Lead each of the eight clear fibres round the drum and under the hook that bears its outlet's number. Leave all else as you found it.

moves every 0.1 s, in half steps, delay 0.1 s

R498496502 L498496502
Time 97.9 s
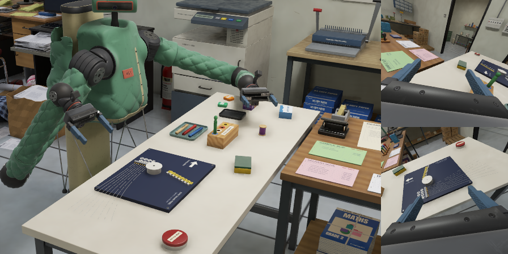C523 R427679653567550445435503424110e326753720 L581676734517507402401500483110e577701910

hold
R502496502
R506498501502500500500
R510498498504498499500
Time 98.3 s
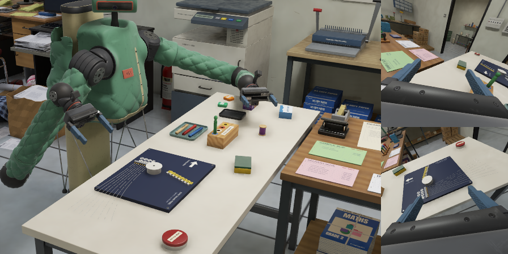C523 R427679653567550446436504424110e326753719 L581676734517507402401500483110e577701910

R516498497506498497500
R519498495506498497500
R523498494508496499500
R529496493508496499500
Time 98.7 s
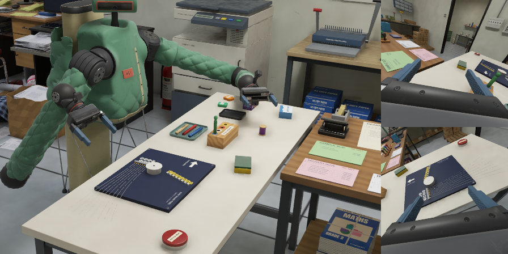C523 R431680651569552449437508423110e327751716 L581676734517507402402500483110e577701910

R533496493510496498500e521488464
R537498492512496498500
R541498489514496498500
R543498489516496497500
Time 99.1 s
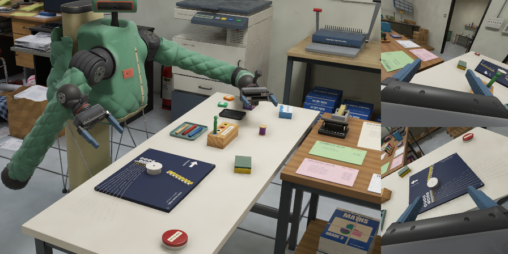C523 R439680649571555456439515422110e331748709 L581676734517507402402500483110e577701910

R547498490516494499500e527478453
R551498490516494499500
R553498489518496501500
R553498487520498501500
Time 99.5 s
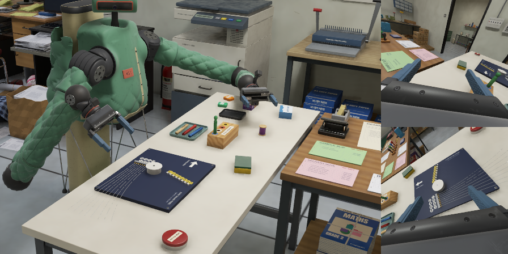C523 R450681646572560465442525422110e336743699 L581676734517507402402500483110e577701910

R555496487521498503500e530462445
R555498487521498505500e531460444
R557498487521498507500e531454442
R554498485521500507500e529450443
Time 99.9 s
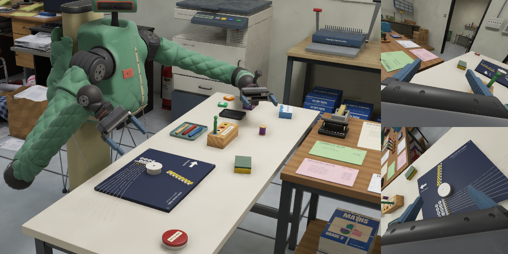C523 R461681643570567476442535426110e342735688 L581676734517507402402500483110e577701910

R550498486522502509500e528448445
R550498482524504510500
R545498480522506513500
R541498477523510515500
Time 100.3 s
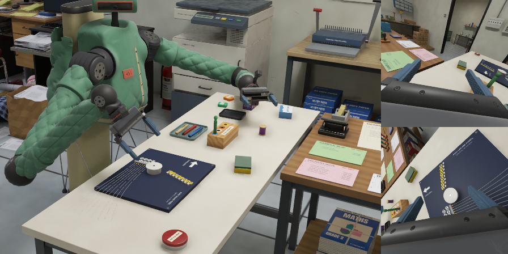C523 R472682639564575486437542434110e347723677 L581676734517507402402500483110e577701910

R534496474523512515500
R527496469523514517500
R519496467521516519500
R512496462521520519500
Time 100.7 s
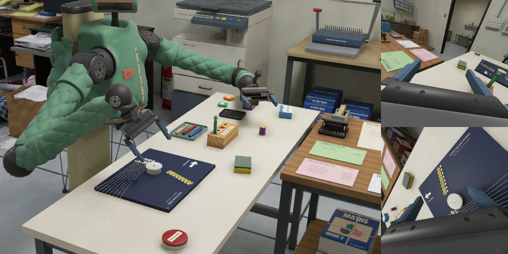C523 R478682633553584494426543448110e350707667 L581676734517507402402500483110e577701910

R503494455521526519500e506414465
R492494453519528519500e501412469
R484490452517528519500e498412474
R478490453513528518500e500416478
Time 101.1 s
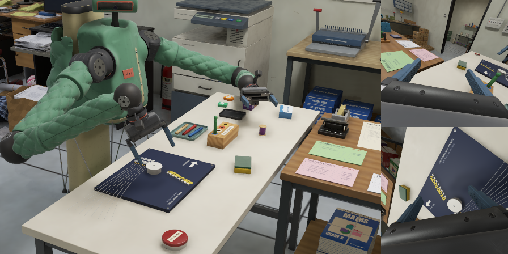C523 R478682622540592498412538470110e350689661 L581676734517507402402500483110e577701910

R477488455509528517500e501422482
R476490461507524515500e504434485
R481490469502520512500e506450489
R486492476498516511500e507468493
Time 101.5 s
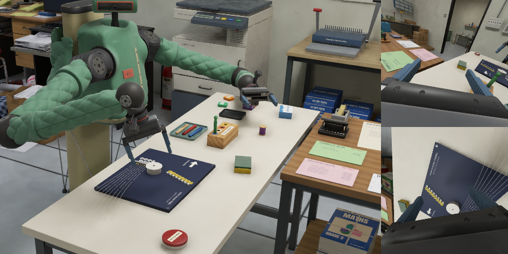C523 R474680614529596497405528487110e349674658 L581676734517507402402500483110e577701911

R492494485493512509500e509480494
R496496490493508507500e513486494
R499498494491506508500e515492493
R501498494489504508500e517496493
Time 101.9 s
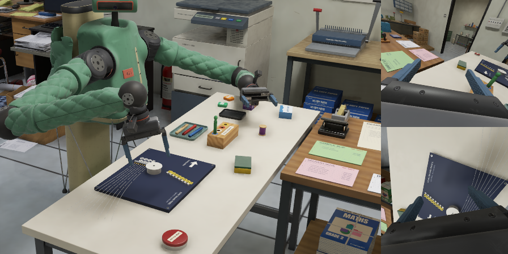C523 R473680610523597490403522493110e348667657 L581676734517507402402500483110e577701911

R501498496489504506500e517496493
R499498496489504506500e512500496
R497498494489504506500e510498496
R497498494491504506500e513494494
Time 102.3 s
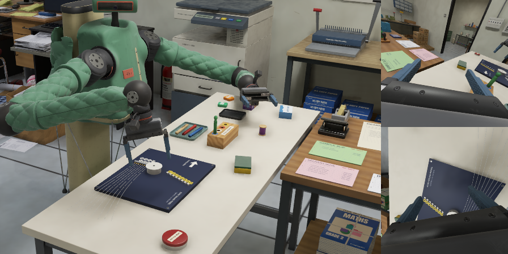C523 R473681609518597482402517494110e349663657 L581675734517507402402500483110e577700911

R495498493491504506500
R493498493489504506500e508498497
R491500491489504506500e504490497
R489498492490504504500e504488497
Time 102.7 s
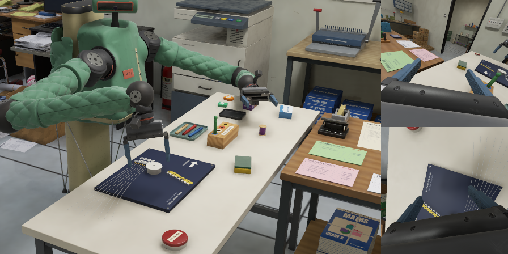C523 R472681607513596475401512496110e348660657 L581675734517507402402500483110e577700911

R489500492490506504500e504498497
R488500490490506504500e507496495
R486502490491504506500e503494495
R484500490491504506500e502496498
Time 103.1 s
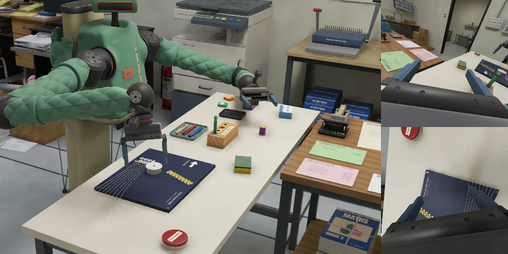C523 R470682604509594468400509499110e347658658 L581676734517507402402500483110e577701911

R484502490490504504500e502498498
R482504491490506504500e500498498
R482502491490506504500e500498498
R482504491492504503500e502498498
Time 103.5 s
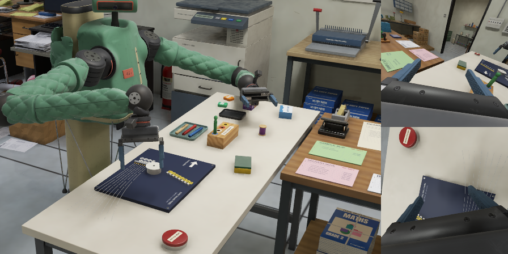C523 R467683602505592462400506502110e344656658 L581676734517507402401500483110e577700911

R482504491492504503500e502500498
R480504491492504503500e502500498
R481506493492504503500
R483506493494504503500
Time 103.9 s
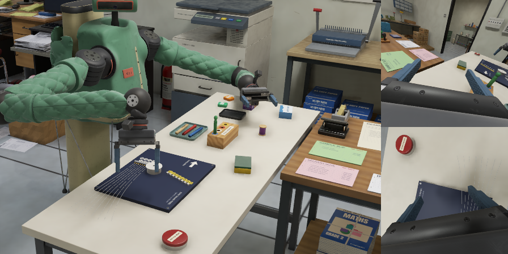C523 R463685600502590457400504505110e342655659 L581676734517507402401500483110e577700911

R483506493494504503500
R483506493494504503500
R481506493494504503500
R483506495494504503500
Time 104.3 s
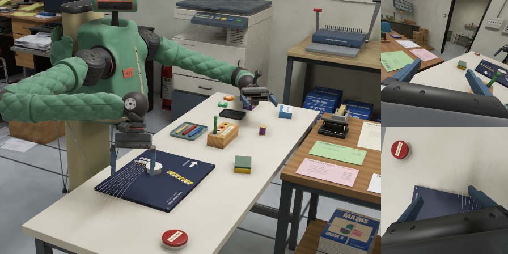C523 R459687597499589454400502507110e340654660 L581676734517507402401500483110e577700911

R483506497494504501500
R485508496494504501500
R483506495e502510500
R485506496496502503500e504512497
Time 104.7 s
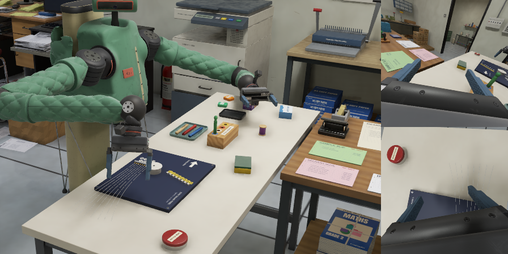C523 R456690596497587451400502510110e338653661 L581675734517507402402500483110e577700911

R485506496496502503500e504512497
R489506498496502501500e506502497
R488506498496504501500e504502497
R488506498e506502497
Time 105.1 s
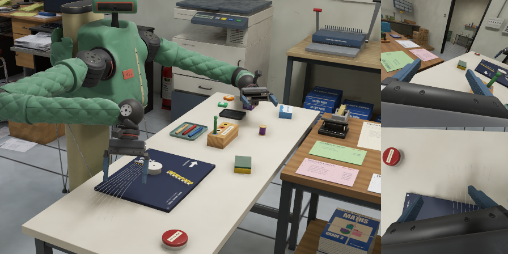C523 R454692595495586449401501512110e336653662 L581675734517507402401500483110e577701911

R490506500498502500500e506506497
R492506499496502501500e506506497
R492504499e507506495
R492502499e508522497 Le499500494
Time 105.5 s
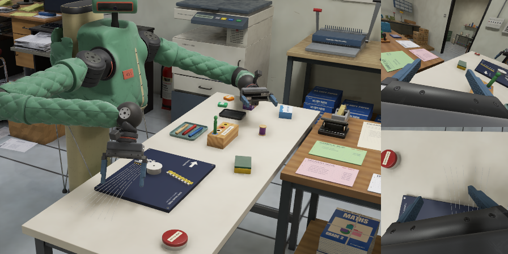C523 R452694594493585447401500513110e335653663 L581676734517507402401500483110e578701910

R492500501498500500500
R492500501
R492502501498502502500
R492504501
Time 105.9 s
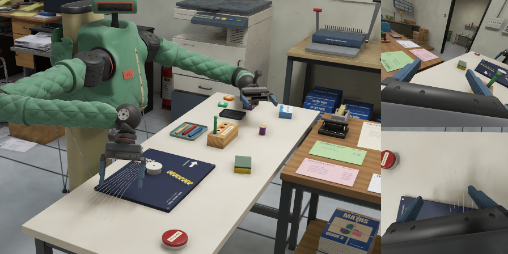C523 R451695594493584447401500513110e335655663 L581675734517507402401500483110e578701910

hold
R496500503498500500500
hold
hold
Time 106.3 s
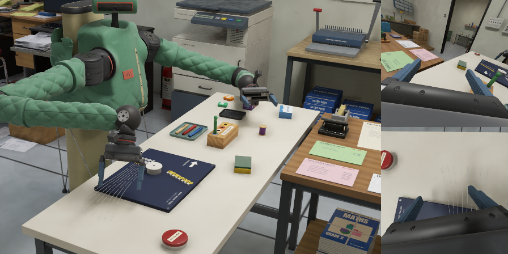C523 R450696594492584446401500514110e334656663 L581676734517507402401500483110e578701910

R498496500
hold
hold
hold
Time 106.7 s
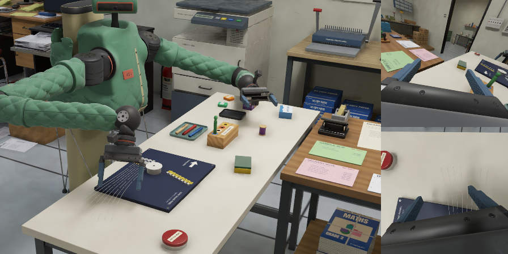C523 R450696594492584446401500514110e334656663 L581676734517507402401500483110e578701910

hold
hold
R499494504
R499492506
R499492504
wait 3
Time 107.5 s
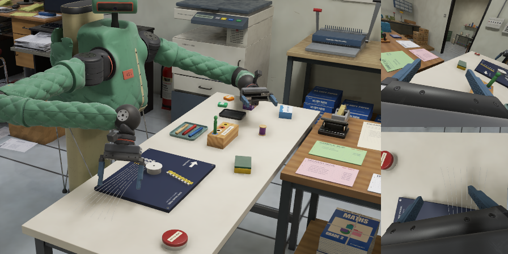C523 R450695594492584446401500514110e334656663 L581676734517507402401500483110e578701910

R498498502500500500460
R498502500500500500460
R498508498500502500460
R497512496500502500460
R497516496500500500460
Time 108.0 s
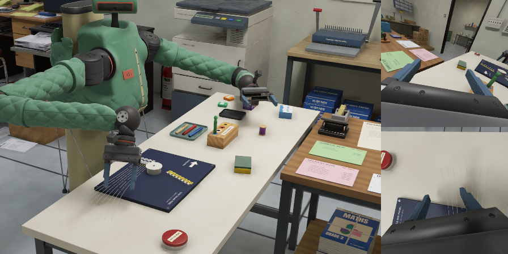C523 R450697593492584446401500515066e334656663 L581676734517507402402500483110e578701910

R497516496500500498460
R497518496498500498475
R497516496
R498516498
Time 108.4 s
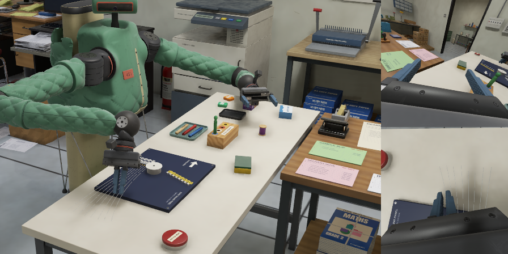C523 R449701592492584446401500515007e334656663 L581676734517507402401500483110e578701910

R498512500
R498510502
R498508502
R500510502
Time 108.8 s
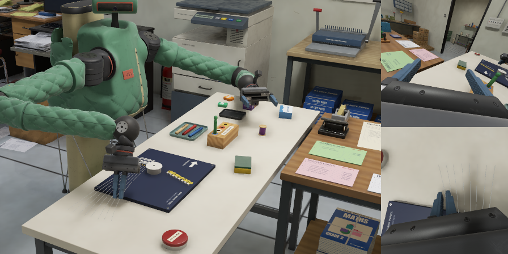C523 R449705592492584446401500515007e334656663 L581676734517507402401500483110e578701910

R500512502
R500508502
R498502502500500500500
hold
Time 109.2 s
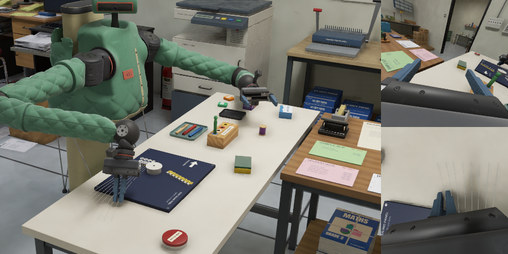C523 R449707592492584446401500515007e334656663 L581676734517507402401500483110e578701910

hold
R500496502
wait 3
R498494502500500500497
hold
hold
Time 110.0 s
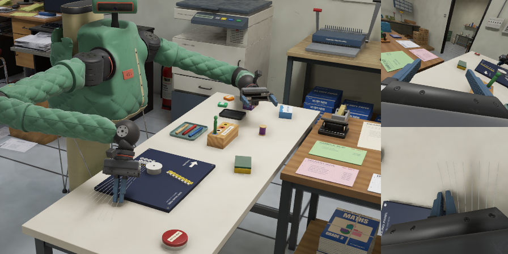C523 R449707592492584446401500515001e334656663 L581676734517507402401500483110e578701910

hold
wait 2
R507474505500496500496
R517452507500490500500
R547450504498474500500
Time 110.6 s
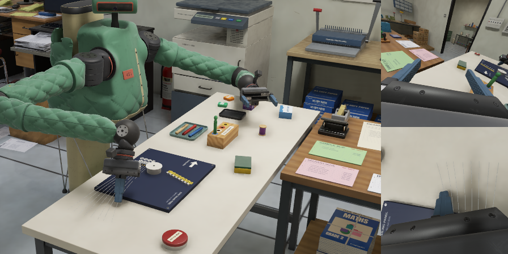C523 R450705592493584446401500513000e334656663 L581676734517507402402500483110e578701910

R575462500496458501500
R591474499496448501500
R590478504496446499500
R585476515495446497500
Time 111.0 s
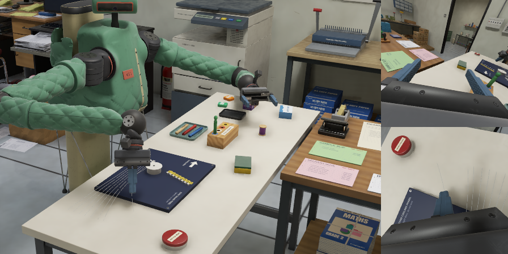C523 R466698592509583445401499483000e340656660 L581676734517507402401500483110e578701910

R583474527495444497500
R584476541493444497500
R575478549493446497500
R566482556495446495500
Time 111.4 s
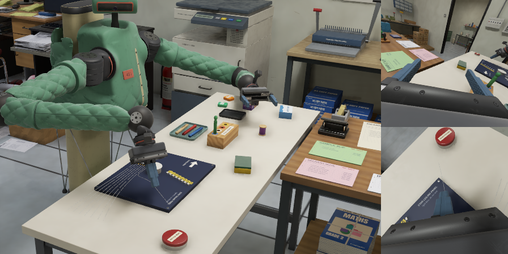C523 R483694598531581450415500447000e344657659 L581676734517507402402500483110e578701911

R553486562495446495500
R546492570495446493500
R542492574497446492500
R538494573497446492500
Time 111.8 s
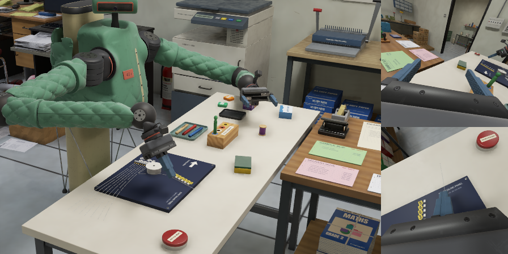C523 R494692611551577463441500419000e342656659 L581676734517507402401500483110e578701910

R534494572496446490500
R523498569498446490500
R512502573498446490500
R500506575498446488500
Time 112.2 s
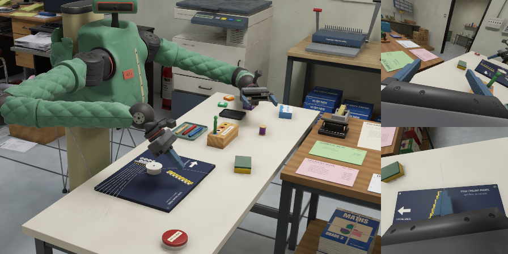C523 R500692625566574484476500403000e340656661 L581676734517507402401500483110e578701910

R491508572500446488500
R486512565502446488500
R482516562502446489500 L500498502
R477522556502448489500
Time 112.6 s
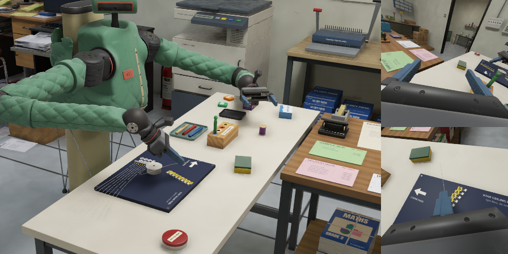C523 R499695639573568510514500401000e335656663 L581675734517507402402500483110e578701910

R472522551504448489500
R472522541505458491500
R477518532505468495500
R485508519502480498500
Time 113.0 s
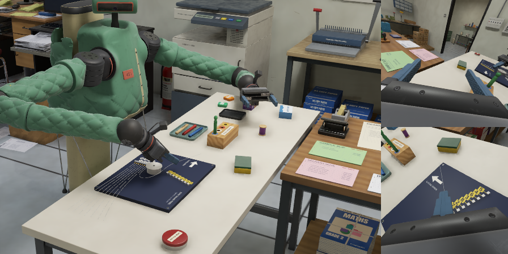C523 R494700648570562535545500411000e334656663 L581676734517507402401500483110e578701910

R493500509
hold
hold
hold
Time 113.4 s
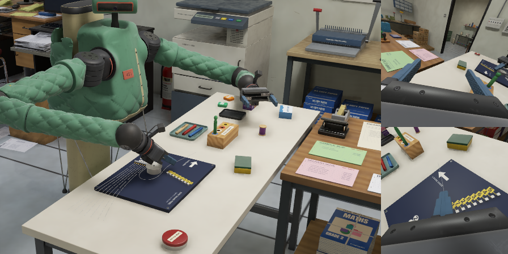C523 R492701650568562540550500414000e334656663 L581676734517507402401500483110e578701910

hold
R498506502
R498514502
R498514500
R500510500
R502504500
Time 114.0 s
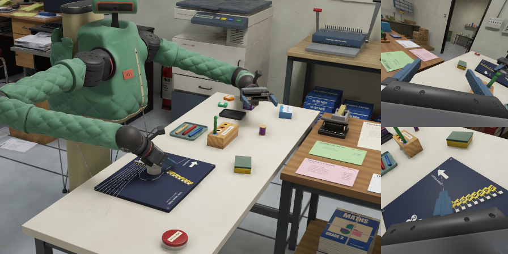C523 R492704649568562540550500414000e334656663 L581676734517507402401500483110e578701910

R504500497
R505496495
R507496495
R507496495
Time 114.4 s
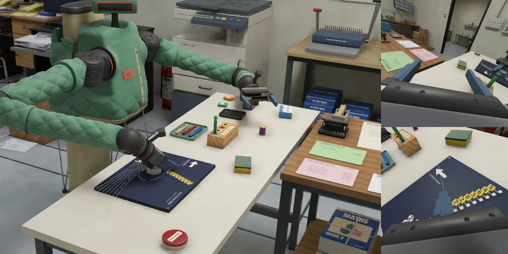C523 R493705648568562540550500414000e335656662 L581676734517507402402500483110e578701910

R507496495
R506496499
R507496505
R513494516
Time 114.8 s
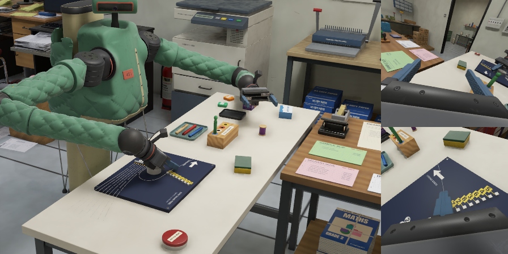C523 R495705647568562540550500414000e337657662 L581676734517507402401500483110e578701910

R519492527
R524492537
R527492540
R524492537
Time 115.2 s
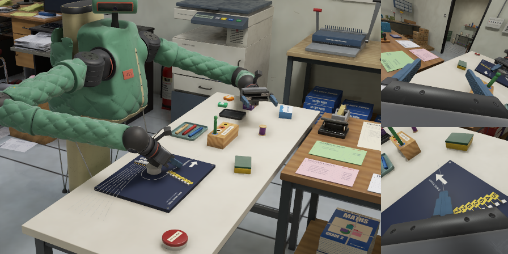C523 R499704653568562540550500414000e340657661 L581676734517507402402500483110e578701910

R519492529502500500512
R509494517
hold
hold
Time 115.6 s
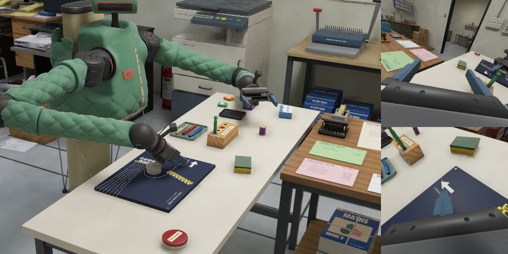C523 R502703657568561540550501414012e341658660 L581676734517507402401500483110e578701910

hold
hold
R499494504498484498500
R499492504498476498500
R500496502498506500500
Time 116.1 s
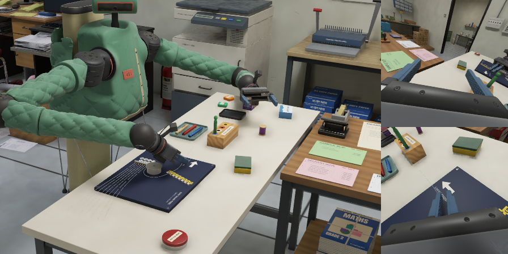C523 R502703658565561546558500418012e343658659 L581676734517507402402500483110e578701910

R502496498500542500500
R498494502500528500500
R497492505500492500500
R500498502500482500500 L500500502
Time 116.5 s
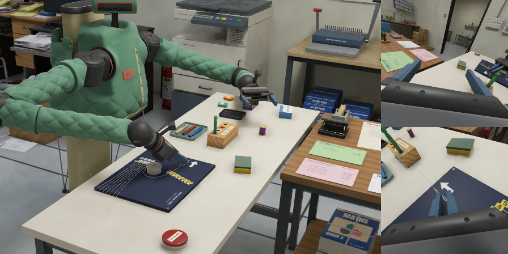C523 R502703658569562537547500412012e340658660 L581675734517507402402500483110e578701911

R500498502500490500500
R498496502 L498496502
L499494504
hold
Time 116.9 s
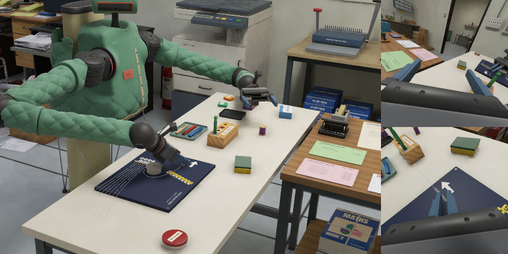C523 R502703657568562540551500414012e341658660 L581676734517507402401500483110e578701911

R500496502500496500500
R498494502500486500500
R499490504500472500500
R499486504500460500500
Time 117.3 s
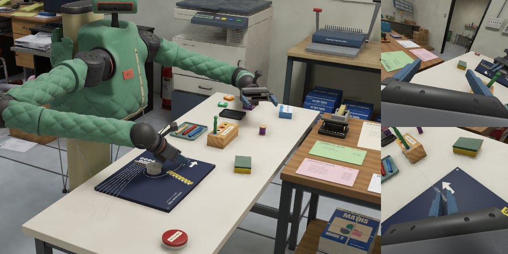C523 R502702658563562547559500420012e344659659 L581676734517507402402500483110e578701910

R499484504500454500500
R497484505500452500500
R497482505500454500500e567510477
R497484505500462500500
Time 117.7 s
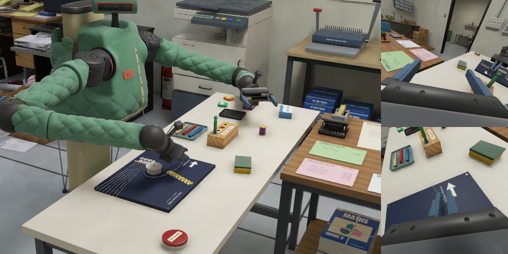C523 R502700658545561565582500443012e354661655 L581676734517507402401500483110e578701910

R498484502500472500500
R499492504500486500500
hold
R498496502
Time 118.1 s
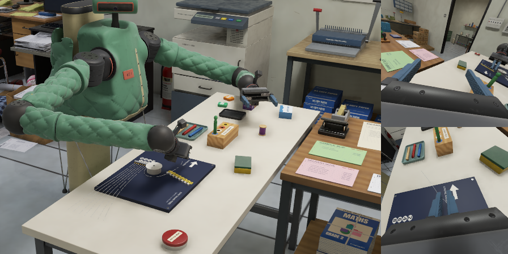C523 R502698658537561570589500454012e359661654 L581676734517507402402500483110e578701910

hold
R500498502500504500488
R502500502500518500500
R500500502500528500500
R498500500500534500500
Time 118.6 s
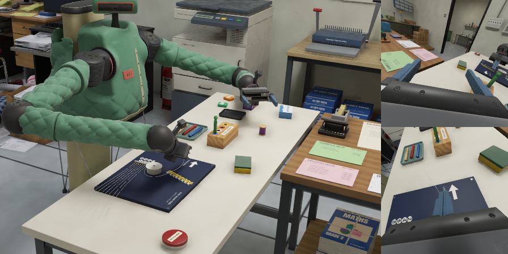C523 R502699658542561567585500447000e355661655 L581676734517507402401500483110e578701910

R500500500500530500500
hold
hold
hold
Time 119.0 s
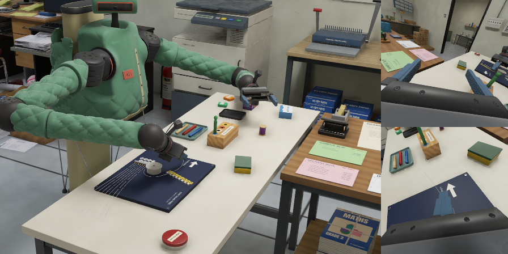C523 R502699658552561560575500434000e351660656 L581676734517507402402500483110e578701911

R498496502
hold
hold
R501496504498500500512
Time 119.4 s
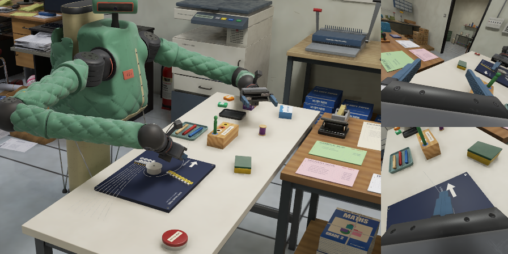C523 R502699658552561560575500434000e350660656 L581676734517507402401500483110e578701910

hold
hold
R498496500
hold
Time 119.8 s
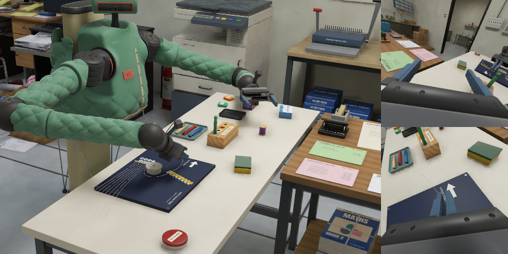C523 R502699658552562559575500434012e350660656 L581676734517507402402500483110e578701910

hold
hold
hold
R506498499496512503500
R514498496493526505500
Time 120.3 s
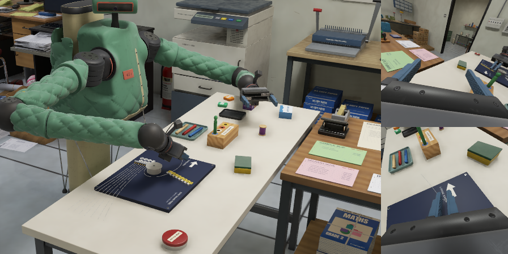C523 R502700657553563557573500432012e350660656 L581676734517507402401500483110e578701910

R517498493491532508500
R517498493491534509500
R517498491494536511500
R517498491494536511500
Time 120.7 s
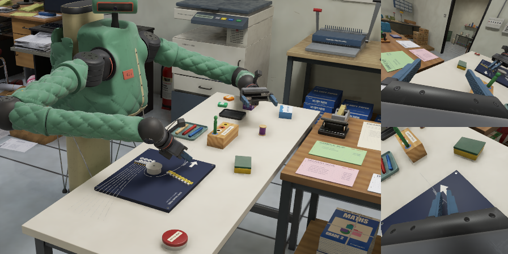C523 R506700655561569540555500416012e348659657 L581676734517507402402500483110e578701910

R516498489494536511500
R518496487492536513500
R518496485494536513500
R516496485496536513500
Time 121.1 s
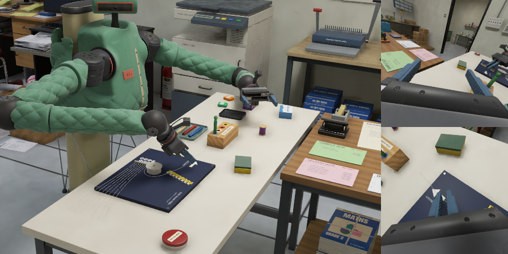C523 R510700652562576521532500405012e350659656 L581676734517507402401500483110e578701910

R514498484496536513500
R514496484496536513500
R514496484498536512500
R511496482498536514500e542498487
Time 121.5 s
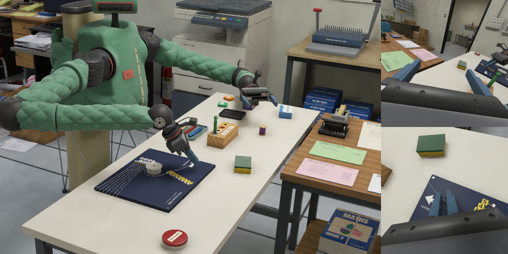C523 R513700648558582504507500400012e355659655 L581676734517507402402500483110e578701910

R511498480500536514500e544494485
R511496480500536514500e547500488
R509498478500536514500e546504486
R507498479502536514500
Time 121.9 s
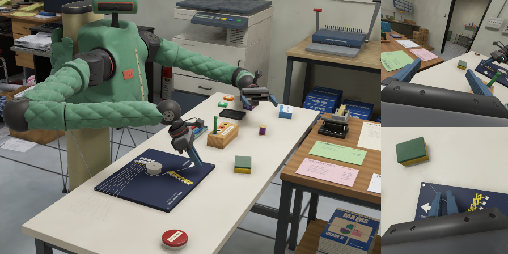C523 R515701644548587491481500402012e362658653 L581676734517507402402500483110e578701910

R507496479502534512500
R505496483502530510500
R502496489501518506500
hold
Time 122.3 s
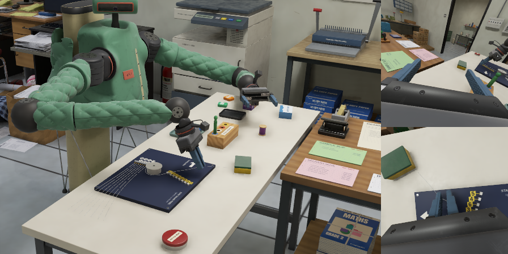C523 R516701640540590484462500408012e368658651 L581676734517507402401500483110e578701910

hold
R499496504500500500500
R499496504500498500500
R497496509500490498500
R496496511497480494500
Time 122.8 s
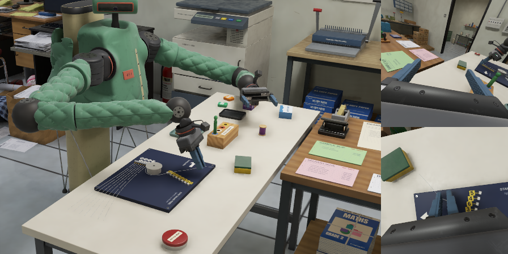C523 R516701640540590484462500407012e368658652 L581676734517507402402500483110e578701910

R494494515496472490500
R493494517496468488538
R491494518498466488500
R493496517498466490500
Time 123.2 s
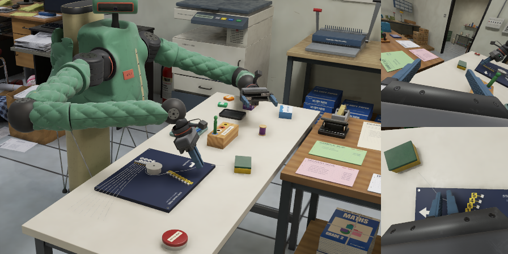C523 R515700643548587491482500402014e362659653 L581676734517507402401500483110e578701910

R493496517500466490500
R493494517500464488500
R492494515500464488500
R490494516500466488500
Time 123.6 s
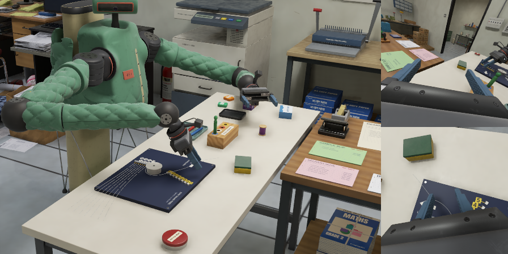C523 R514700646556583504507500400050e357659654 L581676734517507402401500483110e578701910

R492494515502466489500
R492494515504466489500
R492496515504466489500
R491496518504466489500
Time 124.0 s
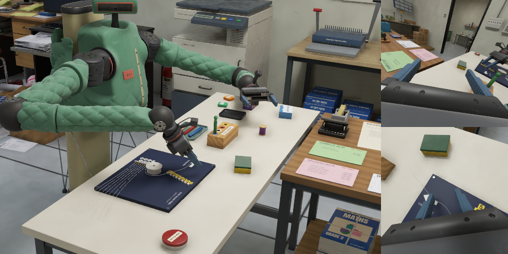C523 R512700648559578519531500405050e354659655 L581676734517507402401500483110e578701910

R489494518504466489500
R488494516504466489500
R487494518507464491500
R487494518507466491500
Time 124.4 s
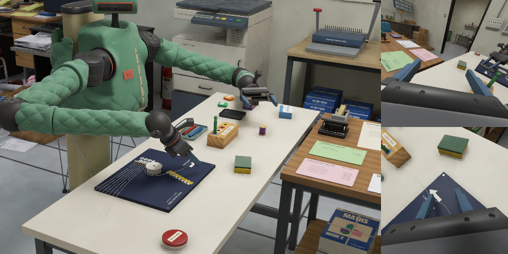C523 R510700652558573536553500415050e354660655 L581676734517507402401500483110e578701910

R488496516507470493500
R490496516505474493500
R494496511
hold
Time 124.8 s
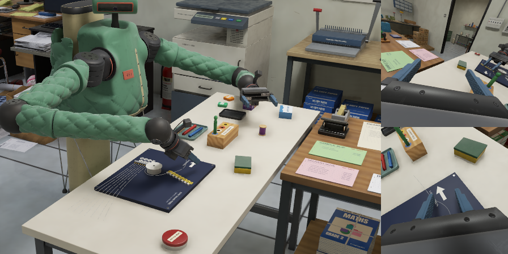C523 R508699654553568550569500428050e355661655 L581676734517507402401500483110e578701910

R498496502500498500500
hold
hold
hold
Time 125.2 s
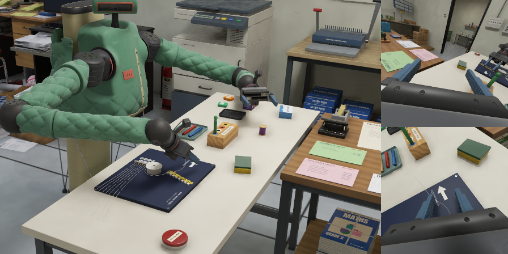C523 R508699654552568551570500429050e355661655 L581676734517507402402500483110e578701910

hold
L484482486508502501460
L466466467519506503460e529420453
L445450446529508503460e537388425
L433452436535510504460e532380410
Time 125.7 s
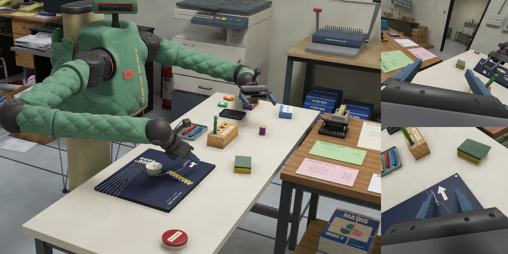C523 R508699654552568551570500429050e355661655 L577672729515516402401500485084e582688903

L422460430537512504460e523378395
L418474430537514502460e513388391
L412490429537514502474
L410496430535516500500
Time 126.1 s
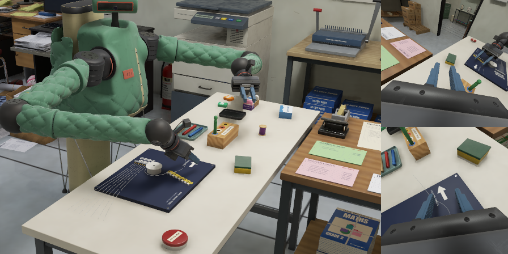C523 R508699654552568551570500429050e355660655 L561665714506540409400500494008e586665882

L408500434533516501500
L411500439528514499500
L444500465518508499500
R501494504 L476498488
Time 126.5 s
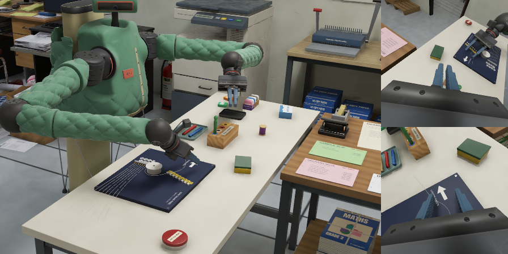C523 R508699654552568551570500429050e355660655 L543666700497559419400500504008e583653862

R501494506
hold
L501496504
hold
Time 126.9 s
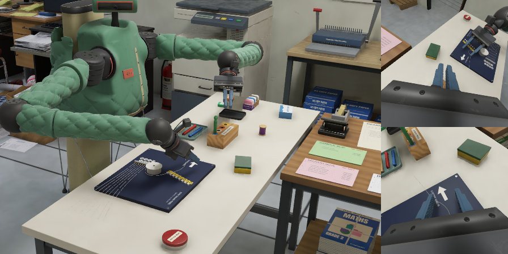C523 R508699655552568551570500429050e355660655 L542666699496560420400500505008e583653862

R498496500
R498496502 L501494504
hold
L499494504
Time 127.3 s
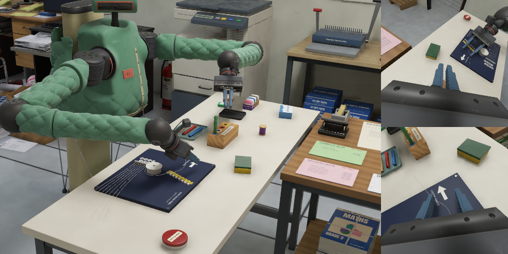C523 R508699655552568551570500429050e355660655 L542666699496560420400500505008e583652862

hold
hold
L460502478508506499500
L420508454518512499500
L394520446520514499500
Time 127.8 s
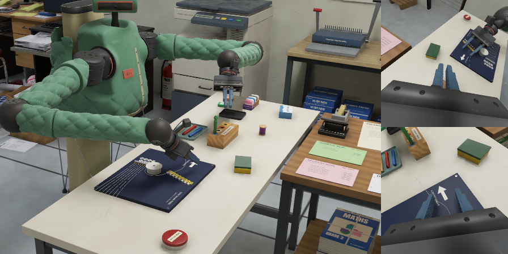C523 R508699655552568551570500429050e355660655 L538667697494563422400500507008e581650854

R498498500 L394530456518514497500
L401544465516512497500
R501494504 L407550462514512498500
L425564451508510499500
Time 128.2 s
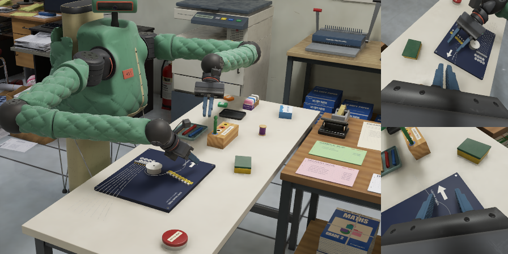C523 R508699654552568551570500429050e355660655 L517674687489573432401500516008e574649837

L442572444504510499500e464538425
L466566453500508500500
L478554465
L489532482
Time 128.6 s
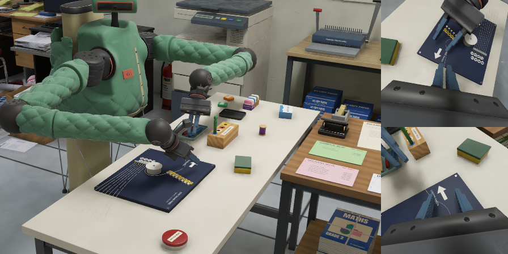C523 R508700654552568551570500429050e356660655 L507689676485575435403500523008e569656825

L493510495
hold
L498498502500502500500
hold
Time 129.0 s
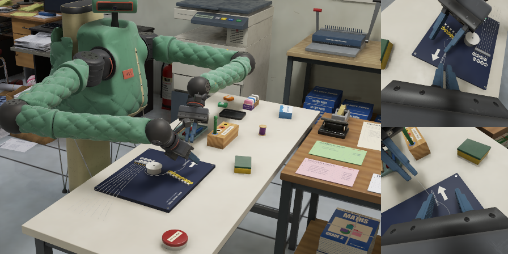C523 R508699655552568551570500429050e355660655 L505692674484574435403500523008e568657824

hold
hold
hold
L498500498
L497506494500500498500
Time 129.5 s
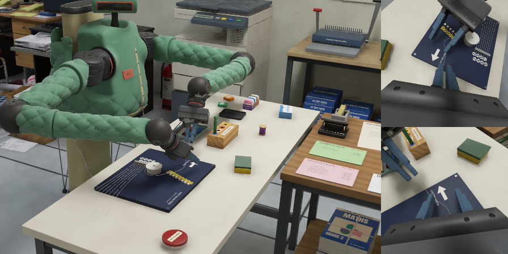C523 R508699654552568551570500429050e355660655 L505692674484574435403500524008e568657824

L496512490
R498496502 L497516492
L499518496500498500500
L500520500
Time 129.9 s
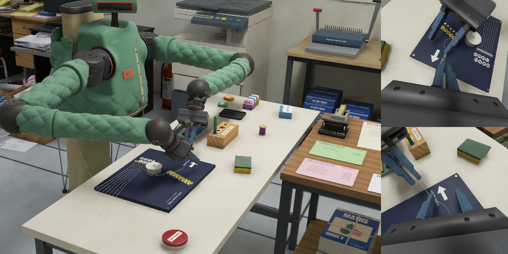C523 R508699654552568551570500429050e355660655 L505695672485575435403500524008e567659822

L498516502
L498512502
L498506502
L500502502
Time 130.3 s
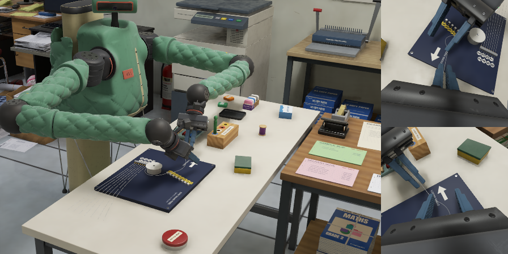C523 R508699655552568551570500429050e355660655 L505699672485575435403500523008e567661822

hold
L500498502500500500497
hold
L498496502
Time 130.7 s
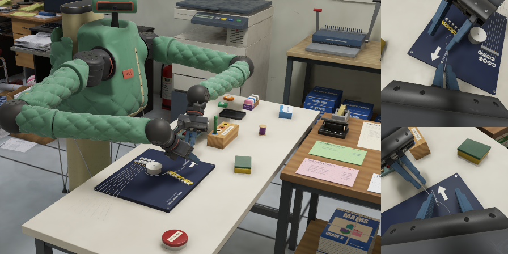C523 R508699655552568551570500429050e355660655 L505700672485575435403500523001e567661822

L498496502498500500497
hold
hold
hold
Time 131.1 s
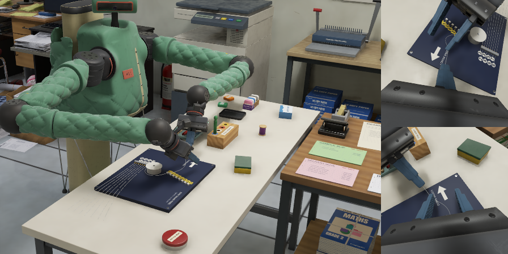C523 R508699654552568551570500429050e355660655 L505700672485574435403500523000e567661822

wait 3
R498496500
hold
R498496498
hold
R498498498
R498498498
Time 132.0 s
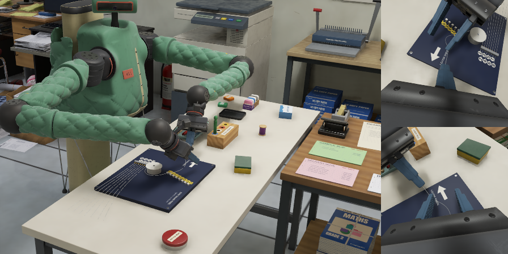C523 R508699654552568551570500429050e355660655 L505700671485574435403500523000e567661822

hold
R498496498
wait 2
R498496498
R497496496
R497496494
hold
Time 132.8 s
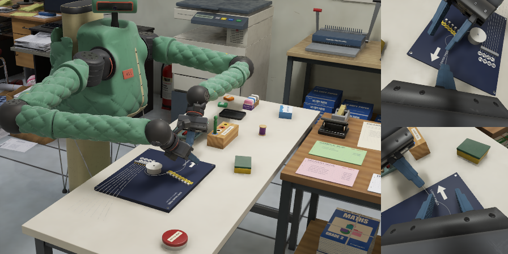C523 R508699654552568552570500429051e355660655 L505700671485574434403500523000e567662822

R497496494
R495496493
hold
R495496493
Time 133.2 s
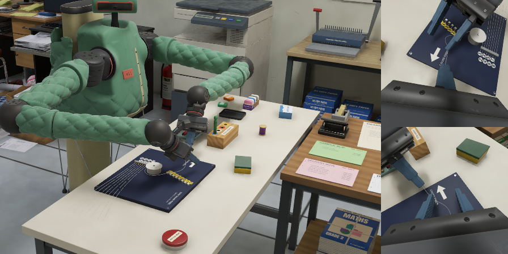C523 R508699653552568552570501428051e355660655 L505700671485574434403500523000e567662822

R496496490
hold
R494498491
hold
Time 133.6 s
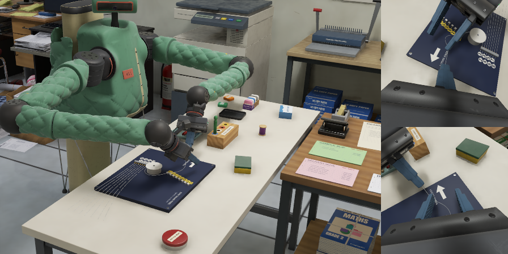C523 R508700653553567552570501428051e356660655 L505700671484574434403500523000e567662822

R495496493
R498496502498500500500 L498496502500500500500
hold
L499496504
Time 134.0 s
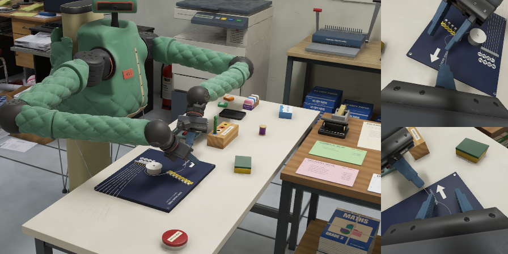C523 R507700653553568552570501428050e355660655 L505700670484573434403500523000e567662822

hold
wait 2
R498494500
R498494500498498500500
R498496498
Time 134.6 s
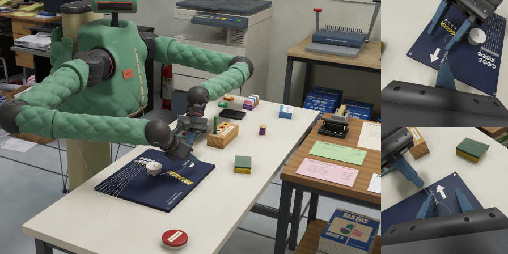C523 R507699653552568551570500428050e355660655 L505700671484574434403500523000e567662821

R497496496
R497496494
R495496495
R495498493
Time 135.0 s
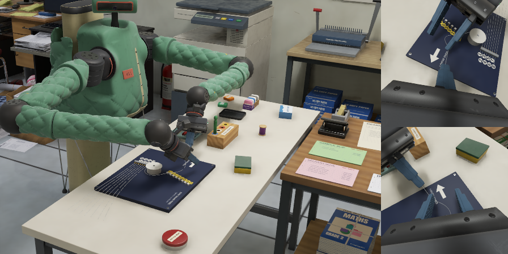C523 R507699653552568552570500429051e356660655 L504700670484573434403500523000e566662821

hold
R496496490
R494496491
R494496489
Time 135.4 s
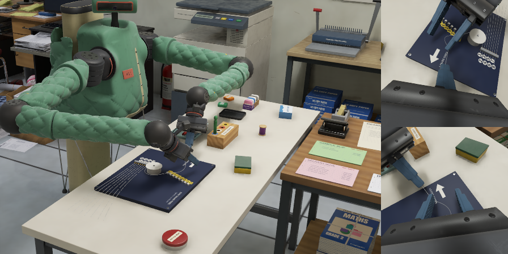C523 R507700652552568552570500429051e356660655 L504700670484573434403500523000e566662821

R494496489
R494496489
R492496487
R492496487
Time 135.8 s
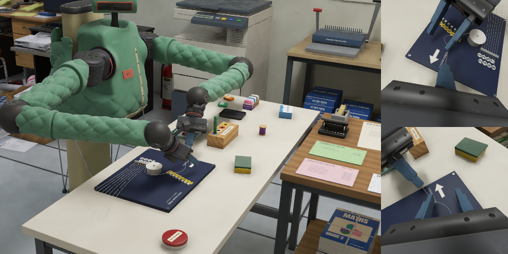C523 R507700652552567552570501429052e356660655 L504700669484573434403500523000e566662821

R492496485
hold
R492494485
R491494483
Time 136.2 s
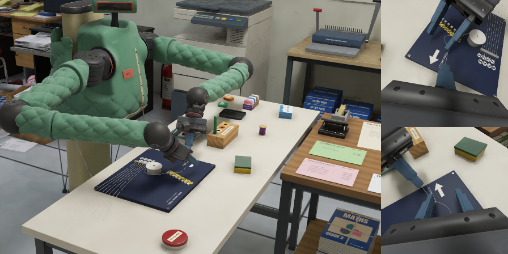C523 R507700651553567552570501428052e356660655 L504700669484573433403500523000e566663821

R491496483
R491496483
R491496481
R498496502500500500500 L498496502500500500500
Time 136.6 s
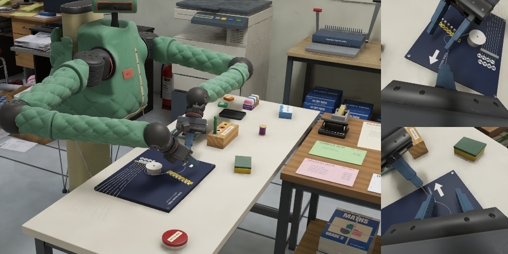C523 R507700651553567552570501428052e356660655 L504700669484573433403500523000e566663820

R497494505496498501500
hold
hold
hold
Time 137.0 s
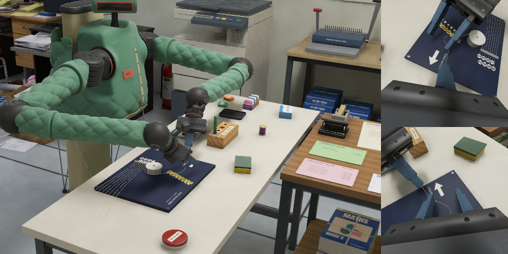C523 R507700651553567552570501428050e355660655 L504700669484573433403500523000e566663820

hold
R495494497498502500500
R495494493500508502500 L501496506
R492492489505512503500 L501494506
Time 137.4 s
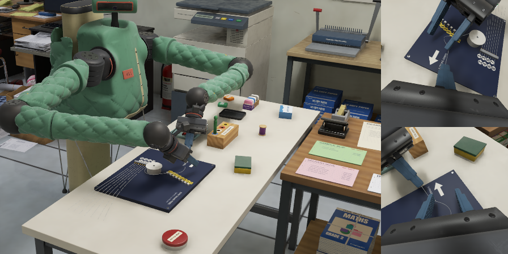C523 R507700650553568551568501427051e355660655 L504700669484573433403500523000e566663820

R492494485507516503500 L501492508
R489494484507520505500 L501492508
R488494486509524507500 L502492510
R488494486509524507500 L502490510
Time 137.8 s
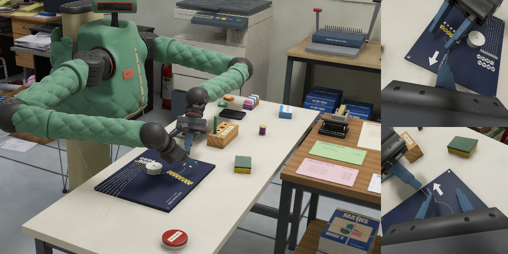C523 R506700649558566548557509418052e351659656 L504700668484572433403500524000e566663820

R488494488509522505500 L504490512
R488494488507522505500 L504490512
R488496490507524505500
R488496490507522505500 L502492512
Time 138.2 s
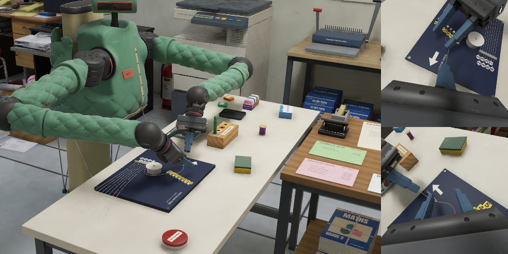C523 R505699648563565542542517411052e347658657 L504699668484572433403500524000e566662820

R489494492507518505500 L504492512
L504492512
R492496491500504502500
R494496491
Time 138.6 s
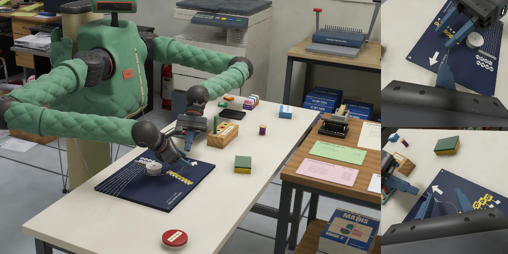C523 R504699648565564540534521409052e345658658 L504698669484572433403500524000e566662821

hold
hold
R493494495502510502500 L504492514
R493494495507520505500 L507490517
R491492497507524507500 L507488517
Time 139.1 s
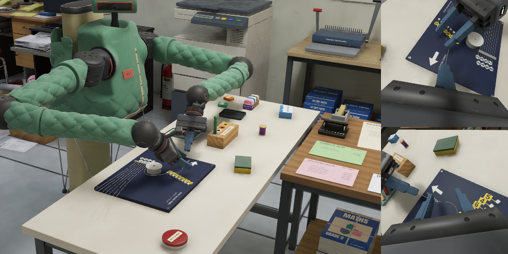C523 R504699648567564538530524408053e344658659 L504698669484572433403500523000e566662821

R491492497507524507500 L507488517
R491492497509524505500 L509488517
R491494497509524505500 L509490517
R491494495509524507500 L508490515
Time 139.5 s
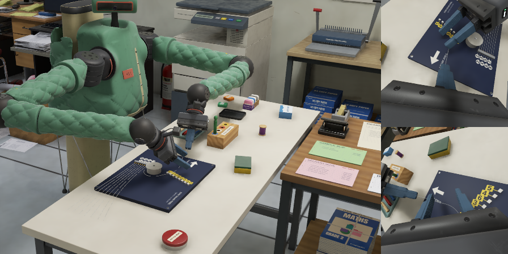C523 R503699649570564531513532406053e341657660 L505697671484572433403500524000e567661822

R491492495509524507500 L507490515
R489492496509526505500 L506490513
R489494496509524505500 L504490514
R491494493505516503500 L504492512
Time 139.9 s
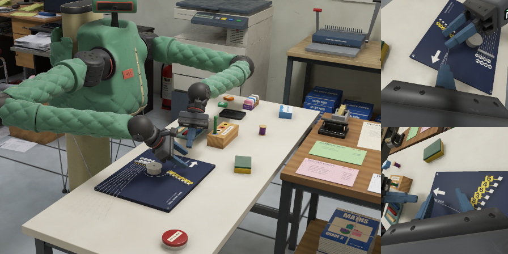C523 R503698650572565524496539408053e339656661 L506696671484572433403500524000e568661823

R493494493
hold
hold
R494494491 L506494511
R494494489 L506494513
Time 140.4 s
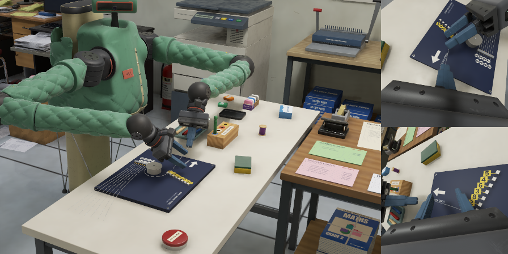C523 R502698650572565523492540409053e338656661 L506695671484572433403500524000e568661823

R496494488 L506494513
R496494486498502500507 L506494513
R494494487 L508494515
R494494487
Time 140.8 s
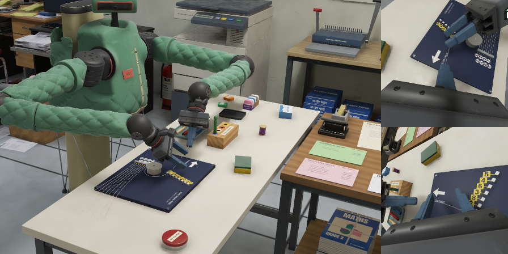C523 R502698649572565523492541409054e339656661 L506695672484572433403500524000e568661824

R494494487 L507494515
R493494485 L507494515
hold
hold
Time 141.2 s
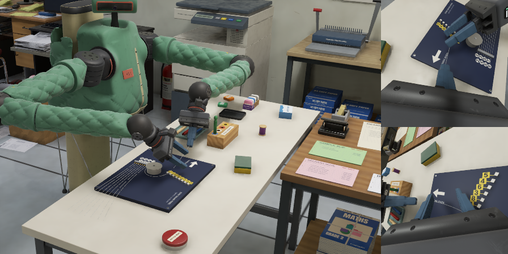C523 R503698649572565523492541409054e339656661 L506695672483572433403500524000e568661824

L507494515
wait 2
R490494487500508502500 L507492517
R488494486505514503500
R488492486505516503500 L509490519
R487492484505516503500
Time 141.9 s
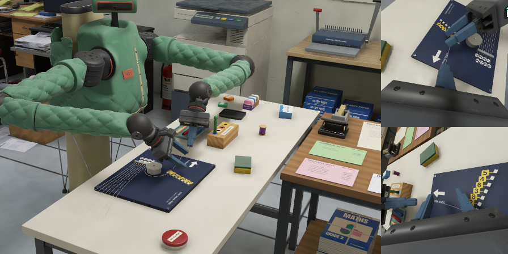C523 R502698649573566521486544411055e338656661 L506695672483572432403500524000e568661824

R487494484503518504500 L509490519
R487494484503518504500
R488494490505514503500 L507490517
R494494503505510503500 L502492510
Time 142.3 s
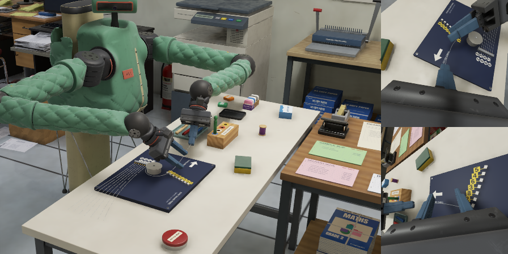C523 R501697647573567515476546415050e336655662 L508694674484573433403500523000e569660826

hold
hold
hold
hold
hold
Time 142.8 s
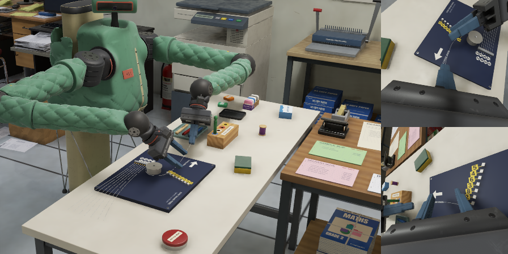C523 R500697647573567514473547416050e336655662 L508694674484573433403500523000e569660826

R500496502
R500492502498500500500 L498498500
R500486500492496499500 L498502500
R500478500486492498500 L498508500
R500472500477488498500 L496512499502502500500
R500472498471484497460 L495518497504502499500
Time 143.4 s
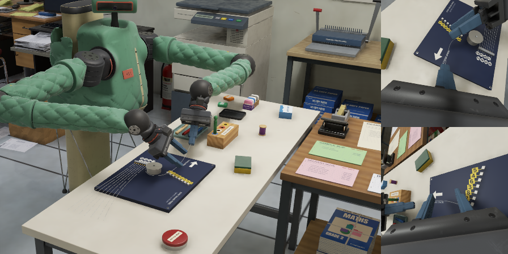C523 R500695646573568512477541412050e336655662 L508695674484573434403500523000e569661825

R499474496467482497460 L493522495504502497500
R499480496467482497460 L493524495504502497500
R500484498465480496469 L495522495504504499500
R500488498467482497500 L497520494
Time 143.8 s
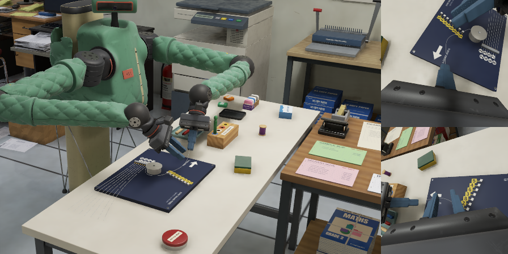C523 R501691645573568506489520403010e335654663 L507700673484575436403500525000e567662823

R500490498473486496500 L497516496502502500500
R500492500481490497500 L496510499
R498494500488494498500 L498506500
R500496502492496499500 L498502500502500500530
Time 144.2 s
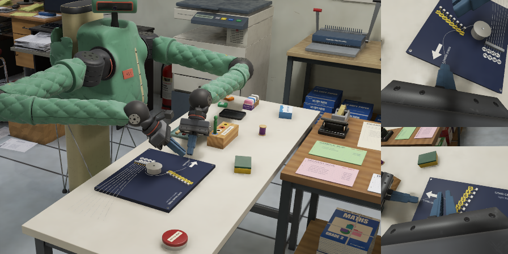C523 R501690644574567501499502400007e335654663 L506704671483576438404500527000e566664822

R500496502
L498496502
hold
hold
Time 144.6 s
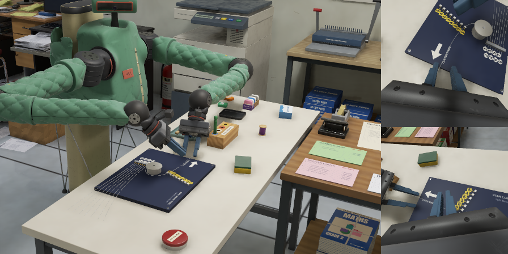C523 R501690644574567500500500400007e335654663 L506705671483577438404500527030e566664821

hold
hold
R498496502
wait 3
R488496490500512500500 L499474504
R476496476500528502500 L501450506498500498500
R461496458500544502500 L504430512e502466502
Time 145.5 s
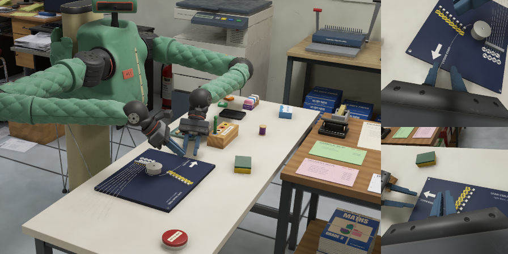C523 R498690641574567494491500400007e332653664 L506700671483577438404500527030e567661822

R451498449501554504500 L507430517498498500500e505462503
R446500440501560504500 L514428524498494500500e508466511
R446502440501562504500e492504503 L521436531498492500540e513474516
R445504438500562502500 L528436534496490501540
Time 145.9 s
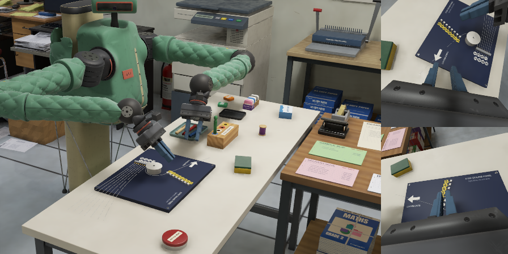C523 R488690630564569467453501412007e328651666 L509686676485576436403501523030e569653826

R443506438500564502500 L528440536496490501540
R441506439501564504500 L532438535494492501540
R442506441501564504500 L536444535492494501540
R441510439503564504500 L544448533488492504540
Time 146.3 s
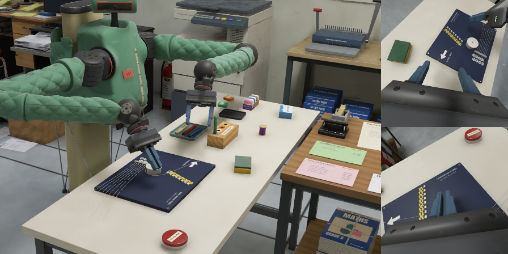C523 R476692617542570443420500440007e328652666 L516675683489573432401501517070e573648835

R441512439502564502500 L548452533488492502500
R442516441502562502500 L550460534488492502500
R440518443503562504500 L553466538488492502500
R440524443503564504500 L555474542488492502500
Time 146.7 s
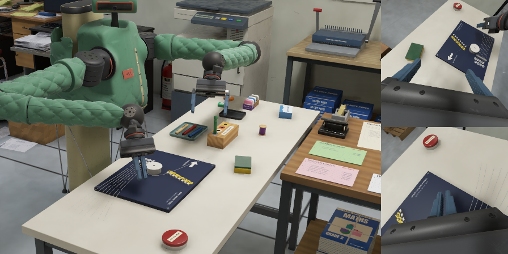C523 R464696604513572432402500481007e333654664 L526667690492567426401500511110e578649846

R445526446502560502500 L557478541488492500500
R454526457502548502500 L557484539488492502500
R467522469502536502500 L557486539488494502500
R481514483500522500500 L557488539490494500500e515518552
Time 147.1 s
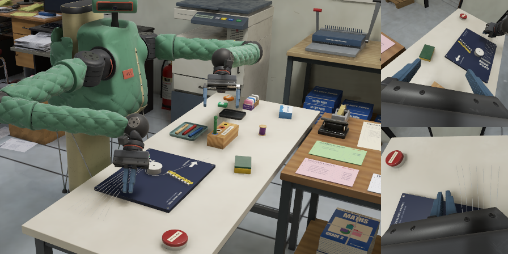C523 R455702594489573433401500516007e338656661 L538664698495560420400500506110e582652859

R491504495500510500500e517506491 L550492534492494499500e511510541
L528494522
hold
hold
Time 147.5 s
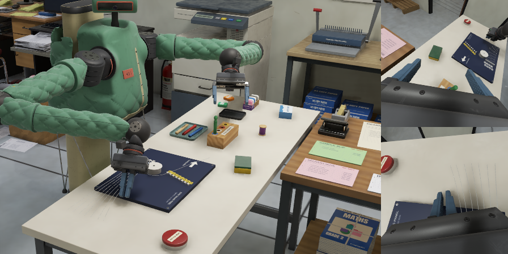C523 R454703593486573434402500521007e339656661 L545663702498557418400500503110e584653866

L498498502
hold
hold
hold
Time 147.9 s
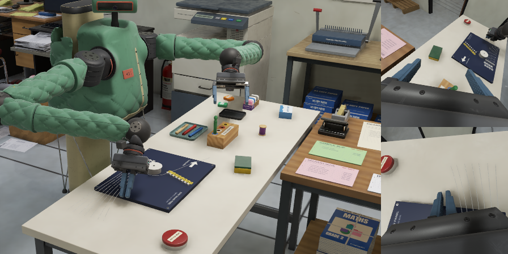C523 R454703593486573434402500520007e339656661 L545663702498557418400500503110e584653866

hold
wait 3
R482496503
R466498503
R456500505 L496496501
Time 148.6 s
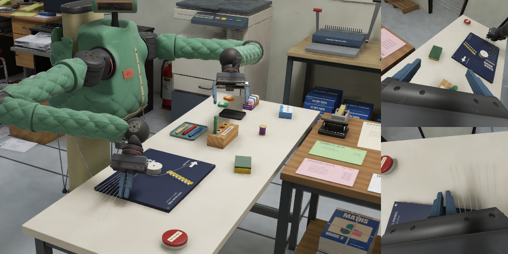C523 R451703593486573434402500521007e336655662 L545663702497557418400500503110e584653866

R462502506
R474504504
R488506504
R496508503 L501498504
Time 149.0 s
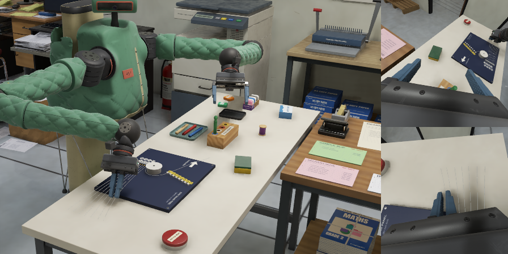C523 R446705593486573433402500520007e332653664 L545663702498557418400500503110e584653866

R498510502
R498508502
R498504502
L498496502
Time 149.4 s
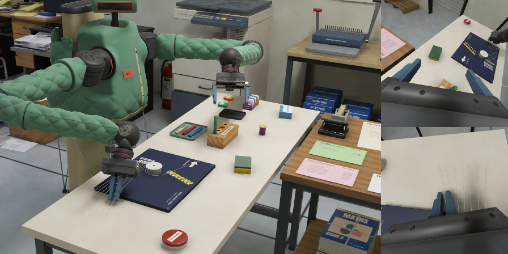C523 R445707593486573434402500521007e332653664 L545663702498557418400500503110e584653866

hold
R498496502498500500497
hold
hold
hold
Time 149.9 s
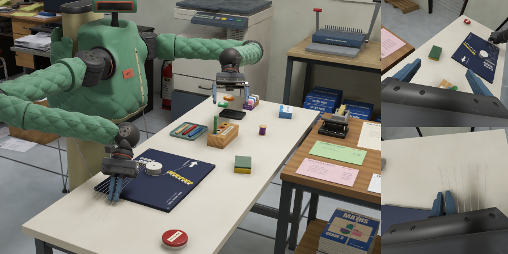C523 R445707593486573433402500520001e332653664 L545663702498557418400500503110e584653866

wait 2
R507472503500496498500
R517452505500490498500
R539450502498472500500
R560462496498456500500
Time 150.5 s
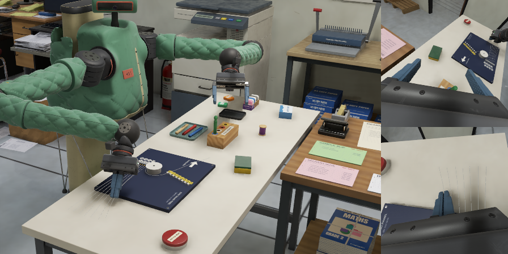C523 R448702594490573432401500516001e331653665 L545663702498557418400500503110e584653866

R572474494496446499500
R572480496496444499500
R569480503496444499500
R568478509496444499500
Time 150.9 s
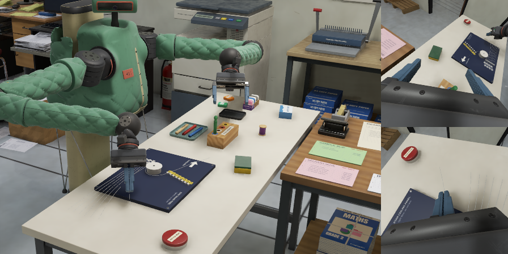C523 R462697593515571432402500478001e332653664 L545663702498557418400500503110e584653866

R568478517495442497500e507508495
R569478525495442497500e507510493
R566480532495444495500e509508494
R563482536495444495500
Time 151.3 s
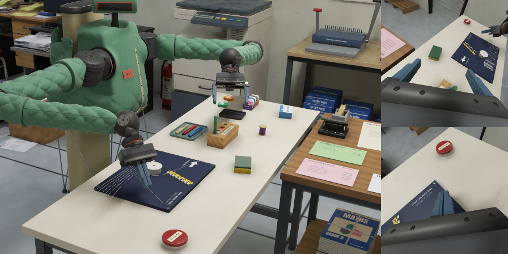C523 R476694596542569441419500442001e332653664 L545663702498557418400500503110e584653866

R555486542495442495500
R550490547497442494500
R544492550497444494500
R543494552497444494500
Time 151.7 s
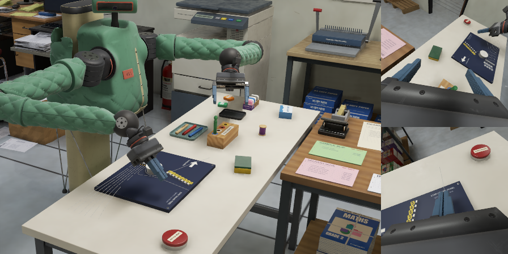C523 R487692604564566461448500415001e332653664 L545663702498557418400500503110e584653866

R541494554499444492500
R535496555499444492500
R530498558499442492500
R524500561500444490500
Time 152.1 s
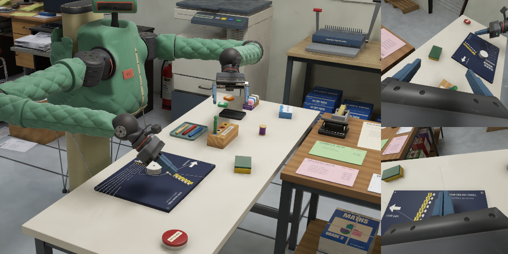C523 R495691615577562488484500401001e333654663 L545663702498557418400500503110e584653866

R518504562500444490500
R512506561500444490500
R508506560503444491500
R505508558505442491500
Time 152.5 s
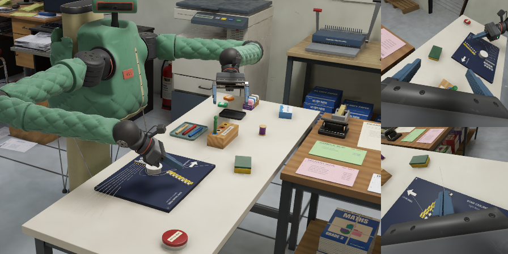C523 R499693627580557519523500403001e337655662 L545663702498557418400500503110e584653866

R501510557505442491500
R494514552505444491500
R490518552505444491500
R486520549505448493500e553518479
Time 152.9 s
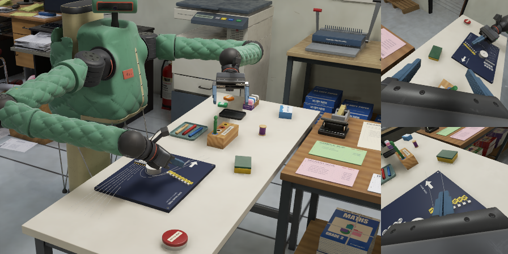C523 R499696638569551552560500420001e345659658 L545663702498557418400500503110e584653866

R484518541505456495500e549514480
R486512529504468497500
R493508517502480498500
R496502511
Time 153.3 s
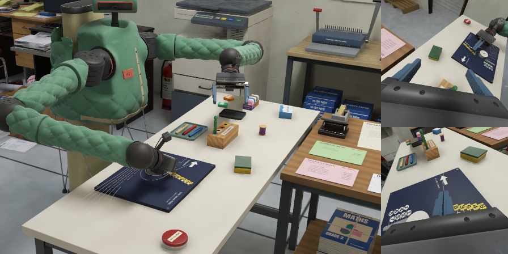C523 R496700645553547570580500440001e351660656 L545663702498557418400500503110e584653866

hold
hold
hold
hold
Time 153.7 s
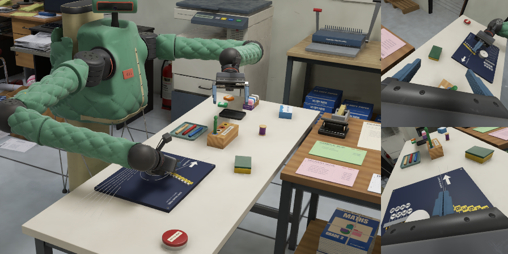C523 R496701645552547572581500441001e351661656 L545663702498557418400500503110e584653866

hold
R498504502500498502500
R498514502
R500516502
R500510500
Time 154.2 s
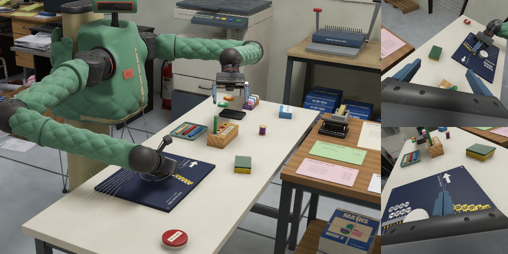C523 R496703645551547572582500442001e352661656 L545663702498557418400500503110e584653866

R502502498
R505498495
R509498492
R509498492
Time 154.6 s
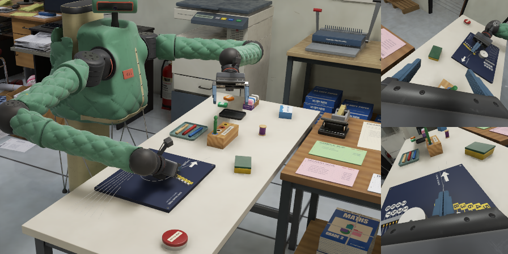C523 R497704644551547572582500442001e354662655 L545663702498557418400500503110e584653866

R509496492
R507494493
R505496495
R504496497500500500508
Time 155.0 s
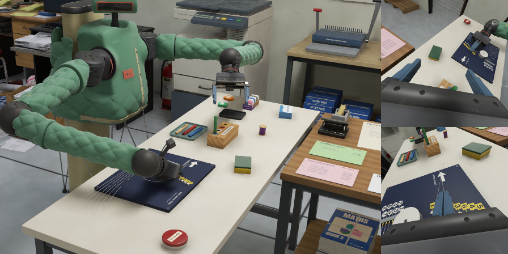C523 R499704642551547572582500442001e356662655 L545663702498557418400500503110e584653866

hold
hold
hold
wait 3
R495470497498504500500
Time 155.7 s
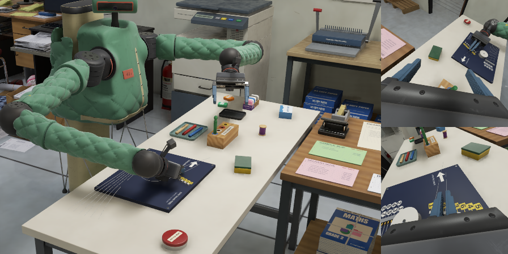C523 R499704642551547572582501442007e356662655 L545663702498557418400500503110e584653866

R488446490498512500500
R476444476496532501500
R466462463494552503500
R460472456495564505500
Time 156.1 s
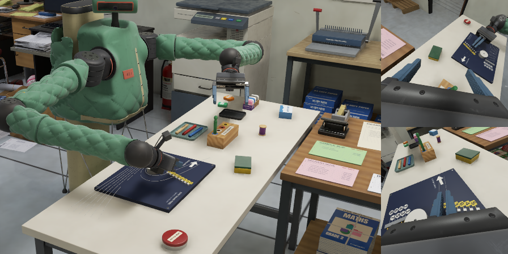C523 R495696637564549559568500426007e345658658 L545663702497557418400500503110e584653866

R460480456495566507500 L498496502
R462486455495566507500
R462492453497568507500
R460496454497566509500 L500498502
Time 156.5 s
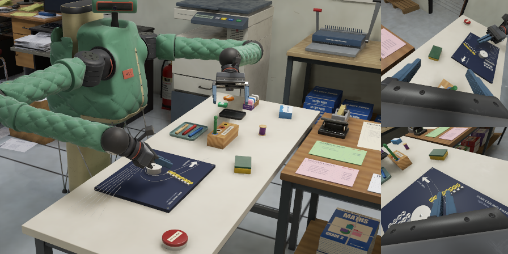C523 R487693627581554522526500404007e327652667 L545663702498557418400500503110e584653866

R458496454499564508500e461482524
R460496456499560508500e473486519
R463496459501556506500
R466498463501554506500
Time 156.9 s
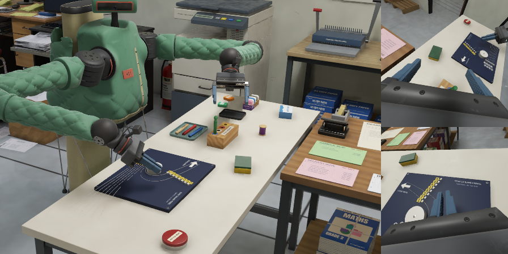C523 R479693617580559487484500401007e319647673 L545663702498557418400500503110e584653866

R468496463501552506500
R466496463501552508500
R461496458503558508500
R458496454503564506500
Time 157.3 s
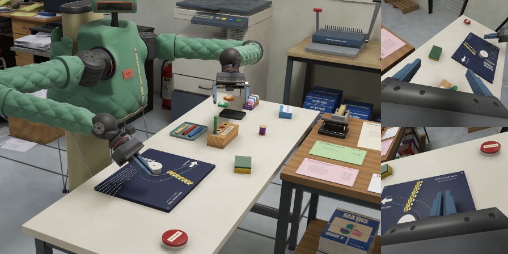C523 R472693609566563460448500414007e317644674 L545663702498557418400500503110e584653866

R457498450505566505500
R456502450505568505500
R454508451507568505500
R452512451507568505500
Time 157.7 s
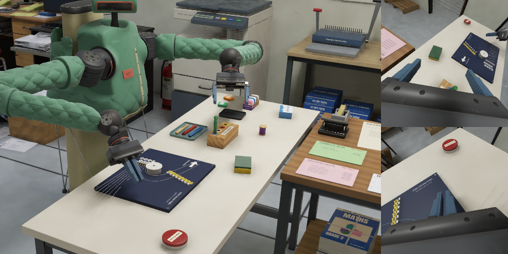C523 R463694598540567437415501447007e321646671 L545663702498557418400500503110e584653866

R454514453509566505500
R452516453509568505500
R454520455509566503500
R455524459509564503500
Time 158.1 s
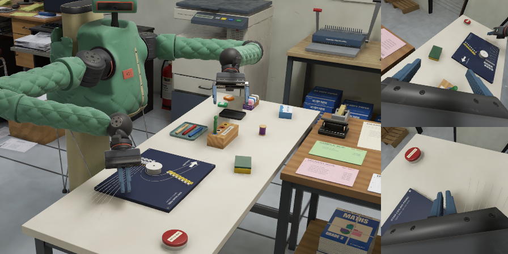C523 R454698588508571430400501490007e329650666 L545663702498557418400500503110e584653866

R462522466506554501500
R472518476506540501500
R484510488504524501500
R491502497
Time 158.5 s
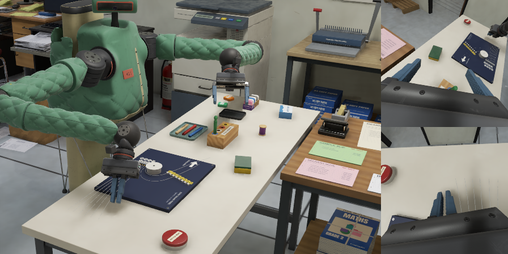C523 R448703582487574434402501520007e336654662 L545663702498557418400500503110e584653866

hold
R498496502
hold
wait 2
R485496505
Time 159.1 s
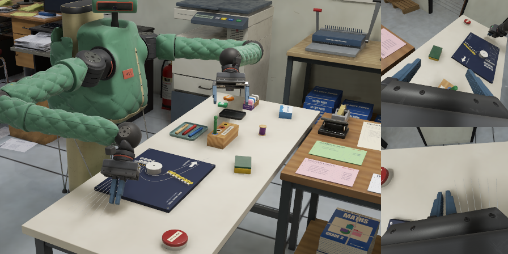C523 R448703582486574434402500521007e336654662 L545663702498557418400500503110e584653866

R470498505
R460502504
R466504505
R477508506
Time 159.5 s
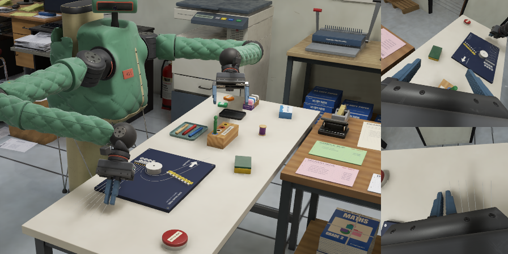C523 R442704582486574434402500521007e331651665 L545663702498557418400500503110e584653866

R488510504
R494512503
R498512500
R498508502
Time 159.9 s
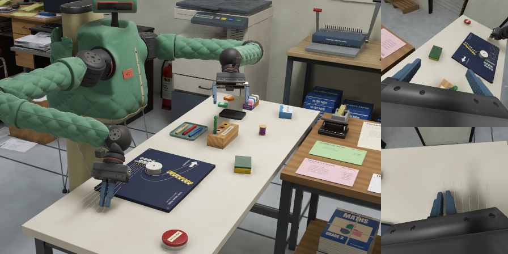C523 R440707583486574434402500521007e330651665 L545663702498557418400500503110e584653866

R500504502
hold
hold
R498496502500500500497
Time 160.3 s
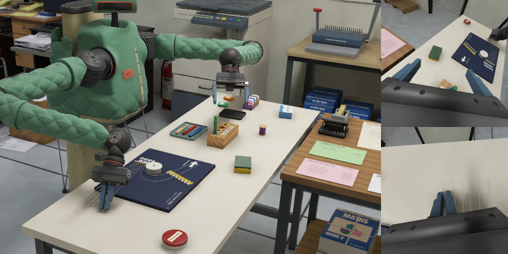C523 R440708583486574434402500521007e330651665 L545663702498557418400500503110e584653866

hold
hold
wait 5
R501494504
hold
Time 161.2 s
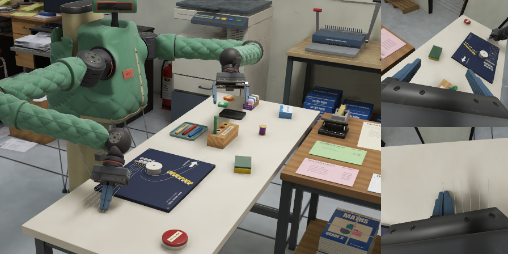C523 R440708583486574435402500521001e330651665 L545663702498557418400500503110e584653866

hold
R500496502
hold
R500492502
R505472503500496500500
R515452506498490500500
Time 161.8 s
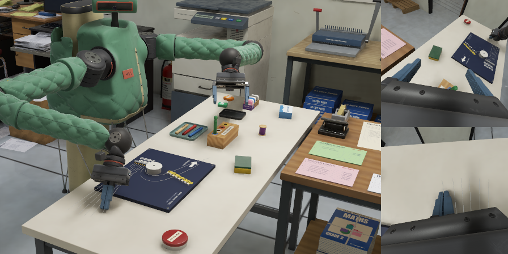C523 R440708583486574435402500520001e330651665 L545663702498557418400500503110e584653866

R541450502498474500500
R566460497498458500500
R578472495496450501500
R578476495496446499500
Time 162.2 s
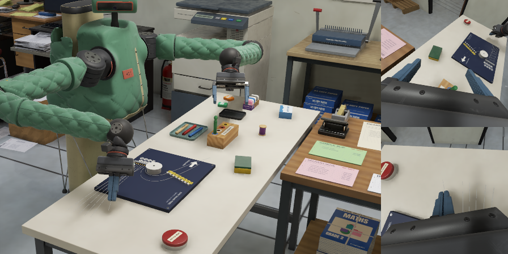C523 R450699582501574432400500499001e332651664 L545663702498557418400500503110e584653866

R575478500496446499500
R572478509495446497500
R576478518495446497500
R577478524495444497500
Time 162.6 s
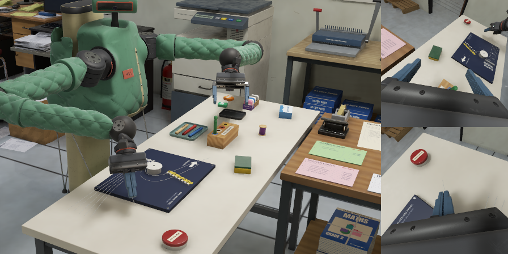C523 R466696583527572436408500461001e333652664 L545663702498557418400500503110e584653866

R574480531495446497500
R571484537495444495500
R564488542495446495500
R558490545495446495500
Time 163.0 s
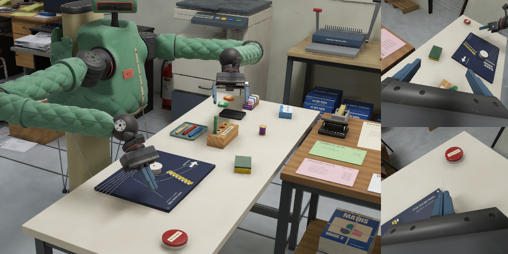C523 R481693589551569449429500429001e335653663 L545663702498557418400500503110e584653866

R555492550495446493500
R553492552497446492500
R547494555497446492500
R542494558499446492500
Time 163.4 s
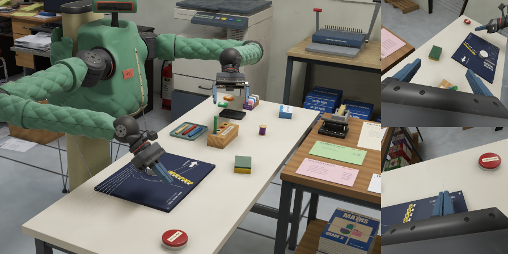C523 R493692599570565470461500408001e337654662 L545663702498557418400500503110e584653866

R534496561498446490500
R531498564498446490500
R525504565501446492500
R521506566501446492500
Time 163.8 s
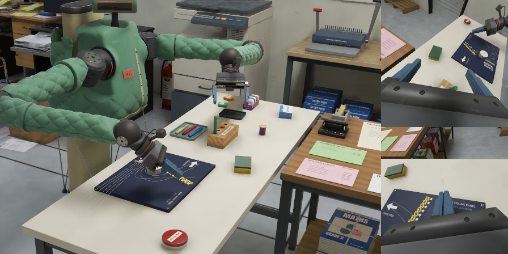C523 R500692611580560498498499400001e339656661 L545663702498557418400500503110e584653866

R518508564502446489500
R516508564502444489500e543524481
R510510561502446489500e547524480
R504512562504446489500e549526480
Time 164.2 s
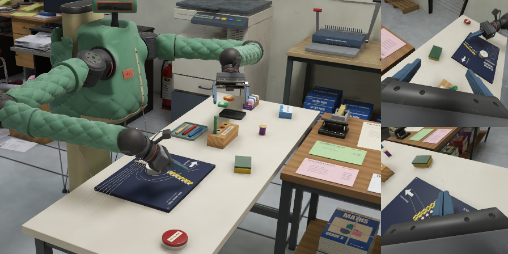C523 R504694624578555530536500407001e345659658 L545663702498557418400500503110e584652866

R497520559505448491500e552530481
R493520558505448493500e556530481
R490518548505456495500
R490514536503468495500
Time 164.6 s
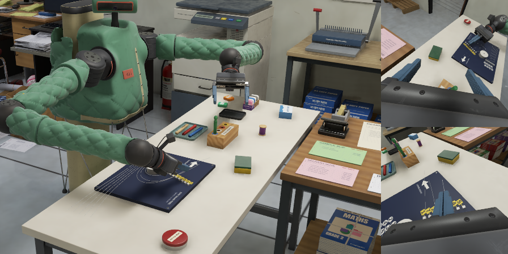C523 R503699635565549558567500426001e352663656 L545663702498557418400500503110e584653866

R493506521502482498500
R496500511
hold
hold
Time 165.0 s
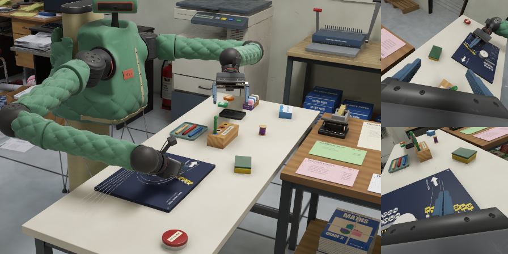C523 R502701639559547566575499434001e354664655 L545663702498557418400500503110e584653866

hold
R500504502
R500512502
R500514502502498502500
R500510500
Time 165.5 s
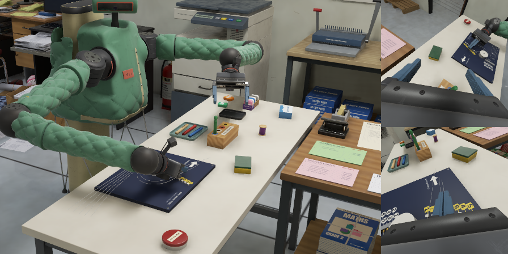C523 R502703639559547566575500434001e355665655 L545663702498557418400500503110e584653866

R502504498500500500500
R503500495
R507496495
R509496494
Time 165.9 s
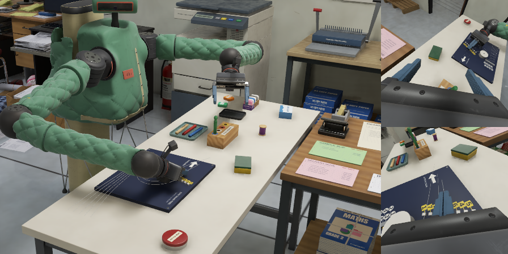C523 R503705638558547566575500434001e356666655 L545663702498557418400500503110e584653866

R509496492
R507496493
R505496495
R504496497500500500508
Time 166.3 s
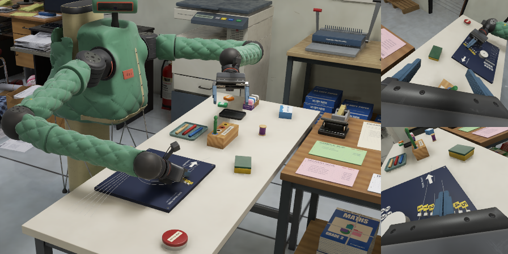C523 R504705636558547566575500434001e358666654 L545663702498557418400500503110e584653866

hold
hold
hold
hold
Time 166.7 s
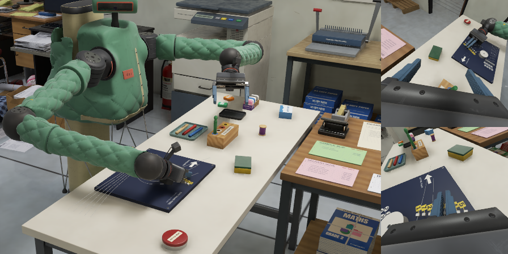C523 R505705635558547566575501434007e359667654 L545663702498557418400500503110e584653866

hold
R494470499498504500500
R487444492498510500500
R472440478496532503500
R460458466495552505500
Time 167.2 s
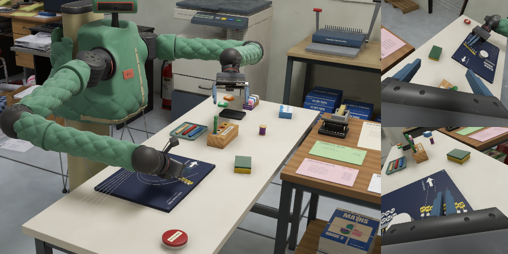C523 R503697633564548560568500427007e353663656 L545663702497557418400500503110e584653866

R451472461495562505500 L496496503
R451480461497564507500
R453488461497566507500
R453494459497564509500 L502498502
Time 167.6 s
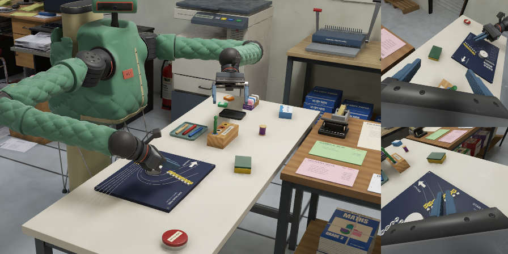C523 R493693624581553524529500404007e333653664 L545663702498557418400500503110e584653866

R453496461497560509500
R453496463499558506500
R456494467499554506500
R460496468501550506500e482476513
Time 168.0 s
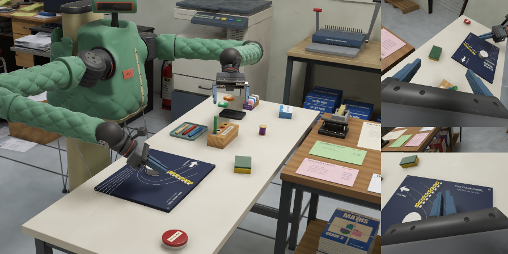C523 R483693616581557490488500401007e323644670 L545663702497557418400500503110e584653866

R462496468501550506500e491484508
R462496468503550506500 L498498502
R458496468503552506500
R456496467503554506500
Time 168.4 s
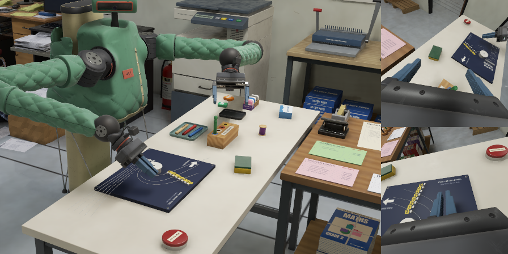C523 R476693609571561464455500411007e319640673 L545663702498557418400500503110e584653865

R451496459503560506500
R449496458503564506500
R446500456505566505500
R447504458507566505500
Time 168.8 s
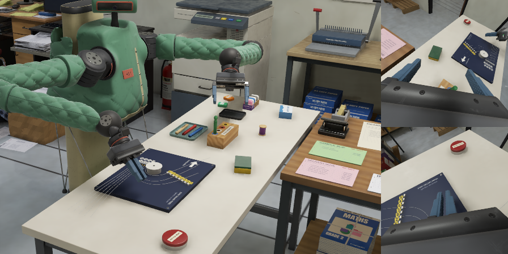C523 R465693600547565440421500439007e320640672 L545663702498557418400500503110e584653865

R447508458507566505500
R445512458507566505500
R445518458509566503500
R445520460509566503500
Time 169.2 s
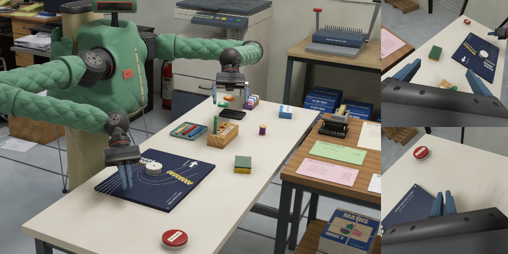C523 R454696591515569429402501480007e326645668 L545663702498557418400500503110e584653865

R443522461509566503500
R450522466508558501500
R459520474506548501500
R473516484504532501500
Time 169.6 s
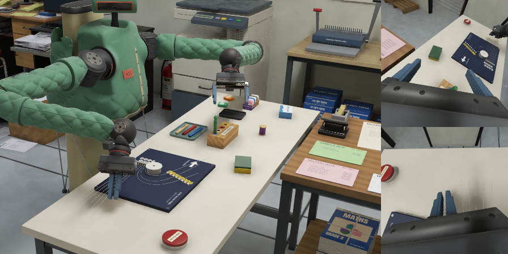C523 R444701583486573433402501521007e333651664 L545663702498557418400500503110e584653866

R485508494502518502500
R494500499
hold
hold
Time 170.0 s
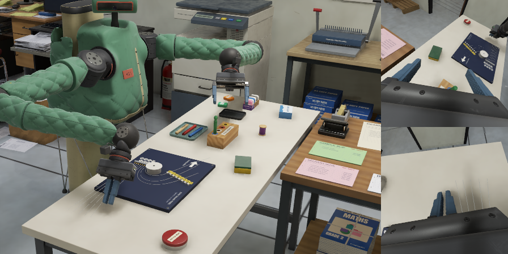C523 R443703582480573435404500528007e335652663 L545663702498557418400500503110e584653866

hold
R483498505
R467500507
R457500509500502498500
R463504510
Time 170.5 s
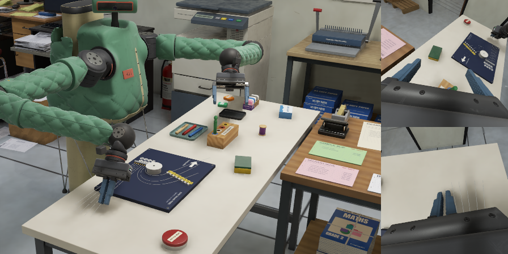C523 R437703583480573435404500529007e331649665 L545663702498557418400500503110e584653866

R475508508
R488512504
R496514503
R498512502
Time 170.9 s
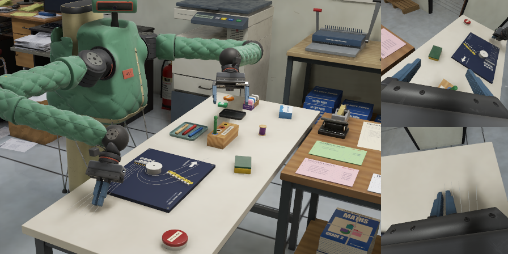C523 R434707584480573435404500529007e328647666 L545663702498557418400500503110e584653866

R499508504 L499496504
R499502504
hold
R500496502
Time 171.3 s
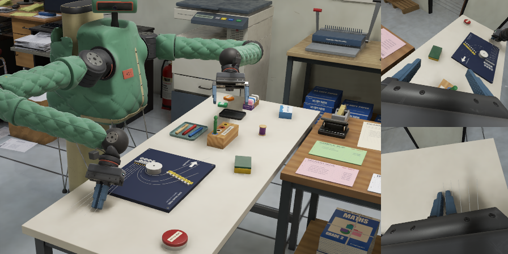C523 R434708584480573435404500529007e328647666 L545663702498557418400500503110e584653866

R500496502500500500497
hold
R498496502
hold
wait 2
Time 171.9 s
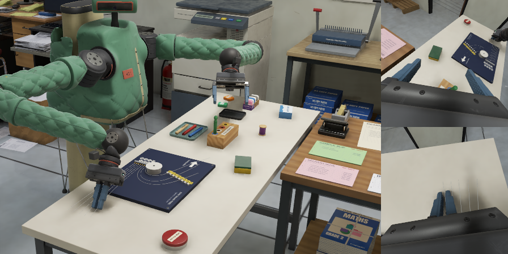C523 R434708584480573435404500529000e328647666 L545663702498557418400500503110e584653866

hold
hold
R507472503500496500500
R517450503500488500500
R538448500498472500500 L498496502
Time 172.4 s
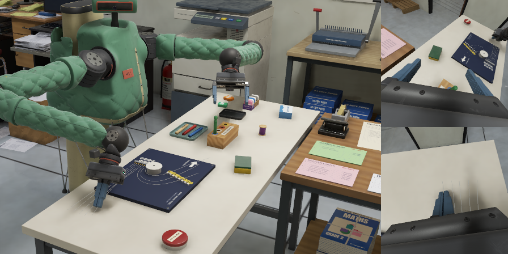C523 R436704584483574435403500526001e328646667 L545663702498557418400500503110e584653866

R562460492498456500500
R573472488498448500500
R575478488496444501500e515520490
R572480492496444499500
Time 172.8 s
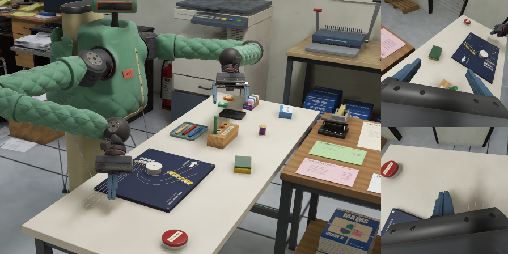C523 R449698582505573431400499492001e329648666 L545663702498557418400500503110e584653866

R573478498495442497500
R572478507495444497500
R573478512495444497500
R572480517495442497500
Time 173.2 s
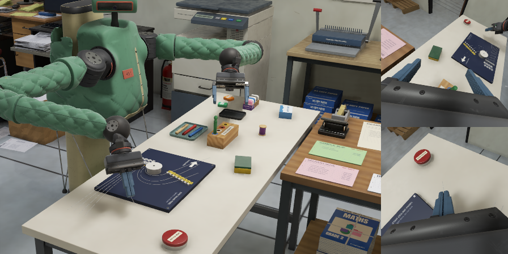C523 R465695582533571437411500454001e330649666 L545663702498557418400500503110e584653866

R570482521495442497500
R569484527495442495500
R564488532495444495500
R561492537497444494500
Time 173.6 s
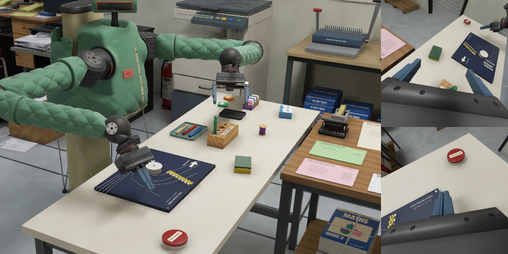C523 R479692587557568453437500423001e332650665 L545663702498557418400500503110e584653866

R559492539497444494500
R557494539497446492500
R554494544499444492500
R548496549499444492500
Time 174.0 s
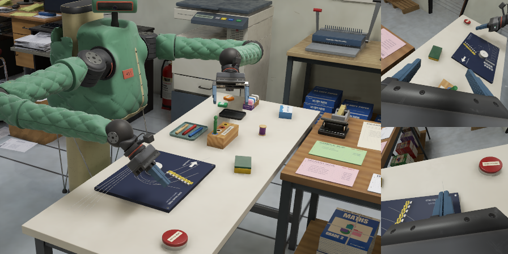C523 R491692595573564478471500404001e336653662 L545663702498557418400500503110e584653866

R541496552499444492500
R537498555499446492500
R535498555501444492500
R534502557500442490500
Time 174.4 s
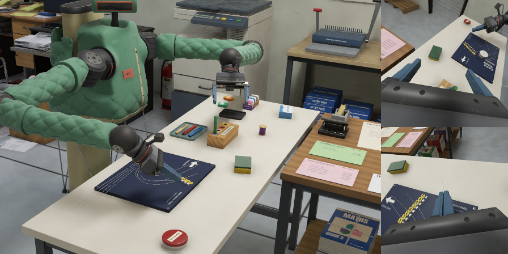C523 R499692606579560509510500401001e342658659 L545663702498557418400500503110e584653866

R529506556502444489500
R528508558503444491500
R525508557503444491500
R519510556505446491500
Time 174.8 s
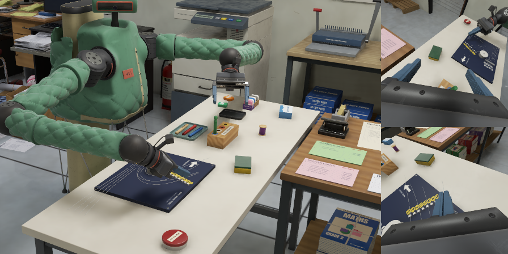C523 R505694617573555540548500412001e353665656 L545663702498557418400500503110e584653866

R514512559505444493500e580546481
R507516558505446495500e578540483
R505518556505448495500
R501518546505456495500
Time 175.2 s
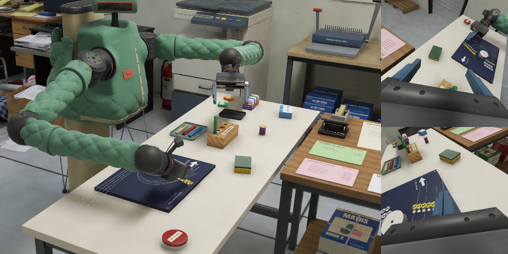C523 R507698628555549568578500437001e366672653 L545663702498557418400500503110e584653866

R498512537506468497500
R498506523504480499500
R498500511500492500500
hold
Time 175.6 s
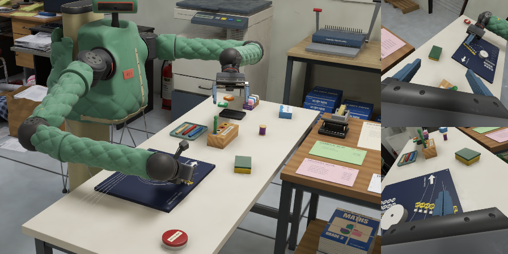C523 R507701633544547577587500450001e371676652 L545663702498557418400500503110e584653866

hold
hold
R500506502
R498514502
R498514502
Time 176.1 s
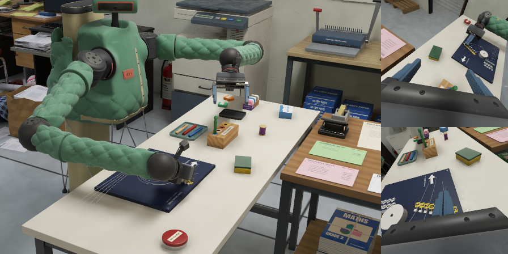C523 R507702633544547577587500450001e372676652 L545663702498557418400500503110e584653866

R500508500
R504502499
R506498497
R509496492500510500500
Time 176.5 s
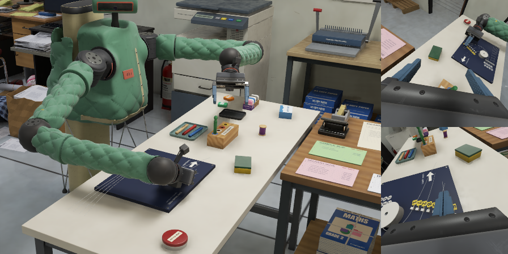C523 R507704633544547577587500450001e373677652 L545663702498557418400500503110e584653866

R512496488500520500500
R512496486500530500500
R514494486500536500500
R512494486498540498500
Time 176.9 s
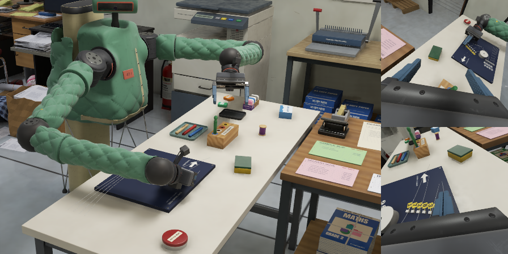C523 R510704630555547569578501438001e367675653 L545663702498557418400500503110e584653866

R512496488498540498500
R507496493500534500500
R505496495500526500508
R502496498500516500500
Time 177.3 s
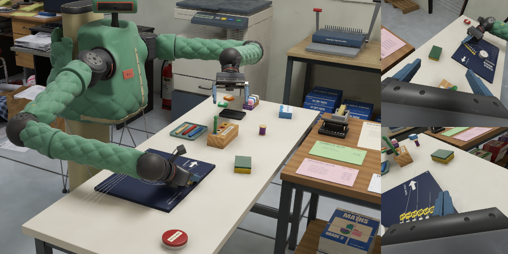C523 R512704627571547553560501420001e359671654 L545663702498557418400500503110e584653866

hold
hold
hold
hold
R494470499498504500500
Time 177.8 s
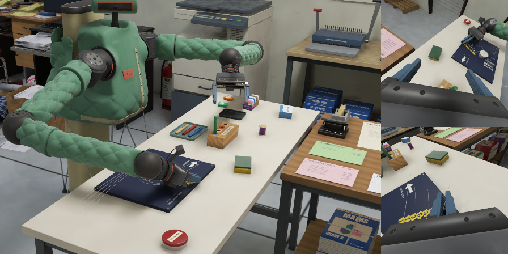C523 R513704627573547550556500417007e358671655 L545663702498557418400500503110e584653865

R485446494498510500500
R467442483496528503500
R451458475495546507500
R442472469495558509500
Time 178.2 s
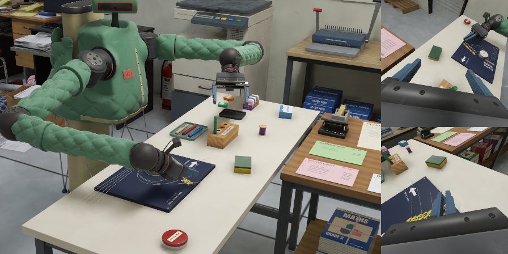C523 R508696624578549538544500410007e347662658 L545663702497557418400500503110e584653866

R442480469498560511500 L498498502
R444488469500560510500
R444492469500560510500 L500498502
R444494469500556510500
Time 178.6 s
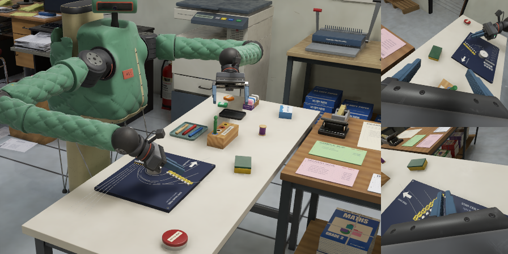C523 R497693617583555503504500400007e333650664 L545663702498557418400500503110e584653866

R447494470502554510500
R449496472501552508500
R449496470503552508500e489488508
R444494469504554510500e491496506
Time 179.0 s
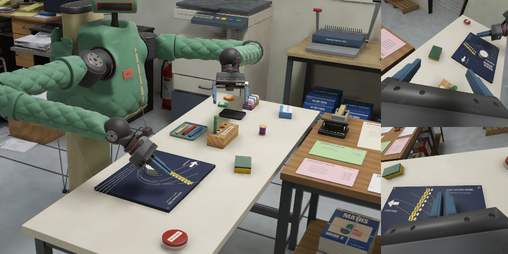C523 R486693611575561473466500406007e326642669 L545663702497557418400500503110e584653866

R442496467506556509500e500504500
R438498466506560509500 L498498502
R438496466507562507500
R435498464507564507500
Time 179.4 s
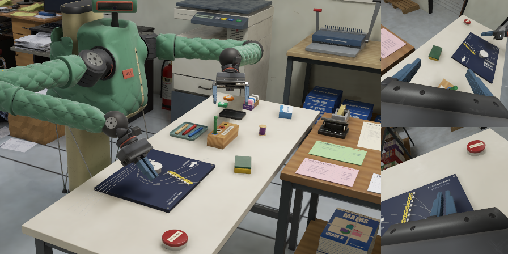C523 R474693603555566449432500427007e324641670 L545663702498557418400500503110e584653866

R435502464509564507500
R434506466509562507500
R434510466511562506500
R434512468511562506500
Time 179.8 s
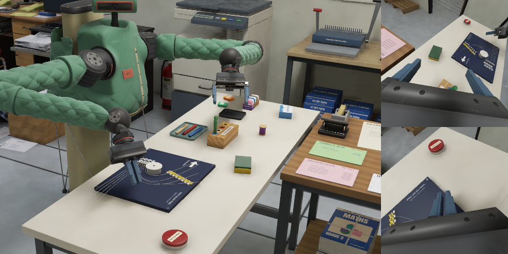C523 R461694596526572435407501463007e326643668 L545663702498557418400500503110e584653866

R436516468511562504500
R434520468512562502500
R434524468512560500500
R439524471510556500500
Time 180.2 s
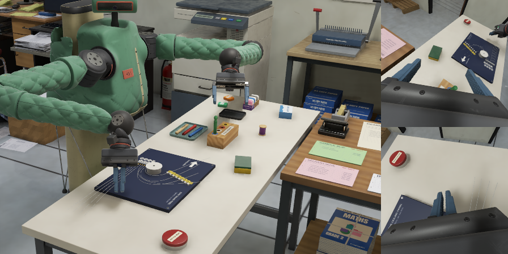C523 R447698588497577436400501506007e330647665 L545663702498557418400500503110e584653866

R450520480508546501500
R466516487506532499500
R481508495504518499500
R492500499502508500500
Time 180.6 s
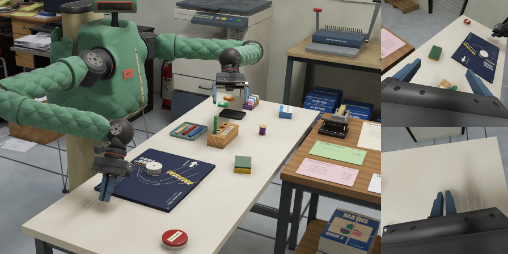C523 R438703584480580444406501534007e333649664 L545663702498557418400500503110e584653866

hold
R498496502
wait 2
R483498507
R467500511500498502500
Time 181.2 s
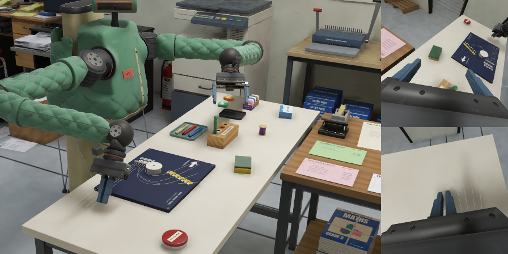C523 R438703583479581445407501536007e332649664 L545663702498557418400500503110e584653866

R459500513
R463504512
R475508508 L500496502
R488512504
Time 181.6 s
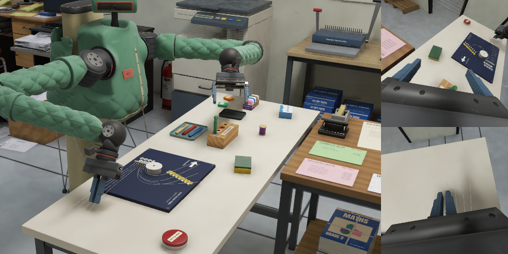C523 R430704585479580445406500535007e327643668 L545663702498557418400500503110e584653866

R496514503
R498512502 L498498502
R498508502
hold
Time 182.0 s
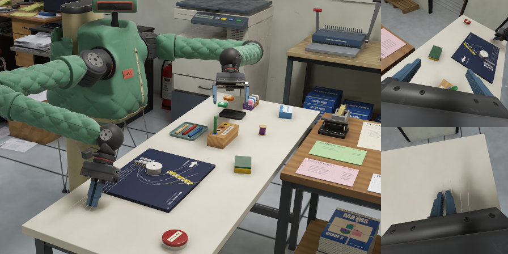C523 R430708585479581445406499535007e327643668 L545663702498557418400500503110e584653866

R500498502
R500496502500500498497
hold
R498496502500500500500
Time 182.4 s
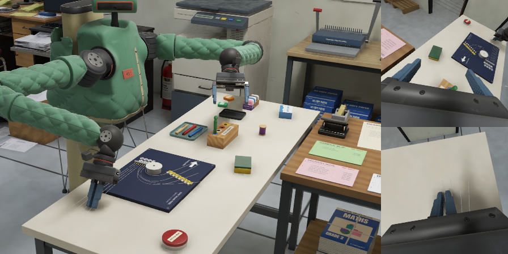C523 R430709585479581445406500535001e327643668 L545663702498557418400500503110e584653866

L498496502
hold
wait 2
R505472503500498500500
R513450504498492500500
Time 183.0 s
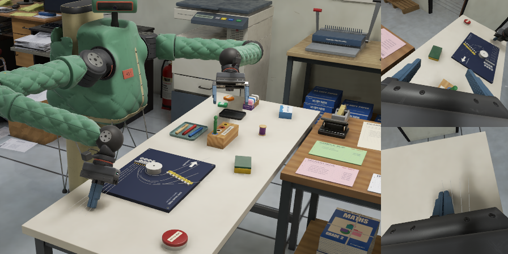C523 R430708585479581445406500535001e327643668 L545663702498557418400500503110e584653866

R534448499498474500500
R555462491496458501500
R566472485496448501500
R566478485496448499500
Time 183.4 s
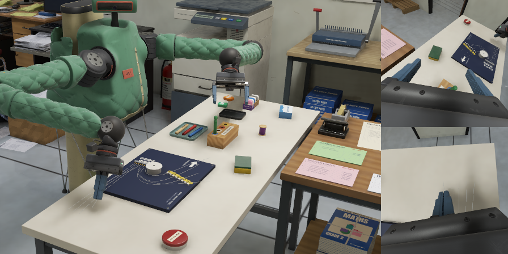C523 R438700584491580440401500514001e327644667 L545663702498557418400500503110e584653866

R565480489496448499500
R566480493496446499500
R567480499494446499500
R567478503493444497500
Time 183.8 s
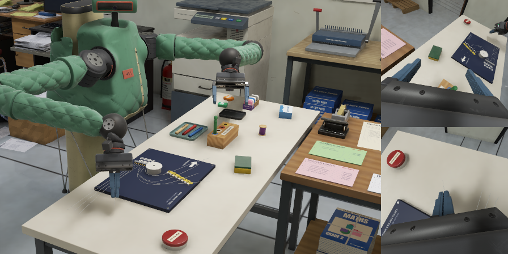C523 R452696582514578439403500477001e329645667 L545663702498557418400500503110e584653866

R568480509495444497500
R567482513495446495500
R566484520495446495500
R562486522493446495500
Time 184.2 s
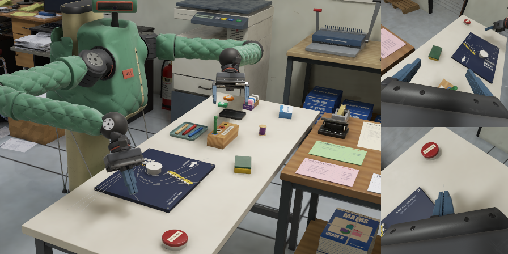C523 R466694583538576447419500442001e330646666 L545663702498557418400500503110e584653866

R561488525493446493500
R557492527495448493500
R558492531497446492500
R556494533497446492500
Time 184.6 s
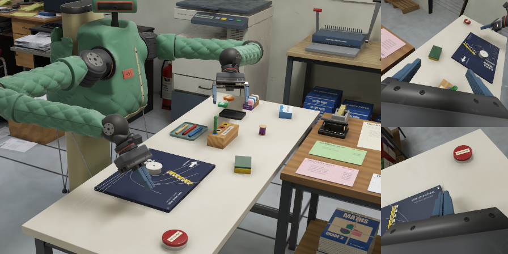C523 R479692588559572462446500416001e333649664 L545663702498557418400500503110e584653866

R552494536497446492500
R551494540496446490500
R545496541498448490500
R542496544498448490500
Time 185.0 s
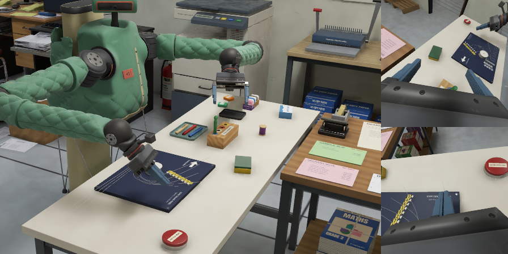C523 R490692596573567487482500402001e338654661 L545663702498557418400500503110e584653866

R540500546500446490500
R538502547500446490500
R536504547500446488500
R534504549502448488500e565548477
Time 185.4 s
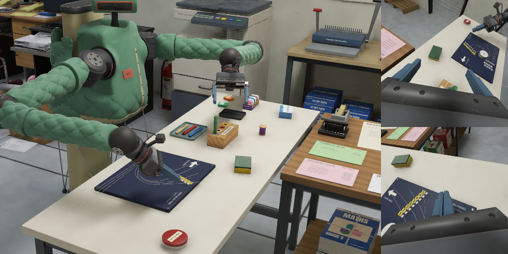C523 R498693605577562515520500402000e346661658 L545663702498557418400500503110e584653866

R528506550504448489500e569548479
R524506551505448491500e574550480
R520512551505446491500
R519514554507446491500
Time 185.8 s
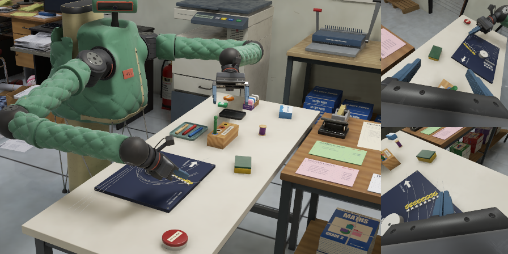C523 R504695614570556545554500416000e358669655 L545663702498557418400500503110e584653866

R517516554509446492500
R512518551509450492500
R509516545507458495500
R503512534504470497500
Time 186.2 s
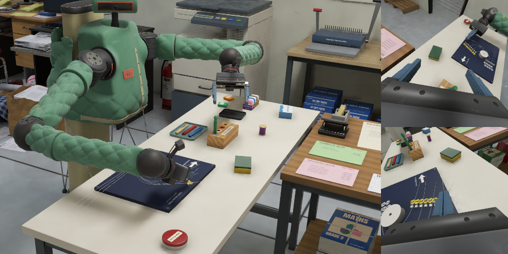C523 R507699625552549570581500441000e372678653 L545663702498557418400500503110e584653866

R501504520502482498500
R500500510
R499498504500498500500
hold
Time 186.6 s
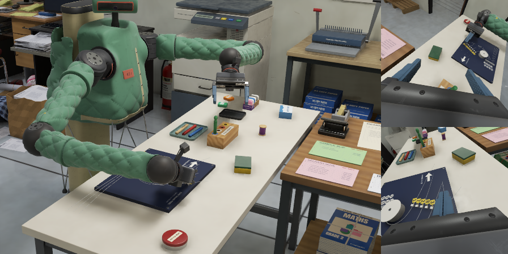C523 R508701628544547576587499450000e375680652 L545663702498557418400500503110e584653866

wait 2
R498496502
hold
R498500502
R498508502
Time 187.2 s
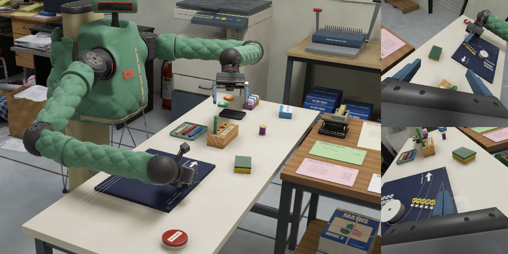C523 R508701628544547577587500450000e375680652 L545663702498557418400500503110e584653866

R500514502
R500512500
R502506500
R504500497500500500500
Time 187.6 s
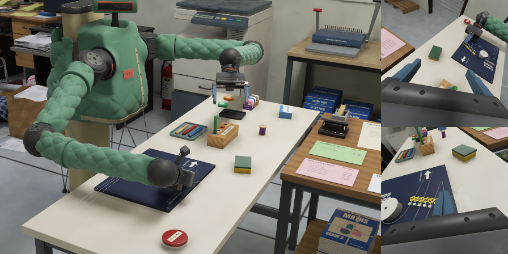C523 R508704628544547577587500450000e376681653 L545663702498557418400500503110e584653866

R507496495500504500500
R509496492500514500500
R511496490500526500500
R510494488500534500500
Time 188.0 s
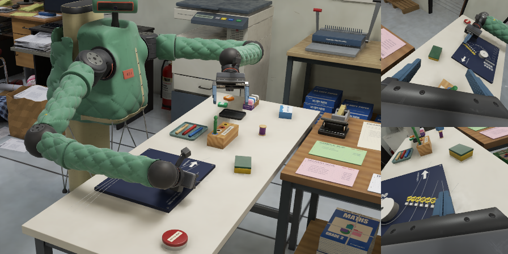C523 R509705626548547574584500445000e374681653 L545663702497557418400500503110e584653866

R510494488500538500500
R511496490500538500500
R509496491500538498500
R507496493500540498500
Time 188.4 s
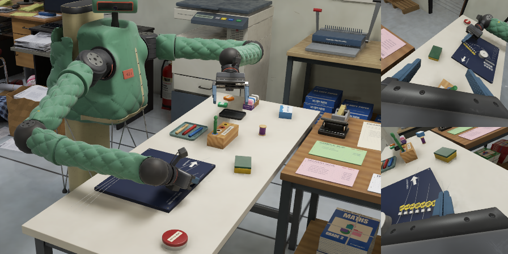C523 R512704623566547559567501425000e364677654 L545663702498557418400500503110e584653866

R503496495500540500500
R503494495500540500500
R503496495498536500500
R504496497498530500500
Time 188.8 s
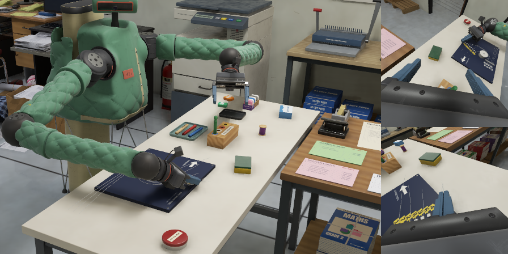C523 R513704622580547538543500410000e354671656 L545663702498557418400500503110e584653866

R502496500500520500508
R500496500500510498500
hold
R498496502500500500500
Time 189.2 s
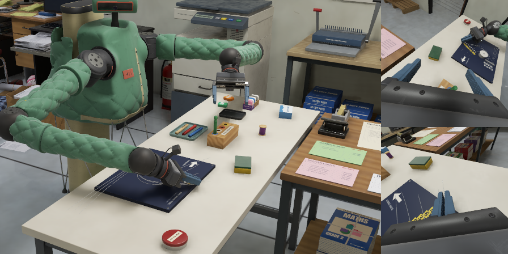C523 R514704621584547528531500405007e351668657 L545663702498557418400500503110e584653866

R499496504
hold
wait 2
R494472499500504500505
R483448495498510502500
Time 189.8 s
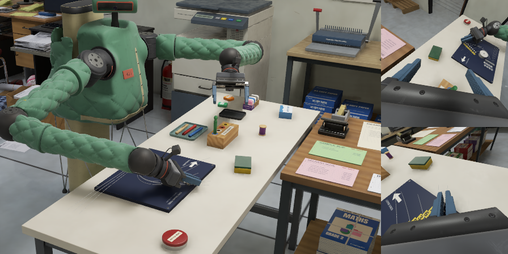C523 R514704621584547528531500405007e351668657 L545663702498557418400500503110e584653866

R461442486499528504500
R444456477499546506500
R439472473499552508500
R443482475499550508500
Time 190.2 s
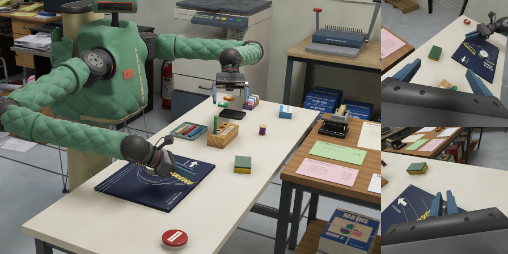C523 R505695617586550507508500400012e338655661 L545663702498557418400500503110e584653866

R448488478499548506500
R448492478501548506500
R448494480501546506500e476476514
R446494476501548508500e482486511
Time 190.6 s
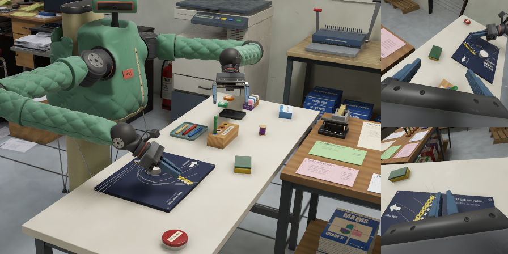C523 R494693612581554479475500403012e330645666 L545663702498557418400500503110e584653865

R441494475503550508500e485496508
R439496471503552506500
R432494468503556506500
R426498469505562507500
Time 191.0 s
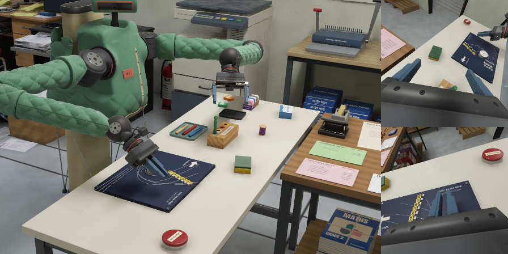C523 R482693606566558453443500418012e325642669 L545663702498557418400500503110e584653866

R426496469507562507500
R426498467507562505500
R424500468507562505500
R426504471509562505500
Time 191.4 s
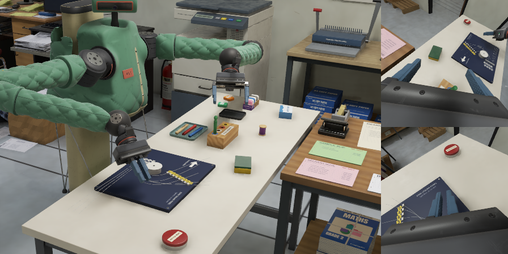C523 R467693599539563433413501450012e324642669 L545663702498557418400500503110e584653866

R425508472509562505500
R422512470509562505500
R422518470511562502500
R425522472510562500500
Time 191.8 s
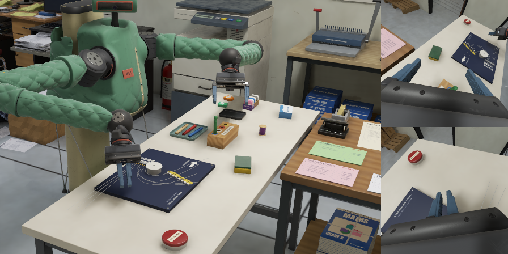C523 R452695592507568427400501491012e327644667 L545663702498557418400500503110e584653866

R425524472510562500500
R433524476508556501500
R449522484506542501500
R464516490506530499500
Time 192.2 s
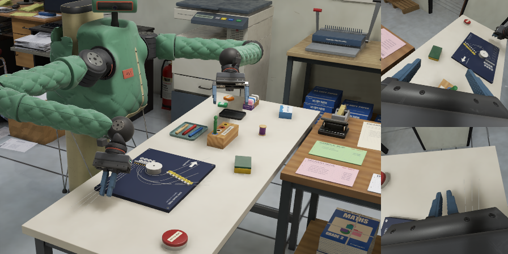C523 R438701586479572434405501531012e330647665 L545663702498557418400500503110e584653866

R479508495504516499500
hold
hold
hold
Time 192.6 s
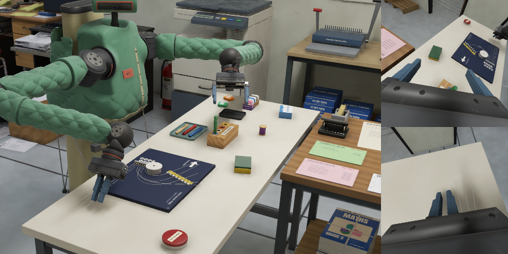C523 R434703585473574438408500540012e331648665 L545663702498557418400500503110e584653866

hold
R483498507
R468500513500502500500
R460500515
R464504514
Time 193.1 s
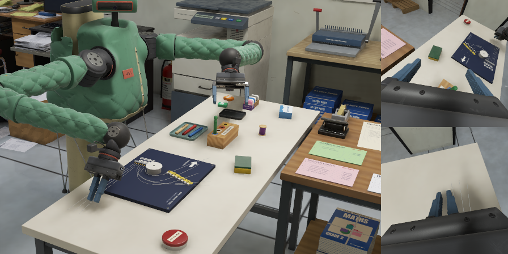C523 R429704587472574438409500541012e327644667 L545663702498557418400500503110e584653866

R475508508
R487512506
R497514505
R498512502
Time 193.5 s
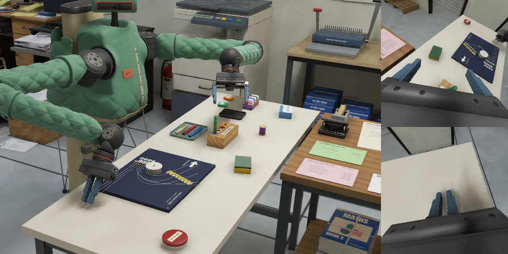C523 R426707588472574438409500541012e325642669 L545663702498557418400500503110e584653866

R498508502
hold
R501498504
R500496502500500500497
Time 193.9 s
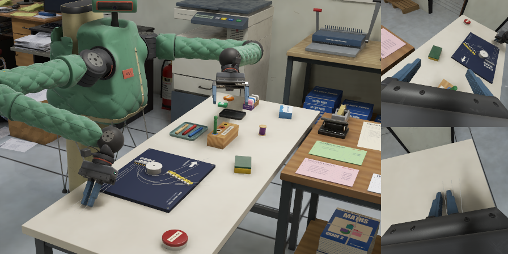C523 R426708588472574438409500541012e326642669 L545663702498557418400500503110e584653866

hold
R498496502
R498496502498500500497
hold
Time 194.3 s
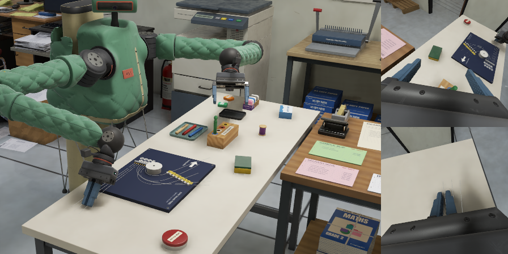C523 R426708588472573438409500541001e326642669 L545663702498557418400500503110e584653866

R498496502500500500500
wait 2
R507472503500496500500
R515450504498490500500
R538446496498474500500
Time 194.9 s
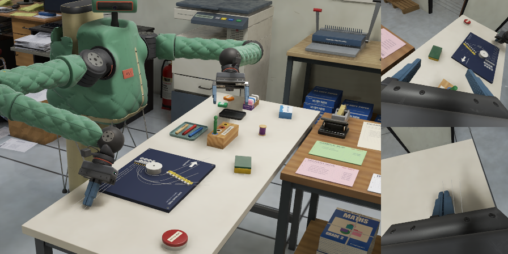C523 R427705588473574438408500539001e325641669 L545663702498557418400500503110e584653866

R559460488498458500500
R570474483498450500500e513524490
R572480482496446501500e509518492
R574482484496444499500e511514492
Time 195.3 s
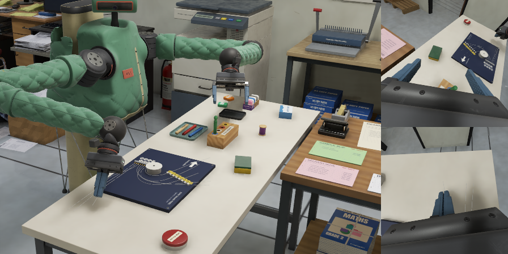C523 R439699585492573432401499511001e326643668 L545663702498557418400500503110e584653866

R571480490496444499500e513510492
R573480498496444499500
R574480504496444499500
R573480511495444497500
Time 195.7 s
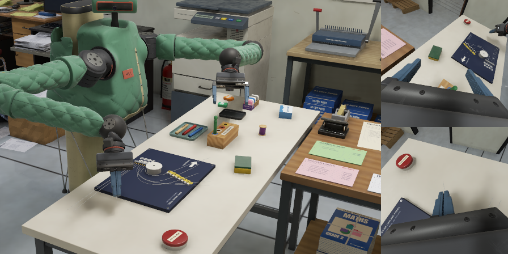C523 R454695583519571432404499472001e326644668 L545663702498557418400500503110e584653866

R575482514495444497500
R572484521495446497500
R571486525495444495500
R565488528497444494500
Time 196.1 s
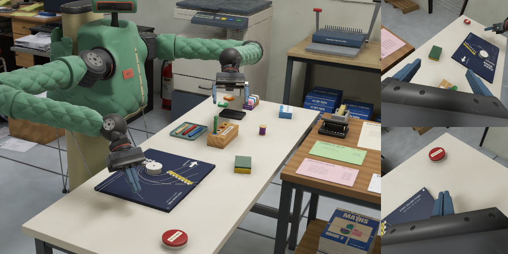C523 R469693586545569443422499438001e328645667 L545663702498557418400500503110e584653866

R562492531497444494500
R563494536497444494500
R559494539497446494500
R556494544497446494500
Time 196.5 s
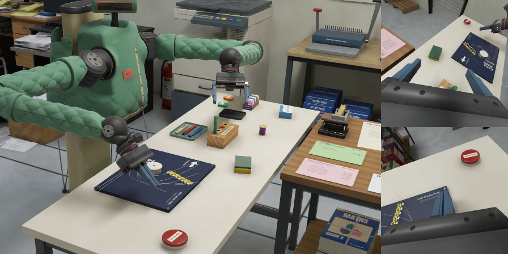C523 R482692592566566463451500413001e331648665 L545663702498557418400500503110e584653866

R552494546497446492500
R545496551499444492500
R539498552499444492500
R538500557501444492500
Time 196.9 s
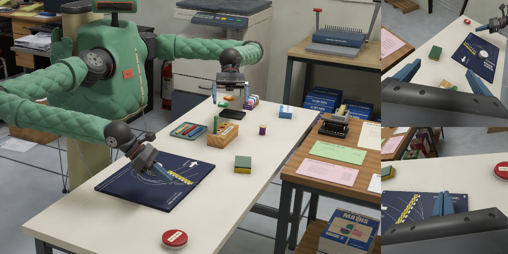C523 R492692602578562491488500401001e336653662 L545663702498557418400500503110e584653866

R535502555501446492500
R534502557501446492500
R529504556501446492500
R525506555503446491500
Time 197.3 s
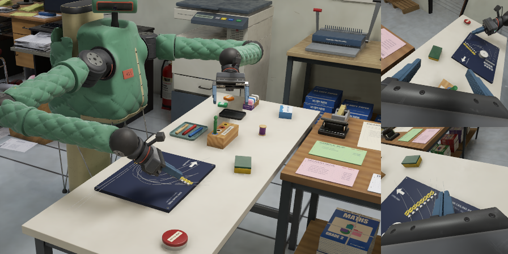C523 R499693613579558522526500404001e344660659 L545663702498557418400500503110e584653866

R523510557505444491500
R519512558505444493500e577552477
R513514557505446493500
R507514558505448493500
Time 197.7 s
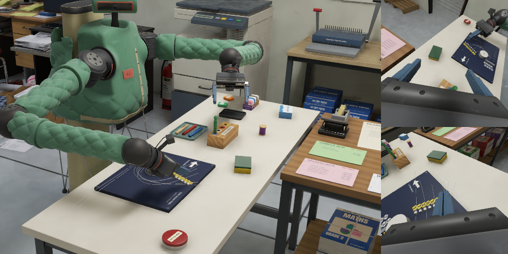C523 R504696624567552552561500421001e356668655 L545663702498557418400500503110e584653866

R501520559505448495500
R500516549506456497500
R500512536504468497500
R497504521502482500500
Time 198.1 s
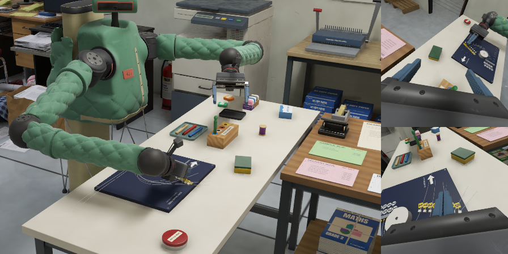C523 R505700634548548574584500446001e367675653 L545663702498557418400500503110e584653866

R498500511500492500500
hold
hold
R498496502500500500500
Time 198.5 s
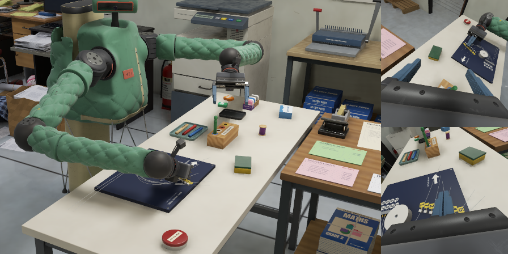C523 R504701636544547577587500450001e368676653 L545663702498557418400500503110e584653866

hold
hold
R498504502
R499512504
R500512502
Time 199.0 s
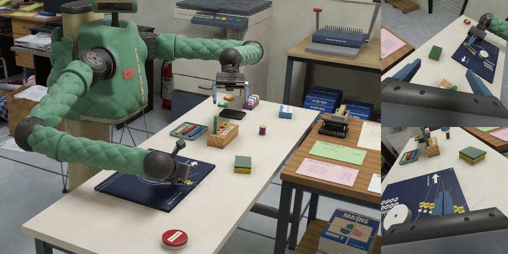C523 R504703636544547577587500450001e368676653 L545663702498557418400500503110e584653866

R500508502
R502502498
R505500495500502500500
R511496490500510500500
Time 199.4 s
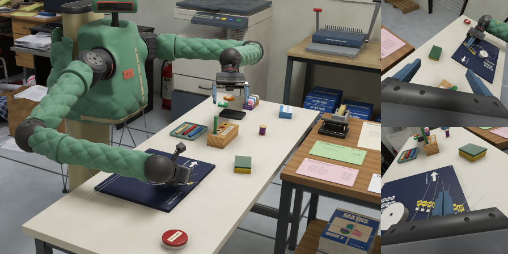C523 R505704635544547577587500450001e369677653 L545663702498557418400500503110e584653866

R512496488500520500500
R512496486500530500500
R514496486500536500500
R512496488500538500500
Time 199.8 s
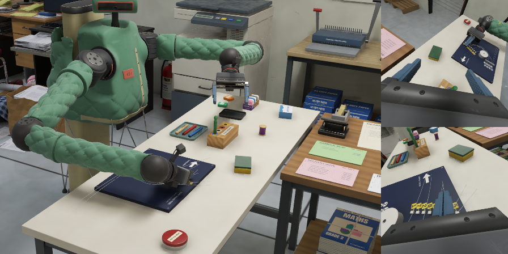C523 R508704632557547567576501435001e364675654 L545663702498557418400500503110e584653866

R511494490500538498500
R507496493500536498500
R505496495500530500508
hold
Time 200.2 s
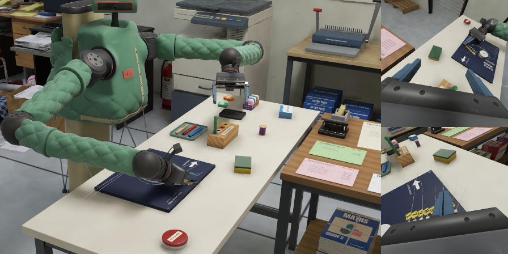C523 R510704630572547551558500418001e355670656 L545663702498557418400500503110e584653866

R500496502498506500500
hold
hold
hold
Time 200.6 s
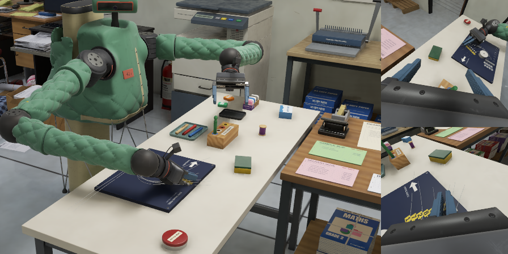C523 R510704630573547549555500417008e354670656 L545663702498557418400500503110e584653866

R494470499500504500500
R485446492500510500500
R465442485498530502500
R450460480497548507500
R439472475497560509500
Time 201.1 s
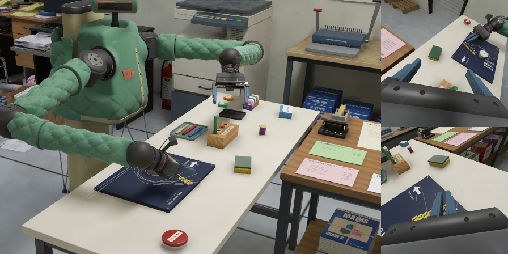C523 R505696627579549537543500410008e343660659 L545663702497557418400500503110e584653866

R441482473497562509500
R445488474497558507500
R452492477499552506500e457456525
R454494479501550506500e469458521
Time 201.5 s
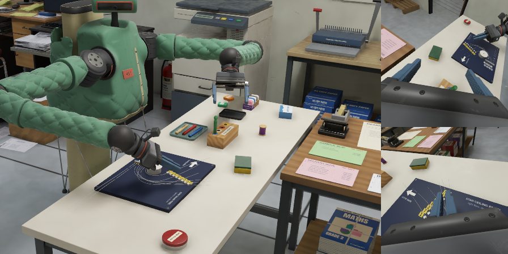C523 R494693622584554502502500400008e329645666 L545663702498557418400500503110e584653866

R459496482501544506500 L498498502
R457496483501542506500
R459494482501542506500e491472509 L501496504
R454496481503544506500e491490508
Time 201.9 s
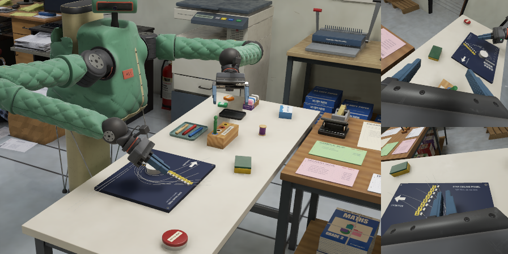C523 R485693617579557476471500404008e324634671 L545663702497557418400500503110e584653865

R454498479503548506500
R448496476503552506500
R441496473503558506500
R434494470503564506500
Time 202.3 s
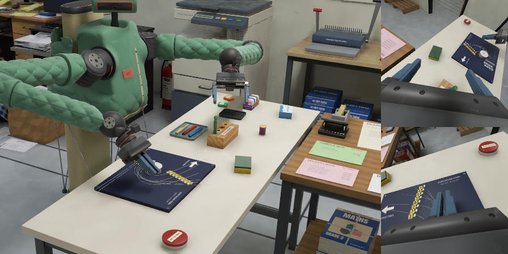C523 R475693612564561453440500420008e320633673 L545663702498557418400500503110e584653866

R434496470505566505500
R437500472507564505500
R435504472509564505500
R433508472509564505500
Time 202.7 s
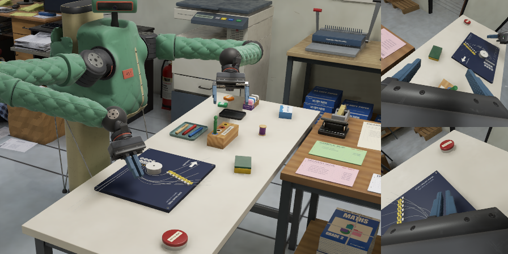C523 R462693606535565432411501454008e322635672 L545663702498557418400500503110e584653866

R433510474509564503500
R433514474509566503500
R431518475509566503500
R431522475509566503500
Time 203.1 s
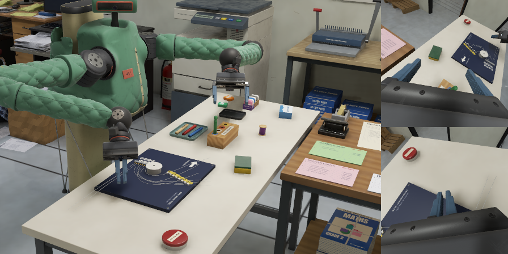C523 R448696599502569428400501498008e326640669 L545663702498557418400500503110e584653866

R433522474508564501500
R442522479508556499500
R455520487506542499500
R473514494504526499500
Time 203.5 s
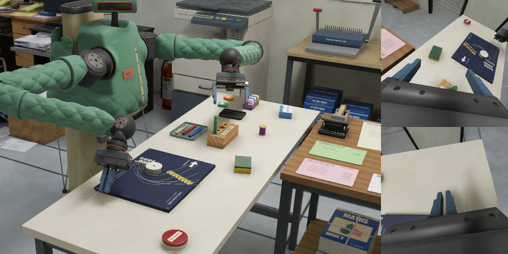C523 R436701594474573437408501538008e330645666 L545663702498557418400500503110e584653866

R486506498502514500500
hold
hold
hold
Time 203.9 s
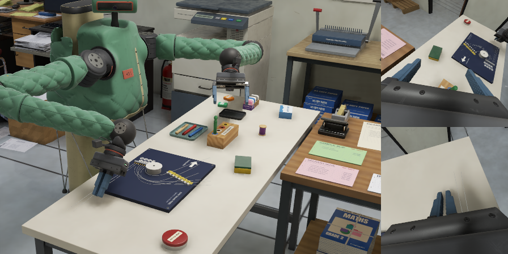C523 R433703593469574440412500547008e331646665 L545663702498557418400500503110e584653866

R483498509
R468500513502502500500
R460500517
R464502518500502500500
R478504512500502500500 L498498502
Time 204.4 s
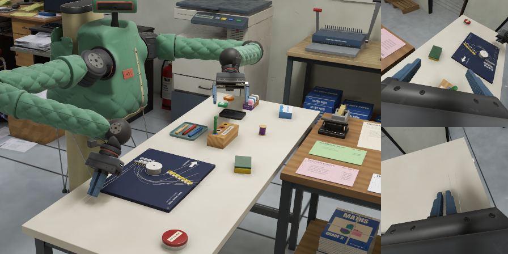C523 R427704595468574441412500547008e326640669 L545663702498557418400500503110e584653866

R489506506 L498498502
R496512503
R499514504
R499508504
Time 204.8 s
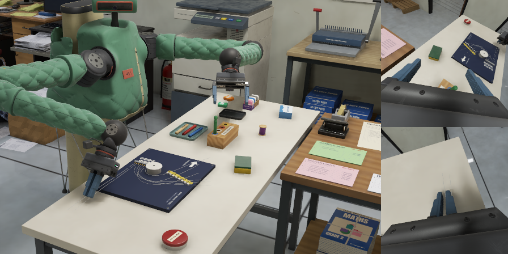C523 R425706596468574441412500548008e325639669 L545663702498557418400500503110e584653866

R499502504
R498498502
hold
R500498502500500500497
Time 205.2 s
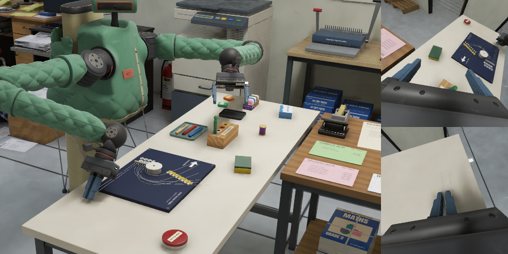C523 R425708597468574441412500548008e325639669 L545663702498557418400500503110e584653866

hold
hold
hold
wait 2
R505472503498498500500
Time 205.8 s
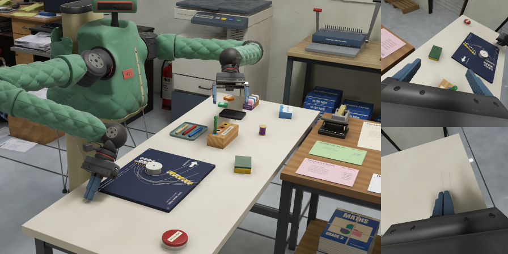C523 R425708597468574441412500548001e325639669 L545663702498557418400500503110e584653866

R514452502498490500500
R538450494498474500500
R561460486498458500500e511524490
R574474480498448500500
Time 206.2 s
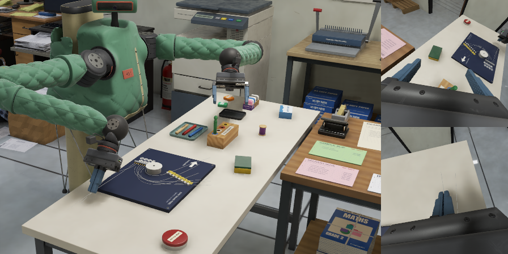C523 R432700595478573436405500532001e325639669 L545663702498557418400500503110e584653866

R572480480496446501500
R570482483496446501500
R571482488496446501500
R570482497496444499500
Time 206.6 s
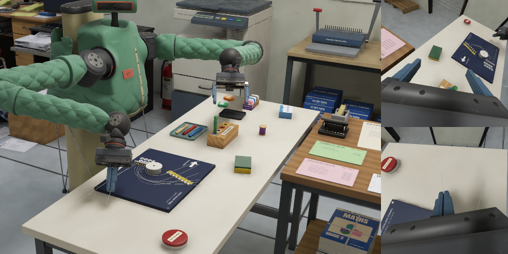C523 R447697591503572431400499495001e326641668 L545663702498557418400500503110e584653866

R572480505495444497500
R573480512495444497500
R574482520495446497500
R571484527495446497500
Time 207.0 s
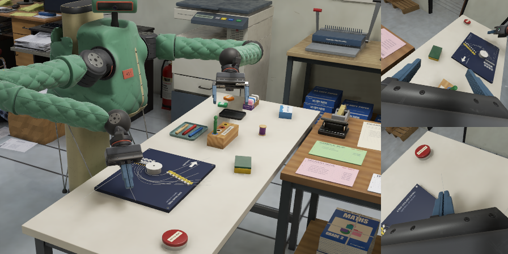C523 R463694593530570435409500458001e326641668 L545663702498557418400500503110e584653866

R568486530495444497500
R564490534495444497500
R561492539495444495500
R557494541497446494500
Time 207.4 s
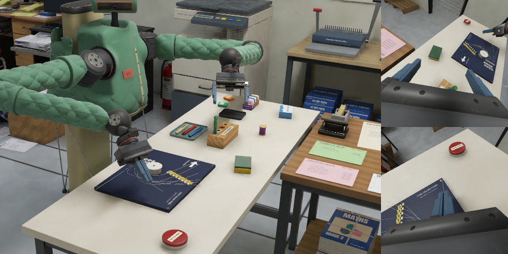C523 R476692599554567450432499426001e327642668 L545663702498557418400500503110e584653866

R554494546497446494500
R551496551499444494500
R543496554499446494500
R537496555499446492500
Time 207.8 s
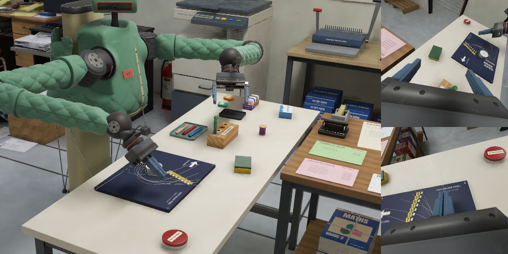C523 R487692609572565473465500406001e329643667 L545663702498557418400500503110e584653866

R532498558499446492500
R526500561499446492500
R524502563500446490500
R520504560500446490500
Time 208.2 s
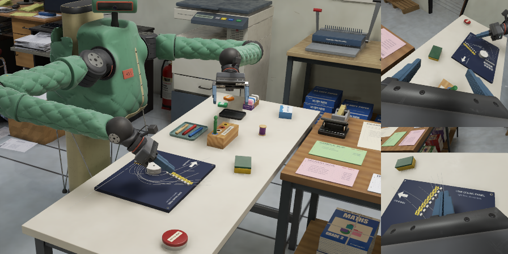C523 R493693621580560502502500400001e331647665 L545663702498557418400500503110e584653866

R520506560501446492500
R515506556503446491500
R511508557503444491500
R505510556505444491500
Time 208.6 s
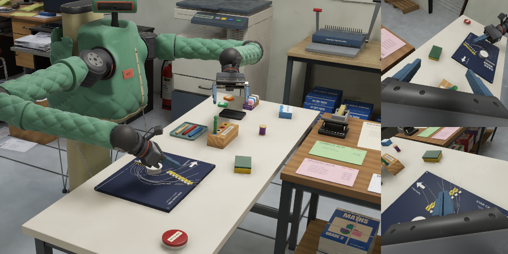C523 R496695632577555533540500408001e337653662 L545663702498557418400500503110e584653866

R499514557505446491500
R491518556505448493500
R487520555505448495500
R487516545505456495500
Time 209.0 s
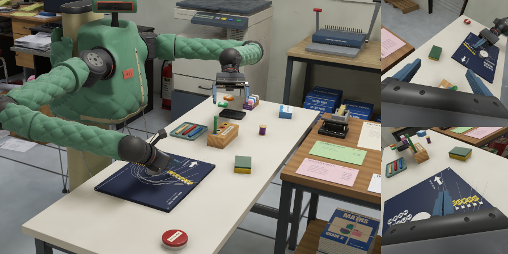C523 R495699643561549562571500429001e345661659 L545663702498557418400500503110e584653866

R491512534504468497500
R493504519502482498500
R495498509500492500500 L498496502
R497496505
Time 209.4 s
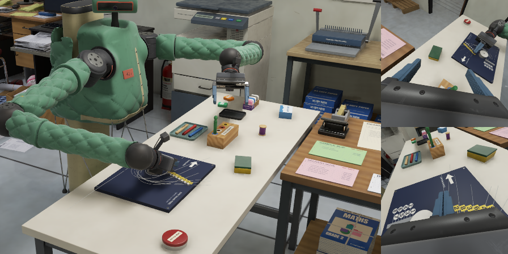C523 R494701647552547572581500441001e348665657 L545663702498557418400500503110e584653866

hold
hold
hold
R500506502
R499512504
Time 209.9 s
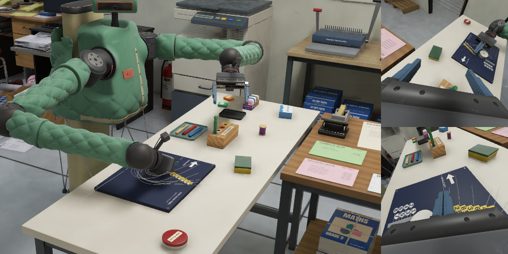C523 R494702648551547572581500442001e349665657 L545663702498557418400500503110e584653866

R498514502
R500510500
R504504499
R506500497
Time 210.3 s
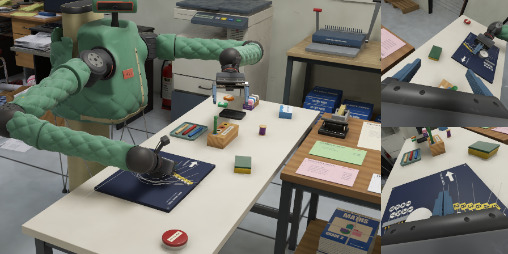C523 R494704647551547572581500442001e349666657 L545663702498557418400500503110e584653866

R507496493
R507496491
R507496493
R507496495
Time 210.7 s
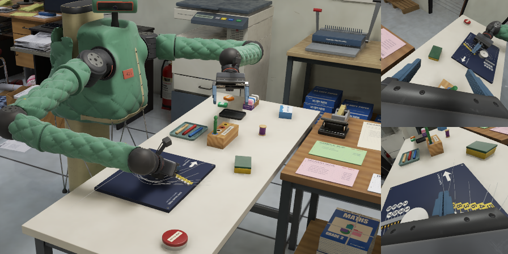C523 R496705645551547572581500442001e351667657 L545663702498557418400500503110e584653866

R505496495e519512495
R504496497500500498508e517510495
Re515508495
hold
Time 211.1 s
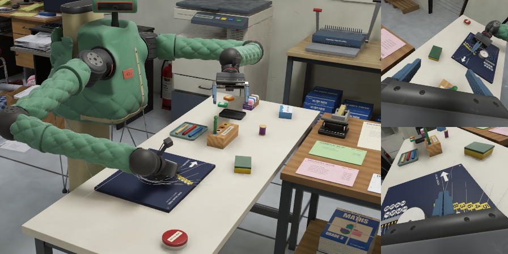C523 R497705644552547572581500442008e352668656 L545663702498557418400500503110e584653866

hold
hold
hold
R495470497500504502500
R488448490498510502500
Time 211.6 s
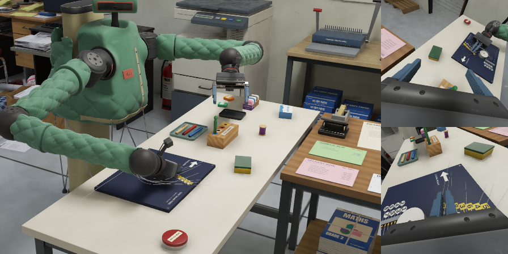C523 R497703644552547571581500441008e352667656 L545663702498557418400500503110e584653866

R472444480496530503500
R459460472496550503500
R452472465497560505500
R452480463495564505500
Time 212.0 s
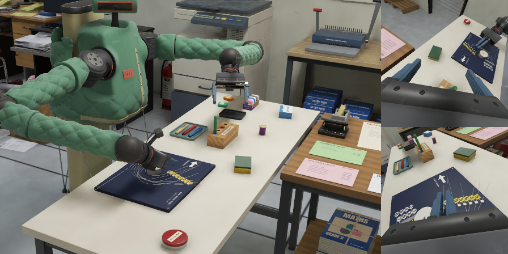C523 R489695638570550552559501420008e336653662 L545663702498557418400500503110e584653866

R454486465495564507500 L500498502
R454490465497564507500
R452492463499564506500
R452496465499560506500
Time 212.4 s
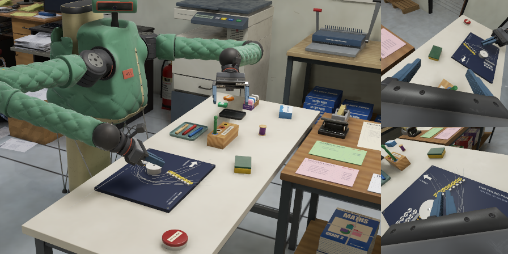C523 R480693630582554516518501402008e321636672 L545663702498557418400500503110e584653866

R459496470499550504500e478438528
R470496480499536504500e496454515 L501496504
R477496481499530504500e506446511
R477496483499528504500e522426509
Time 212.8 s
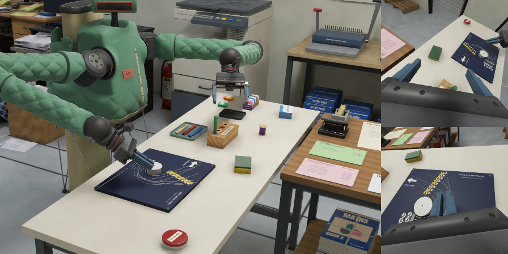C523 R473693625582557491488500401008e318622678 L545663702498557418400500503110e584653866

R477496485500528502500e534414509
R478496487500524502500e544406509
R480496487500524502500e558400509 L499498504
R480494487500524502500e573388512
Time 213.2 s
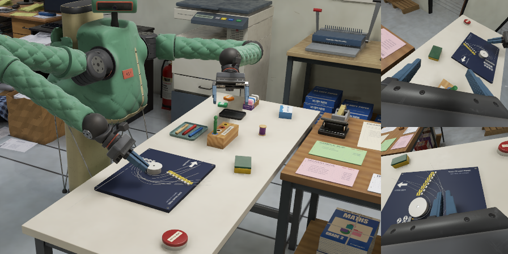C523 R469693621577558476470500405008e325600682 L545663702498557418400500503110e584653866

R482496491500522502500
R480496489501522504500
R475496484501528504500e614394516
R470496480501534504500e627398520
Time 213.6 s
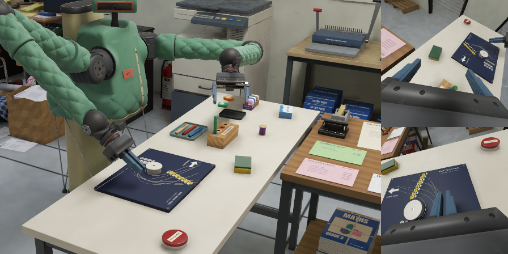C523 R465693618571560464454500411008e343576688 L545663702498557418400500503110e584653866

R468496479501538504500e631410521
R463496474503546504500e635424521
R454496465505556505500e652428524
R447498462505562505500e658440523
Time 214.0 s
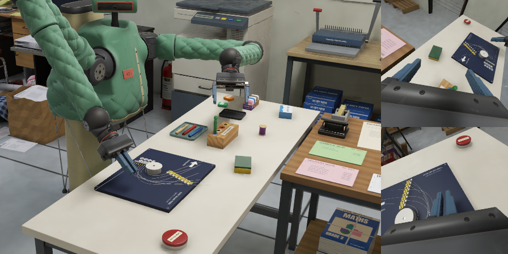C523 R458693612554563444428500431008e369558695 L545663702498557418400500503110e584653865

R445498462505564505500e649460518
R448500466505560503500e610482506
R452502467505554503500e572500492
R455506471504550501500e548512484
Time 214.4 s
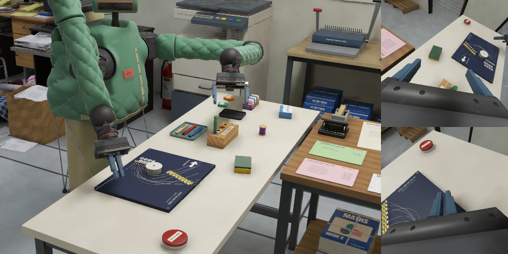C523 R447694604525566430406500466008e388552698 L545663702498557418400500503110e584653865

R453508471506554501500e549516480
R450510468506558501500e555520475
R450510466506562501500e549528468
R446514464506564501500e523540456
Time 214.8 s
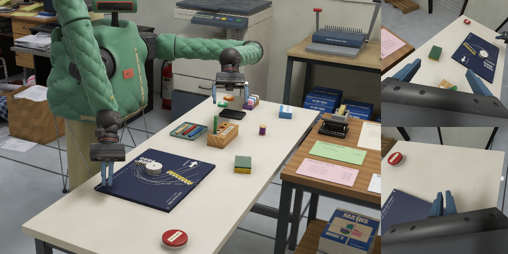C523 R438697597496570428400500506008e394554695 L545663702498557418400500503110e584653865

R444518467506564499500e482558440
R446520468506560497500e446574428
R453518475506552497500e436578431
R467514483504538499500e450570443
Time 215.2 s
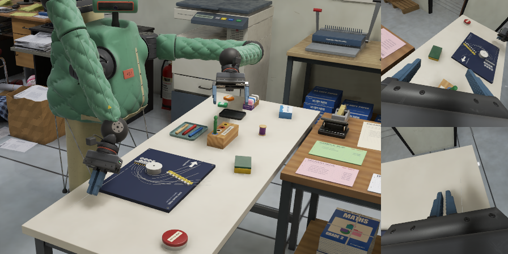C523 R427702590469573439411500546008e384566684 L545663702498557418400500503110e584653865

R483506493502520500500e467552461
R494498499500508500500e479538473
Re493524481
hold
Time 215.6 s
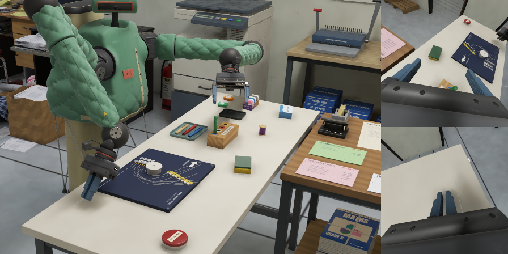C523 R425703589463574444416500555008e377572680 L545663702498557418400500503110e584653866

hold
R500498502
hold
hold
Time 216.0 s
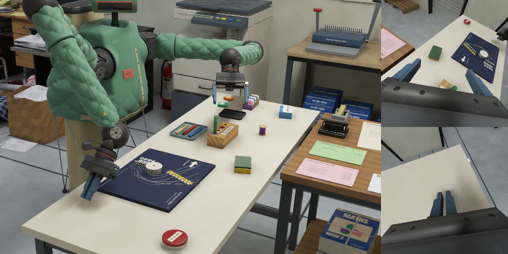C523 R425703588463574443416500554008e377572680 L545663702498557418400500503110e584653865

R485496508
R472498517
R465502520498498500500
R468504517
R476508512
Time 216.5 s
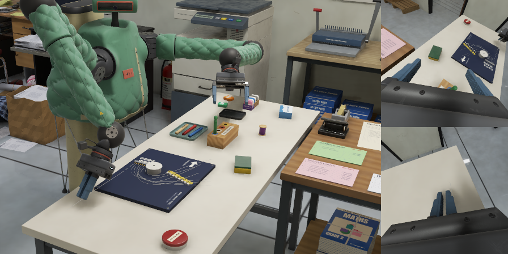C523 R420704591464573442416500554008e374570681 L545663702498557418400500503110e584653866

R487510508
R497512505
R498512502
R498510502
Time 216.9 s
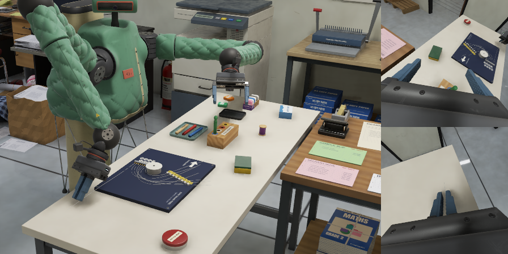C523 R418707592463573442416500554008e373572680 L545663702498557418400500503110e584653865

R499504504
hold
hold
R500496502500500500497
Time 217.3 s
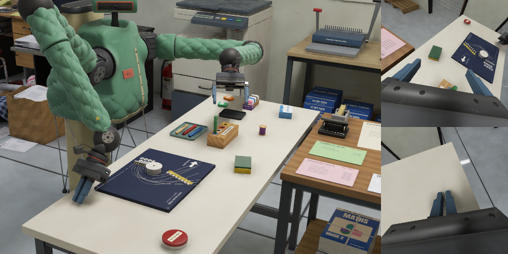C523 R417708592463573443416500554008e373572680 L545663702498557418400500503110e584653865

hold
hold
hold
hold
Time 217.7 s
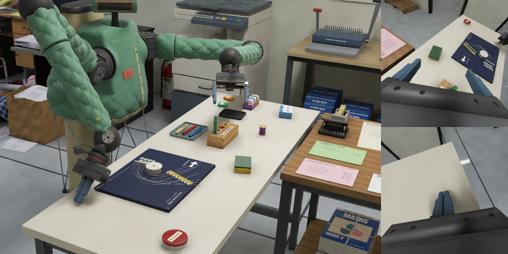C523 R417708592463573443416500554001e373572680 L545663702498557418400500503110e584653865

hold
R505472503500496500500
R514452502500490500500e477500506
R539446494498474500500e458514501
R560462482498460500500
R575472474496448501500
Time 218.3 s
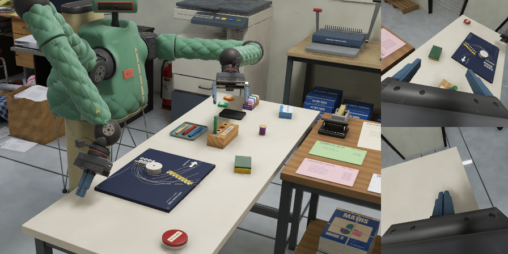C523 R423701591471573438410500543001e366572682 L545663702498557418400500503110e584653866

R577478475496446501500
R578482479496446501500 L500498502
R574482484496446499500
R575480490496446499500
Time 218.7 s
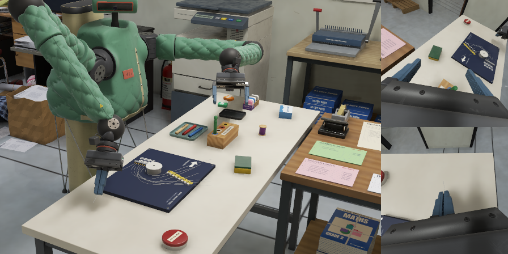C523 R439697586495571430400499507001e364574681 L545663702498557418400500503110e584653865

R577478498496446499500
R578480508496446499500
R581482515495444497500
R578484520495446497500
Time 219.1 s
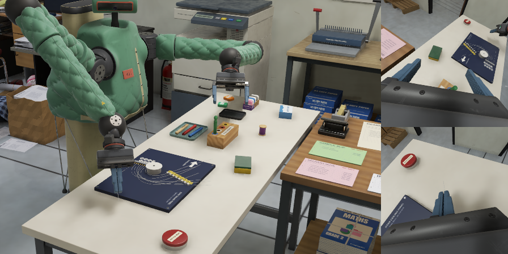C523 R455694586522570432405500469001e362575681 L545663702498557418400500503110e584653866

R577486524495446497500
R572490529495444497500
R568492534495444495500
R565494538497446494500
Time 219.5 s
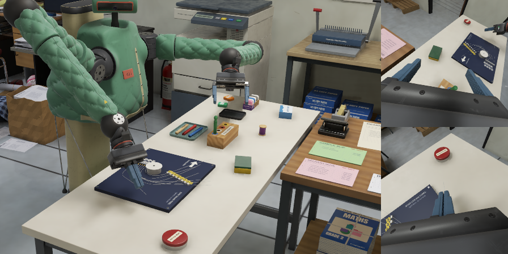C523 R470692590548567443424499435001e361577679 L545663702498557418400500503110e584653865

R566494542497446494500
R562494547497446494500
R555496550497446494500
R545498555497446492500
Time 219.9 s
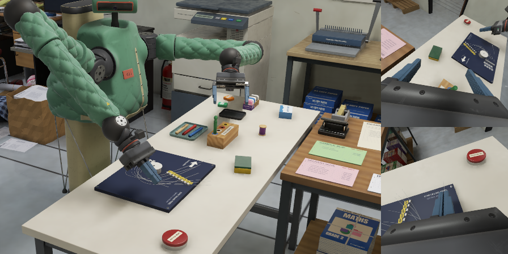C523 R484691599568564464453500412001e363580677 L545663702498557418400500503110e584653866

R540498558499446492500
R536500561499446492500
R537502563499446492500 L498496502
R532506562501446492500
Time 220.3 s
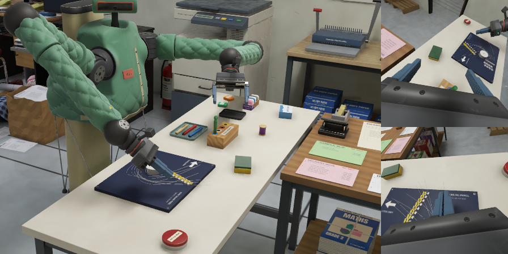C523 R492692610580560491489499401001e363585673 L545663702498557418400500503110e584653866

R530506562503446491500e531544465
R526508563503446491500e539546463
R522508559503446491500e541548463
R516510558503448491500e543548465
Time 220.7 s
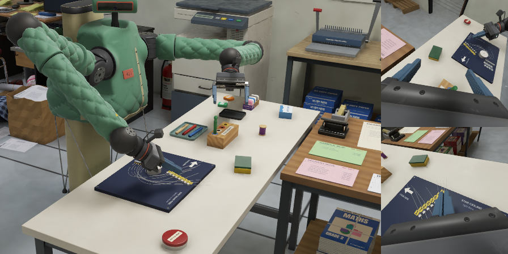C523 R499694622580555522527500404001e367592668 L545663702498557418400500503110e584653865

R510514563505446491500e545550464
R502518564505446491500e549550466
R496518561505450493500
R494516552503458495500
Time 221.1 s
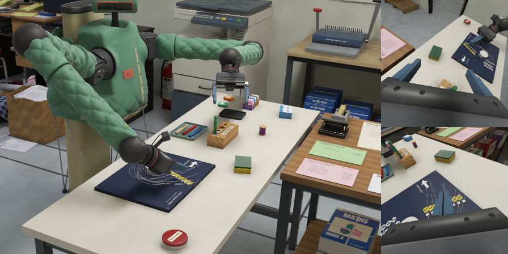C523 R500698635569550553561500421001e374600663 L545663702498557418400500503110e584653865

R496510539504468497500
R496504523502482498500
R498500512
R499496504500498500500
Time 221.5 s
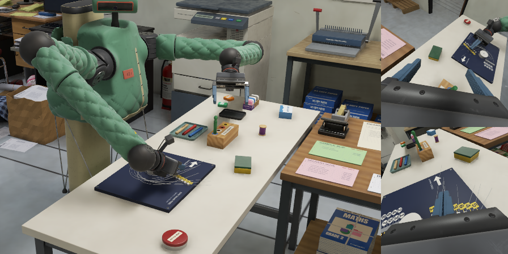C523 R499701641559547566575500433001e377603661 L545663702498557418400500503110e584653866

hold
R498496502
hold
hold
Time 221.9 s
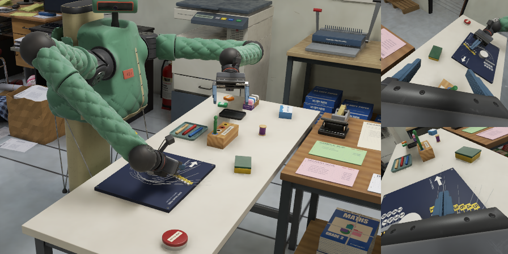C523 R500701641558547566575500434001e377603661 L545663702498557418400500503110e584653866

hold
R498504502
R500512502
R500514500e523518490
R500508500e523516490
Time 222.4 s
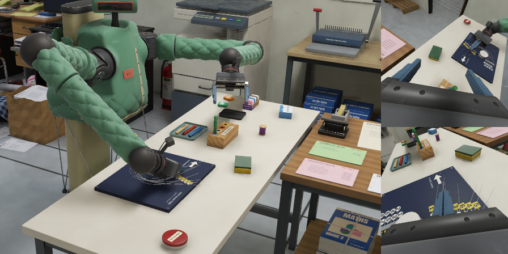C523 R500703641558547566575500434001e378604660 L545663702498557418400500503110e584653866

R502502500e523512492
R504498497500502498500e525512492
R507496493e525512492
R509494491500504500500
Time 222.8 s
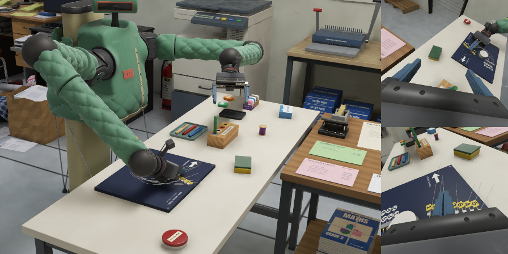C523 R501704640559547566575500433001e379605660 L545663702498557418400500503110e584653866

R511494490500506500500
R511496490500506500500
R507496493500506500500
R505496495500506500508
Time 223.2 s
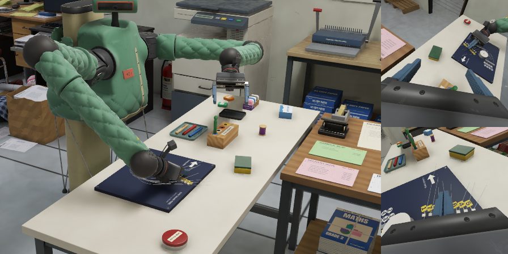C523 R503704637561547564572500431001e380606659 L545663702498557418400500503110e584653866

hold
hold
hold
hold
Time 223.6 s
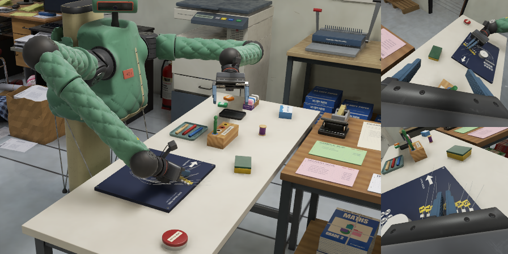C523 R503704637563546563571500429008e380606659 L545663702498557418400500503110e584653866

hold
R498470502498500500540
R496444501498500500540e508476509
R491422495495504505540e503454520
R484420490491508509540e503440528
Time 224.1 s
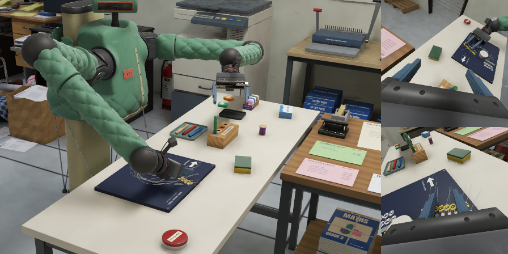C523 R503698636563547562571500429058e378600662 L545663702498557418400500503110e584653866

R480424487488512512540
R479438485488510512522
R486464490493506509500
hold
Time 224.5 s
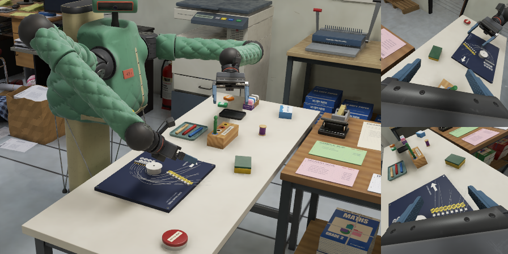C523 R499684633563557553565499424110e376587669 L545663702498557418400500503110e584653866

hold
hold
R499494504
hold
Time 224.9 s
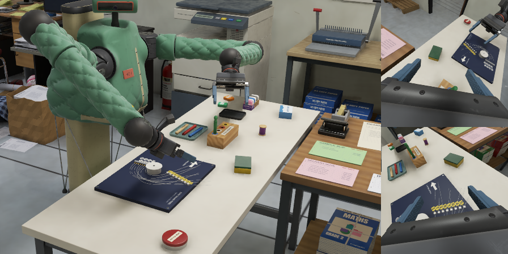C523 R499684633562557553565500424110e376587669 L545663701497557418400500503110e584653865

hold
hold
hold
R501498504
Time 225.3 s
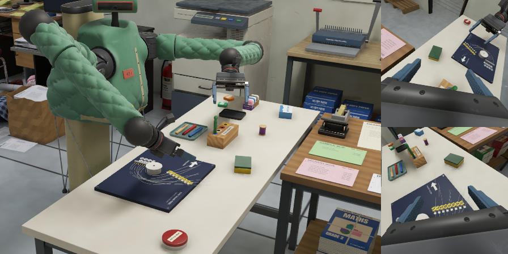C523 R499684633562557553565500424110e376587669 L545663702498557418400500503110e584653865

hold
hold
hold
hold
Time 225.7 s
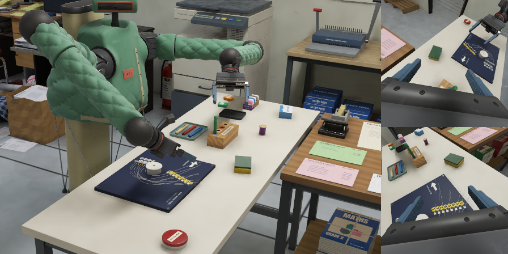C523 R499684633562557553565500424110e376587669 L545663702498557418400500503110e584653866

hold
hold
hold
hold
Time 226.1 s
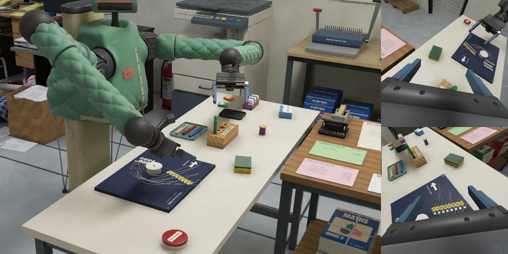C523 R499684633562557553565500424110e376587669 L545663702498557418400500503110e584653866

hold
hold
hold
hold
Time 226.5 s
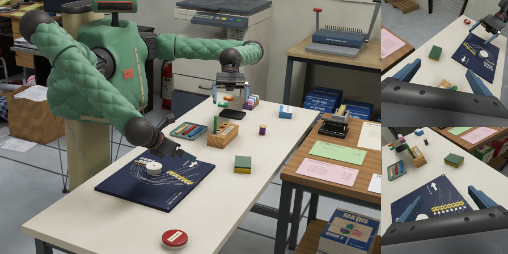C523 R499684633562557553565500424110e376587669 L545663702498557418400500503110e584653866

done
